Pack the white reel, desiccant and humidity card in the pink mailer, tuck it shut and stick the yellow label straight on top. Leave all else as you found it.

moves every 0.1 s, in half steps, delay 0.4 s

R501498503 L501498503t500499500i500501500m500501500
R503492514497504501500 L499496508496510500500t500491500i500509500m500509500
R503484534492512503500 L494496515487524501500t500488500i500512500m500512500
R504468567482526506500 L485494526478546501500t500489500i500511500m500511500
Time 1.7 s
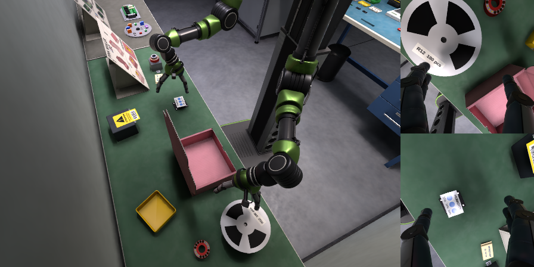C555 R464680442484596479402481489126t500425646i512574647m488574647e528618500 L531680305487598487405492531126t500575645i512426647m488426647e582623389

R504452602473540508500 L478492536467564501500t500489500i500511500m500511500
R505438631465554511500 L472488545461578501500t500489500i500511500m500511500
R505430646461562514500 L471488548456586501500t500489500i500511500m500511500
R506424653459566515500 L471486548454588500500t500489500i500511500m500511500
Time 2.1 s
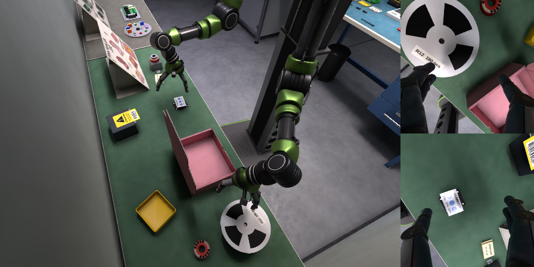C555 R464678446481595476402480495126t500425646i512574647m488574647e532620504 L530680307486598484409494542109t500564646i512438647m488438647e582623391

R506424655457568514500 L471486546452588499500t500489500i500511500m500511500
R506424653456570516500 L473484547451586498500t500489500i500511500m500511500
R506424653456570516500 L472482549449584498500t500489500i500512500m500512500
R506424653456570516500 L474480550447584497500t500489500i500512500m500512500
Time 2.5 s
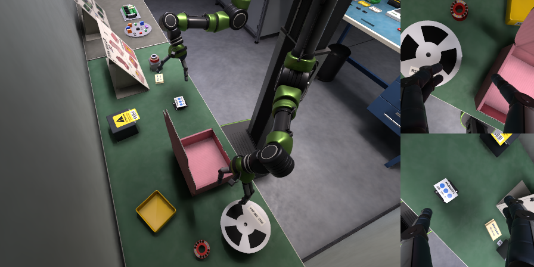C555 R464668468466588466408476530126t500425646i512574647m488574647e548626518 L525678313475592470437508577082t500550646i512451647m488451647e583624397

R504424654456570516500 L476480551445584496500t500496500i500503500m500503500
R503426649459566515500 L478480551444584498500t500492498i500506499m500506499
R503430640461562514500 L479480550445584501500t500495500i500505500m500505500
R503442614469550511500 L479482550448584504500t500493499i500506499m500506499
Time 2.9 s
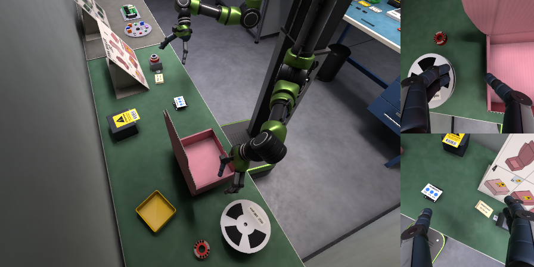C555 R464655492446575462428482567126t500425646i512574647m488574647e566627522 L520676320460582460478534592055t500537646i512465647m488465647e585626404

R502460581479536508500 L476486551450584505500t500485496i500512497m500512497
R501476548489522506500 L476490551453586508500t500496499i500503499m500503499
R502488525 L476492551457588510500t500504501i500498501m500498501
L478496551460590513500
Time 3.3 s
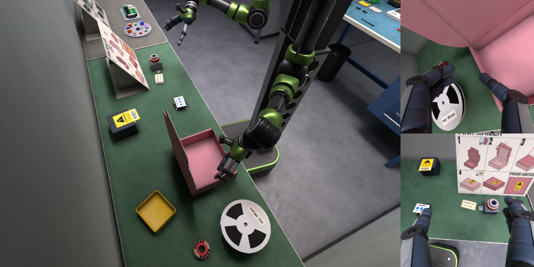C555 R464645512431564468454494588126t500425646i512574647m488574647e573626519 L516673327443572459515558580043t500530645i512470647m488470647e588626410

L478500551463592515500
L479502550465592516500
L477502549467592516500
L479502543472580514500
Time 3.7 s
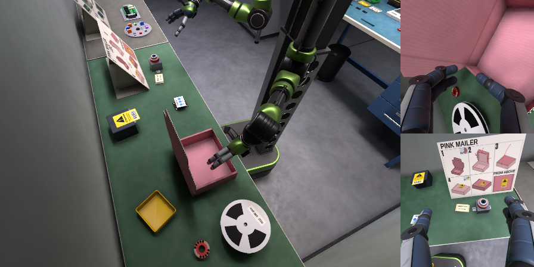C555 R463641520425560472465500594126t500425646i512574647m488574647e575626516 L512671335424560474544576548035t500526645i512474646m488474646e591627415

L483502534480564511500
L490502524486542507500
hold
L501500507497510503500
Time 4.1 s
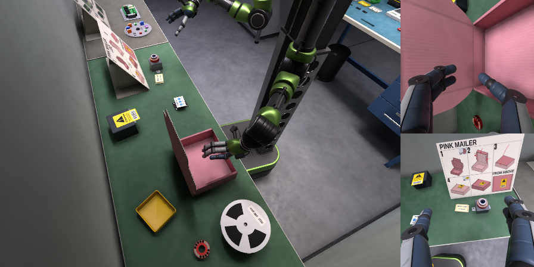C555 R463641521425560473465500594126t500425646i512574647m488574647e575625516 L507671344414551505551586506040t500529645i512472647m488472647e590627415

hold
L502498501
hold
hold
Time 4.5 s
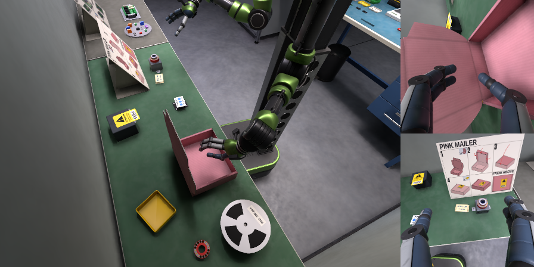C555 R463641520425560473465500594126t500425646i512574647m488574647e575625516 L505671348415549522547587488040t500529645i512472647m488472647e589627412

hold
hold
R504498502 L503496503
hold
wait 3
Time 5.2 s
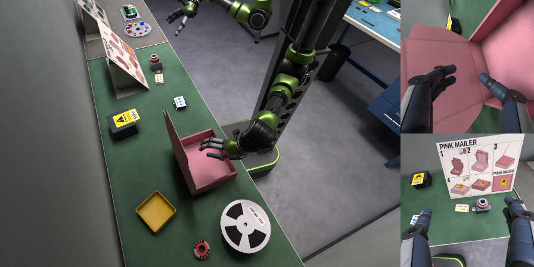C555 R463641521425560473465500594126t500425646i512574647m488574647e575625516 L505671348415548522547588487040t500529645i512472647m488472647e589627412

B499503501
B495511503
B491522506
R507496494500500500500 B486534509
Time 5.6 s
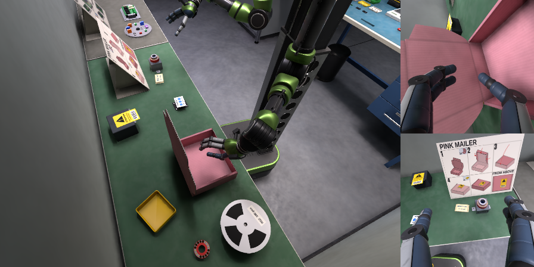C555 R464641521425560473465500594126t500425646i512574647m488574647e575625516 L505671348415548522547588487040t500529645i512472647m488472647e589627412

B482543512
B478551515
B476557516
R502498501 B474561517
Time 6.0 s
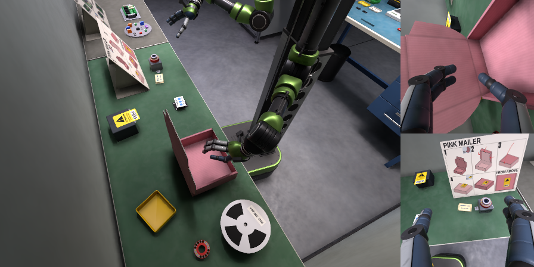C555 R467641513426560471464500593126t500425646i512574647m488574647e580625508 L512671341415549521547587488040t500529645i512472647m488472647e595627405

B473561517
B474560518
L501498503 B476558517
B478553515
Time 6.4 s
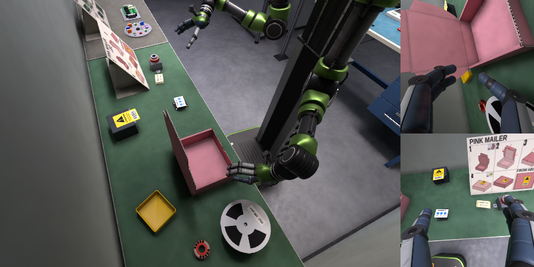C555 R483641485427560468460500591126t500425646i512574647m488574647e594625488 L535671316414548517547588490040t500529645i512472647m488472647e614627385

B480546513
B484537511
B489527508
B494516504
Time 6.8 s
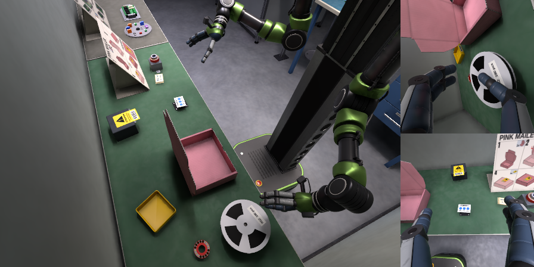C555 R499640459429560464455500589126t500425646i512574647m488574647e610625467 L560671292413548513548588493040t500529645i512472647m488472647e635627365

hold
hold
hold
hold
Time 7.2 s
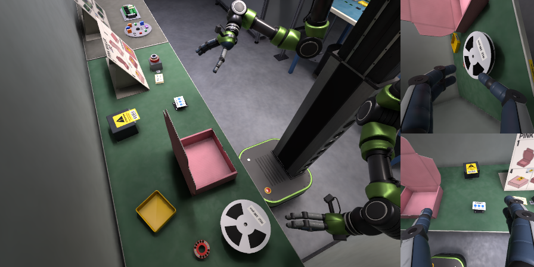C555 R508640446429560463453499588126t500425646i512574647m488574647e618626457 L573671281413548511548588494040t500529645i512472647m488472647e646627356

hold
hold
hold
hold
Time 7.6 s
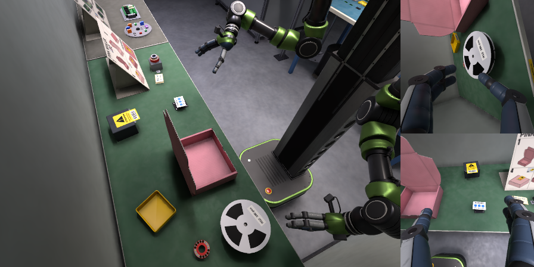C555 R507641447430560462453500588126t500425646i512574647m488574647e618626457 L571671282413549511548587494040t500529645i512472647m488472647e646627356

hold
hold
hold
hold
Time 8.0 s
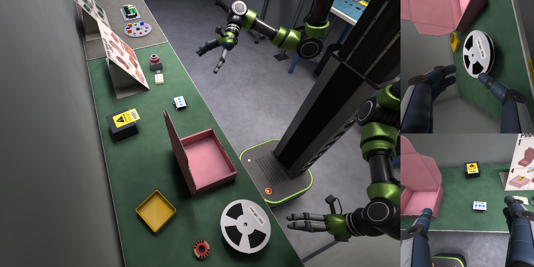C555 R508641446429560463453500588126t500425646i512574647m488574647e619625457 L572671281413548511548588494040t500529645i512472647m488472647e646627356

hold
R502502501 L502502501
R502514501e500516500 L502514501e500516500
R502532501e500534500 L501532503e500534500
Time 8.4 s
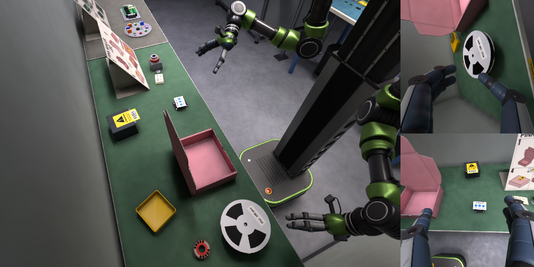C555 R507641446430560463453500588126t500425646i512574647m488574647e619626457 L572671281413548511548588494040t500529645i512472647m488472647e646627356

R502548501e500550500 L501546503e500550500
R502552501e500556500 L502552501e500556500
R502546501e500548500 L502544501e500548500
Re500532500 L502528501e500532500
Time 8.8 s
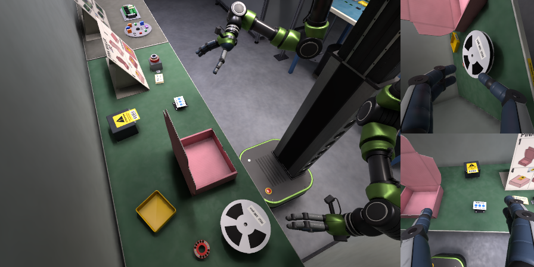C555 R507643446430560463453500588126t500425646i512574647m488574647e619627457 L572673281413548511548588494040t500529645i512472647m488472647e646628356

R503512503 L502512501
hold
hold
hold
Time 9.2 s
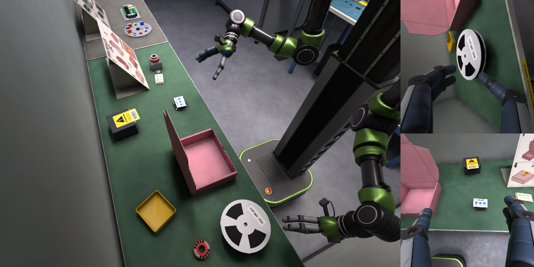C555 R507651446430560463453500588126t500425646i512574647m488574647e619635457 L572681281413548511548588494040t500529645i512472647m488472647e646636356

L506522502
L507542503
L498560506501500507500
L484566506501498513500
L469562506503498519500
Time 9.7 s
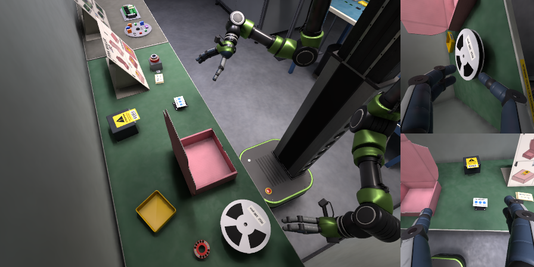C555 R507651446430560463453500588126t500425646i512574647m488574647e619636457 L572681281413548511548588494040t500529645i512472647m488472647e646637356

L459554509504498521500
L456538507502500520500
L456526507503500519500
R502500501 L457514508502500516500
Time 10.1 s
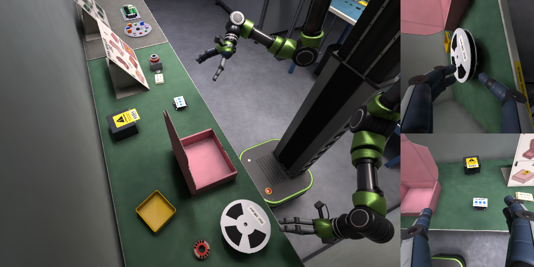C555 R507651446430560463453500588126t500425646i512574647m488574647e619636457 L571691282411544511544590494040t500529645i512472647m488472647e646637355

L462508508501500513500t500497500i500504500m500504500
L473502506500500511500t500496500i500505500m500505500
L486502503501500509500t500496500i500505500m500505500
L497500501501500507500t500496500i500505500m500505500
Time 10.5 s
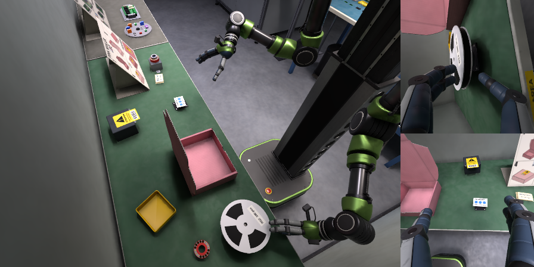C555 R507651446430560463453500588126t500425646i512574647m488574647e619636457 L563697283407534512534594496040t500529645i512472647m488472647e644637352

L502500501501498507500t500496500i500505500m500505500
Lt500496500i500505500m500505500
Lt500496500i500505500m500505500
Lt500496500i500505500m500505500
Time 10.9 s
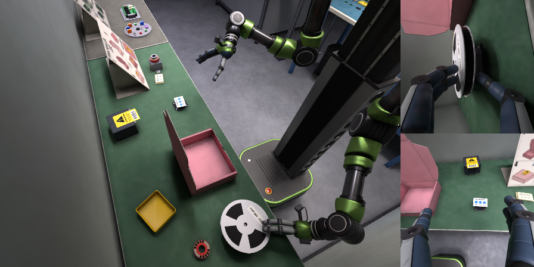C555 R507651446430560463453500588126t500425646i512574647m488574647e619636457 L559698283405528512528596496031t500525645i512477647m488477647e643636350

Lt500496500i500501500m500501500
Lt500496501i500499500m500499500
Lt500496501
L501498503501502509500t500495500
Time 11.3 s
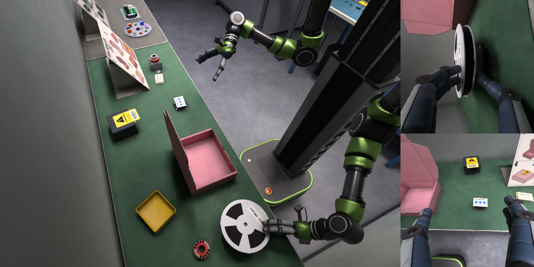C555 R507651446430560463453500588126t500425646i512574647m488574647e619636457 L559698283404526511526597497021t500520645i512482647m488482647e643636350

L501494503503502523500t500496498i500505498m500505498
L502484501506500537500t500488494i500512496m500512496
L502470501506500542500t500481490i500518493m500518493
L502454501504500537500t500479489i500519492m500519492
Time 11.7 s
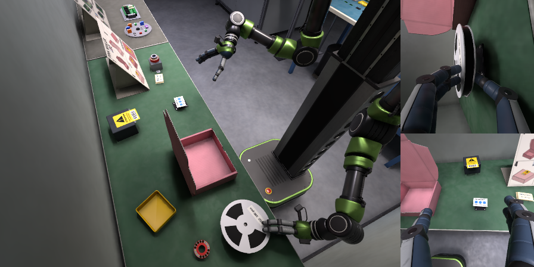C555 R507651446430560463453500588126t500425646i512574647m488574647e619636457 L559698283404526511525597497018t500516646i512481647m488481647e643636350

L500436504t500481490
L493432521500502511500t500483492
L479436550497508501500i500520492m500520492
L460448583495514496500
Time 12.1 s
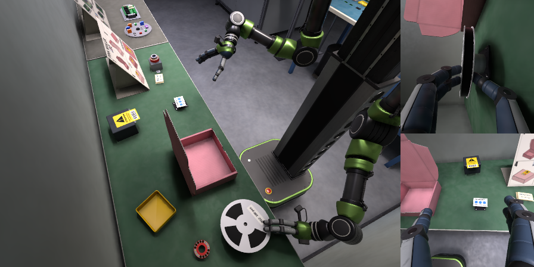C555 R507651446430560463453500588126t500425646i512574647m488574647e619636457 L559696284401510512510599499013t500513644i512483646m488483646e643636349

L447458608492518492500
L437466623495522491500
L432472630498524488500
L427472630502526486500
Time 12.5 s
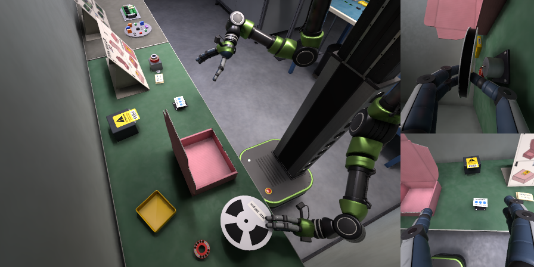C555 R508651446429560463453500588126t500425646i512574647m488574647e619636457 L556685288401502515502600499012t500511643i512483647m488483647e645637355

L423474628506528481500
L422476627505524478500
L421480629501520478500t500485494i500521491m500521491
L423482628494514482500
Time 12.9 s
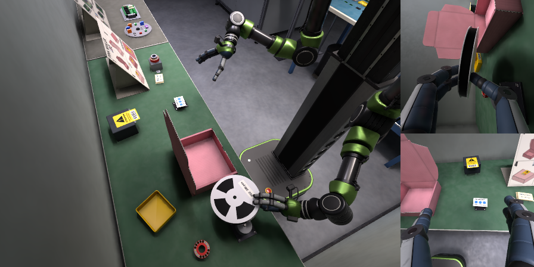C555 R507651446430560463453500588126t500425646i512574647m488574647e619636457 L546680307404509526508600496012t500511643i512483647m488483647e649637361

L426484627488508486500
L437486612487504490500
L451488590488502493500
L468492560493502495500
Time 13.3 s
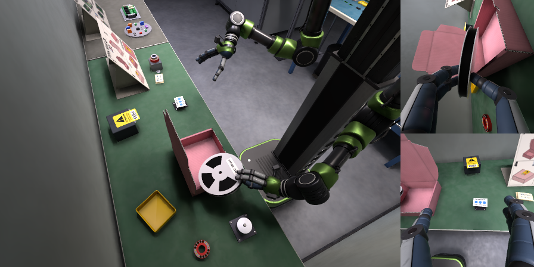C555 R507651446430560463453500588126t500425646i512574647m488574647e619636457 L533677328410520538520598496012t500512643i512483647m488483647e648637359

L482494532496502498500
hold
hold
hold
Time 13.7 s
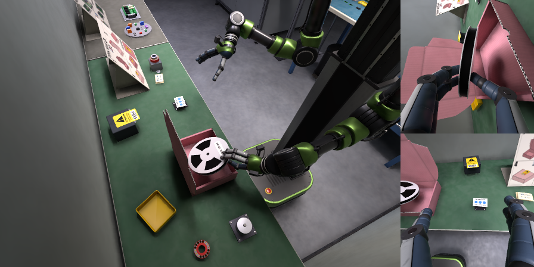C555 R507651447430560463453500588126t500425646i512574647m488574647e619636457 L522675345412528538526596489012t500512643i512483647m488483647e646637359

hold
L494516499496500494500
L485534496493500486500
L478548495493500482500
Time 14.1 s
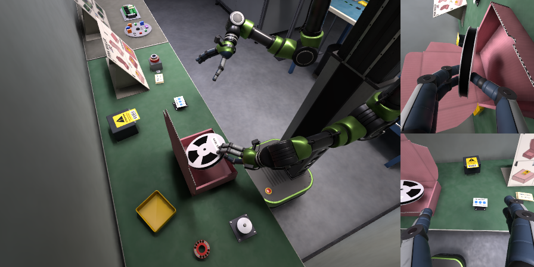C555 R507651446430560463453500588126t500425646i512574647m488574647e619636457 L520675348413530539527596488012t500512643i512483647m488483647e645637359

L478552495493500482500
L484548497493500486500
L492544499496500489500
L497538501
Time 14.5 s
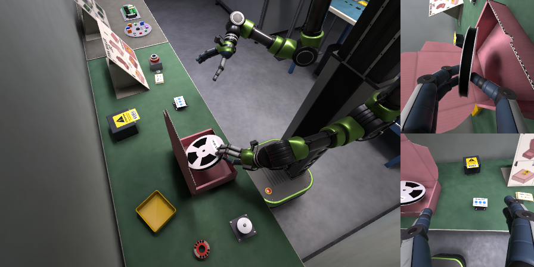C555 R507651446430560463453500588126t500425646i512574647m488574647e619636457 L518680347415536538532593485012t500512643i512483647m488483647e642637357

L501536503498498495500t500489496i500516493m500516493
L502526501494500489500t500496498i500505498m500505498
L503516499491500481500t500500499i500499500m500499500
L500508500489500476500t500500499i500497500m500497500
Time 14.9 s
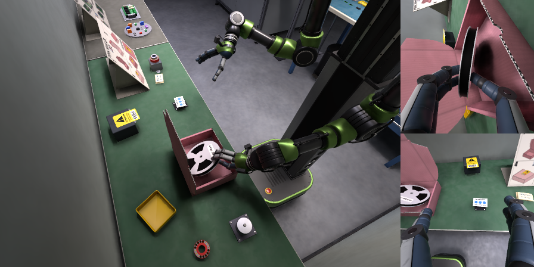C555 R507651446430560463453500588126t500425646i512574647m488574647e619636457 L516688347417543537539590483012t500512644i512483647m488483647e637636356

L500508500486500472500t500498499i500498500m500498500
L497508501486500472500t500499499i500498500m500498500
L497508503486500472500t500503499i500495500m500495500
L497510503487500470500t500515501i500486500m500488500
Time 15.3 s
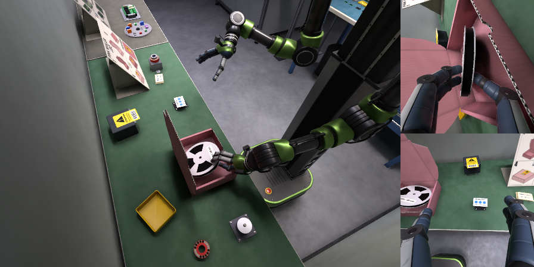C555 R507651446430560463453500588126t500425646i512574647m488574647e619636457 L516691347421551535546586480016t500516644i512482647m488482647e634636355

L494510504487500470500t500510501i500496500m500496500
L494512504487500470500t500516501i500492500m500492500
L491514505488500473500t500511501i500497500m500496500
L491516505488500473500t500518500i500489500m500488500
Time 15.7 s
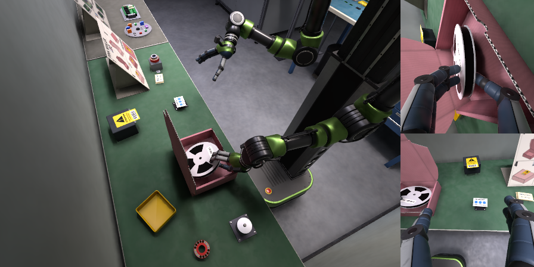C555 R507651446430560463453500588126t500425646i512574647m488574647e619636457 L516693347430565531559576474028t500521644i512476647m488477647e628635355

L491516505486500472500t500510500i500495500m500495500
L491518507487500470500t500513499i500490500m500490500
L491518507487500470500t500508499
L489520506487500470500t500509499i500491500m500490500
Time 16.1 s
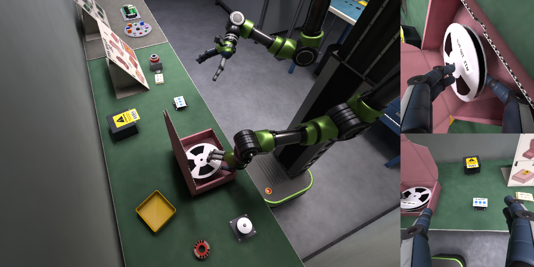C555 R507651446430560463453500588126t500425646i512574647m488574647e619636457 L514696348442577526570564469054t500540646i512468647m488468647e619632354

L489520504488500473500t500505499
L492514503491500481500t500501500
Lt500499500
Lt500497501
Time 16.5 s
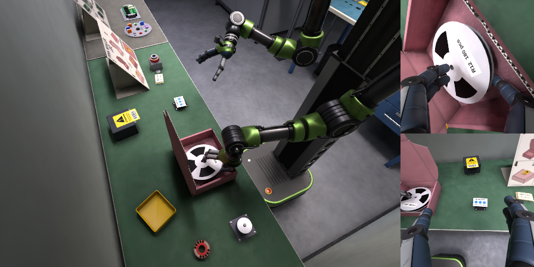C555 R507651446430560463453500588126t500425646i512574647m488574647e619636456 L513699348453586521579551465076t500552645i512460647m488460647e611630354

Lt500496501
Lt500495501
L502504501t500494501
R495504507500506500500t500508500i500492500m500492500 L507504499t500494501
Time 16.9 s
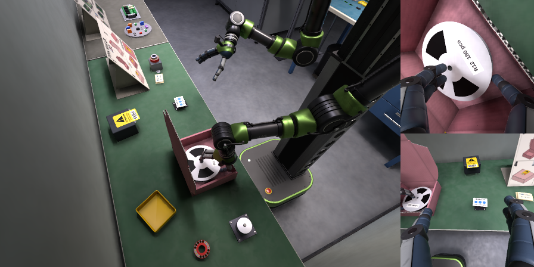C555 R507651447430560463453500588126t500425646i512574647m488574647e619636456 L512701349463592516584540463082t500554644i512455647m488455647e602625355

R485512520501514498500t500512500i500488500m500488500 L515502496t500494501
R468530539502532496500t500511500i500489500m500489500 L521494492503500503500
R449548563502552494500t500510499i500490499m500490499 L524480491504500506500t500496500
R432564582504570491500t500511500i500489500m500489500 L521462492504500511500t500499500
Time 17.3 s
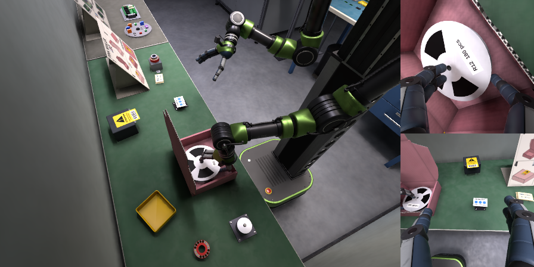C555 R507651447429560463454500589126t500427646i512571647m488571647e619636457 L512702349464592516584540463078t500549645i512455647m488454647e602625355

R422574595504582491500t500511500i500489500m500489500 L520444493507500514500t500501500
R415578603505590489500t500504500i500497500m500497500 L518422493508500521500t500502500
R411580606505594489500t500511500i500492500m500492500 L519396491513500530500
R409580605505596489500t500502500i500499500m500499500 L531386483520492535500
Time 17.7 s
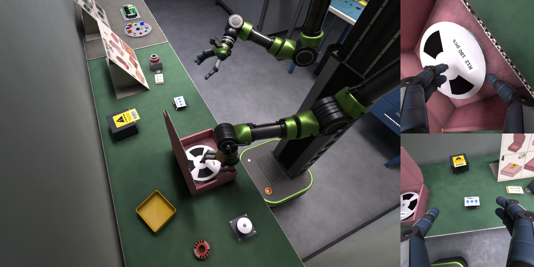C555 R499658455425563481476500597096t500442646i512556647m488556647e619636457 L515699347461591517583542463073t500545646i512455647m488454647e607628354

R409580605507598490500t500510500i500492500m500492500 L546388468530476532500
R408578604507596490500t500498500i500501500m500501500 L565408450539456525500
R406576603506596492500 L578430435549440519500
R407572600506590492500 L585448430554428512500
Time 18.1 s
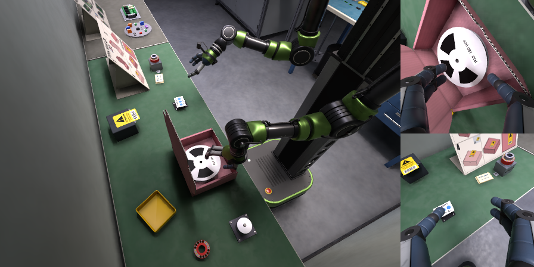C555 R487670471428568515519498598080t500452646i512549647m488549647e615636458 L517687346451585521577553466074t500546646i512455647m488454647e614631354

R412568593505582493500 L583458429558424507500
R426556577504566495500 L582462431559422505500
R445538557503548497500 L578462434559422505500
R468522534503528499500 L578464435559422505500
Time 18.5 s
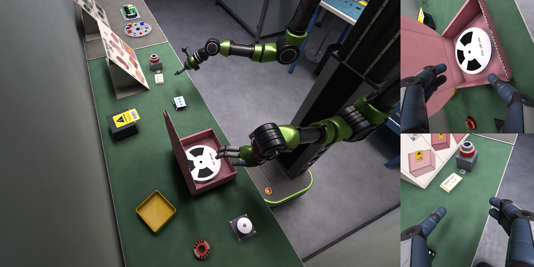C555 R472684489451571551566492575079t500452646i512548647m488548647e600637462 L527672339434572523573568497075t500546646i512455647m488454647e629635354

R486508518 L578464435559422505500
L578464435559422505500
R501498503500502500500 L578464435556422507500
L577464433556422507500
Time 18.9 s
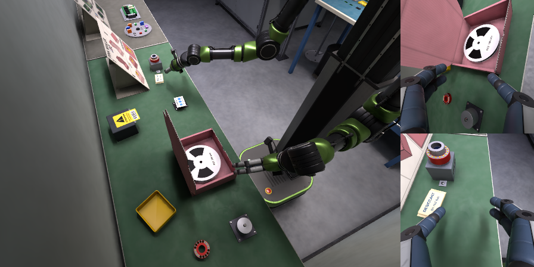C555 R460693501475571566588488545081t500451646i512549647m488549647e574632464 L540665326422562512557561555075t500546646i512455647m488454647e644637357

L577464433557422505500
L577462431557422505500
R501498498 L579462432554426506500
L572464439546436504500
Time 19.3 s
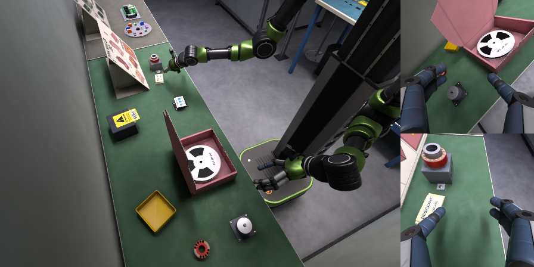C555 R460693502477571567589488543081t500451646i512549647m488549647e572631464 L553660315418558496523539589075t500546646i512455647m488454647e652637364

L557474453535452504500
L537482470521470502500
R502498501 L520492484510484502500
hold
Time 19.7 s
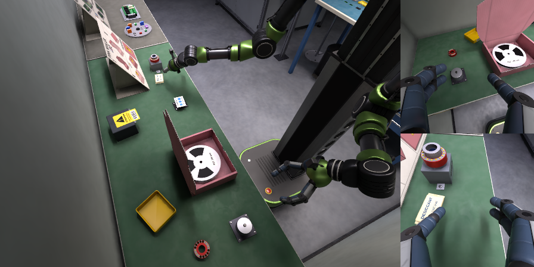C555 R460694502477571567589488543081t500451646i512549647m488549647e572631464 L565654304422559480483510598075t500546646i512455647m488454647e654636371

hold
hold
hold
hold
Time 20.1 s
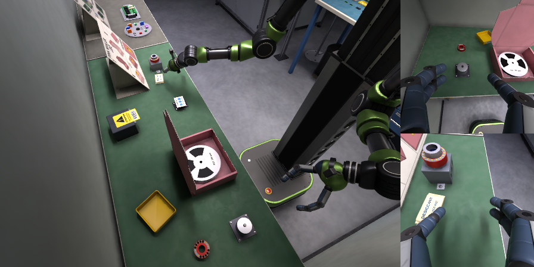C555 R460694502477571567589488543081t500451646i512549647m488549647e572631464 L570652300424560476470500595075t500546646i512455647m488454647e654636373

R503498499
L503500499
R503498499
hold
L503498499
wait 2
B504500500
B514500500
B528500501
B539501501
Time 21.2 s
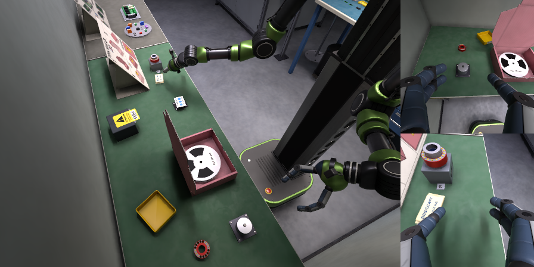C555 R460693502477571567589488543081t500451646i512549647m488549647e572631464 L570652300424560475469500595075t500546646i512455647m488454647e654636373

B544501501
B541501501
R501498498 B532500501
B517500500
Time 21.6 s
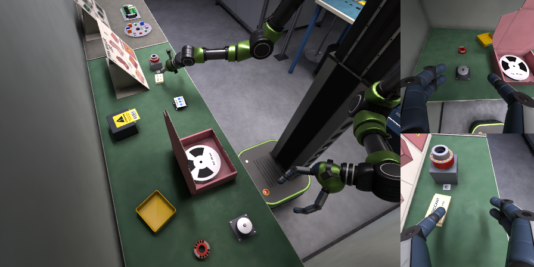C555 R454693499476571567589489544081t500451646i512549647m488549647e567631462 L565651297424560475469500595075t500546646i512455647m488454647e649636371

hold
hold
hold
hold
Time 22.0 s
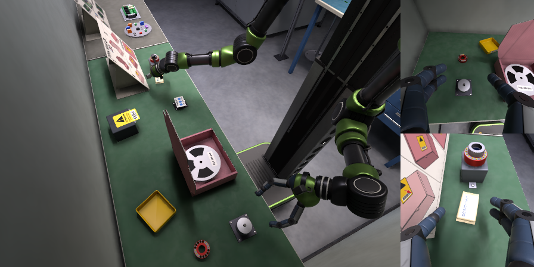C555 R436694491477571567589487544081t500451646i512549647m488549647e550631455 L547652289425561475469500595075t500546646i512455647m488454647e632636364

hold
hold
hold
hold
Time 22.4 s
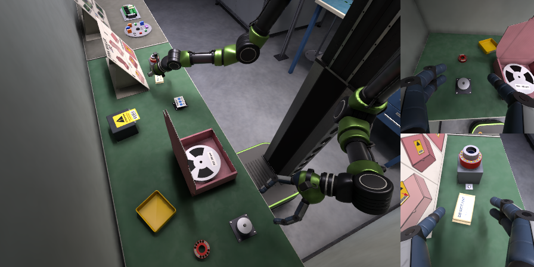C555 R439693493477571567589489544081t500451646i512549647m488549647e551631455 L550651291424560475469500595075t500546646i512455647m488454647e633636364

hold
hold
hold
hold
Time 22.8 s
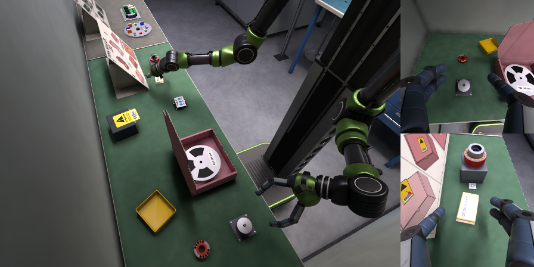C555 R437694492477571567589488544081t500451646i512549647m488549647e550631455 L548652290424560475469500595075t500546646i512455647m488454647e633636363

hold
R506498501500486500500
R512498503500470500500
R517500505500450500500
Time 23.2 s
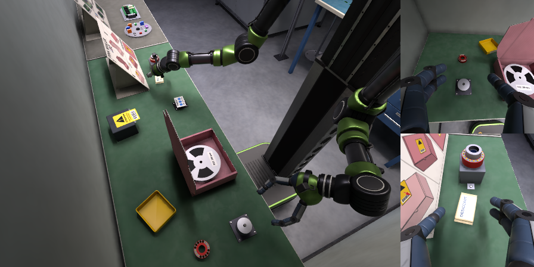C555 R438693492477571567589488544081t500451646i512549647m488549647e550631455 L549651290424560475469500595075t500546646i512455647m488454647e633636364

R518498508500438500500
R518498508499426502500
R516496509499416502500
R515496506498408504500
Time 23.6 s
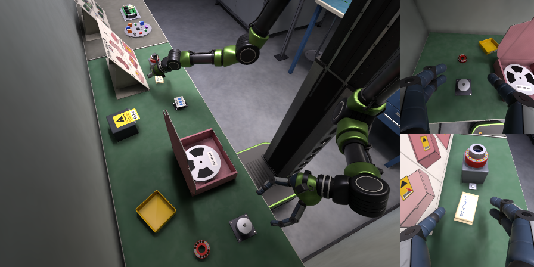C555 R439694492471571564585487552081t500451646i512549647m488549647e553632455 L549652290424560475469500595075t500546646i512455647m488454647e633636364

R515494506498404504500
R515492506498404504500
R516492509498406504500
R516494509498416504500
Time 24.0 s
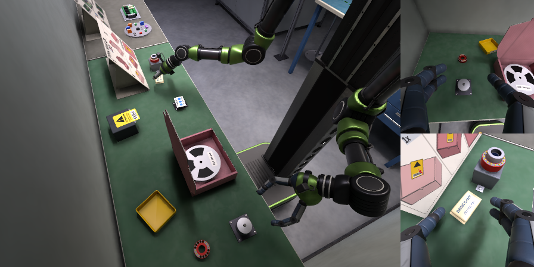C555 R442694493446572544552487584081t500451646i512549647m488549647e561634458 L549652290424560475469500595075t500546646i512455647m488454647e633636364

R512496507499434502500
R509496504497456501500
hold
hold
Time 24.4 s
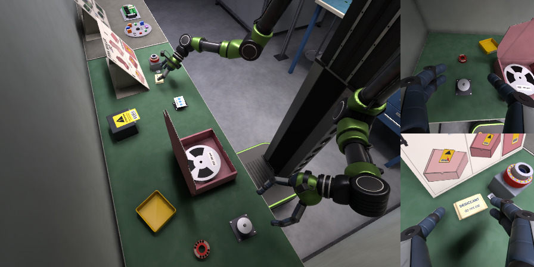C555 R443694494430571511504488599081t500451646i512549647m488549647e557632465 L549652290424560475469500595075t500546646i512455647m488454647e633636364

hold
hold
hold
R499500497503514499500
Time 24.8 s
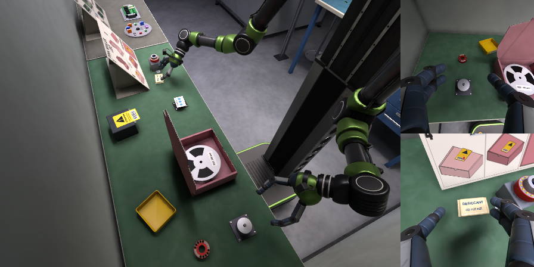C555 R444693494429570497485489598081t500451646i512549647m488549647e553630470 L549651290424560475469500595075t500546646i512455647m488454647e633636364

R495500496503530499500
R492500492501554498500
R489498491500574500500
R488498486500586500500
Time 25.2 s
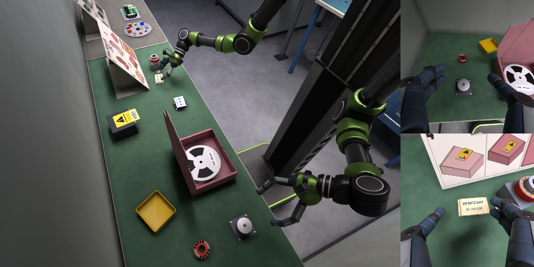C555 R444693494429571498486489598081t500451646i512549647m488549647e553630470 L549651290424560475469500595075t500546646i512455647m488454647e633636364

R487496486501592503500
R486496487501592503500
R483496488501592503500
R483494488501586503500
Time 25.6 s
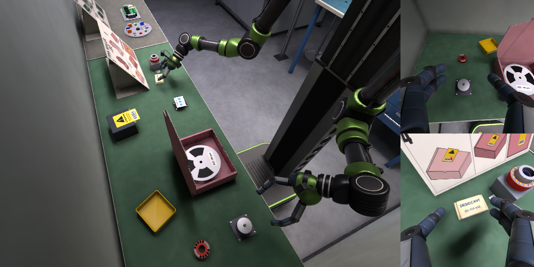C555 R442694494434572523521488597081t500451646i512549647m488549647e559633463 L549651290424560475469500595075t500546646i512455647m488454647e633636364

R481494490500580504500
R482494490500568504500
R486494492500554504500
R492494492501538503500
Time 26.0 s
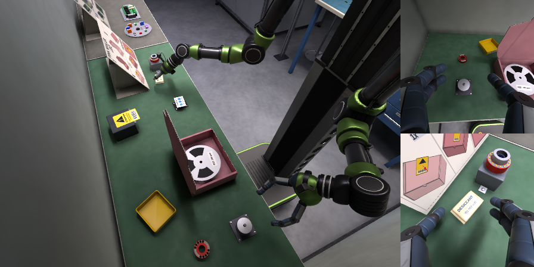C555 R440694493455572553565487574081t500451646i512549647m488549647e560634457 L549652290424560475469500595075t500546646i512455647m488454647e633636364

R497496497
hold
hold
hold
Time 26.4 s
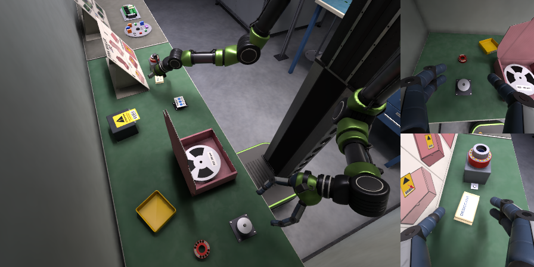C555 R438694492473571565586488549081t500451646i512549647m488549647e552632455 L549652290424560475469500595075t500546646i512455647m488454647e633636364

hold
R502498501511492494500
R501498503524482489500
R500498504544468479500
R499498508559458473500
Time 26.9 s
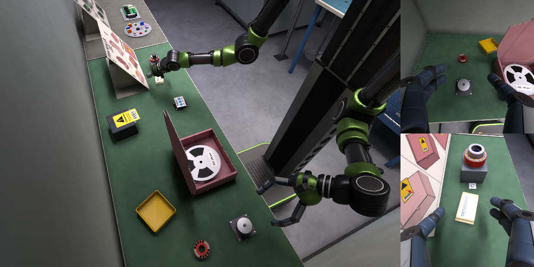C555 R438694492475571566588488546081t500451646i512549647m488549647e551631455 L549651290424560475469500595075t500546646i512455647m488454647e633636364

R498498510569450466500
R498498510574448464500
R500496511574446464500
R500496511573446462500
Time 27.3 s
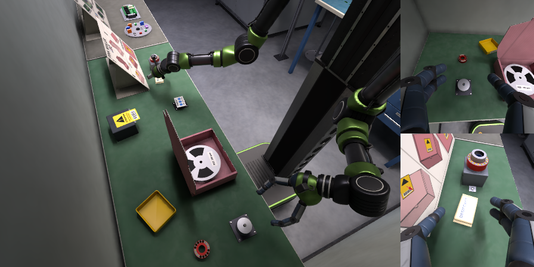C555 R438693492473564572584478551081t500451646i512549647m488549647e551631454 L549652290424560475469500595075t500546646i512455647m488454647e633636364

R502498510571444461500
R502496510568444457500
R504496511567444455500
R504494511567446450500
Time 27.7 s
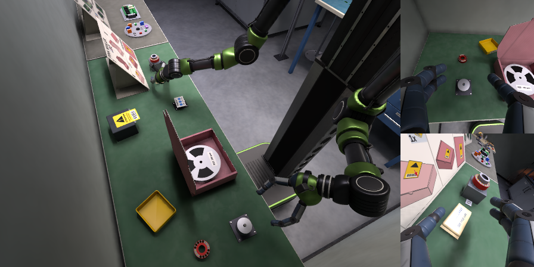C555 R437693494461539583561443555081t500451646i512549647m488549647e551631453 L549652290424560475469500595075t500546646i512455647m488454647e633636364

R507494509564446447500
R508494508563446444500
R508492508559448443500
R508492506560448441500
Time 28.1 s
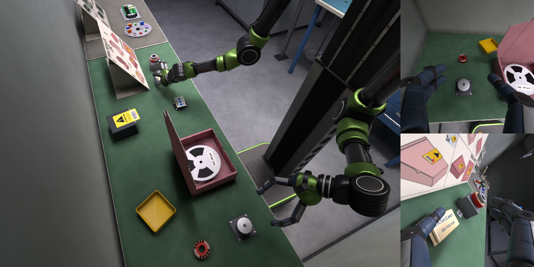C555 R436692496441517579529413540081t500451646i512549647m488549647e553632454 L549652290424560475469500595075t500546646i512455647m488454647e633636364

R509492504559450438500
R509492504557450437500
R507492505556450435500
R507492505555448437500
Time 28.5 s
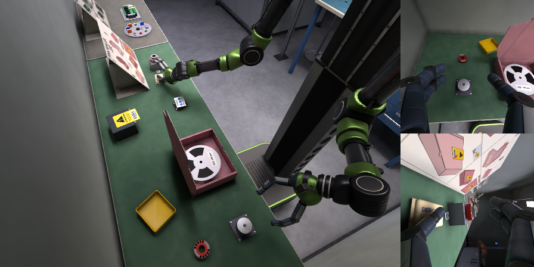C555 R437691497422512561488401505081t500451646i512549647m488549647e558634455 L549652290424560475469500595075t500546646i512455647m488454647e633636364

R506494507554446436500
R505496509553446438500
R504496511551442437500
R501498513546440437500
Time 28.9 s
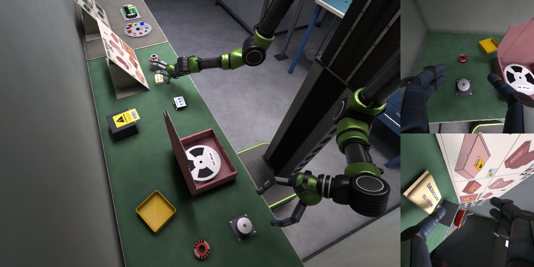C555 R437690497413524543459415466081t500451646i512549647m488549647e560634455 L549652290424560475469500595075t500546646i512455647m488454647e633636364

R499502517542436437500
R496506520536434437500
R493510521530430439500
R492512523526432439500
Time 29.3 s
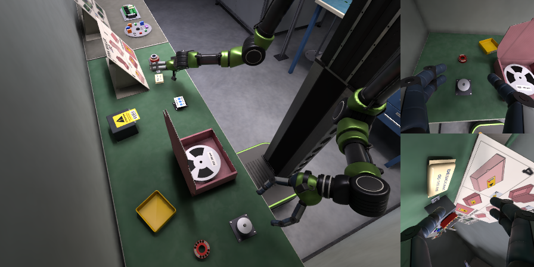C555 R438690498414545526452447430081t500451646i512549647m488549647e559634456 L549652290424560475469500595075t500546646i512455647m488454647e633636364

R493510521519442450500
R496508515515456461500
R499504508508472475500
R501500503
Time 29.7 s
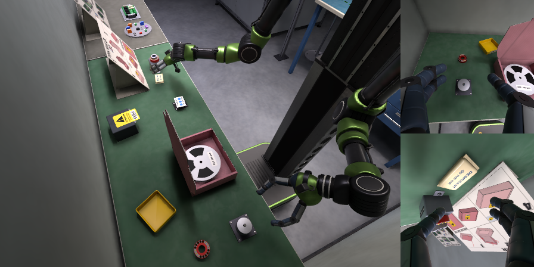C555 R437691500426566510466475409081t500451646i512549647m488549647e555632459 L549652290424560475469500595075t500546646i512455647m488454647e633636364

hold
hold
hold
hold
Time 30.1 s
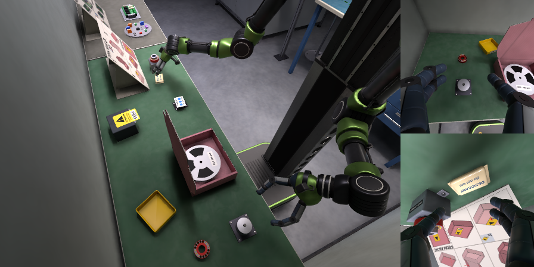C555 R436694503444583498489490401081t500451646i512549647m488549647e547629462 L549652290424560475469500595075t500546646i512455647m488454647e633636364

R503498499493510510500
R502496496486522522500
R503494493477538538500
R503492488467552551500
R502492486462560558500
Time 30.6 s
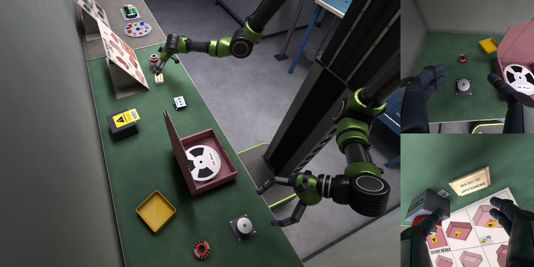C555 R436694503444583498490491401081t500451646i512549647m488549647e547629462 L549652290424560475469500595075t500546646i512455647m488454647e633636364

R502494486460564563500
R500494485460564563500
R500494485459566565500
R500494485457566564500
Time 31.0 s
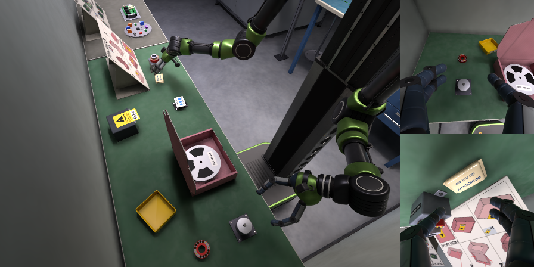C555 R436693502431573500476477405081t500451646i512549647m488549647e551631461 L549651290424560475469500595075t500546646i512455647m488454647e633636364

R502494486457566564500
R502494486456566562500
R502494486454566561500
R502494486452566560500
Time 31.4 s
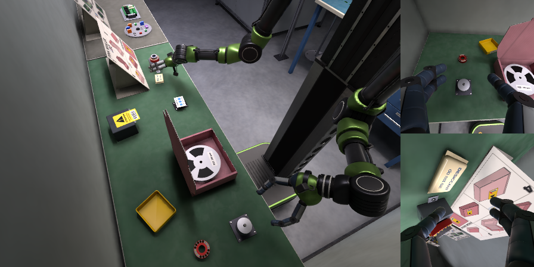C555 R435691500411543517458442430081t500451646i512549647m488549647e558633458 L549652290424560475469500595075t500546646i512455647m488454647e633636364

R502494486451566559500
R504494485450566557500
R506496485448566556500
R506496485444566554500
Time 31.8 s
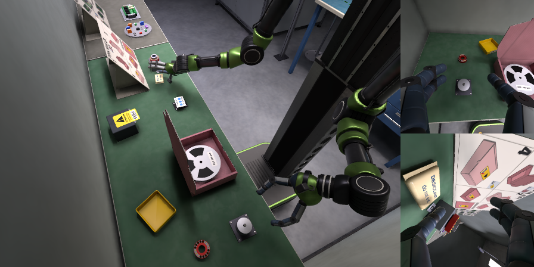C555 R435690498412520543463415463081t500451646i512549647m488549647e557633455 L549652290424560475469500595075t500546646i512455647m488454647e633636364

R507500488442564554500
R506500487440562553500
R507502490439560552500
R505500489437558551500
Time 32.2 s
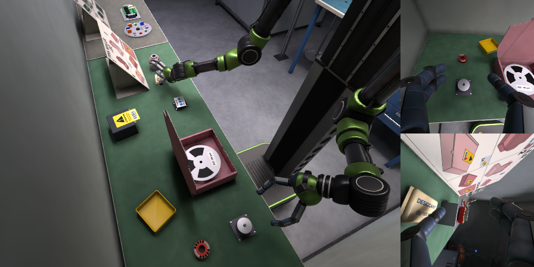C555 R435689496428510569486401500081t500451646i512549647m488549647e552632453 L549652290424560475469500595075t500546646i512455647m488454647e633636364

R506504492435556550500
R504504491432554552500
R503504493432554552500
R503504493431552553500
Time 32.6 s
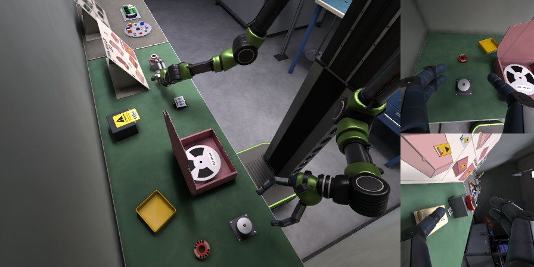C555 R437690495451518585521407532081t500451646i512549647m488549647e547630452 L549652290424560475469500595075t500546646i512455647m488454647e633636364

R503504493432552552500
R504506495434550552500
R504506495438548549500
R504504495448540541500
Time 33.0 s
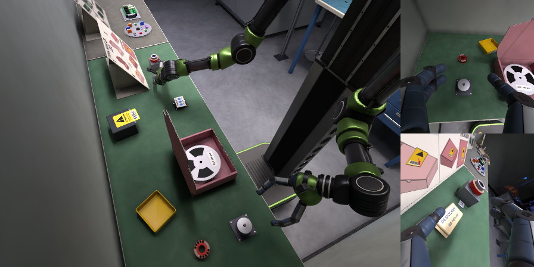C555 R437691493470540586557435550081t500451646i512549647m488549647e546629452 L549652290424560475469500595075t500546646i512455647m488454647e633636364

R503502497461530529500
R503500497478516517500
R503500499490508509500
hold
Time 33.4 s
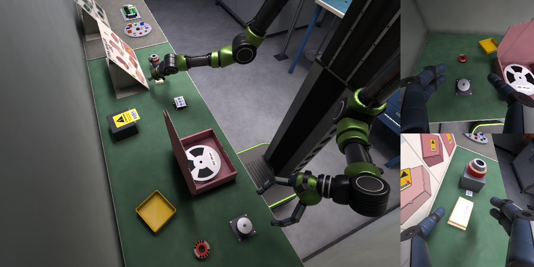C555 R438693492478561576581469549081t500451646i512549647m488549647e548630454 L549652290424560475469500595075t500546646i512455647m488454647e633636364

hold
hold
hold
R499518513500496500500
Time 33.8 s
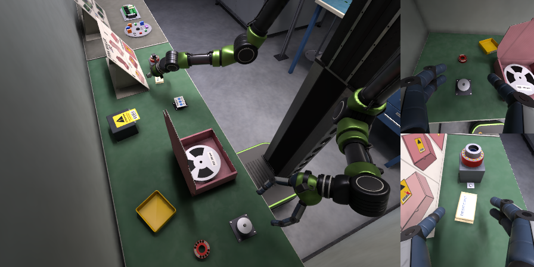C555 R438693491479571567590488541081t500451646i512549647m488549647e550631454 L549652290424560475469500595075t500546646i512455647m488454647e633636364

R495538526500494500500
R492552534500492500500t500504500i500497500m500497500
R491556535t500502500i500498500m500498500
R493554527t500503500i500498500m500498500
R496546520t500499500
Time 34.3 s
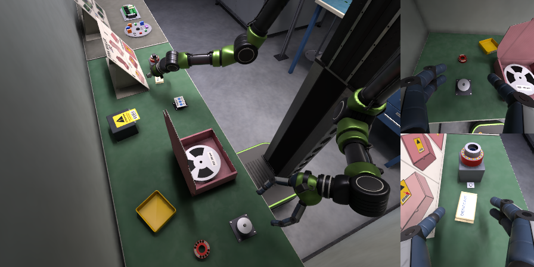C555 R438695492478571567590488542081t500451646i512549647m488549647e549630455 L549652290424560475469500595075t500546646i512455647m488454647e633636364

R500532511500498500500
hold
Rt500503500i500496500m500496500
Rt500511500i500488500m500488500
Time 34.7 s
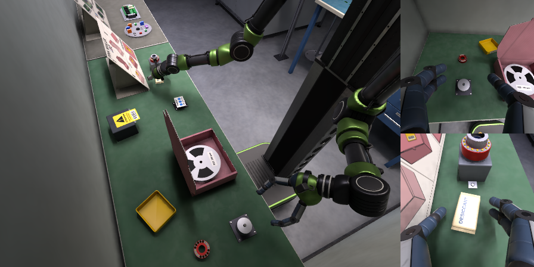C555 R436704497476571566589488544077t500453646i512547647m488547647e543628457 L549652290424560475469500595075t500546646i512455647m488454647e633636364

Rt500512500
Rt500512500i500488500m500488500
Rt500512500i500488500m500488500
Rt500512500i500488500m500488500
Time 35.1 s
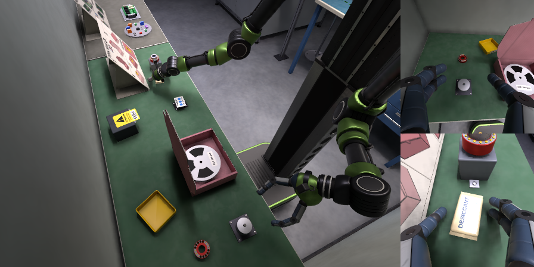C555 R436706498475571566589489545075t500453646i512546647m488546647e542627458 L549652290424560475469500595075t500546646i512455647m488454647e633636364

Rt500512500i500494500m500494500
Rt500501499i500499499m500499499
R504506502500500500500t500504499i500499499m500497499
Rt500507498i500496499m500493499
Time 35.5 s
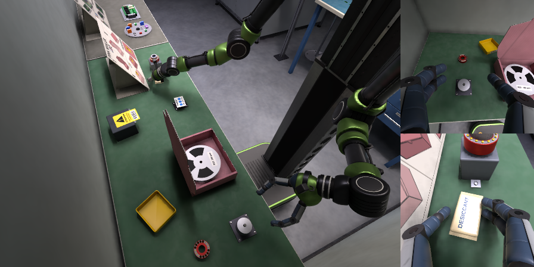C555 R435706498475571566588489545053t500462646i512532647m488533647e542627458 L549652290424560475469500595075t500546646i512455647m488454647e633636364

Rt500508498i500495499m500491499
Rm500492499
Rt500508498i500496499m500490498
hold
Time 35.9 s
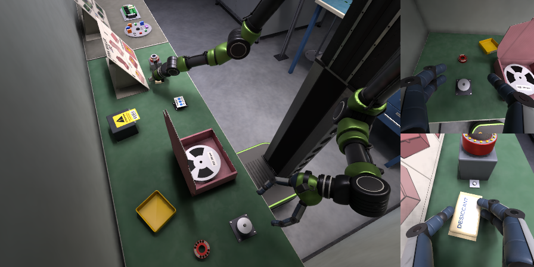C555 R435706498475570566588488545043t500468645i512525646m488531647e542627458 L549652290424560475469500595075t500546646i512455647m488454647e633636364

hold
R505482498
R508458492
R512434481500496500500
R519426465501490498500
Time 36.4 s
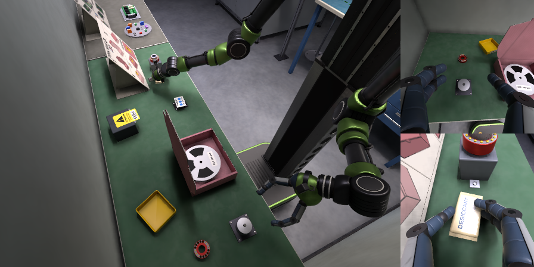C555 R435706498475570567588488545039t500469645i512520645m488531646e542627458 L549652290424560475469500595075t500546646i512455647m488454647e633636364

R534434432503476497500
R547446400504464495500
R559460377507456494500
R564466366507450494500
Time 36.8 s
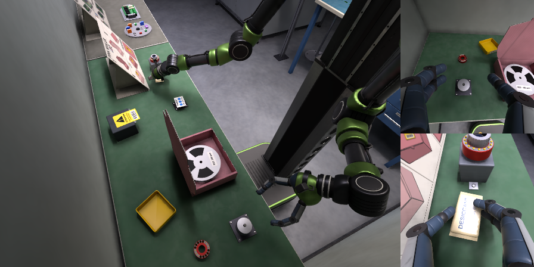C555 R436700497475571566588488546038t500470645i512519645m488532647e548630456 L549651290424560475469500595075t500546646i512455647m488454647e633636364

R565470363507448494500t500506499m500488498
R566472361506446492500
R569472360504446491500
R571474361502448490500
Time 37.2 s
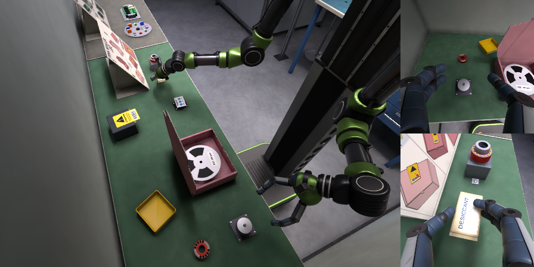C555 R444692481464570562577484562038t500470645i512519645m488532647e564635452 L549651290424560475469500595075t500546646i512455647m488454647e633636364

R572474363498448490500
R573474364496448489500
R575474367492448488500
R578474368491450485500
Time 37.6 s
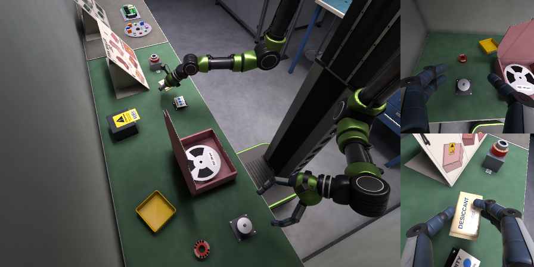C555 R454687459451570552555479581038t500470645i512519645m488532647e579637451 L549652290424560475469500595075t500546646i512455647m488454647e633636364

R578474368489450485500
R578474368489450485500
R578476368488448486500
R576478367488448488500
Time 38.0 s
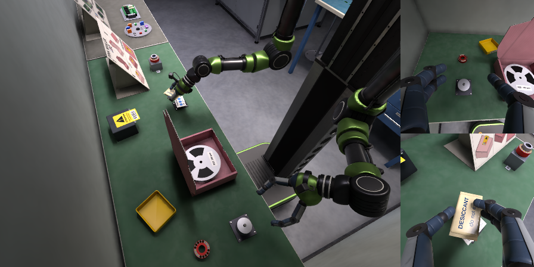C555 R466683436442574535529478593038t500470645i512519645m488532647e588637453 L549652290424560475469500595075t500546646i512455647m488454647e633636364

R573480364489446491500
R570480362490444493500
R566480361490440498500
R563482362491438501500
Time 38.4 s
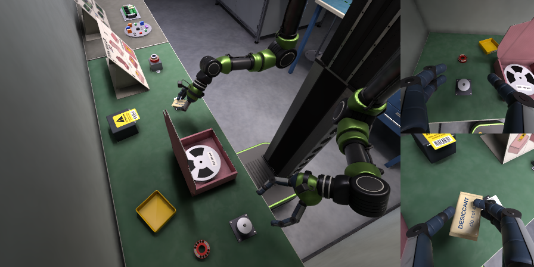C555 R478679415441580515500482598038t500470645i512519645m488532647e592636455 L549652290424560475469500595075t500546646i512455647m488454647e633636364

R560484360491436505500
R558484359491436507500
R555486362492438508500
R549486371492442508500
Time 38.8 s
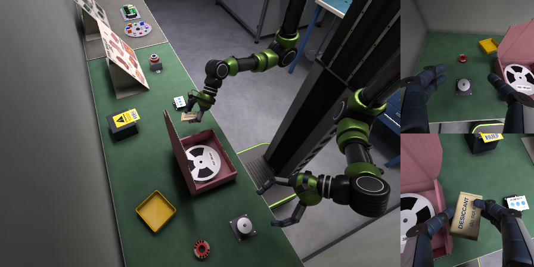C555 R490676392443582492469487594038t500470645i512519645m488532647e591637456 L549652290424560475469500595075t500546646i512455647m488454647e633636364

R540490397493452506500
R530492426494466504500
R518494458497480501500
hold
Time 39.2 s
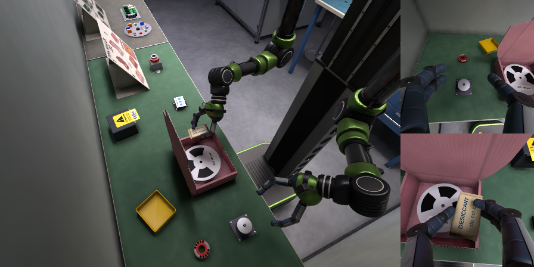C555 R498674372445579472443489581038t500470645i512519645m488532647e587637454 L549652290424560475469500595075t500546646i512455647m488454647e633636364

hold
hold
hold
hold
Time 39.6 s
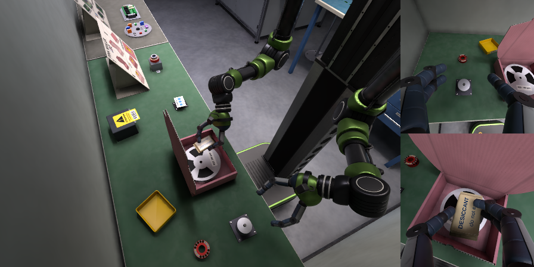C555 R504673357451577458426489567038t500470645i512519645m488532647e582637450 L549652290424560475469500595075t500546646i512455647m488454647e633636364

hold
R499500502
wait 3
B499500500
B490500500
B476500500
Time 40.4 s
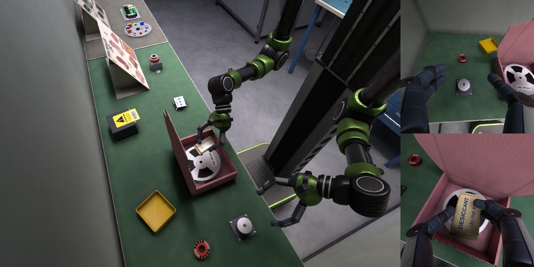C555 R504673357452577458426489566038t500470645i512519645m488532647e581637450 L549652290424560475469500595075t500546646i512455647m488454647e633636364

R507496505 B461499500
B452499500
B451499501
B459500501
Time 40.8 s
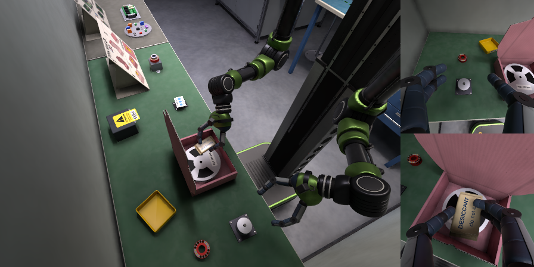C555 R507674358452577458426490566038t500470645i512519645m488532647e586637452 L551652291424561475469500595075t500546646i512455647m488454647e637636365

B474500500
hold
hold
hold
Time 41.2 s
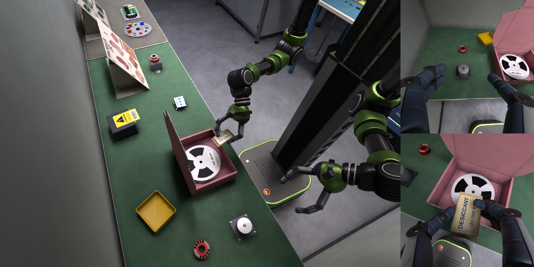C555 R528672367451576458425489566038t500470645i512519645m488532647e603637460 L573651301424559475469500595075t500546646i512455647m488454647e655636374

hold
hold
hold
hold
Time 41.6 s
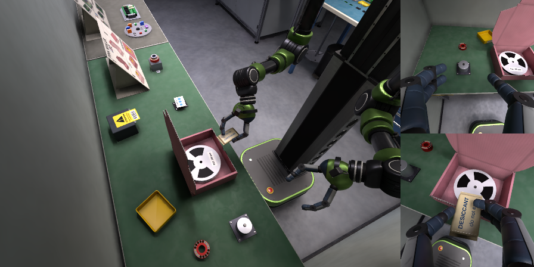C555 R526673367452577458426489566038t500470645i512519645m488532647e605637460 L572652300424561475469500595075t500546646i512455647m488454647e656636374

hold
hold
hold
hold
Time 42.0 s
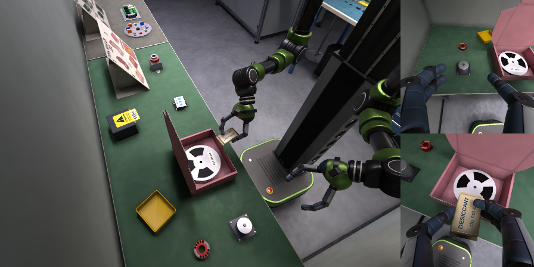C555 R529672368452577458426489566038t500470645i512519645m488532647e605637461 L574651301424560475469500595075t500546646i512455647m488454647e657636374

hold
hold
R479504493
R449512482
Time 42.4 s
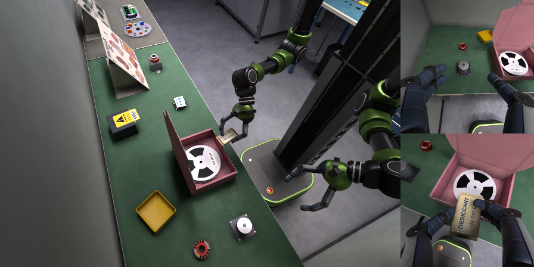C555 R527673367452577458425489566038t500470645i512519645m488532647e605637460 L572652300424560475469500595075t500546646i512455647m488454647e656636374

R408524467
R379532457
R371544451
R376556454499500502500
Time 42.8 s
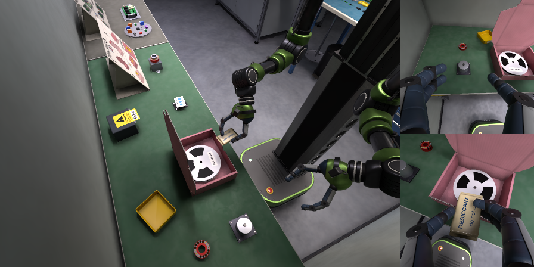C555 R526673367452577458426489566038t500470645i512519645m488532647e605637460 L573651301424560475469500595075t500546646i512455647m488454647e657636374

R404574459
R432588466
R461586475
R477574483
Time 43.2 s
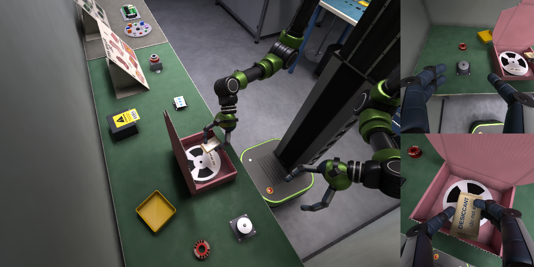C555 R505680358452577458425489566038t500470645i512519645m488532647e587634447 L573652300424560475469500595075t500546646i512455647m488454647e657636374

R489560489
R494550493t500504500m500491498
R499536497t500501500m500497499
R500520500t500499500i500501500m500501500
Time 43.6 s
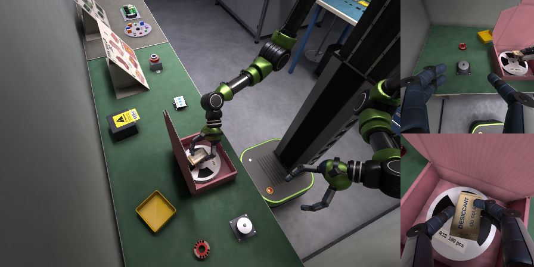C555 R496694353452576458425489566038t500470645i512519645m488532647e577629439 L573652300424560475469500595075t500546646i512455647m488454647e657636374

Rt500498500i500502500m500502500
Rt500497500i500504500m500503500
Rt500496500i500505500m500504500
Rt500487500i500519501m500511500
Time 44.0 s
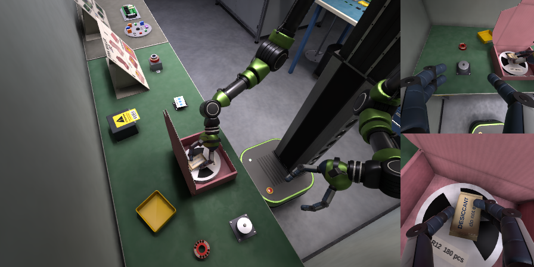C555 R495701352451576458425489566040t500468645i512519645m488533647e574627437 L573652300424560475469500595075t500546646i512455647m488454647e657636374

Rt500485500i500519502m500509500
Rt500485500i500515501m500505500
Rt500490500
R503490503i500504500
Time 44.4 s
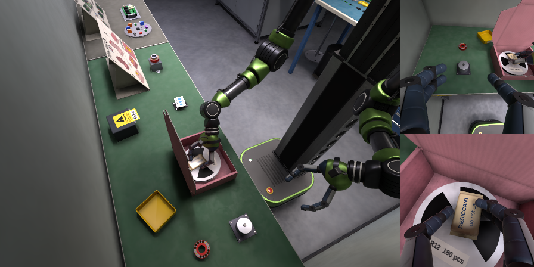C555 R495701352451576457425489566048t500465645i512524645m488536647e574627437 L573652300424560475469500595075t500546646i512455647m488454647e657636374

R507472505i500502500
R514446513t500500499
R527422523t500506500
R534410547498494504500i500499500m500499500
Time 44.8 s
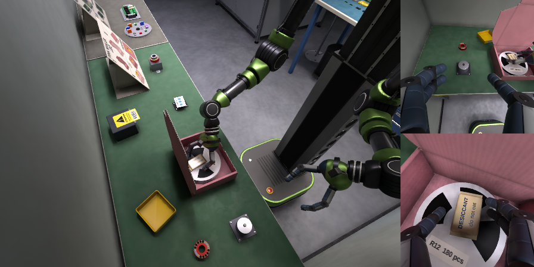C555 R495701352451576457425489566074t500451645i512541646m488543647e574627437 L573652300424560475469500595075t500546646i512455647m488454647e657636374

R533410580498486510500t500506501
R519428613495474517500t500506500i500497500m500497500
R498456636493464527500t500505500m500497500
R481480651492458534500t500505500i500495500m500495500
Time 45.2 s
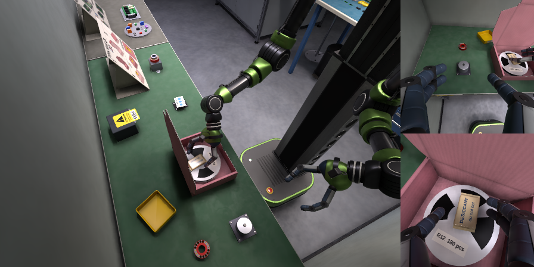C555 R498691355451576457425489565073t500452645i512542647m488543647e580631442 L573652300424560475469500595075t500546646i512455647m488454647e657636374

R474496657493454536500t500501500i500499500m500499500
R472504658495452537500t500505500i500496500m500496500
R470508657499454537500t500503500
R471516655508456536500t500505500i500495500m500495500
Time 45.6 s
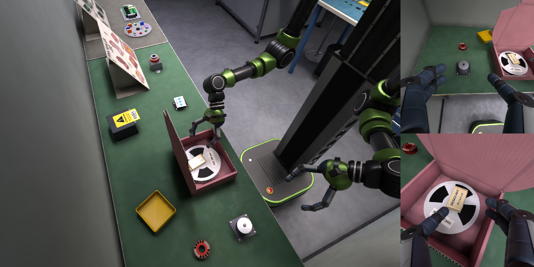C555 R499681374451568446417481552063t500459645i512539647m488539647e588635453 L573652300424560475469500595075t500546646i512455647m488454647e657636374

R470524650517460538500t500505500i500495500m500495500
R469530648525462539500t500505500i500495500m500495500
R468536645533460540500t500505500i500495500m500495500
R464536646538456543500t500505500i500495500m500495500
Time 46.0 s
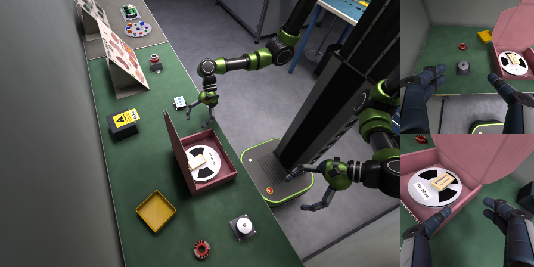C555 R494682396453559434412466533057t500462645i512536647m488536647e589635457 L573652300424560475469500595075t500546646i512455647m488454647e657636374

R461538647541448546500t500505500i500495500m500495500
R459534646542440549500t500505500i500495500m500494500
R460532644540434548500t500505500i500495500m500494500
R460530639540432548500t500505500i500495500m500494500
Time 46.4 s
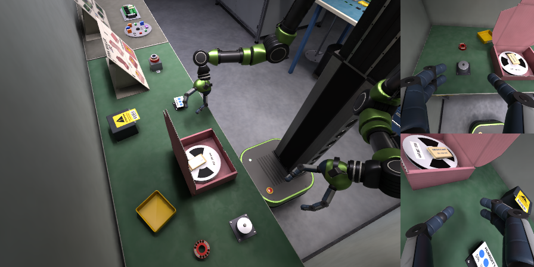C555 R488687422456558431418442504044t500469646i512530647m488530647e584634462 L573652300424560475469500595075t500546646i512455647m488454647e657636374

R460528633539432547500t500505500i500495500m500495500
R467524618535438541500t500502500i500498500m500499500
R475518594530452532500t500504499i500497499m500497499
R484512563521468522500t500503500i500497500m500498500
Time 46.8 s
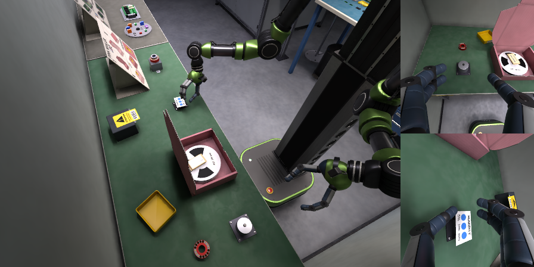C555 R481693445464561430442426466031t500475646i512524647m488523647e576631466 L573652300424560475469500595075t500546646i512455647m488454647e657636374

R492506534t500503499i500498499m500497499
Rt500505499i500496499m500495499
Rt500500501i500499500m500500501
Rt500499501i500500501m500501501
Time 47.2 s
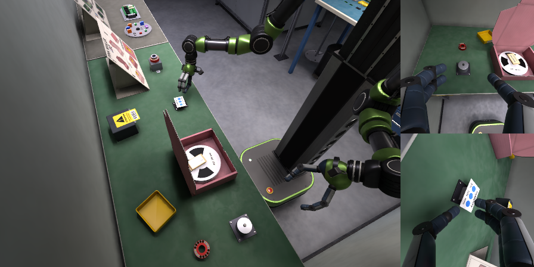C555 R476696460471565430469424442024t500479645i512521646m488520646e570629470 L573651301424560475469500595075t500546646i512455647m488454647e657636374

Ri500501501
Rt500499500
hold
hold
R501498498
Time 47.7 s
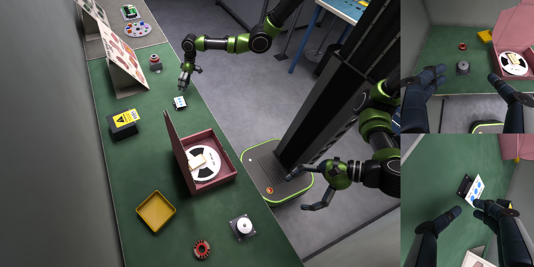C555 R475697463472567431475426438021t500480646i512519647m488518647e569628471 L573652301424560475469500595075t500546646i512455647m488454647e657636374

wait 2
R500510489
R498522480t500501500i500499500
R495530472
R492530468
R490524467
R491516466
R491508466
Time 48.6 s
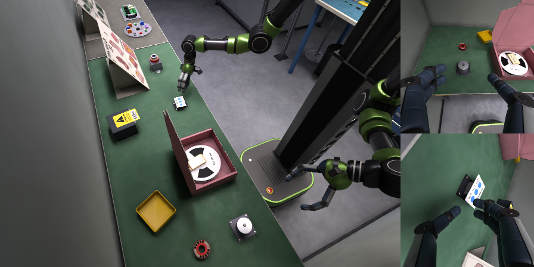C555 R475699461472567431475426438021t500480645i512518647m488519647e568628470 L573651301424560475469500595075t500546646i512455647m488454647e657636374

R489502469
R492500477
hold
hold
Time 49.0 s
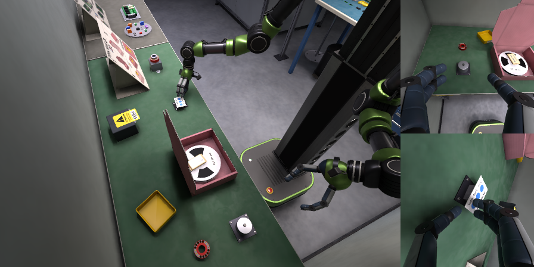C555 R473703455472567431475426438020t500481645i512518647m488519647e566627469 L573652301424560475469500595075t500546646i512455647m488454647e657636374

Rt500504500i500496500m500495500
Rt500505500i500495500m500494500
Rt500505500i500495500m500494500
Rt500505500i500495500m500494500
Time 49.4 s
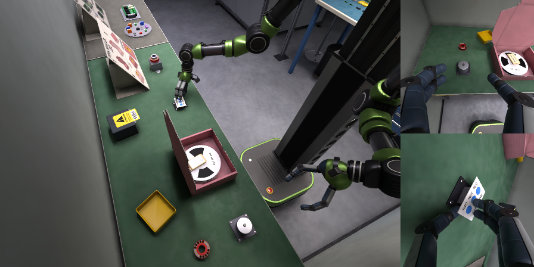C555 R472703452472567431475426438020t500481645i512518647m488519647e564627468 L573652300424560475469500595075t500546646i512455647m488454647e657636374

Rt500505500i500495500m500494500
Rt500505500i500495500m500494500
Rt500502499i500499499m500497499
Rt500504497i500496498m500495497
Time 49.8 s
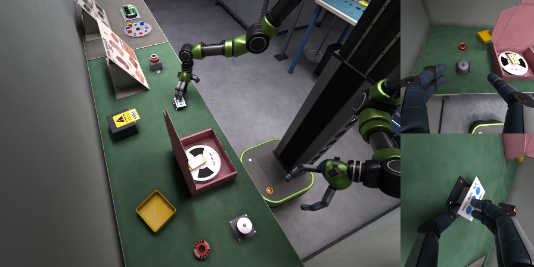C555 R472703452472567431475426438010t500486645i512513647m488513647e564627468 L573652301424560475469500595075t500546646i512455647m488454647e657636374

Rt500505497
Rt500504498i500495498
hold
hold
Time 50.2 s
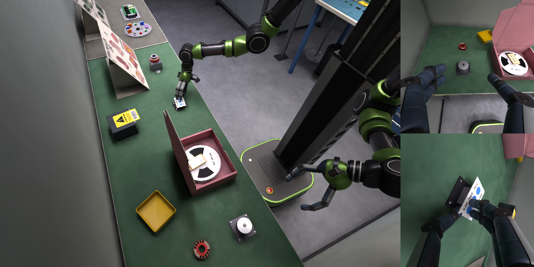C555 R472703452472567431475425438005t500489646i512512647m488511648e564627468 L573652301424560475469500595075t500546646i512455647m488454647e657636374

R504478502
R504456502
R508438492504496502500
R513432475507492503500
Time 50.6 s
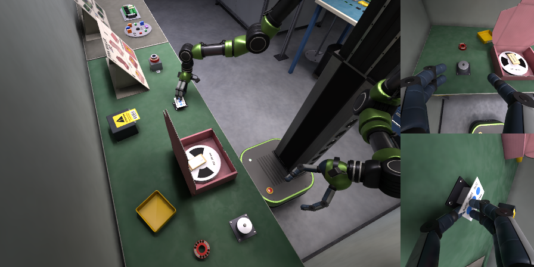C555 R472703452472567431475425438004t500489645i512511647m488510647e564627468 L573652300424560475469500595075t500546646i512455647m488454647e657636374

R526442439513484506500
R537454403518480508500
R545460375518480508500
R546460361517486507500
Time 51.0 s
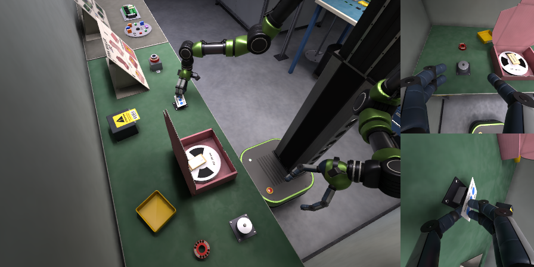C555 R472697452472567431476426437000t500491644i512509646m488508646e568628467 L573652301424560475469500595075t500546646i512455647m488454647e657636374

R546458357513492506500t500501500
R547458355509496504500
R546456357506500502500
R546456357504502502500
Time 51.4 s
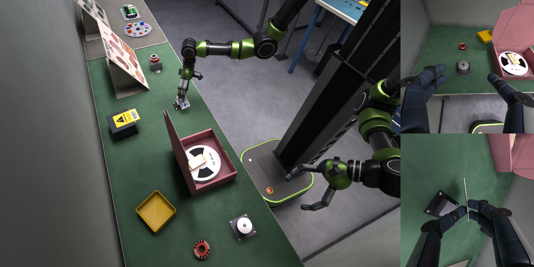C555 R478689437476573436485432428000t500492644i512508645m488507646e576632461 L573652301424560475469500595075t500546646i512455647m488454647e657636374

R548456357502504501500
R551462356499504502500
R553468355494504499500
R556478359488506497500
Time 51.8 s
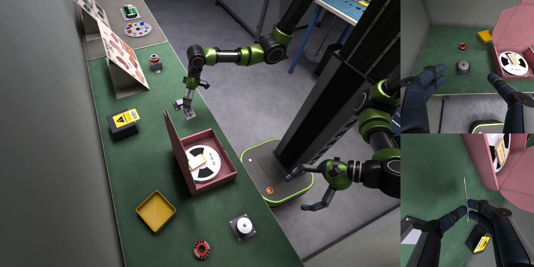C555 R484684416476576439488436424000t500492644i512508645m488507646e580633456 L573652300424560475469500595075t500546646i512455647m488454647e657636374

R562496366481506494500
R566512376473506491500
R558522401472506490500
R546520428475504492500
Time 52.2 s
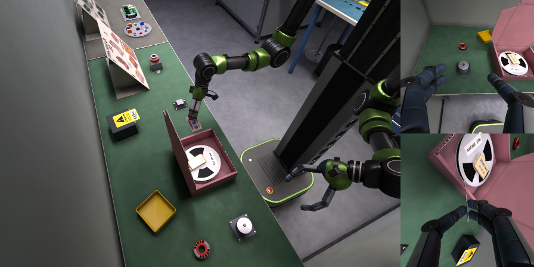C555 R493677390474576440486436425000t500492644i512508645m488507646e582633449 L573652300424560475469500595075t500546646i512455647m488454647e657636374

R528514460
R516506483491502496500
R507502494
R502500501498500499500
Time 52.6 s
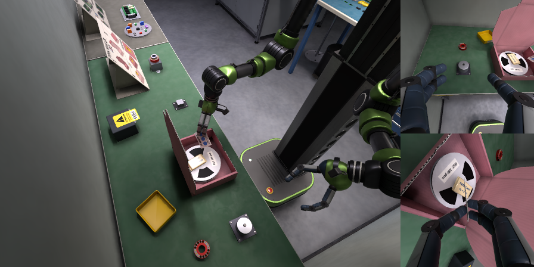C555 R503679370474569432480427434000t500492644i512508645m488507646e585633446 L573652300424560475469500595075t500546646i512455647m488454647e657636374

hold
hold
R502520496
R501542492
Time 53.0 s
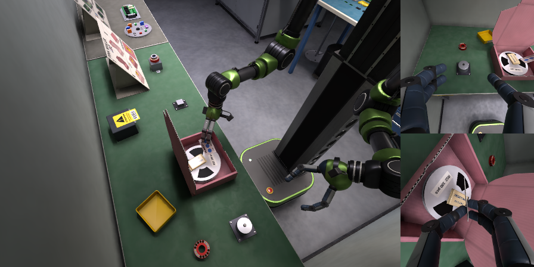C555 R506680367475566429478425438000t500492644i512508645m488507646e586633446 L573652300424560475469500595075t500546646i512455647m488454647e657636374

R499566487
R497576486
R498570488
R501558492
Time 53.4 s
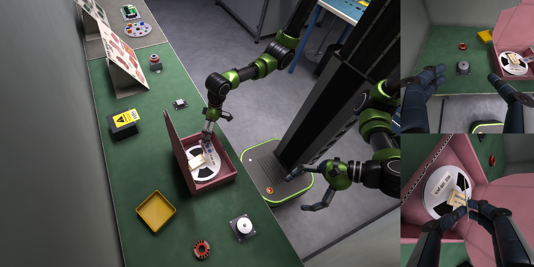C555 R506683366475566429478424438000t500492644i512508645m488507646e585633446 L573652300424560475469500595075t500546646i512455647m488454647e657636374

R502546496
R503540499m500499500
R502528501t500501500i500499500
R501516503t500500499i500501500m500501500
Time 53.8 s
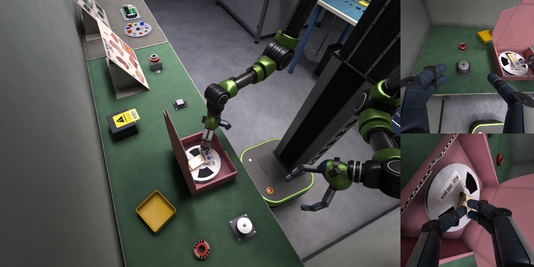C555 R505694364475565429478424438000t500491644i512508645m488507646e583632444 L573652300424560475469500595075t500546646i512455647m488454647e657636374

R501506503t500499500i500502500m500502500
Rt500497500i500504500m500503500
Rt500496500i500505500m500504500
Rt500494500i500506500m500507500
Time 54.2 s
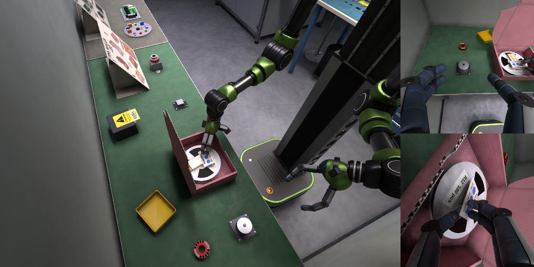C555 R505699363475565428478424438001t500490645i512508646m488508646e583632444 L573652300424560475469500595075t500546646i512455647m488454647e657636374

Ri500505501
Rt500497501m500504501
hold
Rt500499501
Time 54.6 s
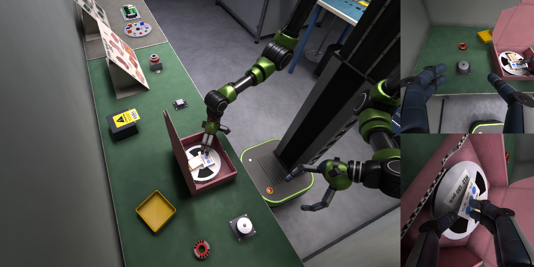C555 R505700363475565429478424438010t500486645i512513645m488512646e583632444 L573652300424560475469500595075t500546646i512455647m488454647e657636374

R501500503t500498500
Rt500498500
hold
hold
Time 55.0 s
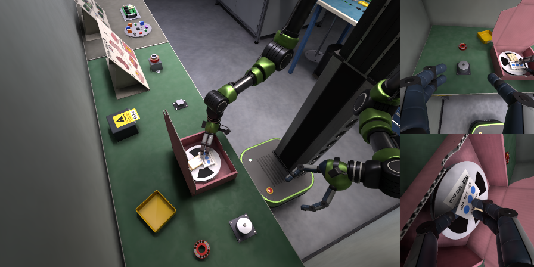C555 R505700364475565429478424438016t500483645i512516646m488517647e583632444 L573652300424560475469500595075t500546646i512455647m488454647e657636374

Rt500497501
hold
R503494508505502498500t500496501i500501500m500501500 L490498502499502502500t500492500i500508500m500508500
R507486518515502496500 L472500503500508504500t500488500i500512500m500512500
R512476529523500492500t500495501i500502500 L444500504499518506500t500488500i500512500m500512500
R514468534525500491500t500498501i500501500m500501500 L411500505500528511500t500497500i500502500m500502500
R514454534521500492500t500499500i500502500m500502500 L384500507501536513500t500493499i500506499m500505499
R511436531511500496500t500501500 L364502507502542516500t500496500i500504500m500504500
R504410521498504499500t500499499i500503500m500503500 L355500510501544518500t500496500i500505500m500505500
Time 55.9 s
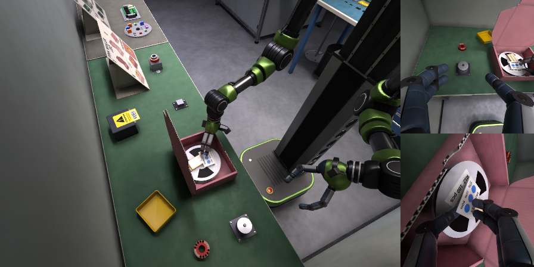C555 R506699365476569432477428435020t500480646i512517646m488517647e583632444 L570652300423559477471500596058t500538646i512463647m488463647e656636371

R493386510481512503500 L352500511501546518500t500495499i500504499m500504499
R477370492469524506500t500497500i500504500m500504500 L352498511501546518500t500487497i500510498m500509498
R460366476460536507500 L352500511501546518500t500501500i500501500m500501500
R452368464459544509500t500496500i500504500m500504500 L356500510501544518500t500504501i500498501
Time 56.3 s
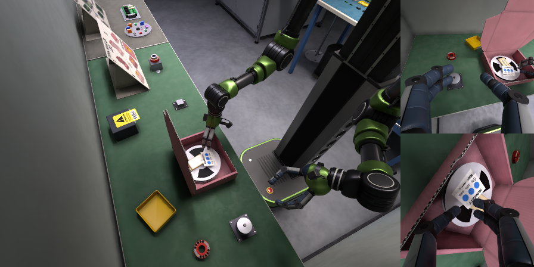C555 R507693370478576439474435428023t500479646i512519646m488519647e583632444 L554652301417555490487498599047t500532645i512469647m488467646e650637360

R452366455464550508500 L363500509501542518500
R459362454475552507500t500495500i500505500m500505500 L386498508501536513500
R470356454489554506500 L417498506500526511500
R469360456500558504500t500494500i500506500m500506500 L450496505i500499500
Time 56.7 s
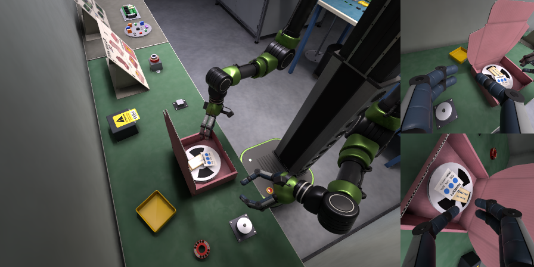C555 R503671369467565432467424443029t500476646i512523646m488523647e585633447 L527652303412545515516498599035t500526644i512474646m488473646e629632338

R461370455509562504500t500496500
R451394457512562503500t500495500i500505500m500505500 L494496504500502500500
R446422464512554503500t500497500i500503500
R456454475508538501500
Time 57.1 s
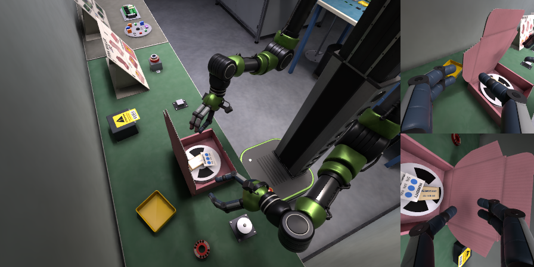C555 R496649361445555437457417464039t500471646i512528647m488528647e581631440 L509653304413538533535500594041t500529645i512472647m488471646e614623327

R472476488506522502500
hold
hold
hold
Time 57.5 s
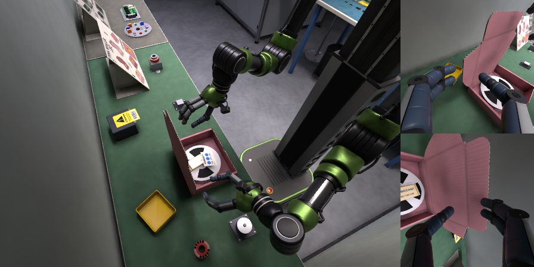C555 R488633355427557462449418475049t500466646i512533647m488533647e573623426 L507652304414537534537500593041t500529645i512471647m488471646e613622327

hold
hold
hold
L498498504
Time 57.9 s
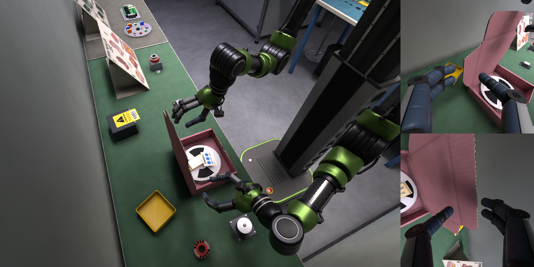C555 R485631354425557468447418477050t500466646i512533646m488533647e572622425 L507652304414538534537500593041t500529645i512471647m488471646e613622327

hold
hold
hold
hold
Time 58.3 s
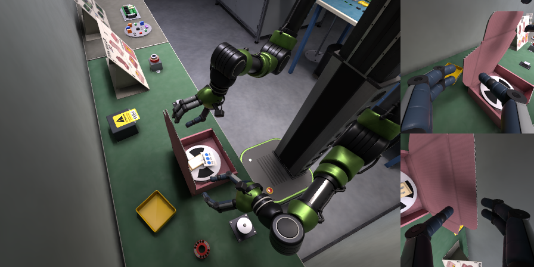C555 R485631353425557467448418477050t500466646i512533646m488533647e572622425 L507652304414538534537500593041t500529645i512471647m488471646e613622327

R476502494502500496500t500501500i500499500m500499500
R454510485504500491500t500503500i500497500m500497500
R445528481504500485500t500504499m500497499
R454548485505500483500t500503500i500497500m500496500
R471556492t500503500i500497500m500497500
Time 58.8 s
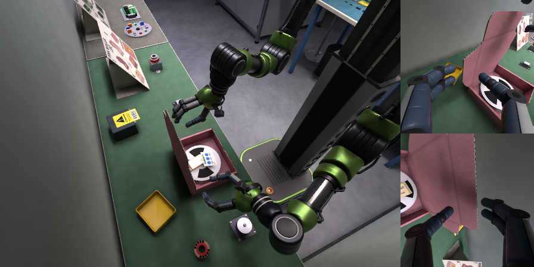C555 R485631353425557467448418477050t500466646i512533646m488533647e571621424 L507652304414538534537500593041t500529645i512471647m488471646e613622327

R486552498502500496500t500509498i500493499m500492499
R501536503494500515500t500501500i500499500m500499500
R512524507486500533500t500507499i500494499m500494499
R518514510479500550500t500512497i500489498m500490498
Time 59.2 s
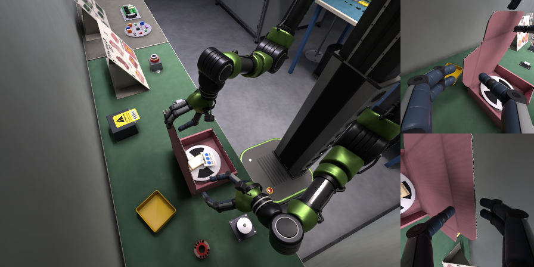C555 R478635350429563469442422475044t500469645i512530647m488530646e565616421 L507652304414538534536500593041t500529645i512471647m488471646e613622327

R519508510475500559500t500514496i500488497m500488497
R519508512475500563500t500518493i500485495m500485495
R517512512474502565500i500488496m500487496
R515514511474500565500t500514495i500487497m500486497
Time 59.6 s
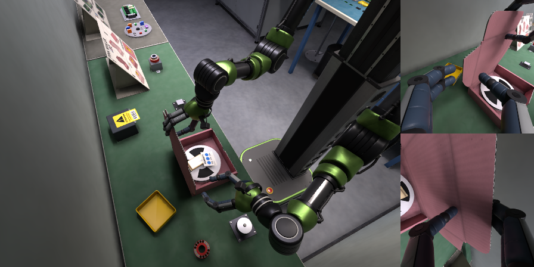C555 R476642350424556467448417478032t500476644i512525646m488525646e570621425 L507652304414538534537500593041t500529645i512471647m488471646e613622327

R513518510472500564500t500508498
R513516510472500564500t500508498
R513516510472500564500t500506499i500494499
R515516511475500563500t500504500i500496500m500495499
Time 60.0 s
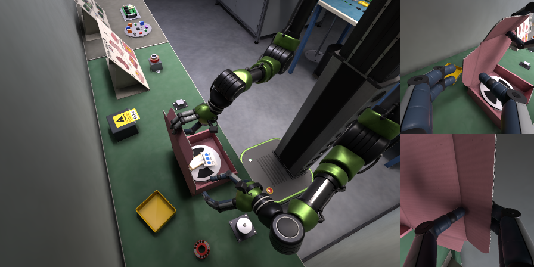C555 R479642351410523462479403491006t500490639i512514643m488514643e583630435 L507652304414537534537500593041t500529645i512471647m488471646e613622326

R518520510477498558500t500502500i500498500m500497500
R527528509485496535500t500501500i500499500m500499500
R533538510494496508500t500501499i500499499
R529550513505498483500t500499499i500500499m500500499
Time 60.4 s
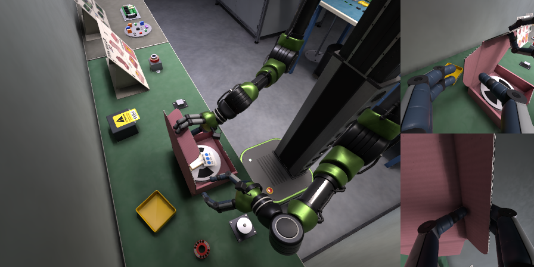C555 R480644352409486462513401505002t500492640i512511643m488511644e590633441 L507652304414537534536500593041t500529645i512471647m488471646e613622327

R519558510516500463500t500500499i500496498m500496498
R510556507520500454500t500498500i500494497m500494497
R504554502520500452500t500496500i500492496m500492496
R500542500516498463500i500488495m500487495
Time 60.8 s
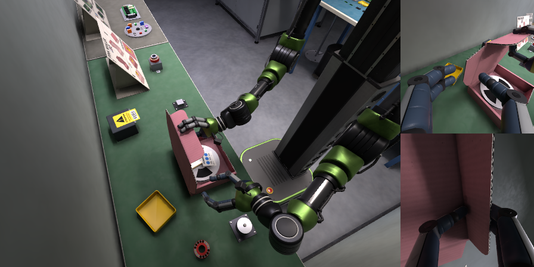C555 R484647354413467463530406513007t500493640i512517645m488516646e592634443 L507652304414538534537500593041t500529645i512471647m488471646e613622327

R500530500510498476500i500484494m500483494
Ri500480494m500479494
Ri500486495m500485494
Ri500490497m500489496
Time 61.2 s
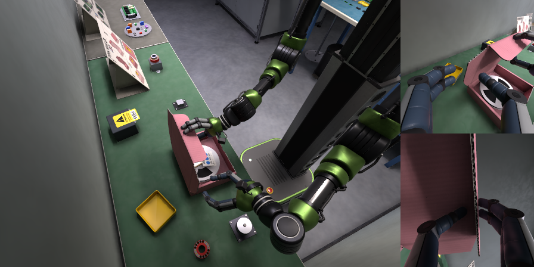C555 R486653354408490461509401504022t500490640i512528647m488529647e592634443 L507652304414537534537500593041t500529645i512471647m488471646e612622326

Rt500499501i500497499m500494498
Rt500496503i500507504m500507504
Rt500493504i500512506m500512506
R500498504t500492504i500511505m500512505
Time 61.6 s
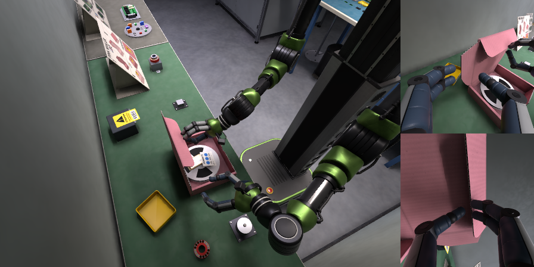C555 R485657354408498460502400501004t500488640i512510641m488510641e592634443 L506652304414538534536500593041t500529645i512471647m488471646e613622327

Rt500494502i500507502
R500498504t500496501i500504501m500504501
hold
Rt500498501
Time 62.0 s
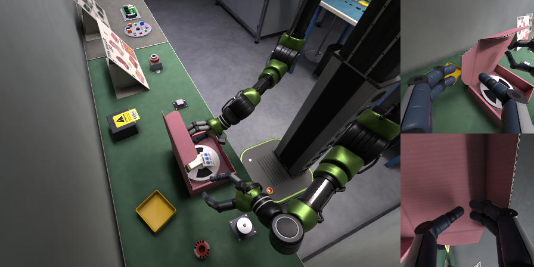C555 R486657354408498460502400501016t500483643i512516645m488516645e592634443 L507652304414538534536500593041t500529645i512471647m488471646e613622327

Rm500501500
hold
R510500507t500499500i500502500m500502500
R530502515
R555502528t500497500i500503500m500503500
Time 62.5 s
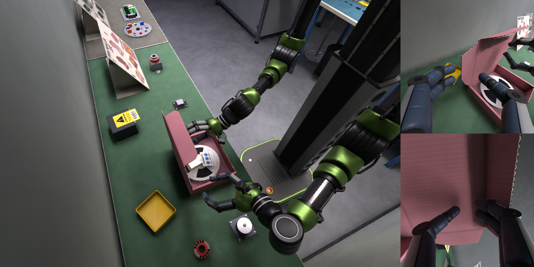C555 R485657354408498460502400501027t500477646i512521646m488521646e592634444 L507652304414538534537500593041t500529645i512471647m488471646e613622327

R577498539500500496500t500498500
R571494563495500481500t500497500i500503500m500503500
R535490591491500455500
R495490609484500430500t500498500i500502500m500502500
R461488605478500414500
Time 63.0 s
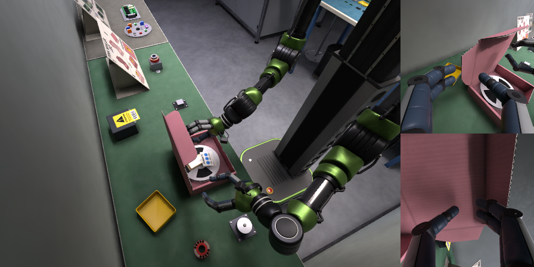C555 R490657357408499460501400500031t500475646i512524646m488524646e597635449 L506652304414538534537500593041t500529645i512471647m488471646e613622327

R446490596471502409500i500501500m500501500
R435488585468504408500
R431488579465504409500t500499500i500501500m500501500
R427486575460502411500
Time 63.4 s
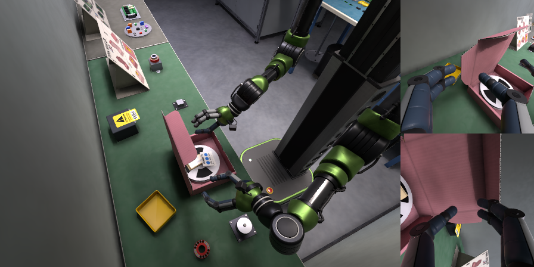C555 R495657371410520461476403505036t500472646i512526646m488526646e600636456 L507652304414537534537500593041t500529645i512471647m488471646e613622326

R428486571450500418500t500499500i500501500m500501500
R430482561439496428500i500501500m500501500
R438480549427492441500t500499500i500501500m500501500
R446478535419490455500i500501500m500501500
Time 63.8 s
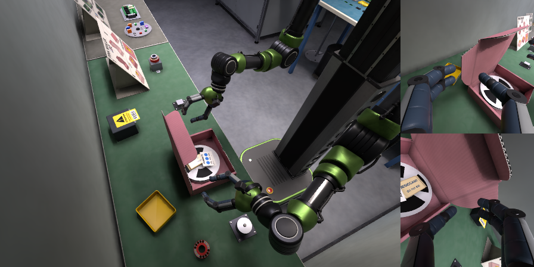C555 R487657383426552457437425519038t500472646i512527646m488527646e590635452 L506652304414538534537500593041t500529645i512471647m488471646e613622326

R455478524421492466500
R465480516432494475500
R476484511451498483500
R489490506471500492500
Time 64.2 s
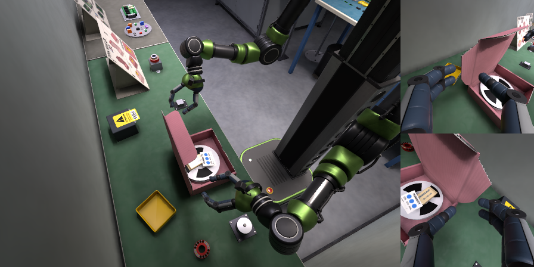C555 R476656392452563438412466534040t500471646i512528647m488528646e570629453 L506652304414538534536500593041t500529645i512471647m488471646e613622327

R497494503
hold
hold
hold
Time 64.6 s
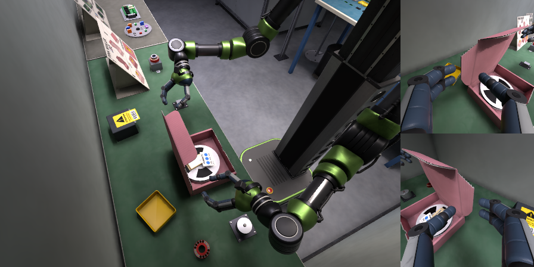C555 R469652394465539415407498537041t500470646i512528647m488528646e558623457 L506652304414538534537500593041t500529645i512471647m488471646e613622327

hold
hold
R503500499
hold
hold
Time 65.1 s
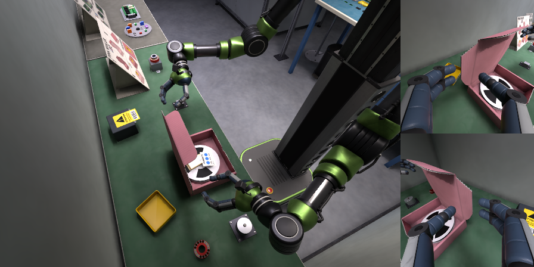C555 R469652394465537414407500538041t500470646i512528647m488528646e558623458 L507652304414538534537500593041t500529645i512471647m488471646e613622327

R503498499
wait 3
R497504488t500501500i500499500m500499500 L487504505t500498500i500502500m500501500
R489508476500502500500t500503500i500497500m500497500 L469508511500502500500t500495499i500505499m500504499
R482514462t500505499 L452514514t500499500i500501500m500501500
R477516457502504501500t500504500i500497500m500497500 L445516516t500494499i500505499m500505499
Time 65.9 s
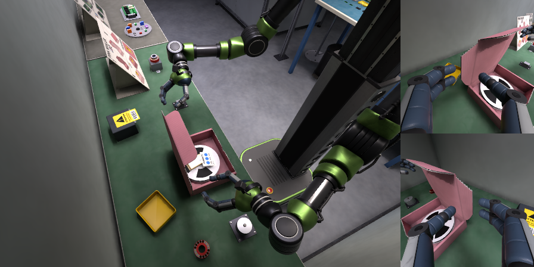C555 R469652394465537414407500538041t500470646i512528647m488528646e558623457 L506652304414538534537500593041t500529645i512471647m488471646e613622327

R479516456502504501500t500504499i500498500 L448516515t500498501i500503501m500502501
R483514462t500509497i500493498m500493498 L454514515t500496501i500504501m500504501
R487512468t500503500i500495500m500496500 L465512516t500497501i500504501m500504501
R491510475t500499500i500500501m500500501 L475510513t500498500i500502500m500501500
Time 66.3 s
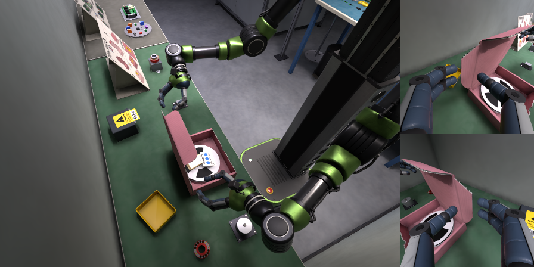C555 R466654389464537414408500538034t500475645i512526646m488526646e555621455 L500654306414538535537499593035t500526645i512474646m488474646e608619325

R494506482t500505499i500496499m500496499 L485504511t500494498i500506498m500505499
Rt500500501i500499500m500498500 L493502506t500499500i500501500m500502500
Rt500503500i500497499m500497499
Rt500500501i500499501m500499501 Lt500498500i500503500m500503500
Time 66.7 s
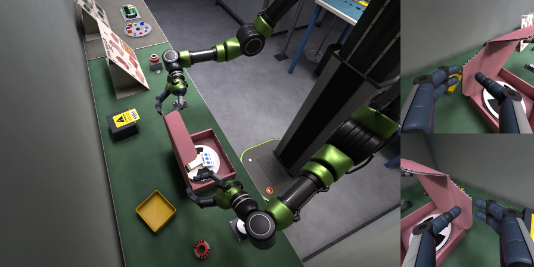C555 R463657383463537415408499540025t500479644i512521646m488522646e552619452 L493657308414537535537500593027t500522646i512479647m488478647e602614323

Rt500503501i500497501m500497501 L504498502499502502500t500495500i500505500m500505500
Rt500503501i500497501m500497501 Li500506500m500505500
Rt500504500i500495500m500496500 Lt500496500i500505500m500505500
Rt500505500i500495500m500495500 L502498501500500500500t500496500i500505500m500505500
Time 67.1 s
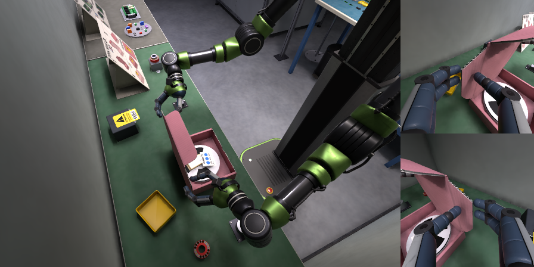C555 R463658382463537415408500540020t500481645i512519646m488519646e551618452 L492657309414538535537500593022t500520645i512481647m488480647e601614323

Rt500505500i500495500m500495500 Lt500496500i500506500m500505500
Rt500505500i500495500m500500499 Lt500501500i500505500m500501500
Rt500499500i500495500m500501500 Lt500501500i500506500
Rt500499500i500495500 Lt500499499i500501499m500502499
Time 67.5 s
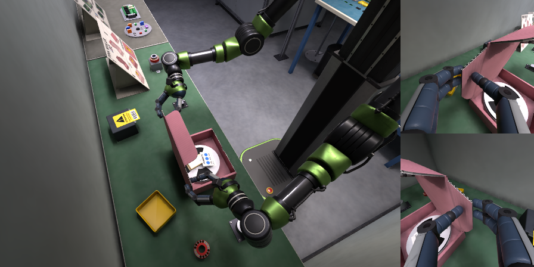C555 R463657382463537415408499540012t500486645i512514647m488516647e551618452 L492657309414537535538500592011t500515645i512487647m488486647e600613323

Ri500495500 Lt500489496i500506497m500509497
Rt500505498i500497498m500496498 Lt500481492i500511494m500515494
Rt500513494i500491495m500489496 Lt500477488i500516492m500519491
Rt500520490i500486492m500484493 Lt500480489
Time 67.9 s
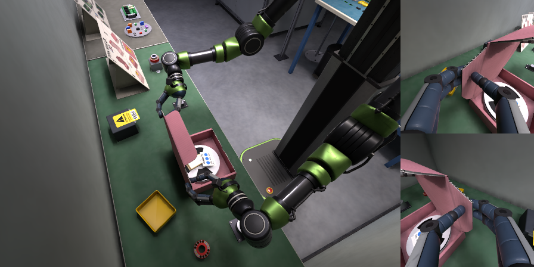C555 R463657382463537415408499540008t500487646i512509647m488516647e551618452 L492657309414537535538500592008t500515646i512493647m488486647e600613323

Rt500517491i500485492 Lt500481490m500516493
R504496502500502500500t500517491 L504496502500498500500i500515492
R517496501500510500500t500518491i500484492m500486495 L513496510500492500500
R533496499500518500500 L523496523500482500500t500482491
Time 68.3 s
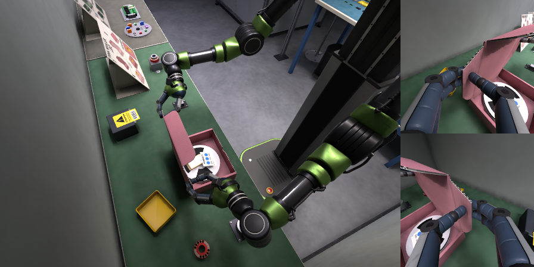C555 R463658382463537415408500540001t500491644i512507646m488512645e551618452 L492658309414537536538500592000t500510643i512495645m488490646e600613323

R550496495500530500500 L532496538500470500500
R559496490498540499500i500483492m500486494 L536496548500460500500
R560496482498548499500 L533496555499452502500t500484492i500516491m500517492
R559498475497550501500t500513493i500481491m500484493 L527498559499450502500t500486494i500518491
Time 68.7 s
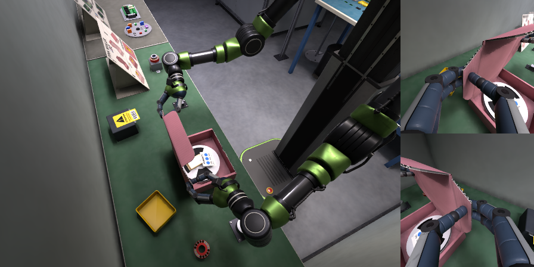C555 R464658381461538416409500542000t500492643i512507646m488512645e552619452 L492658309414538534537500593000t500509643i512495645m488490646e601614323

R555500469497550501500 L518500560501450503500
R552500466497546501500 L513500562501454503500
R548502464497540501500i500479489m500488494 L510502559501460503500i500520490m500513494
R545504467497534503500 L511504557500466504500
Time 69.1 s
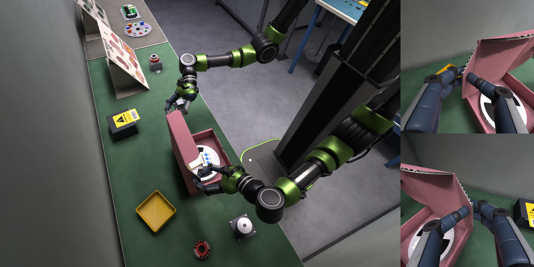C555 R472657380441538429423500563000t500496642i512508646m488511645e575631454 L498657316408538511512501599000t500506642i512493646m488491645e619629340

R534504476498522504500m500490496 L508504543500478504500t500484491i500521489m500511495
hold
Rt500515491i500479490m500492496 Li500519491m500510496
Ri500480491m500493497 Li500521490
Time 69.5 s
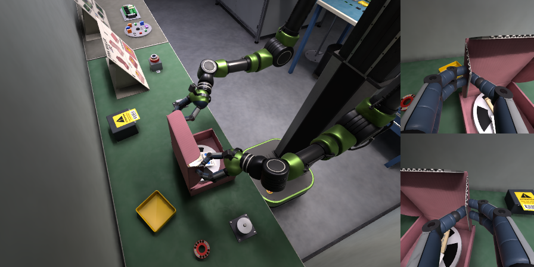C555 R478658377427537443438500579000t500494643i512509646m488508644e587635455 L499658323408537490490500599000t500508644i512492646m488494645e629634349

Ri500478490 Li500523489
Ri500477489
R517504496499498502500t500512494i500483493m500496498 L510504513499502502500t500488493i500517492m500506497
R532512503498500506500t500509496i500485494m500498499 L524512519498500506500t500490495i500515494m500504498
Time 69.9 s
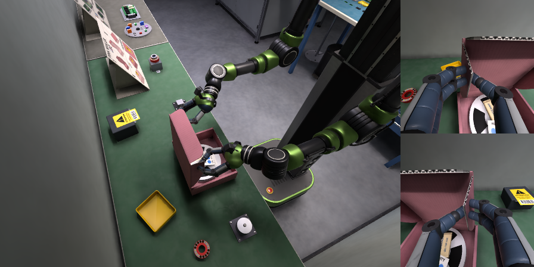C555 R481658375422535449445500584000t500493643i512510646m488508644e593636455 L500658326408536482481500598000t500508644i512491646m488494645e634635353

R547520507494502508500t500507497i500486495m500499500 L538520527498500510500t500492496i500513495m500503499
R555526513493504510500t500506497i500487495m500500501 L548526531497498512500t500494497i500512495m500502499
R559532514493502512500t500505497m500501500 L552532531496500514500t500495498i500512496m500501500
R557538514492500514500t500505498i500488496 L551538528496500515500t500496498i500511496
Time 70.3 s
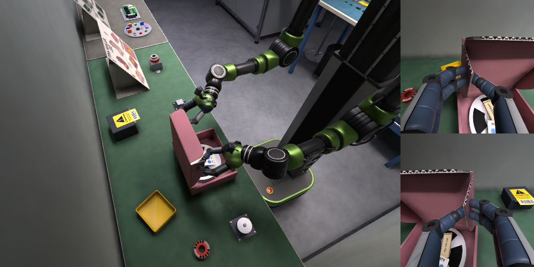C555 R482658375421534449446500584000t500493644i512511646m488509644e595636456 L501658326408534482481500598000t500508644i512491646m488493645e635636354

R553544514492498514500t500504498 L550544526497502516500
R550548515491498516500t500503499i500489496m500498499 L546548524497502518500t500496498m500501499
R548550516491496516500 L543550521497506516500
R543554516492492514500 L542554518497508516500t500496498i500511496
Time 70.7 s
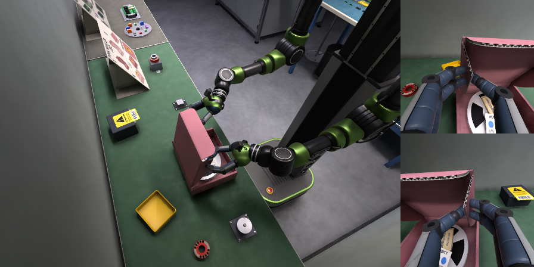C555 R489661378418528450448500585001t500492644i512511646m488510645e601637459 L508661330406528480479500598001t500509644i512490646m488492646e642636357

R539556517492490514500 L539556517497510516500m500499500
R534560517492488514500 L536560513497512518500t500497499m500503499
R530562515491488516500i500490497 L533562510497512518500
R526562515488488517500 L529564508496512520500
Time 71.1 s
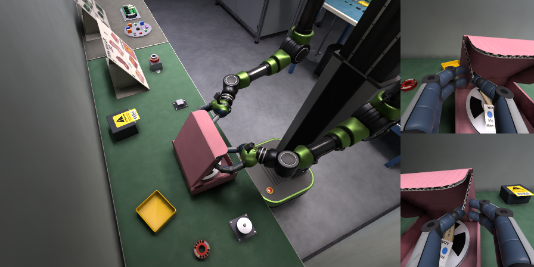C555 R498669381417516447447500585001t500491645i512511646m488508644e609637463 L516669333403517481480500598001t500510645i512490646m488493645e650637360

R522562516488488517500 L525562502497512518500t500496498
R514558517492490514500 L522560499497512516500
R509546515493492510500 L517546496
L510530498
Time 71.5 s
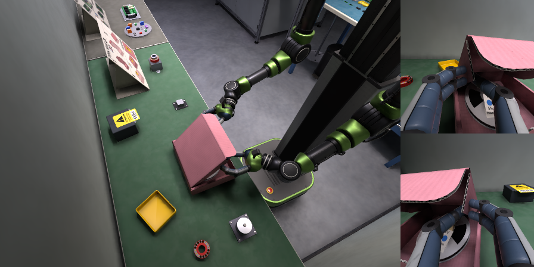C555 R503678384419506442442500581001t500491645i512510646m488508644e609637463 L522678335401506486486500599001t500510645i512491646m488494645e649637360

R503512503t500504498i500491497 L504514500499502502500
hold
L501502503
hold
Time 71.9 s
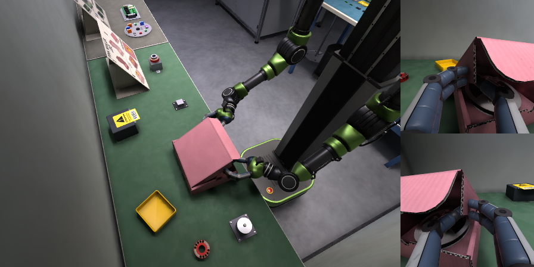C555 R505686386422498438438500578000t500491645i512508646m488508644e603637461 L525686334400498491491500600000t500511645i512494645m488493645e644637357

Rt500503498i500494498
Rt500501500i500498500
R505500498t500499500i500501500m500501500
Rt500498500i500502500m500503500
R508500501t500500499i500500499m500501500 Lm500503498
R523500508t500499500i500500499m500501500
R541498515t500496500i500503500m500504500
R561496524502498501500t500490501i500509500m500511501
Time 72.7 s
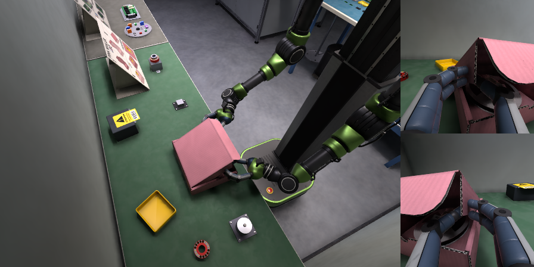C555 R505686386422498438438500578002t500490645i512510646m488509644e603637461 L525686334400498491491500600000t500511645i512494645m488493645e643637356

R574490531507494503500t500494501i500506500m500508501
R570482539523482508500t500492501i500508500m500508502
R560472543542468514500i500504500m500503501
R544466545558456518500 Li500506498
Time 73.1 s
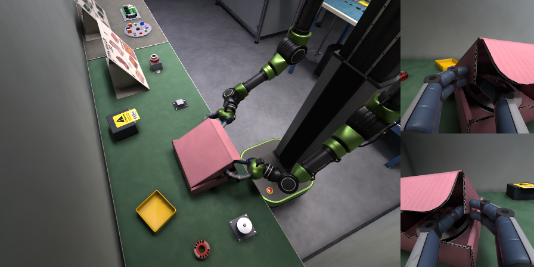C555 R509686388422498438438500578009t500487645i512515646m488513645e608637463 L525686334400498491491500600000t500511645i512494645m488493644e643637356

R536464544568450518500t500497500i500501500m500501500
R532462538573448518500
R536460528573446518500i500502500m500502500
R551454502568442514500
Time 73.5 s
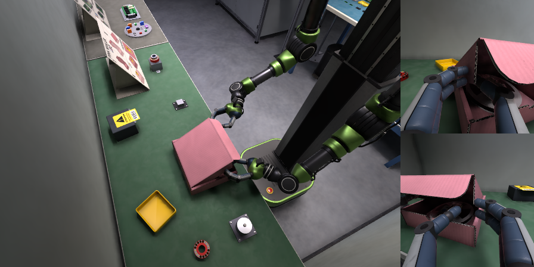C555 R520683393429504429430486570026t500478646i512522646m488522646e620636465 L525686334400498491491500600000t500511645i512494645m488493645e643637356

R562450472566444509500t500498499i500502500m500502500
R555448437570458510500
R536448411575478517500t500498500i500501500m500502500
R508452401580500528500
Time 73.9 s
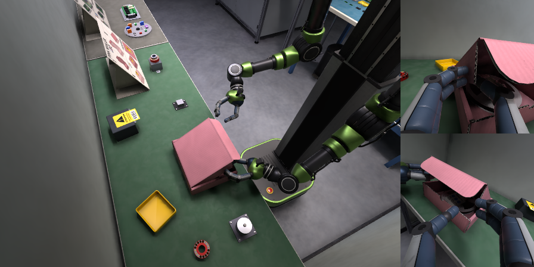C555 R525678398448524418418460541029t500476646i512523646m488523646e622636465 L525686334400498491491500600000t500511645i512494645m488493645e643637356

R483456403578516536500i500501500
R466462412575524543500
R458466419571526543500
R464470432558524538500
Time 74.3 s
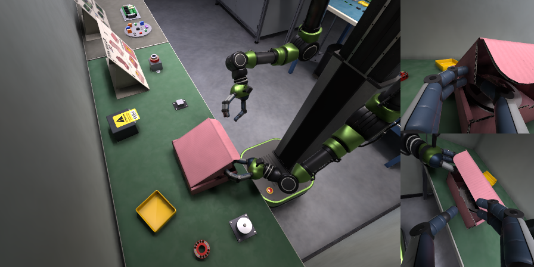C555 R535671389465557425417445497033t500474645i512525646m488525646e616636467 L525686334400498491491500600000t500511645i512494645m488493645e643637356

R474476450542518529500
R486484472525512517500
R494492489 Li500505498m500504498
hold
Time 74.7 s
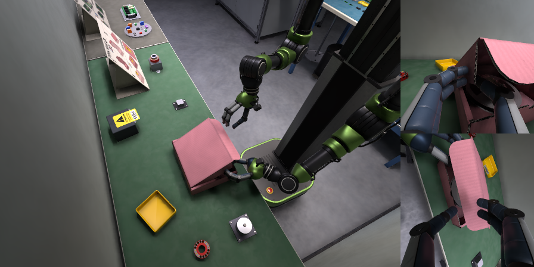C555 R529666375443571458430432480035t500473645i512525646m488525646e602637456 L525686334400498491491500600000t500511645i512494645m488493644e643637356

hold
hold
hold
hold
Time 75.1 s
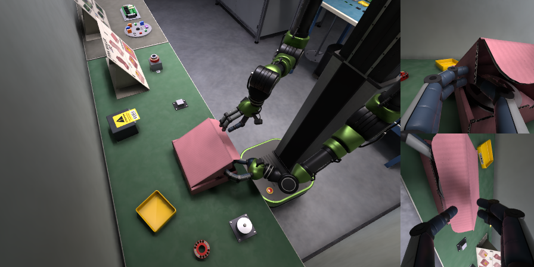C555 R526663370433569473435428474035t500473645i512525646m488525646e598636449 L525686334400498491491500600000t500511645i512494645m488493644e643637356

hold
R500500504
hold
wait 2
R489514500501500498500
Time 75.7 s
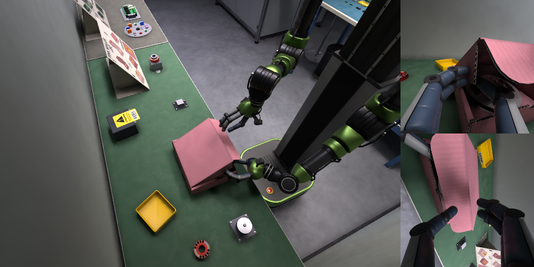C555 R526663370433570473435428474035t500473645i512525646m488525646e598636449 L525686334400498491491500600000t500511645i512494645m488493644e643637356

R479528498502498496500 Lt500496498i500504499
R474536495t500504499i500498500m500498500 Lt500499500i500501500m500501500
R476534496502498496500t500501500 Lt500501500i500499500m500499500
R484522497502500496500t500503500m500498500 Lt500502500i500498500m500498500
R489512500t500499500 L502500505t500500499i500500499m500500499
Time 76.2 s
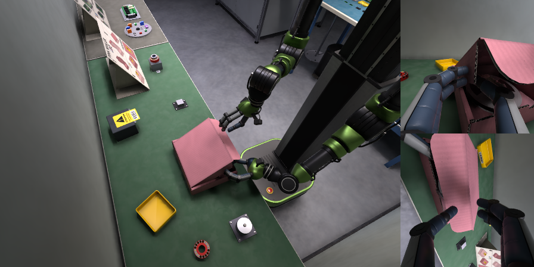C555 R525665370434570473435429474035t500473645i512525646m488525646e598636449 L525686334400498491491500600000t500511645i512494645m488493644e643637356

R494506499 L519500510t500501500i500499500m500499500
R496504500 L542500518t500504500i500497500m500496500
R497504501t500499501m500501500 L572498520t500508501i500490501m500490501
R497504501t500499501 L594496519t500505501m500492501
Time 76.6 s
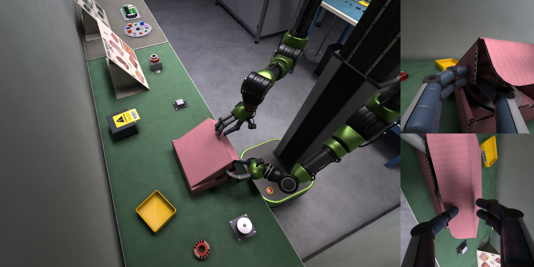C555 R522670369436572474434430473030t500476645i512524646m488524646e596635447 L525686334400498491491500600003t500512645i512492645m488491645e643637356

L614494514t500507500i500490501m500491501
R498504499 L621492508i500495501m500495501
R496504498t500498501 L606494506t500505500i500496500m500496501
R494506498 L581496504
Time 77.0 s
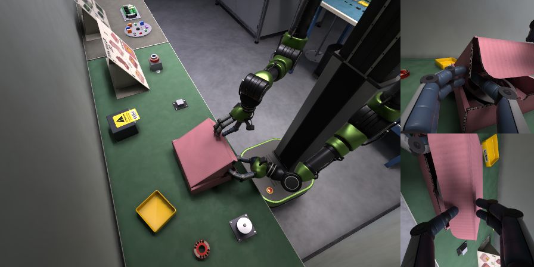C555 R521670369436572474433431473031t500475645i512524646m488524646e595635447 L532687336400499492492500600015t500517645i512486646m488485645e651637361

R488512497 L549496503i500498500m500498500
R483520495t500499500
R486530496 Lm500499500
R494534499
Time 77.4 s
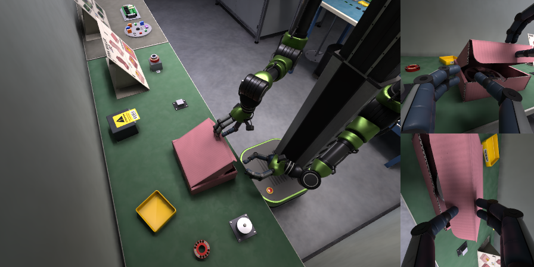C555 R520671369436572474433431473032t500475646i512524646m488524646e595635446 L550686338400499492492500600027t500523645i512479646m488479646e662636371

R501528503
hold
Rt500501500i500501500
hold
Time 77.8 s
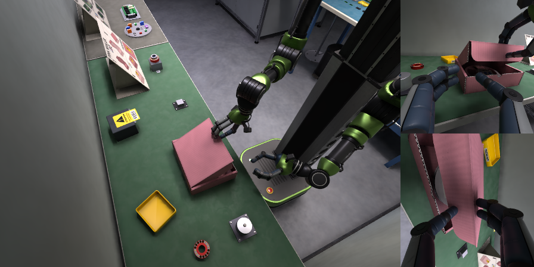C555 R518674368436572474433431473033t500474646i512524646m488524646e594635445 L555685338400498492492500600029t500524645i512477646m488477646e663635372

hold
Rt500501500m500499500
R501508503i500499500
R505522504t500501500
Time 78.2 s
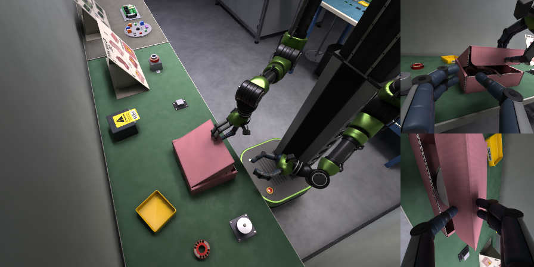C555 R518677368436572474433431473033t500474646i512525646m488525646e595635446 L555685338400498491491500600029t500524645i512477646m488477646e663635372

R507538505
R508546506i500499501
R510544507501500498500t500498500i500502501m500502501
R512534507503500493500m500502500
R512524507504500486500t500495500i500506500m500506500
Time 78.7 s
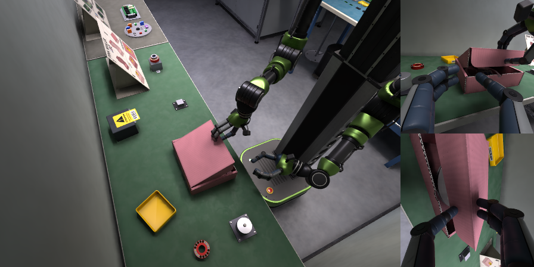C555 R519680368436572474433431473033t500474646i512525646m488525646e595635447 L555685338400498491491500600029t500524645i512477646m488477646e663635372

R512514507506500481500t500495500i500506500m500506500
R514512508509500480500t500493499i500508499m500508499
R517516507509500480500t500496500i500506499m500506500
R517528507507500483500t500497500i500505499m500506500
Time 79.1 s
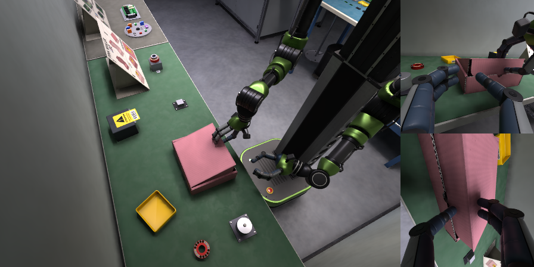C555 R521686369438574475431433472040t500471646i512528647m488528647e595635447 L555685338400498491491500600029t500524645i512477646m488477646e663635372

R515546506
R513554506m500501500
R508552506i500499500m500499500
R505540504i500498500m500498500
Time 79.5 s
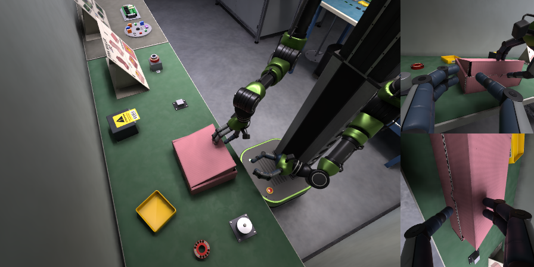C555 R523688370446581478425442469055t500465646i512538646m488538647e593634445 L555685338400498491491500600029t500524645i512477646m488477646e663635372

Ri500496500m500496500
Rm500495500
Ri500495500m500495500
Ri500495500m500494500
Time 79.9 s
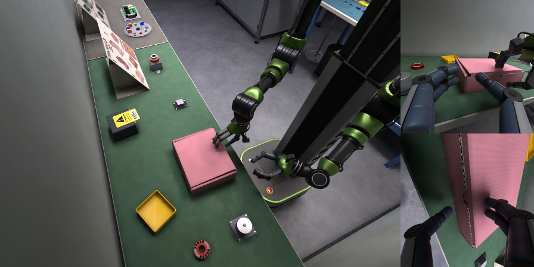C555 R524696371448583479423444469058t500464646i512539646m488540646e593634445 L555685338400498491491500600029t500524645i512477646m488477646e663635372

Ri500494500
R504498502t500501500i500498500m500498500 L503496499
R507478503t500505500i500497500m500497500 L510482481502502494500
R509458508t500506499i500496500m500496500 L520460458504504486500
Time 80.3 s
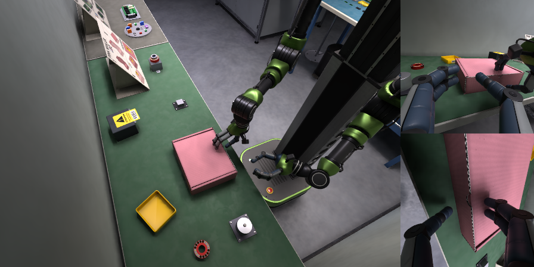C555 R524698371448582479424443469056t500464646i512538646m488538647e593634445 L555685338400498491491500600029t500524645i512477646m488477646e663635372

R505442528t500507499i500495500m500495500 L533432429507506475500
R497442553502500501500t500506499i500495499m500495499 L545410406508504462500
R481456590504500500500t500497501i500498500m500498500 L551396391508496451500
R466472620t500496501i500499500m500498500 L555390387507488442500
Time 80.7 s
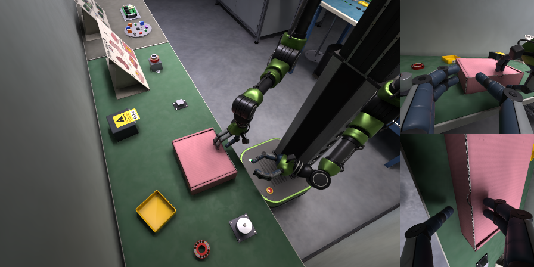C555 R525696371448583479423444469051t500467646i512536647m488536647e594634445 L555684337400500492492499600030t500524645i512477646m488477646e663635373

R457486641506502501500m500499500 L553388386506476435500
R455492650506502502500t500500499m500500501 L552390389505466433500
R454494652507504505500t500501500i500499500m500499500 L545406406504462441500
R453494652505506509500i500498500m500498500 L535426428504466456500
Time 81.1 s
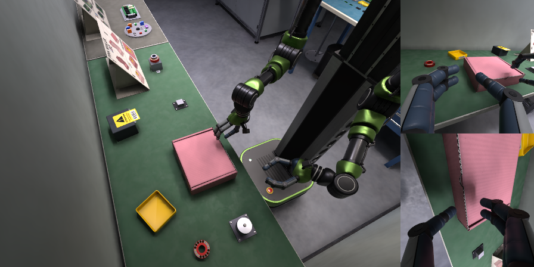C555 R524688380448583480423444468044t500470645i512531646m488532646e596635449 L562671322402520494493497600030t500524645i512477646m488477646e661635378

R453494652504510511500t500503500m500497499 L521454457503478473500
R451496651504516515500t500502500i500497500m500497500 L511476479
R449498650505522519500t500503500i500498500m500498500
R447500649503526523500t500501500i500497500m500498500
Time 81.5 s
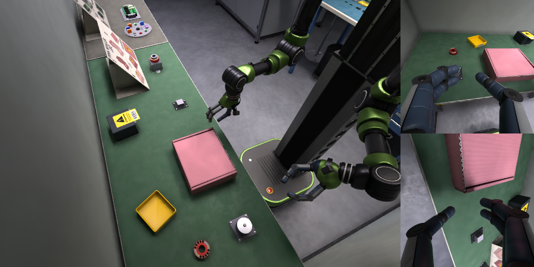C555 R514687407447583483424444468044t500469645i512531646m488531647e602637459 L571654303420555479473499596030t500524645i512477646m488477646e657635375

R443502648502526527500t500503500i500498500m500498500
R440500646499526528500t500501500i500498500m500498500
R436500644497524527500t500503500m500498500
R430500642494520524500t500501500i500498500m500498500
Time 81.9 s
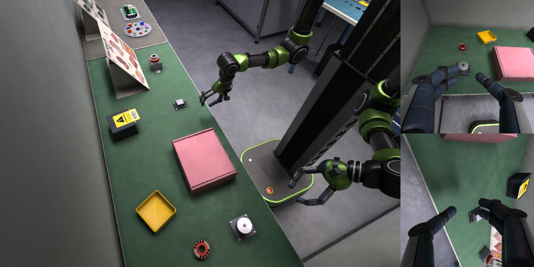C555 R507686428440579488426439473039t500472645i512528646m488528647e606637462 L572651300424560475469500595030t500524645i512477646m488477646e656636374

R424498642492514518500t500503500
R420498640489508515500t500501500i500498500m500498500
R420496636488504512500t500503500
R423496628488500512500t500500501i500498500
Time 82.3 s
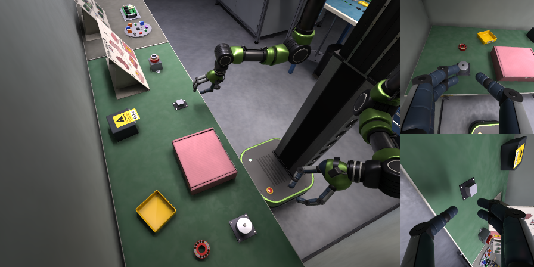C555 R496686451428570496432429484034t500474645i512526646m488526646e610637463 L572651300424560475469500595030t500524645i512477646m488477646e656636374

R438496604492500509500t500503500m500498500
R454496576492500508500t500499500m500499500
R477498544
hold
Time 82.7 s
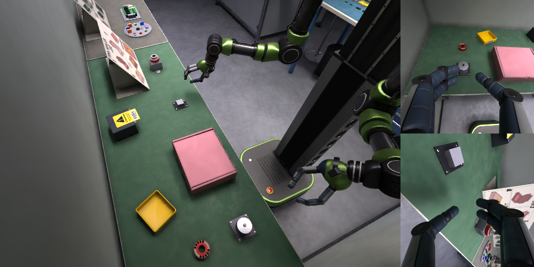C555 R481686475422563494438422492030t500477646i512524646m488524646e599637463 L572651300424560475469500595030t500524645i512477646m488477646e656636374

R497496507
hold
hold
hold
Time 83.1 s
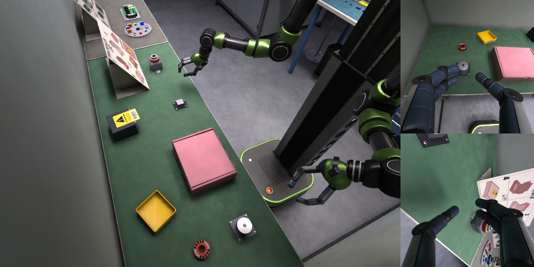C555 R475686485421560492440420494030t500476646i512523646m488523646e592636466 L572651301424560475469500595030t500524645i512477646m488477646e656636374

hold
hold
R503498497 L503500499
hold
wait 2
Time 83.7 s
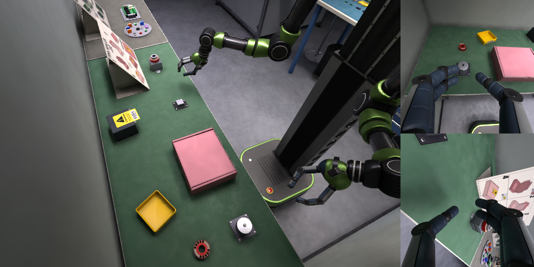C555 R475686485421560492440420494030t500476646i512523646m488523646e592636466 L572651300424560475469500595030t500524645i512477646m488477646e656636374

hold
B501498504
B505494515
B511487531
B517481546
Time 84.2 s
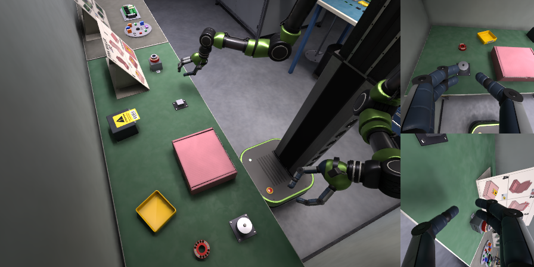C555 R475686485421560492440420494030t500476646i512523646m488523646e592636466 L572651300424560475469500595030t500524645i512477646m488477646e656636374

B521476558
B524473567
B525472571
B525472570
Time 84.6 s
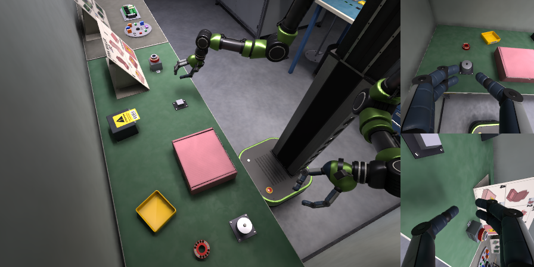C555 R466685473421560485441420489030t500476646i512523646m488523646e583636464 L578651297426560469461500592030t500524645i512477646m488477646e654636377

B523474565
B520478557
B516483544
B510488529
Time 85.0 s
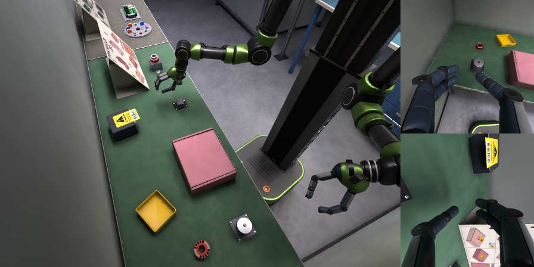C555 R443686442426560470444420478030t500476646i512523646m488523646e561636457 L588651292434560455444500583030t500524645i512477646m488477646e648636386

B504495513
hold
hold
hold
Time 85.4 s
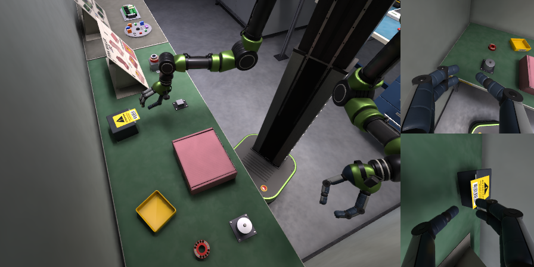C555 R432686418431560460447420470030t500476646i512523646m488523646e547636449 L596651289441560447433500574030t500524645i512477646m488477646e643636391

hold
hold
hold
hold
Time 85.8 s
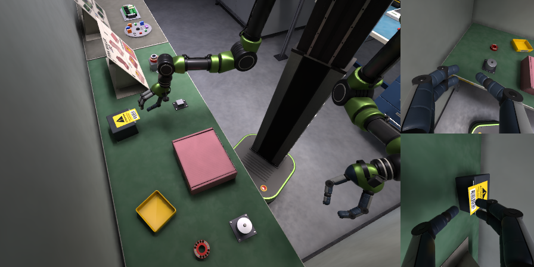C555 R433685418431560460448420470030t500476646i512523646m488523646e547636448 L598651289441560446433500574030t500524645i512477646m488477646e643636391

hold
hold
hold
hold
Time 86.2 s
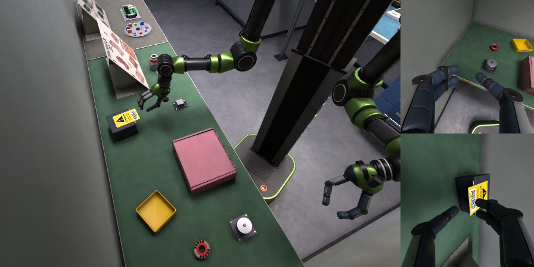C555 R432686417431560460448420470030t500476646i512523646m488523646e547636448 L596651289441560446433500574030t500524645i512477646m488477646e643636391

hold
R488510497499500502500t500501500i500501500
R476518494498502504500
R467526490t500504499i500498500m500498500
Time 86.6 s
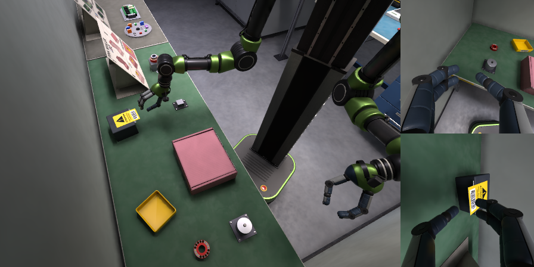C555 R432686418431560460448420470030t500476646i512523646m488523646e547636448 L597651289441560446433500574030t500524645i512477646m488477646e643636391

R462526488498502506500t500503500m500497500
R462522486t500502500i500499500m500499500
R465514485t500505498i500497499m500496499
R467506486t500501500i500501500m500500501
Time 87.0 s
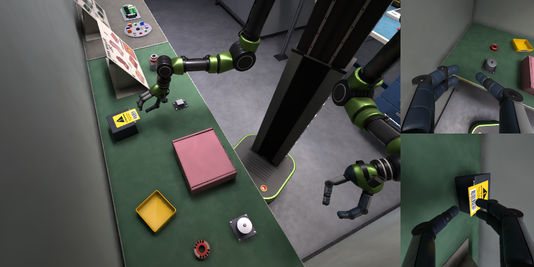C555 R429688417430559460449419471028t500477645i512523646m488522646e544635448 L597651289441560446433500574030t500524645i512477646m488477646e643636391

R471502486t500502500i500498500m500498500
R481500490t500499501i500499501
Rt500501500i500499500
Rt500504499i500497499m500496499
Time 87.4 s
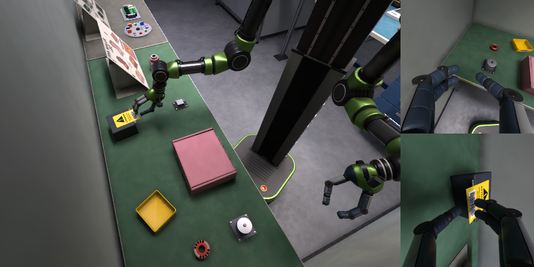C555 R423691414429557460450418472021t500481644i512521646m488520646e538634447 L597651289441560446433500574030t500524645i512477646m488477646e643636391

R500498500t500504500i500496500m500496500
Rt500503501
Rt500503501i500497501m500497501
Rt500504500i500496500m500496500
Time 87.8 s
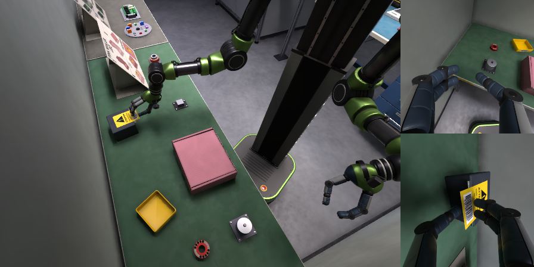C555 R420691413429558460450418472021t500481645i512520646m488519646e536633446 L597651289441560446433500574030t500524645i512477646m488477646e643636391

Rt500505500i500495500m500495500
Rt500505500i500495500m500495500
Rt500505500i500496500m500495500
Rt500505500i500495500m500495500
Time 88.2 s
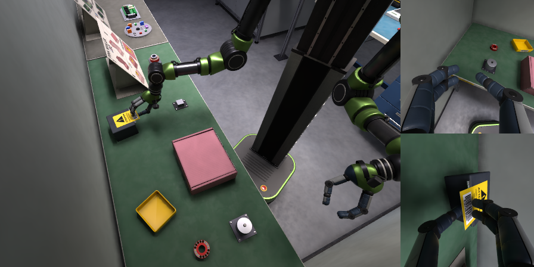C555 R420691412429558460450418472011t500487645i512515647m488514647e535633446 L597651289441560446433500574030t500524645i512477646m488477646e643636391

Rt500500499i500495500m500500499
Rt500502499i500499500m500498499
Rt500505497i500498498m500495498
Rt500509497i500496498m500493498
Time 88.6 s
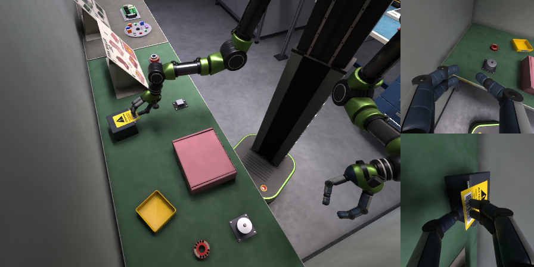C555 R420691413429558460450418472002t500491646i512511647m488510647e535633446 L597651289441560446433500574030t500524645i512477646m488477646e643636391

Rt500509496i500494497m500492497
hold
Rt500507497
hold
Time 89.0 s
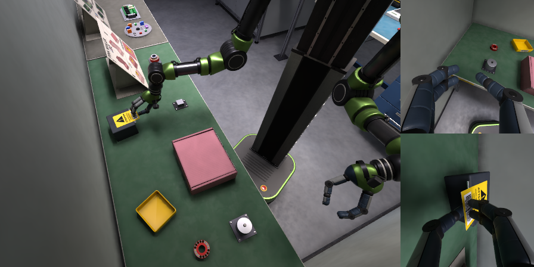C555 R420691412429557460450418472001t500492645i512510646m488510647e535633446 L597651289441560446433500574030t500524645i512477646m488477646e643636391

hold
R506492502 L486504507498506499500
R508482506 L465508516498514499500
R516470509m500492497 L431518529495528496500
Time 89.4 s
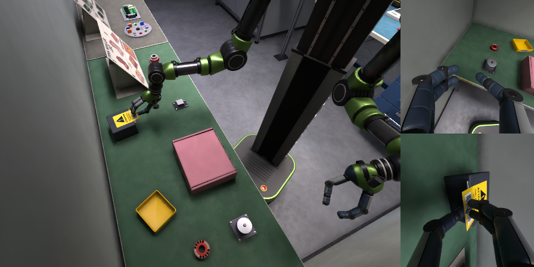C555 R420691412429557460450418472000t500493645i512510646m488510647e535633446 L597651289441560446433500574030t500524645i512477646m488477646e643636391

R523462512i500494498 L402526541493540495500
R525450513 L378532550492548494500
R527442514 L366534554492554494500
R532432518 L357536554492558492500
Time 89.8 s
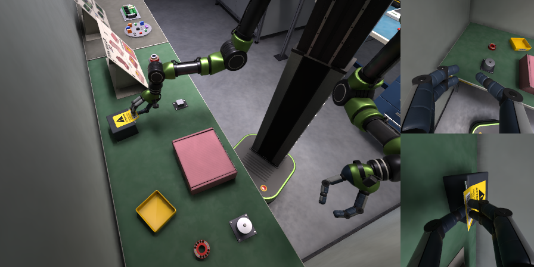C555 R421689413429558460450418472000t500495644i512509646m488508646e536633446 L592653291438560449437501578030t500524645i512477646m488477646e644636390

R540422519 L355538555492560492500
R558410516502502501500 L354538557492562492500
R577408503506504502500 L354536557492562492500
R598432470510506507500 L353536559492562492500
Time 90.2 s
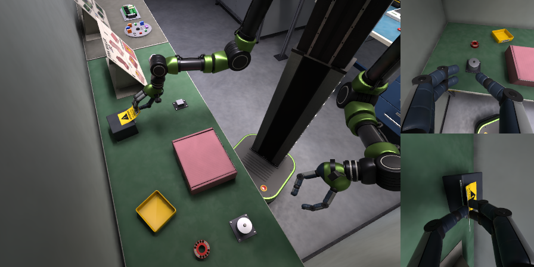C555 R425681415429558460450418472000t500495644i512509646m488508646e541635447 L571658299429561465461507592030t500524645i512477646m488477646e645637383

R610462436516510509500 L354536557492560492500
R619488410518510510500 L354536557492560494500
R621498400517510512500 L355536555492558494500
R624502399511508511500 L362532552492554492500
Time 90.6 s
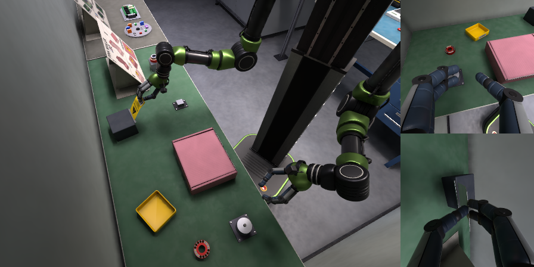C555 R436667416427558463450419471000t500495644i512509646m488508646e551636449 L546665308424563488494513599030t500524645i512477646m488477646e638637369

R626504404503508512500 L377528549494548493500
R629504407493504510500 L409518539495536496500
R630506410486502512500 L441512527497524497500
R630506410483498510500 L471504516
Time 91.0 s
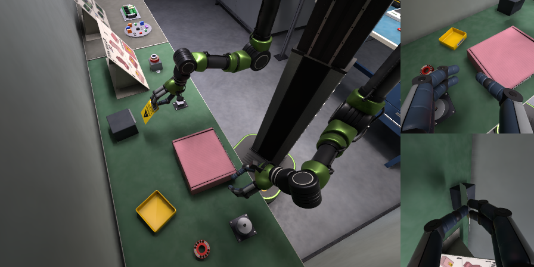C555 R455666401422556473453419466000t500495644i512509646m488508646e564637452 L523671317425566509527517595030t500524645i512477646m488477646e622632355

R631508408481498509500 L489500506498506499500
R628508405480498507500
R622510402482500506500t500504498i500494497
R617512400483500504500 L502500501
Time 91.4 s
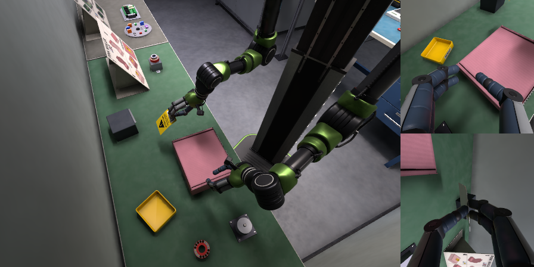C555 R475667386418550473457414471000t500495644i512509646m488508646e571636461 L510674322430568520542518589030t500524645i512477646m488477646e610627349

R609514403487500501500
R591512419489500500500
R569508440492500499500
R542504463
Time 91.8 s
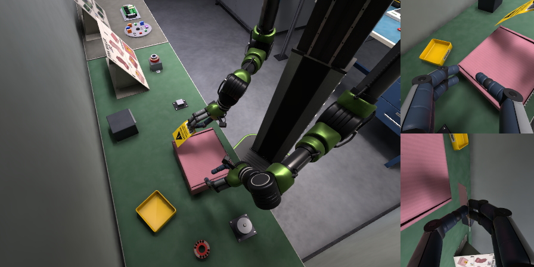C555 R493668373416545469461411478000t500494644i512508646m488507646e569636465 L510674322430568521543518588030t500524645i512477646m488477646e609626349

hold
hold
hold
hold
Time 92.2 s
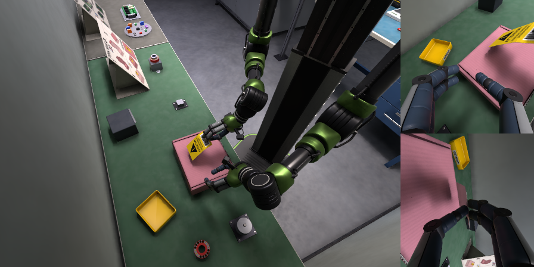C555 R507670361416542467461409484000t500494644i512508645m488507646e564636462 L509674322430568520543518588030t500524645i512477646m488477646e609626349

R503520499 L488508512
R504538495500498500500 L475516524500502500500
R506550496 L461524535499502497500
R505550498 L455526539499504497500
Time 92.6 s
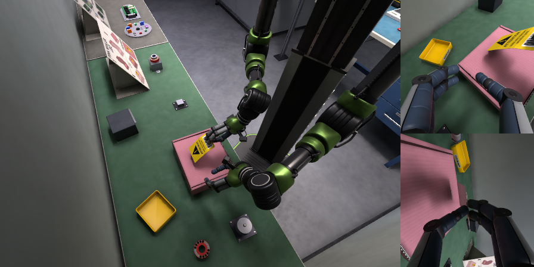C555 R509670359416542466461409484000t500494644i512508645m488507646e564636460 L510674322430568520543518588030t500524645i512477646m488477646e609626349

R508546501502498496500 L455528544
R509544504501498492500 L459532545499504497500
R513540506505500483500 L464530543
R513538506508500475500 L471530542499504497500
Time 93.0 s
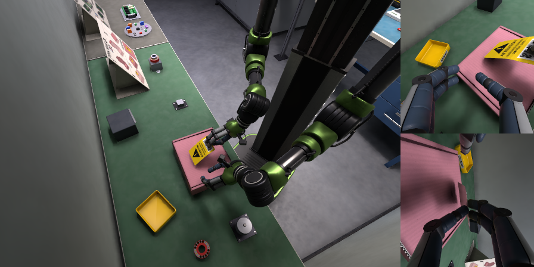C555 R509676358416542466461409484000t500494644i512508645m488507646e564636460 L505677326430569521544518588030t500524645i512477646m488477646e607625349

R511534505512500466500 L476530540498504499500
R509532504516500463500 L479530539498504499500
R506526502516500463500 L482532536499504497500
R504520500512500466500 L487530531
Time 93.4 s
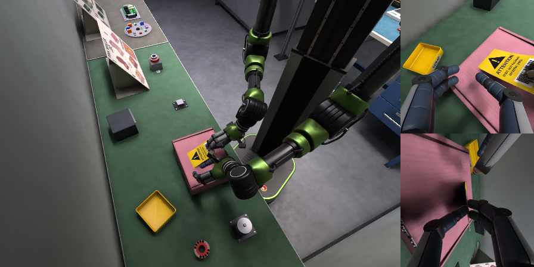C555 R511684359420549467454413482000t500494644i512508645m488507646e564637459 L498683333432570522546517587030t500524645i512477646m488477646e600622350

R502514501 L491530522
R502506501t500503499i500496499m500496498 L497528516500502500500
R500498500502500496500t500501500i500499500m500499500 L501520509
R496492498503500497500t500499500i500501500m500501500
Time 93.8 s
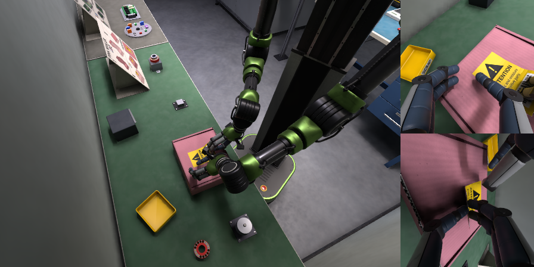C555 R512689359431567471438425475000t500494644i512508645m488507646e563637454 L494688339433571523549518586030t500524645i512477646m488477646e596620350

R494492498503500493500t500498500i500503500m500502500 Lt500502501
R496492498505500489500t500501500i500500499m500500499
R498496499508500482500t500500499i500501500m500501500 Lt500503501
R500496500509500478500t500497499i500504500m500504500 Lt500504501
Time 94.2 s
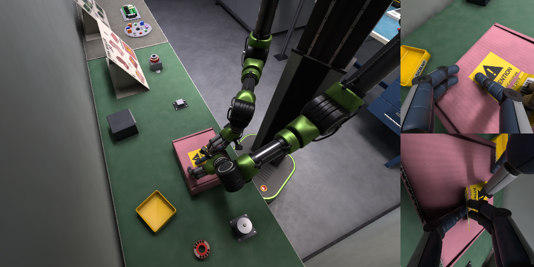C555 R512690359435571473435429473000t500493645i512508646m488508646e562637452 L493690341433570524549518585028t500522645i512477646m488476646e594619350

R502498501509500473500t500492500i500505501m500506501 Lt500504502m500501501
R506498502508500475500t500493500i500503501 Lt500504502
R507498503508500477500t500493500i500503501m500504500 Lt500504502m500501501
R511496505508500482500t500494500i500503501m500503500 Lt500505502
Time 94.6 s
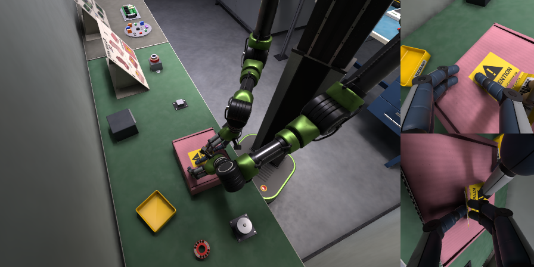C555 R511689359440576475430435471000t500492645i512509645m488509646e562637450 L493690341433570524549518585028t500522645i512477646m488476646e594619350

R513494506506500485500
R517496507505498489500
R520494509t500496500
R522494509
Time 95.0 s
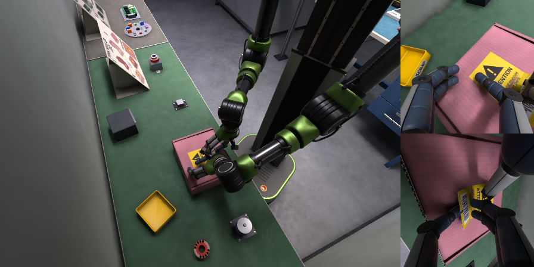C555 R511690359451585479421447468014t500483645i512514646m488515646e559637444 L493690340433570524549517585029t500523645i512477646m488477647e594619350

R524494510501500498500
R518496508t500499500 Lm500499500
R511500505t500503500 Lm500499500
Lt500505502
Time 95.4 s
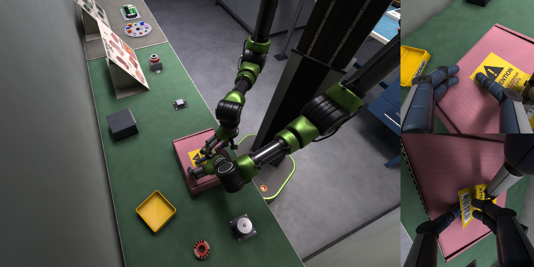C555 R514690360455587481419451467017t500481645i512516647m488516646e559637444 L493690340433570525550517585029t500524645i512477646m488478647e594619350

Lt500506502
hold
hold
hold
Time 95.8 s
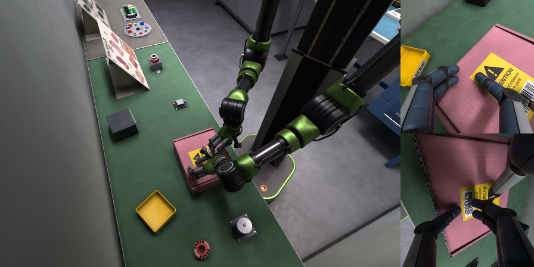C555 R516689361455587481419451467017t500482645i512516647m488516646e560637445 L494690341433570525549517585029t500523645i512477646m488477647e594618350

R499500502 Lm500499500
Lt500506501
R497500501
R497500501 Lt500507501
hold
Lt500506502
Lm500498501
hold
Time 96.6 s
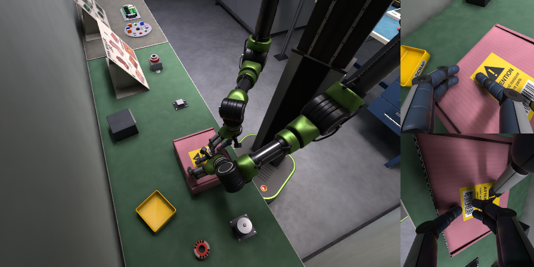C555 R516689361455587481419451467016t500483645i512516647m488516646e560637445 L493690341433570525549517585029t500524645i512477646m488478646e594618350

R507494509501500498500i500501500m500501500
R520482524
R517464546503500499500t500497500i500503500m500503500
R498442571i500503500
R465430592498498506500t500496500i500504500m500504500 Lt500506502
R436424603494496513500 Lm500497500
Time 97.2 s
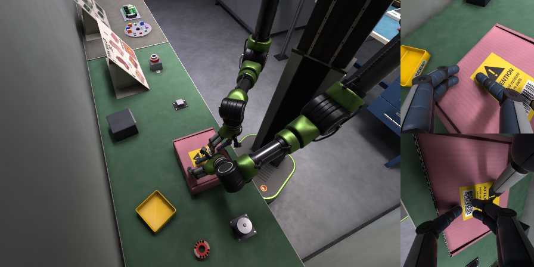C555 R517688362456588481419452467017t500483645i512516647m488517647e560637446 L493690340433570525549517585030t500524645i512477646m488478646e594618350

R417424608491494520500t500493500i500508500m500508500 L506512511m500497501
R405424610490492524500t500485500i500515500m500515500 L513512525t500507503
R402426606492492525500t500478500i500522500m500522500 L520510539m500500501
R403428604492492525500t500475500i500526500m500525500 L529510549m500502500
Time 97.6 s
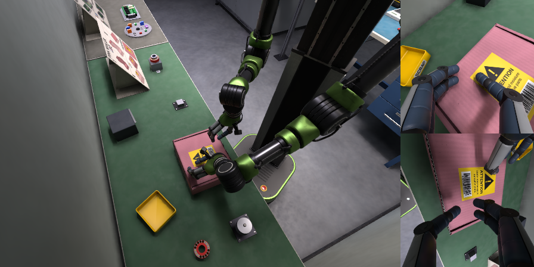C555 R513678375454587480420450466024t500479645i512520647m488520647e564637455 L493690341433570525549517585030t500524645i512477646m488477647e594618350

R418436591492494523500t500481500m500520500 L538508549t500510502m500503499
R436452573494496519500i500511499 L544508545m500503499
R458468547496498514500i500505499 L548508540t500511502
L550508536
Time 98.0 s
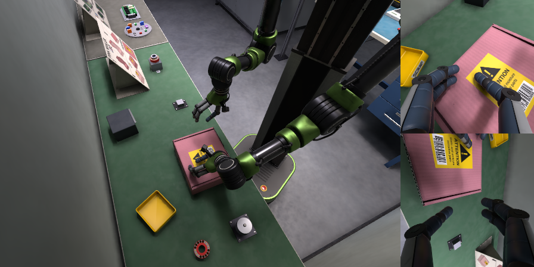C555 R497666391445579472428439466068t500457646i512542647m488542647e572636461 L495690344433570524549518585029t500522646i512477646m488474648e598622353

R492492509i500501500 L551508533
L551508533t500508501
L552508531
L552504531
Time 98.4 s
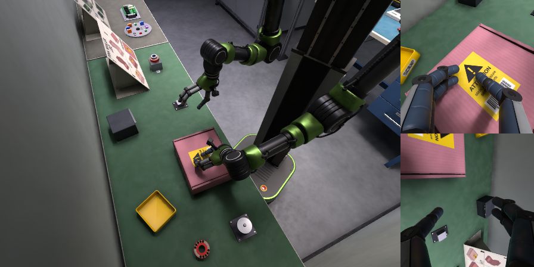C555 R489660401440574469434432467089t500446646i512553647m488553647e576635461 L501690351433570524549518585030t500524646i512477646m488477647e606627358

L550490519500498500500t500515500i500492500m500492500
L548466499499496502500t500525498i500483500m500484500
L549440467500490504500t500533496i500477500m500477500
L557422433501480509500t500520498i500477500m500477500
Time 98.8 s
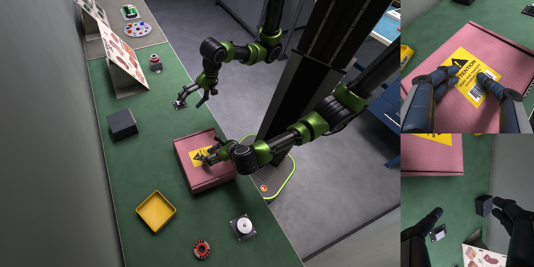C555 R488660401440573469435432467090t500446646i512553647m488553647e576635461 L507690355433570524549517585032t500526646i512477646m488477647e612631362

L565418408503472512500t500506500
L573418394503466514500t500497501
L572418392502466516500t500496501
L572420394502466516500
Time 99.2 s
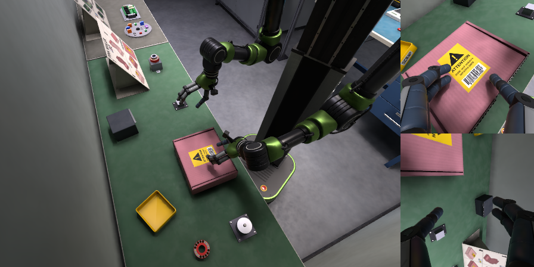C555 R488660401439573469435432467090t500446646i512553647m488553647e576635461 L515685354432570522546518587079t500555644i512459647m488459647e621634365

L562430407503470514500
L548446429502476512500
L530464454501484507500
L517480477
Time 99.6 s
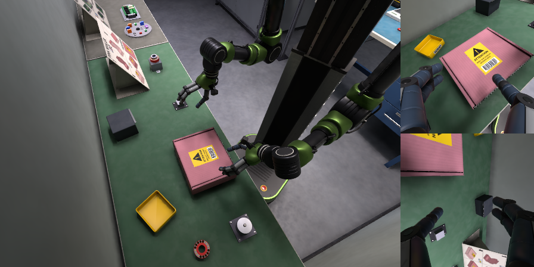C555 R488659401439573469435432467090t500446646i512553647m488553647e576635461 L526671337424564510528519594090t500555645i512448647m488448647e631636367

hold
hold
hold
hold
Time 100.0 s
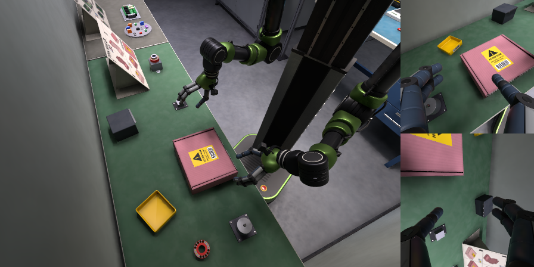C555 R488660401439573469435432467090t500446646i512553647m488553647e576635461 L534662325419559500515520597090t500554645i512448647m488448647e636636369

hold
R504498502
hold
hold
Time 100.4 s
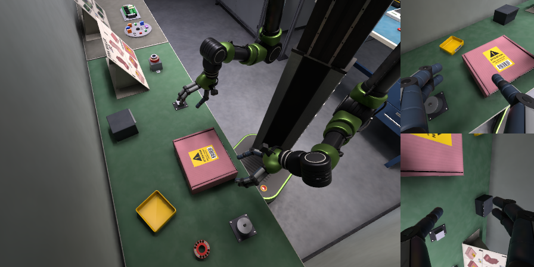C555 R488660401439573469435432467090t500446646i512553647m488553647e576635461 L534662325419559500514520597090t500554645i512448647m488448647e636636369

hold
hold
hold
hold
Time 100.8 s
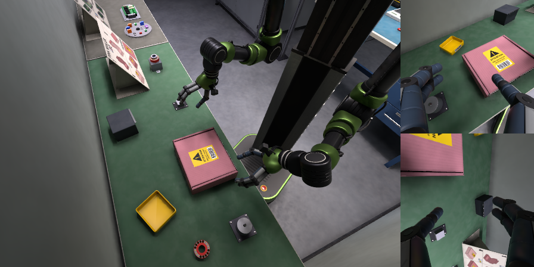C555 R488659401439573469435432467090t500446646i512553647m488553647e576635461 L534662325419559500514520597090t500554645i512448647m488448647e636636369

done
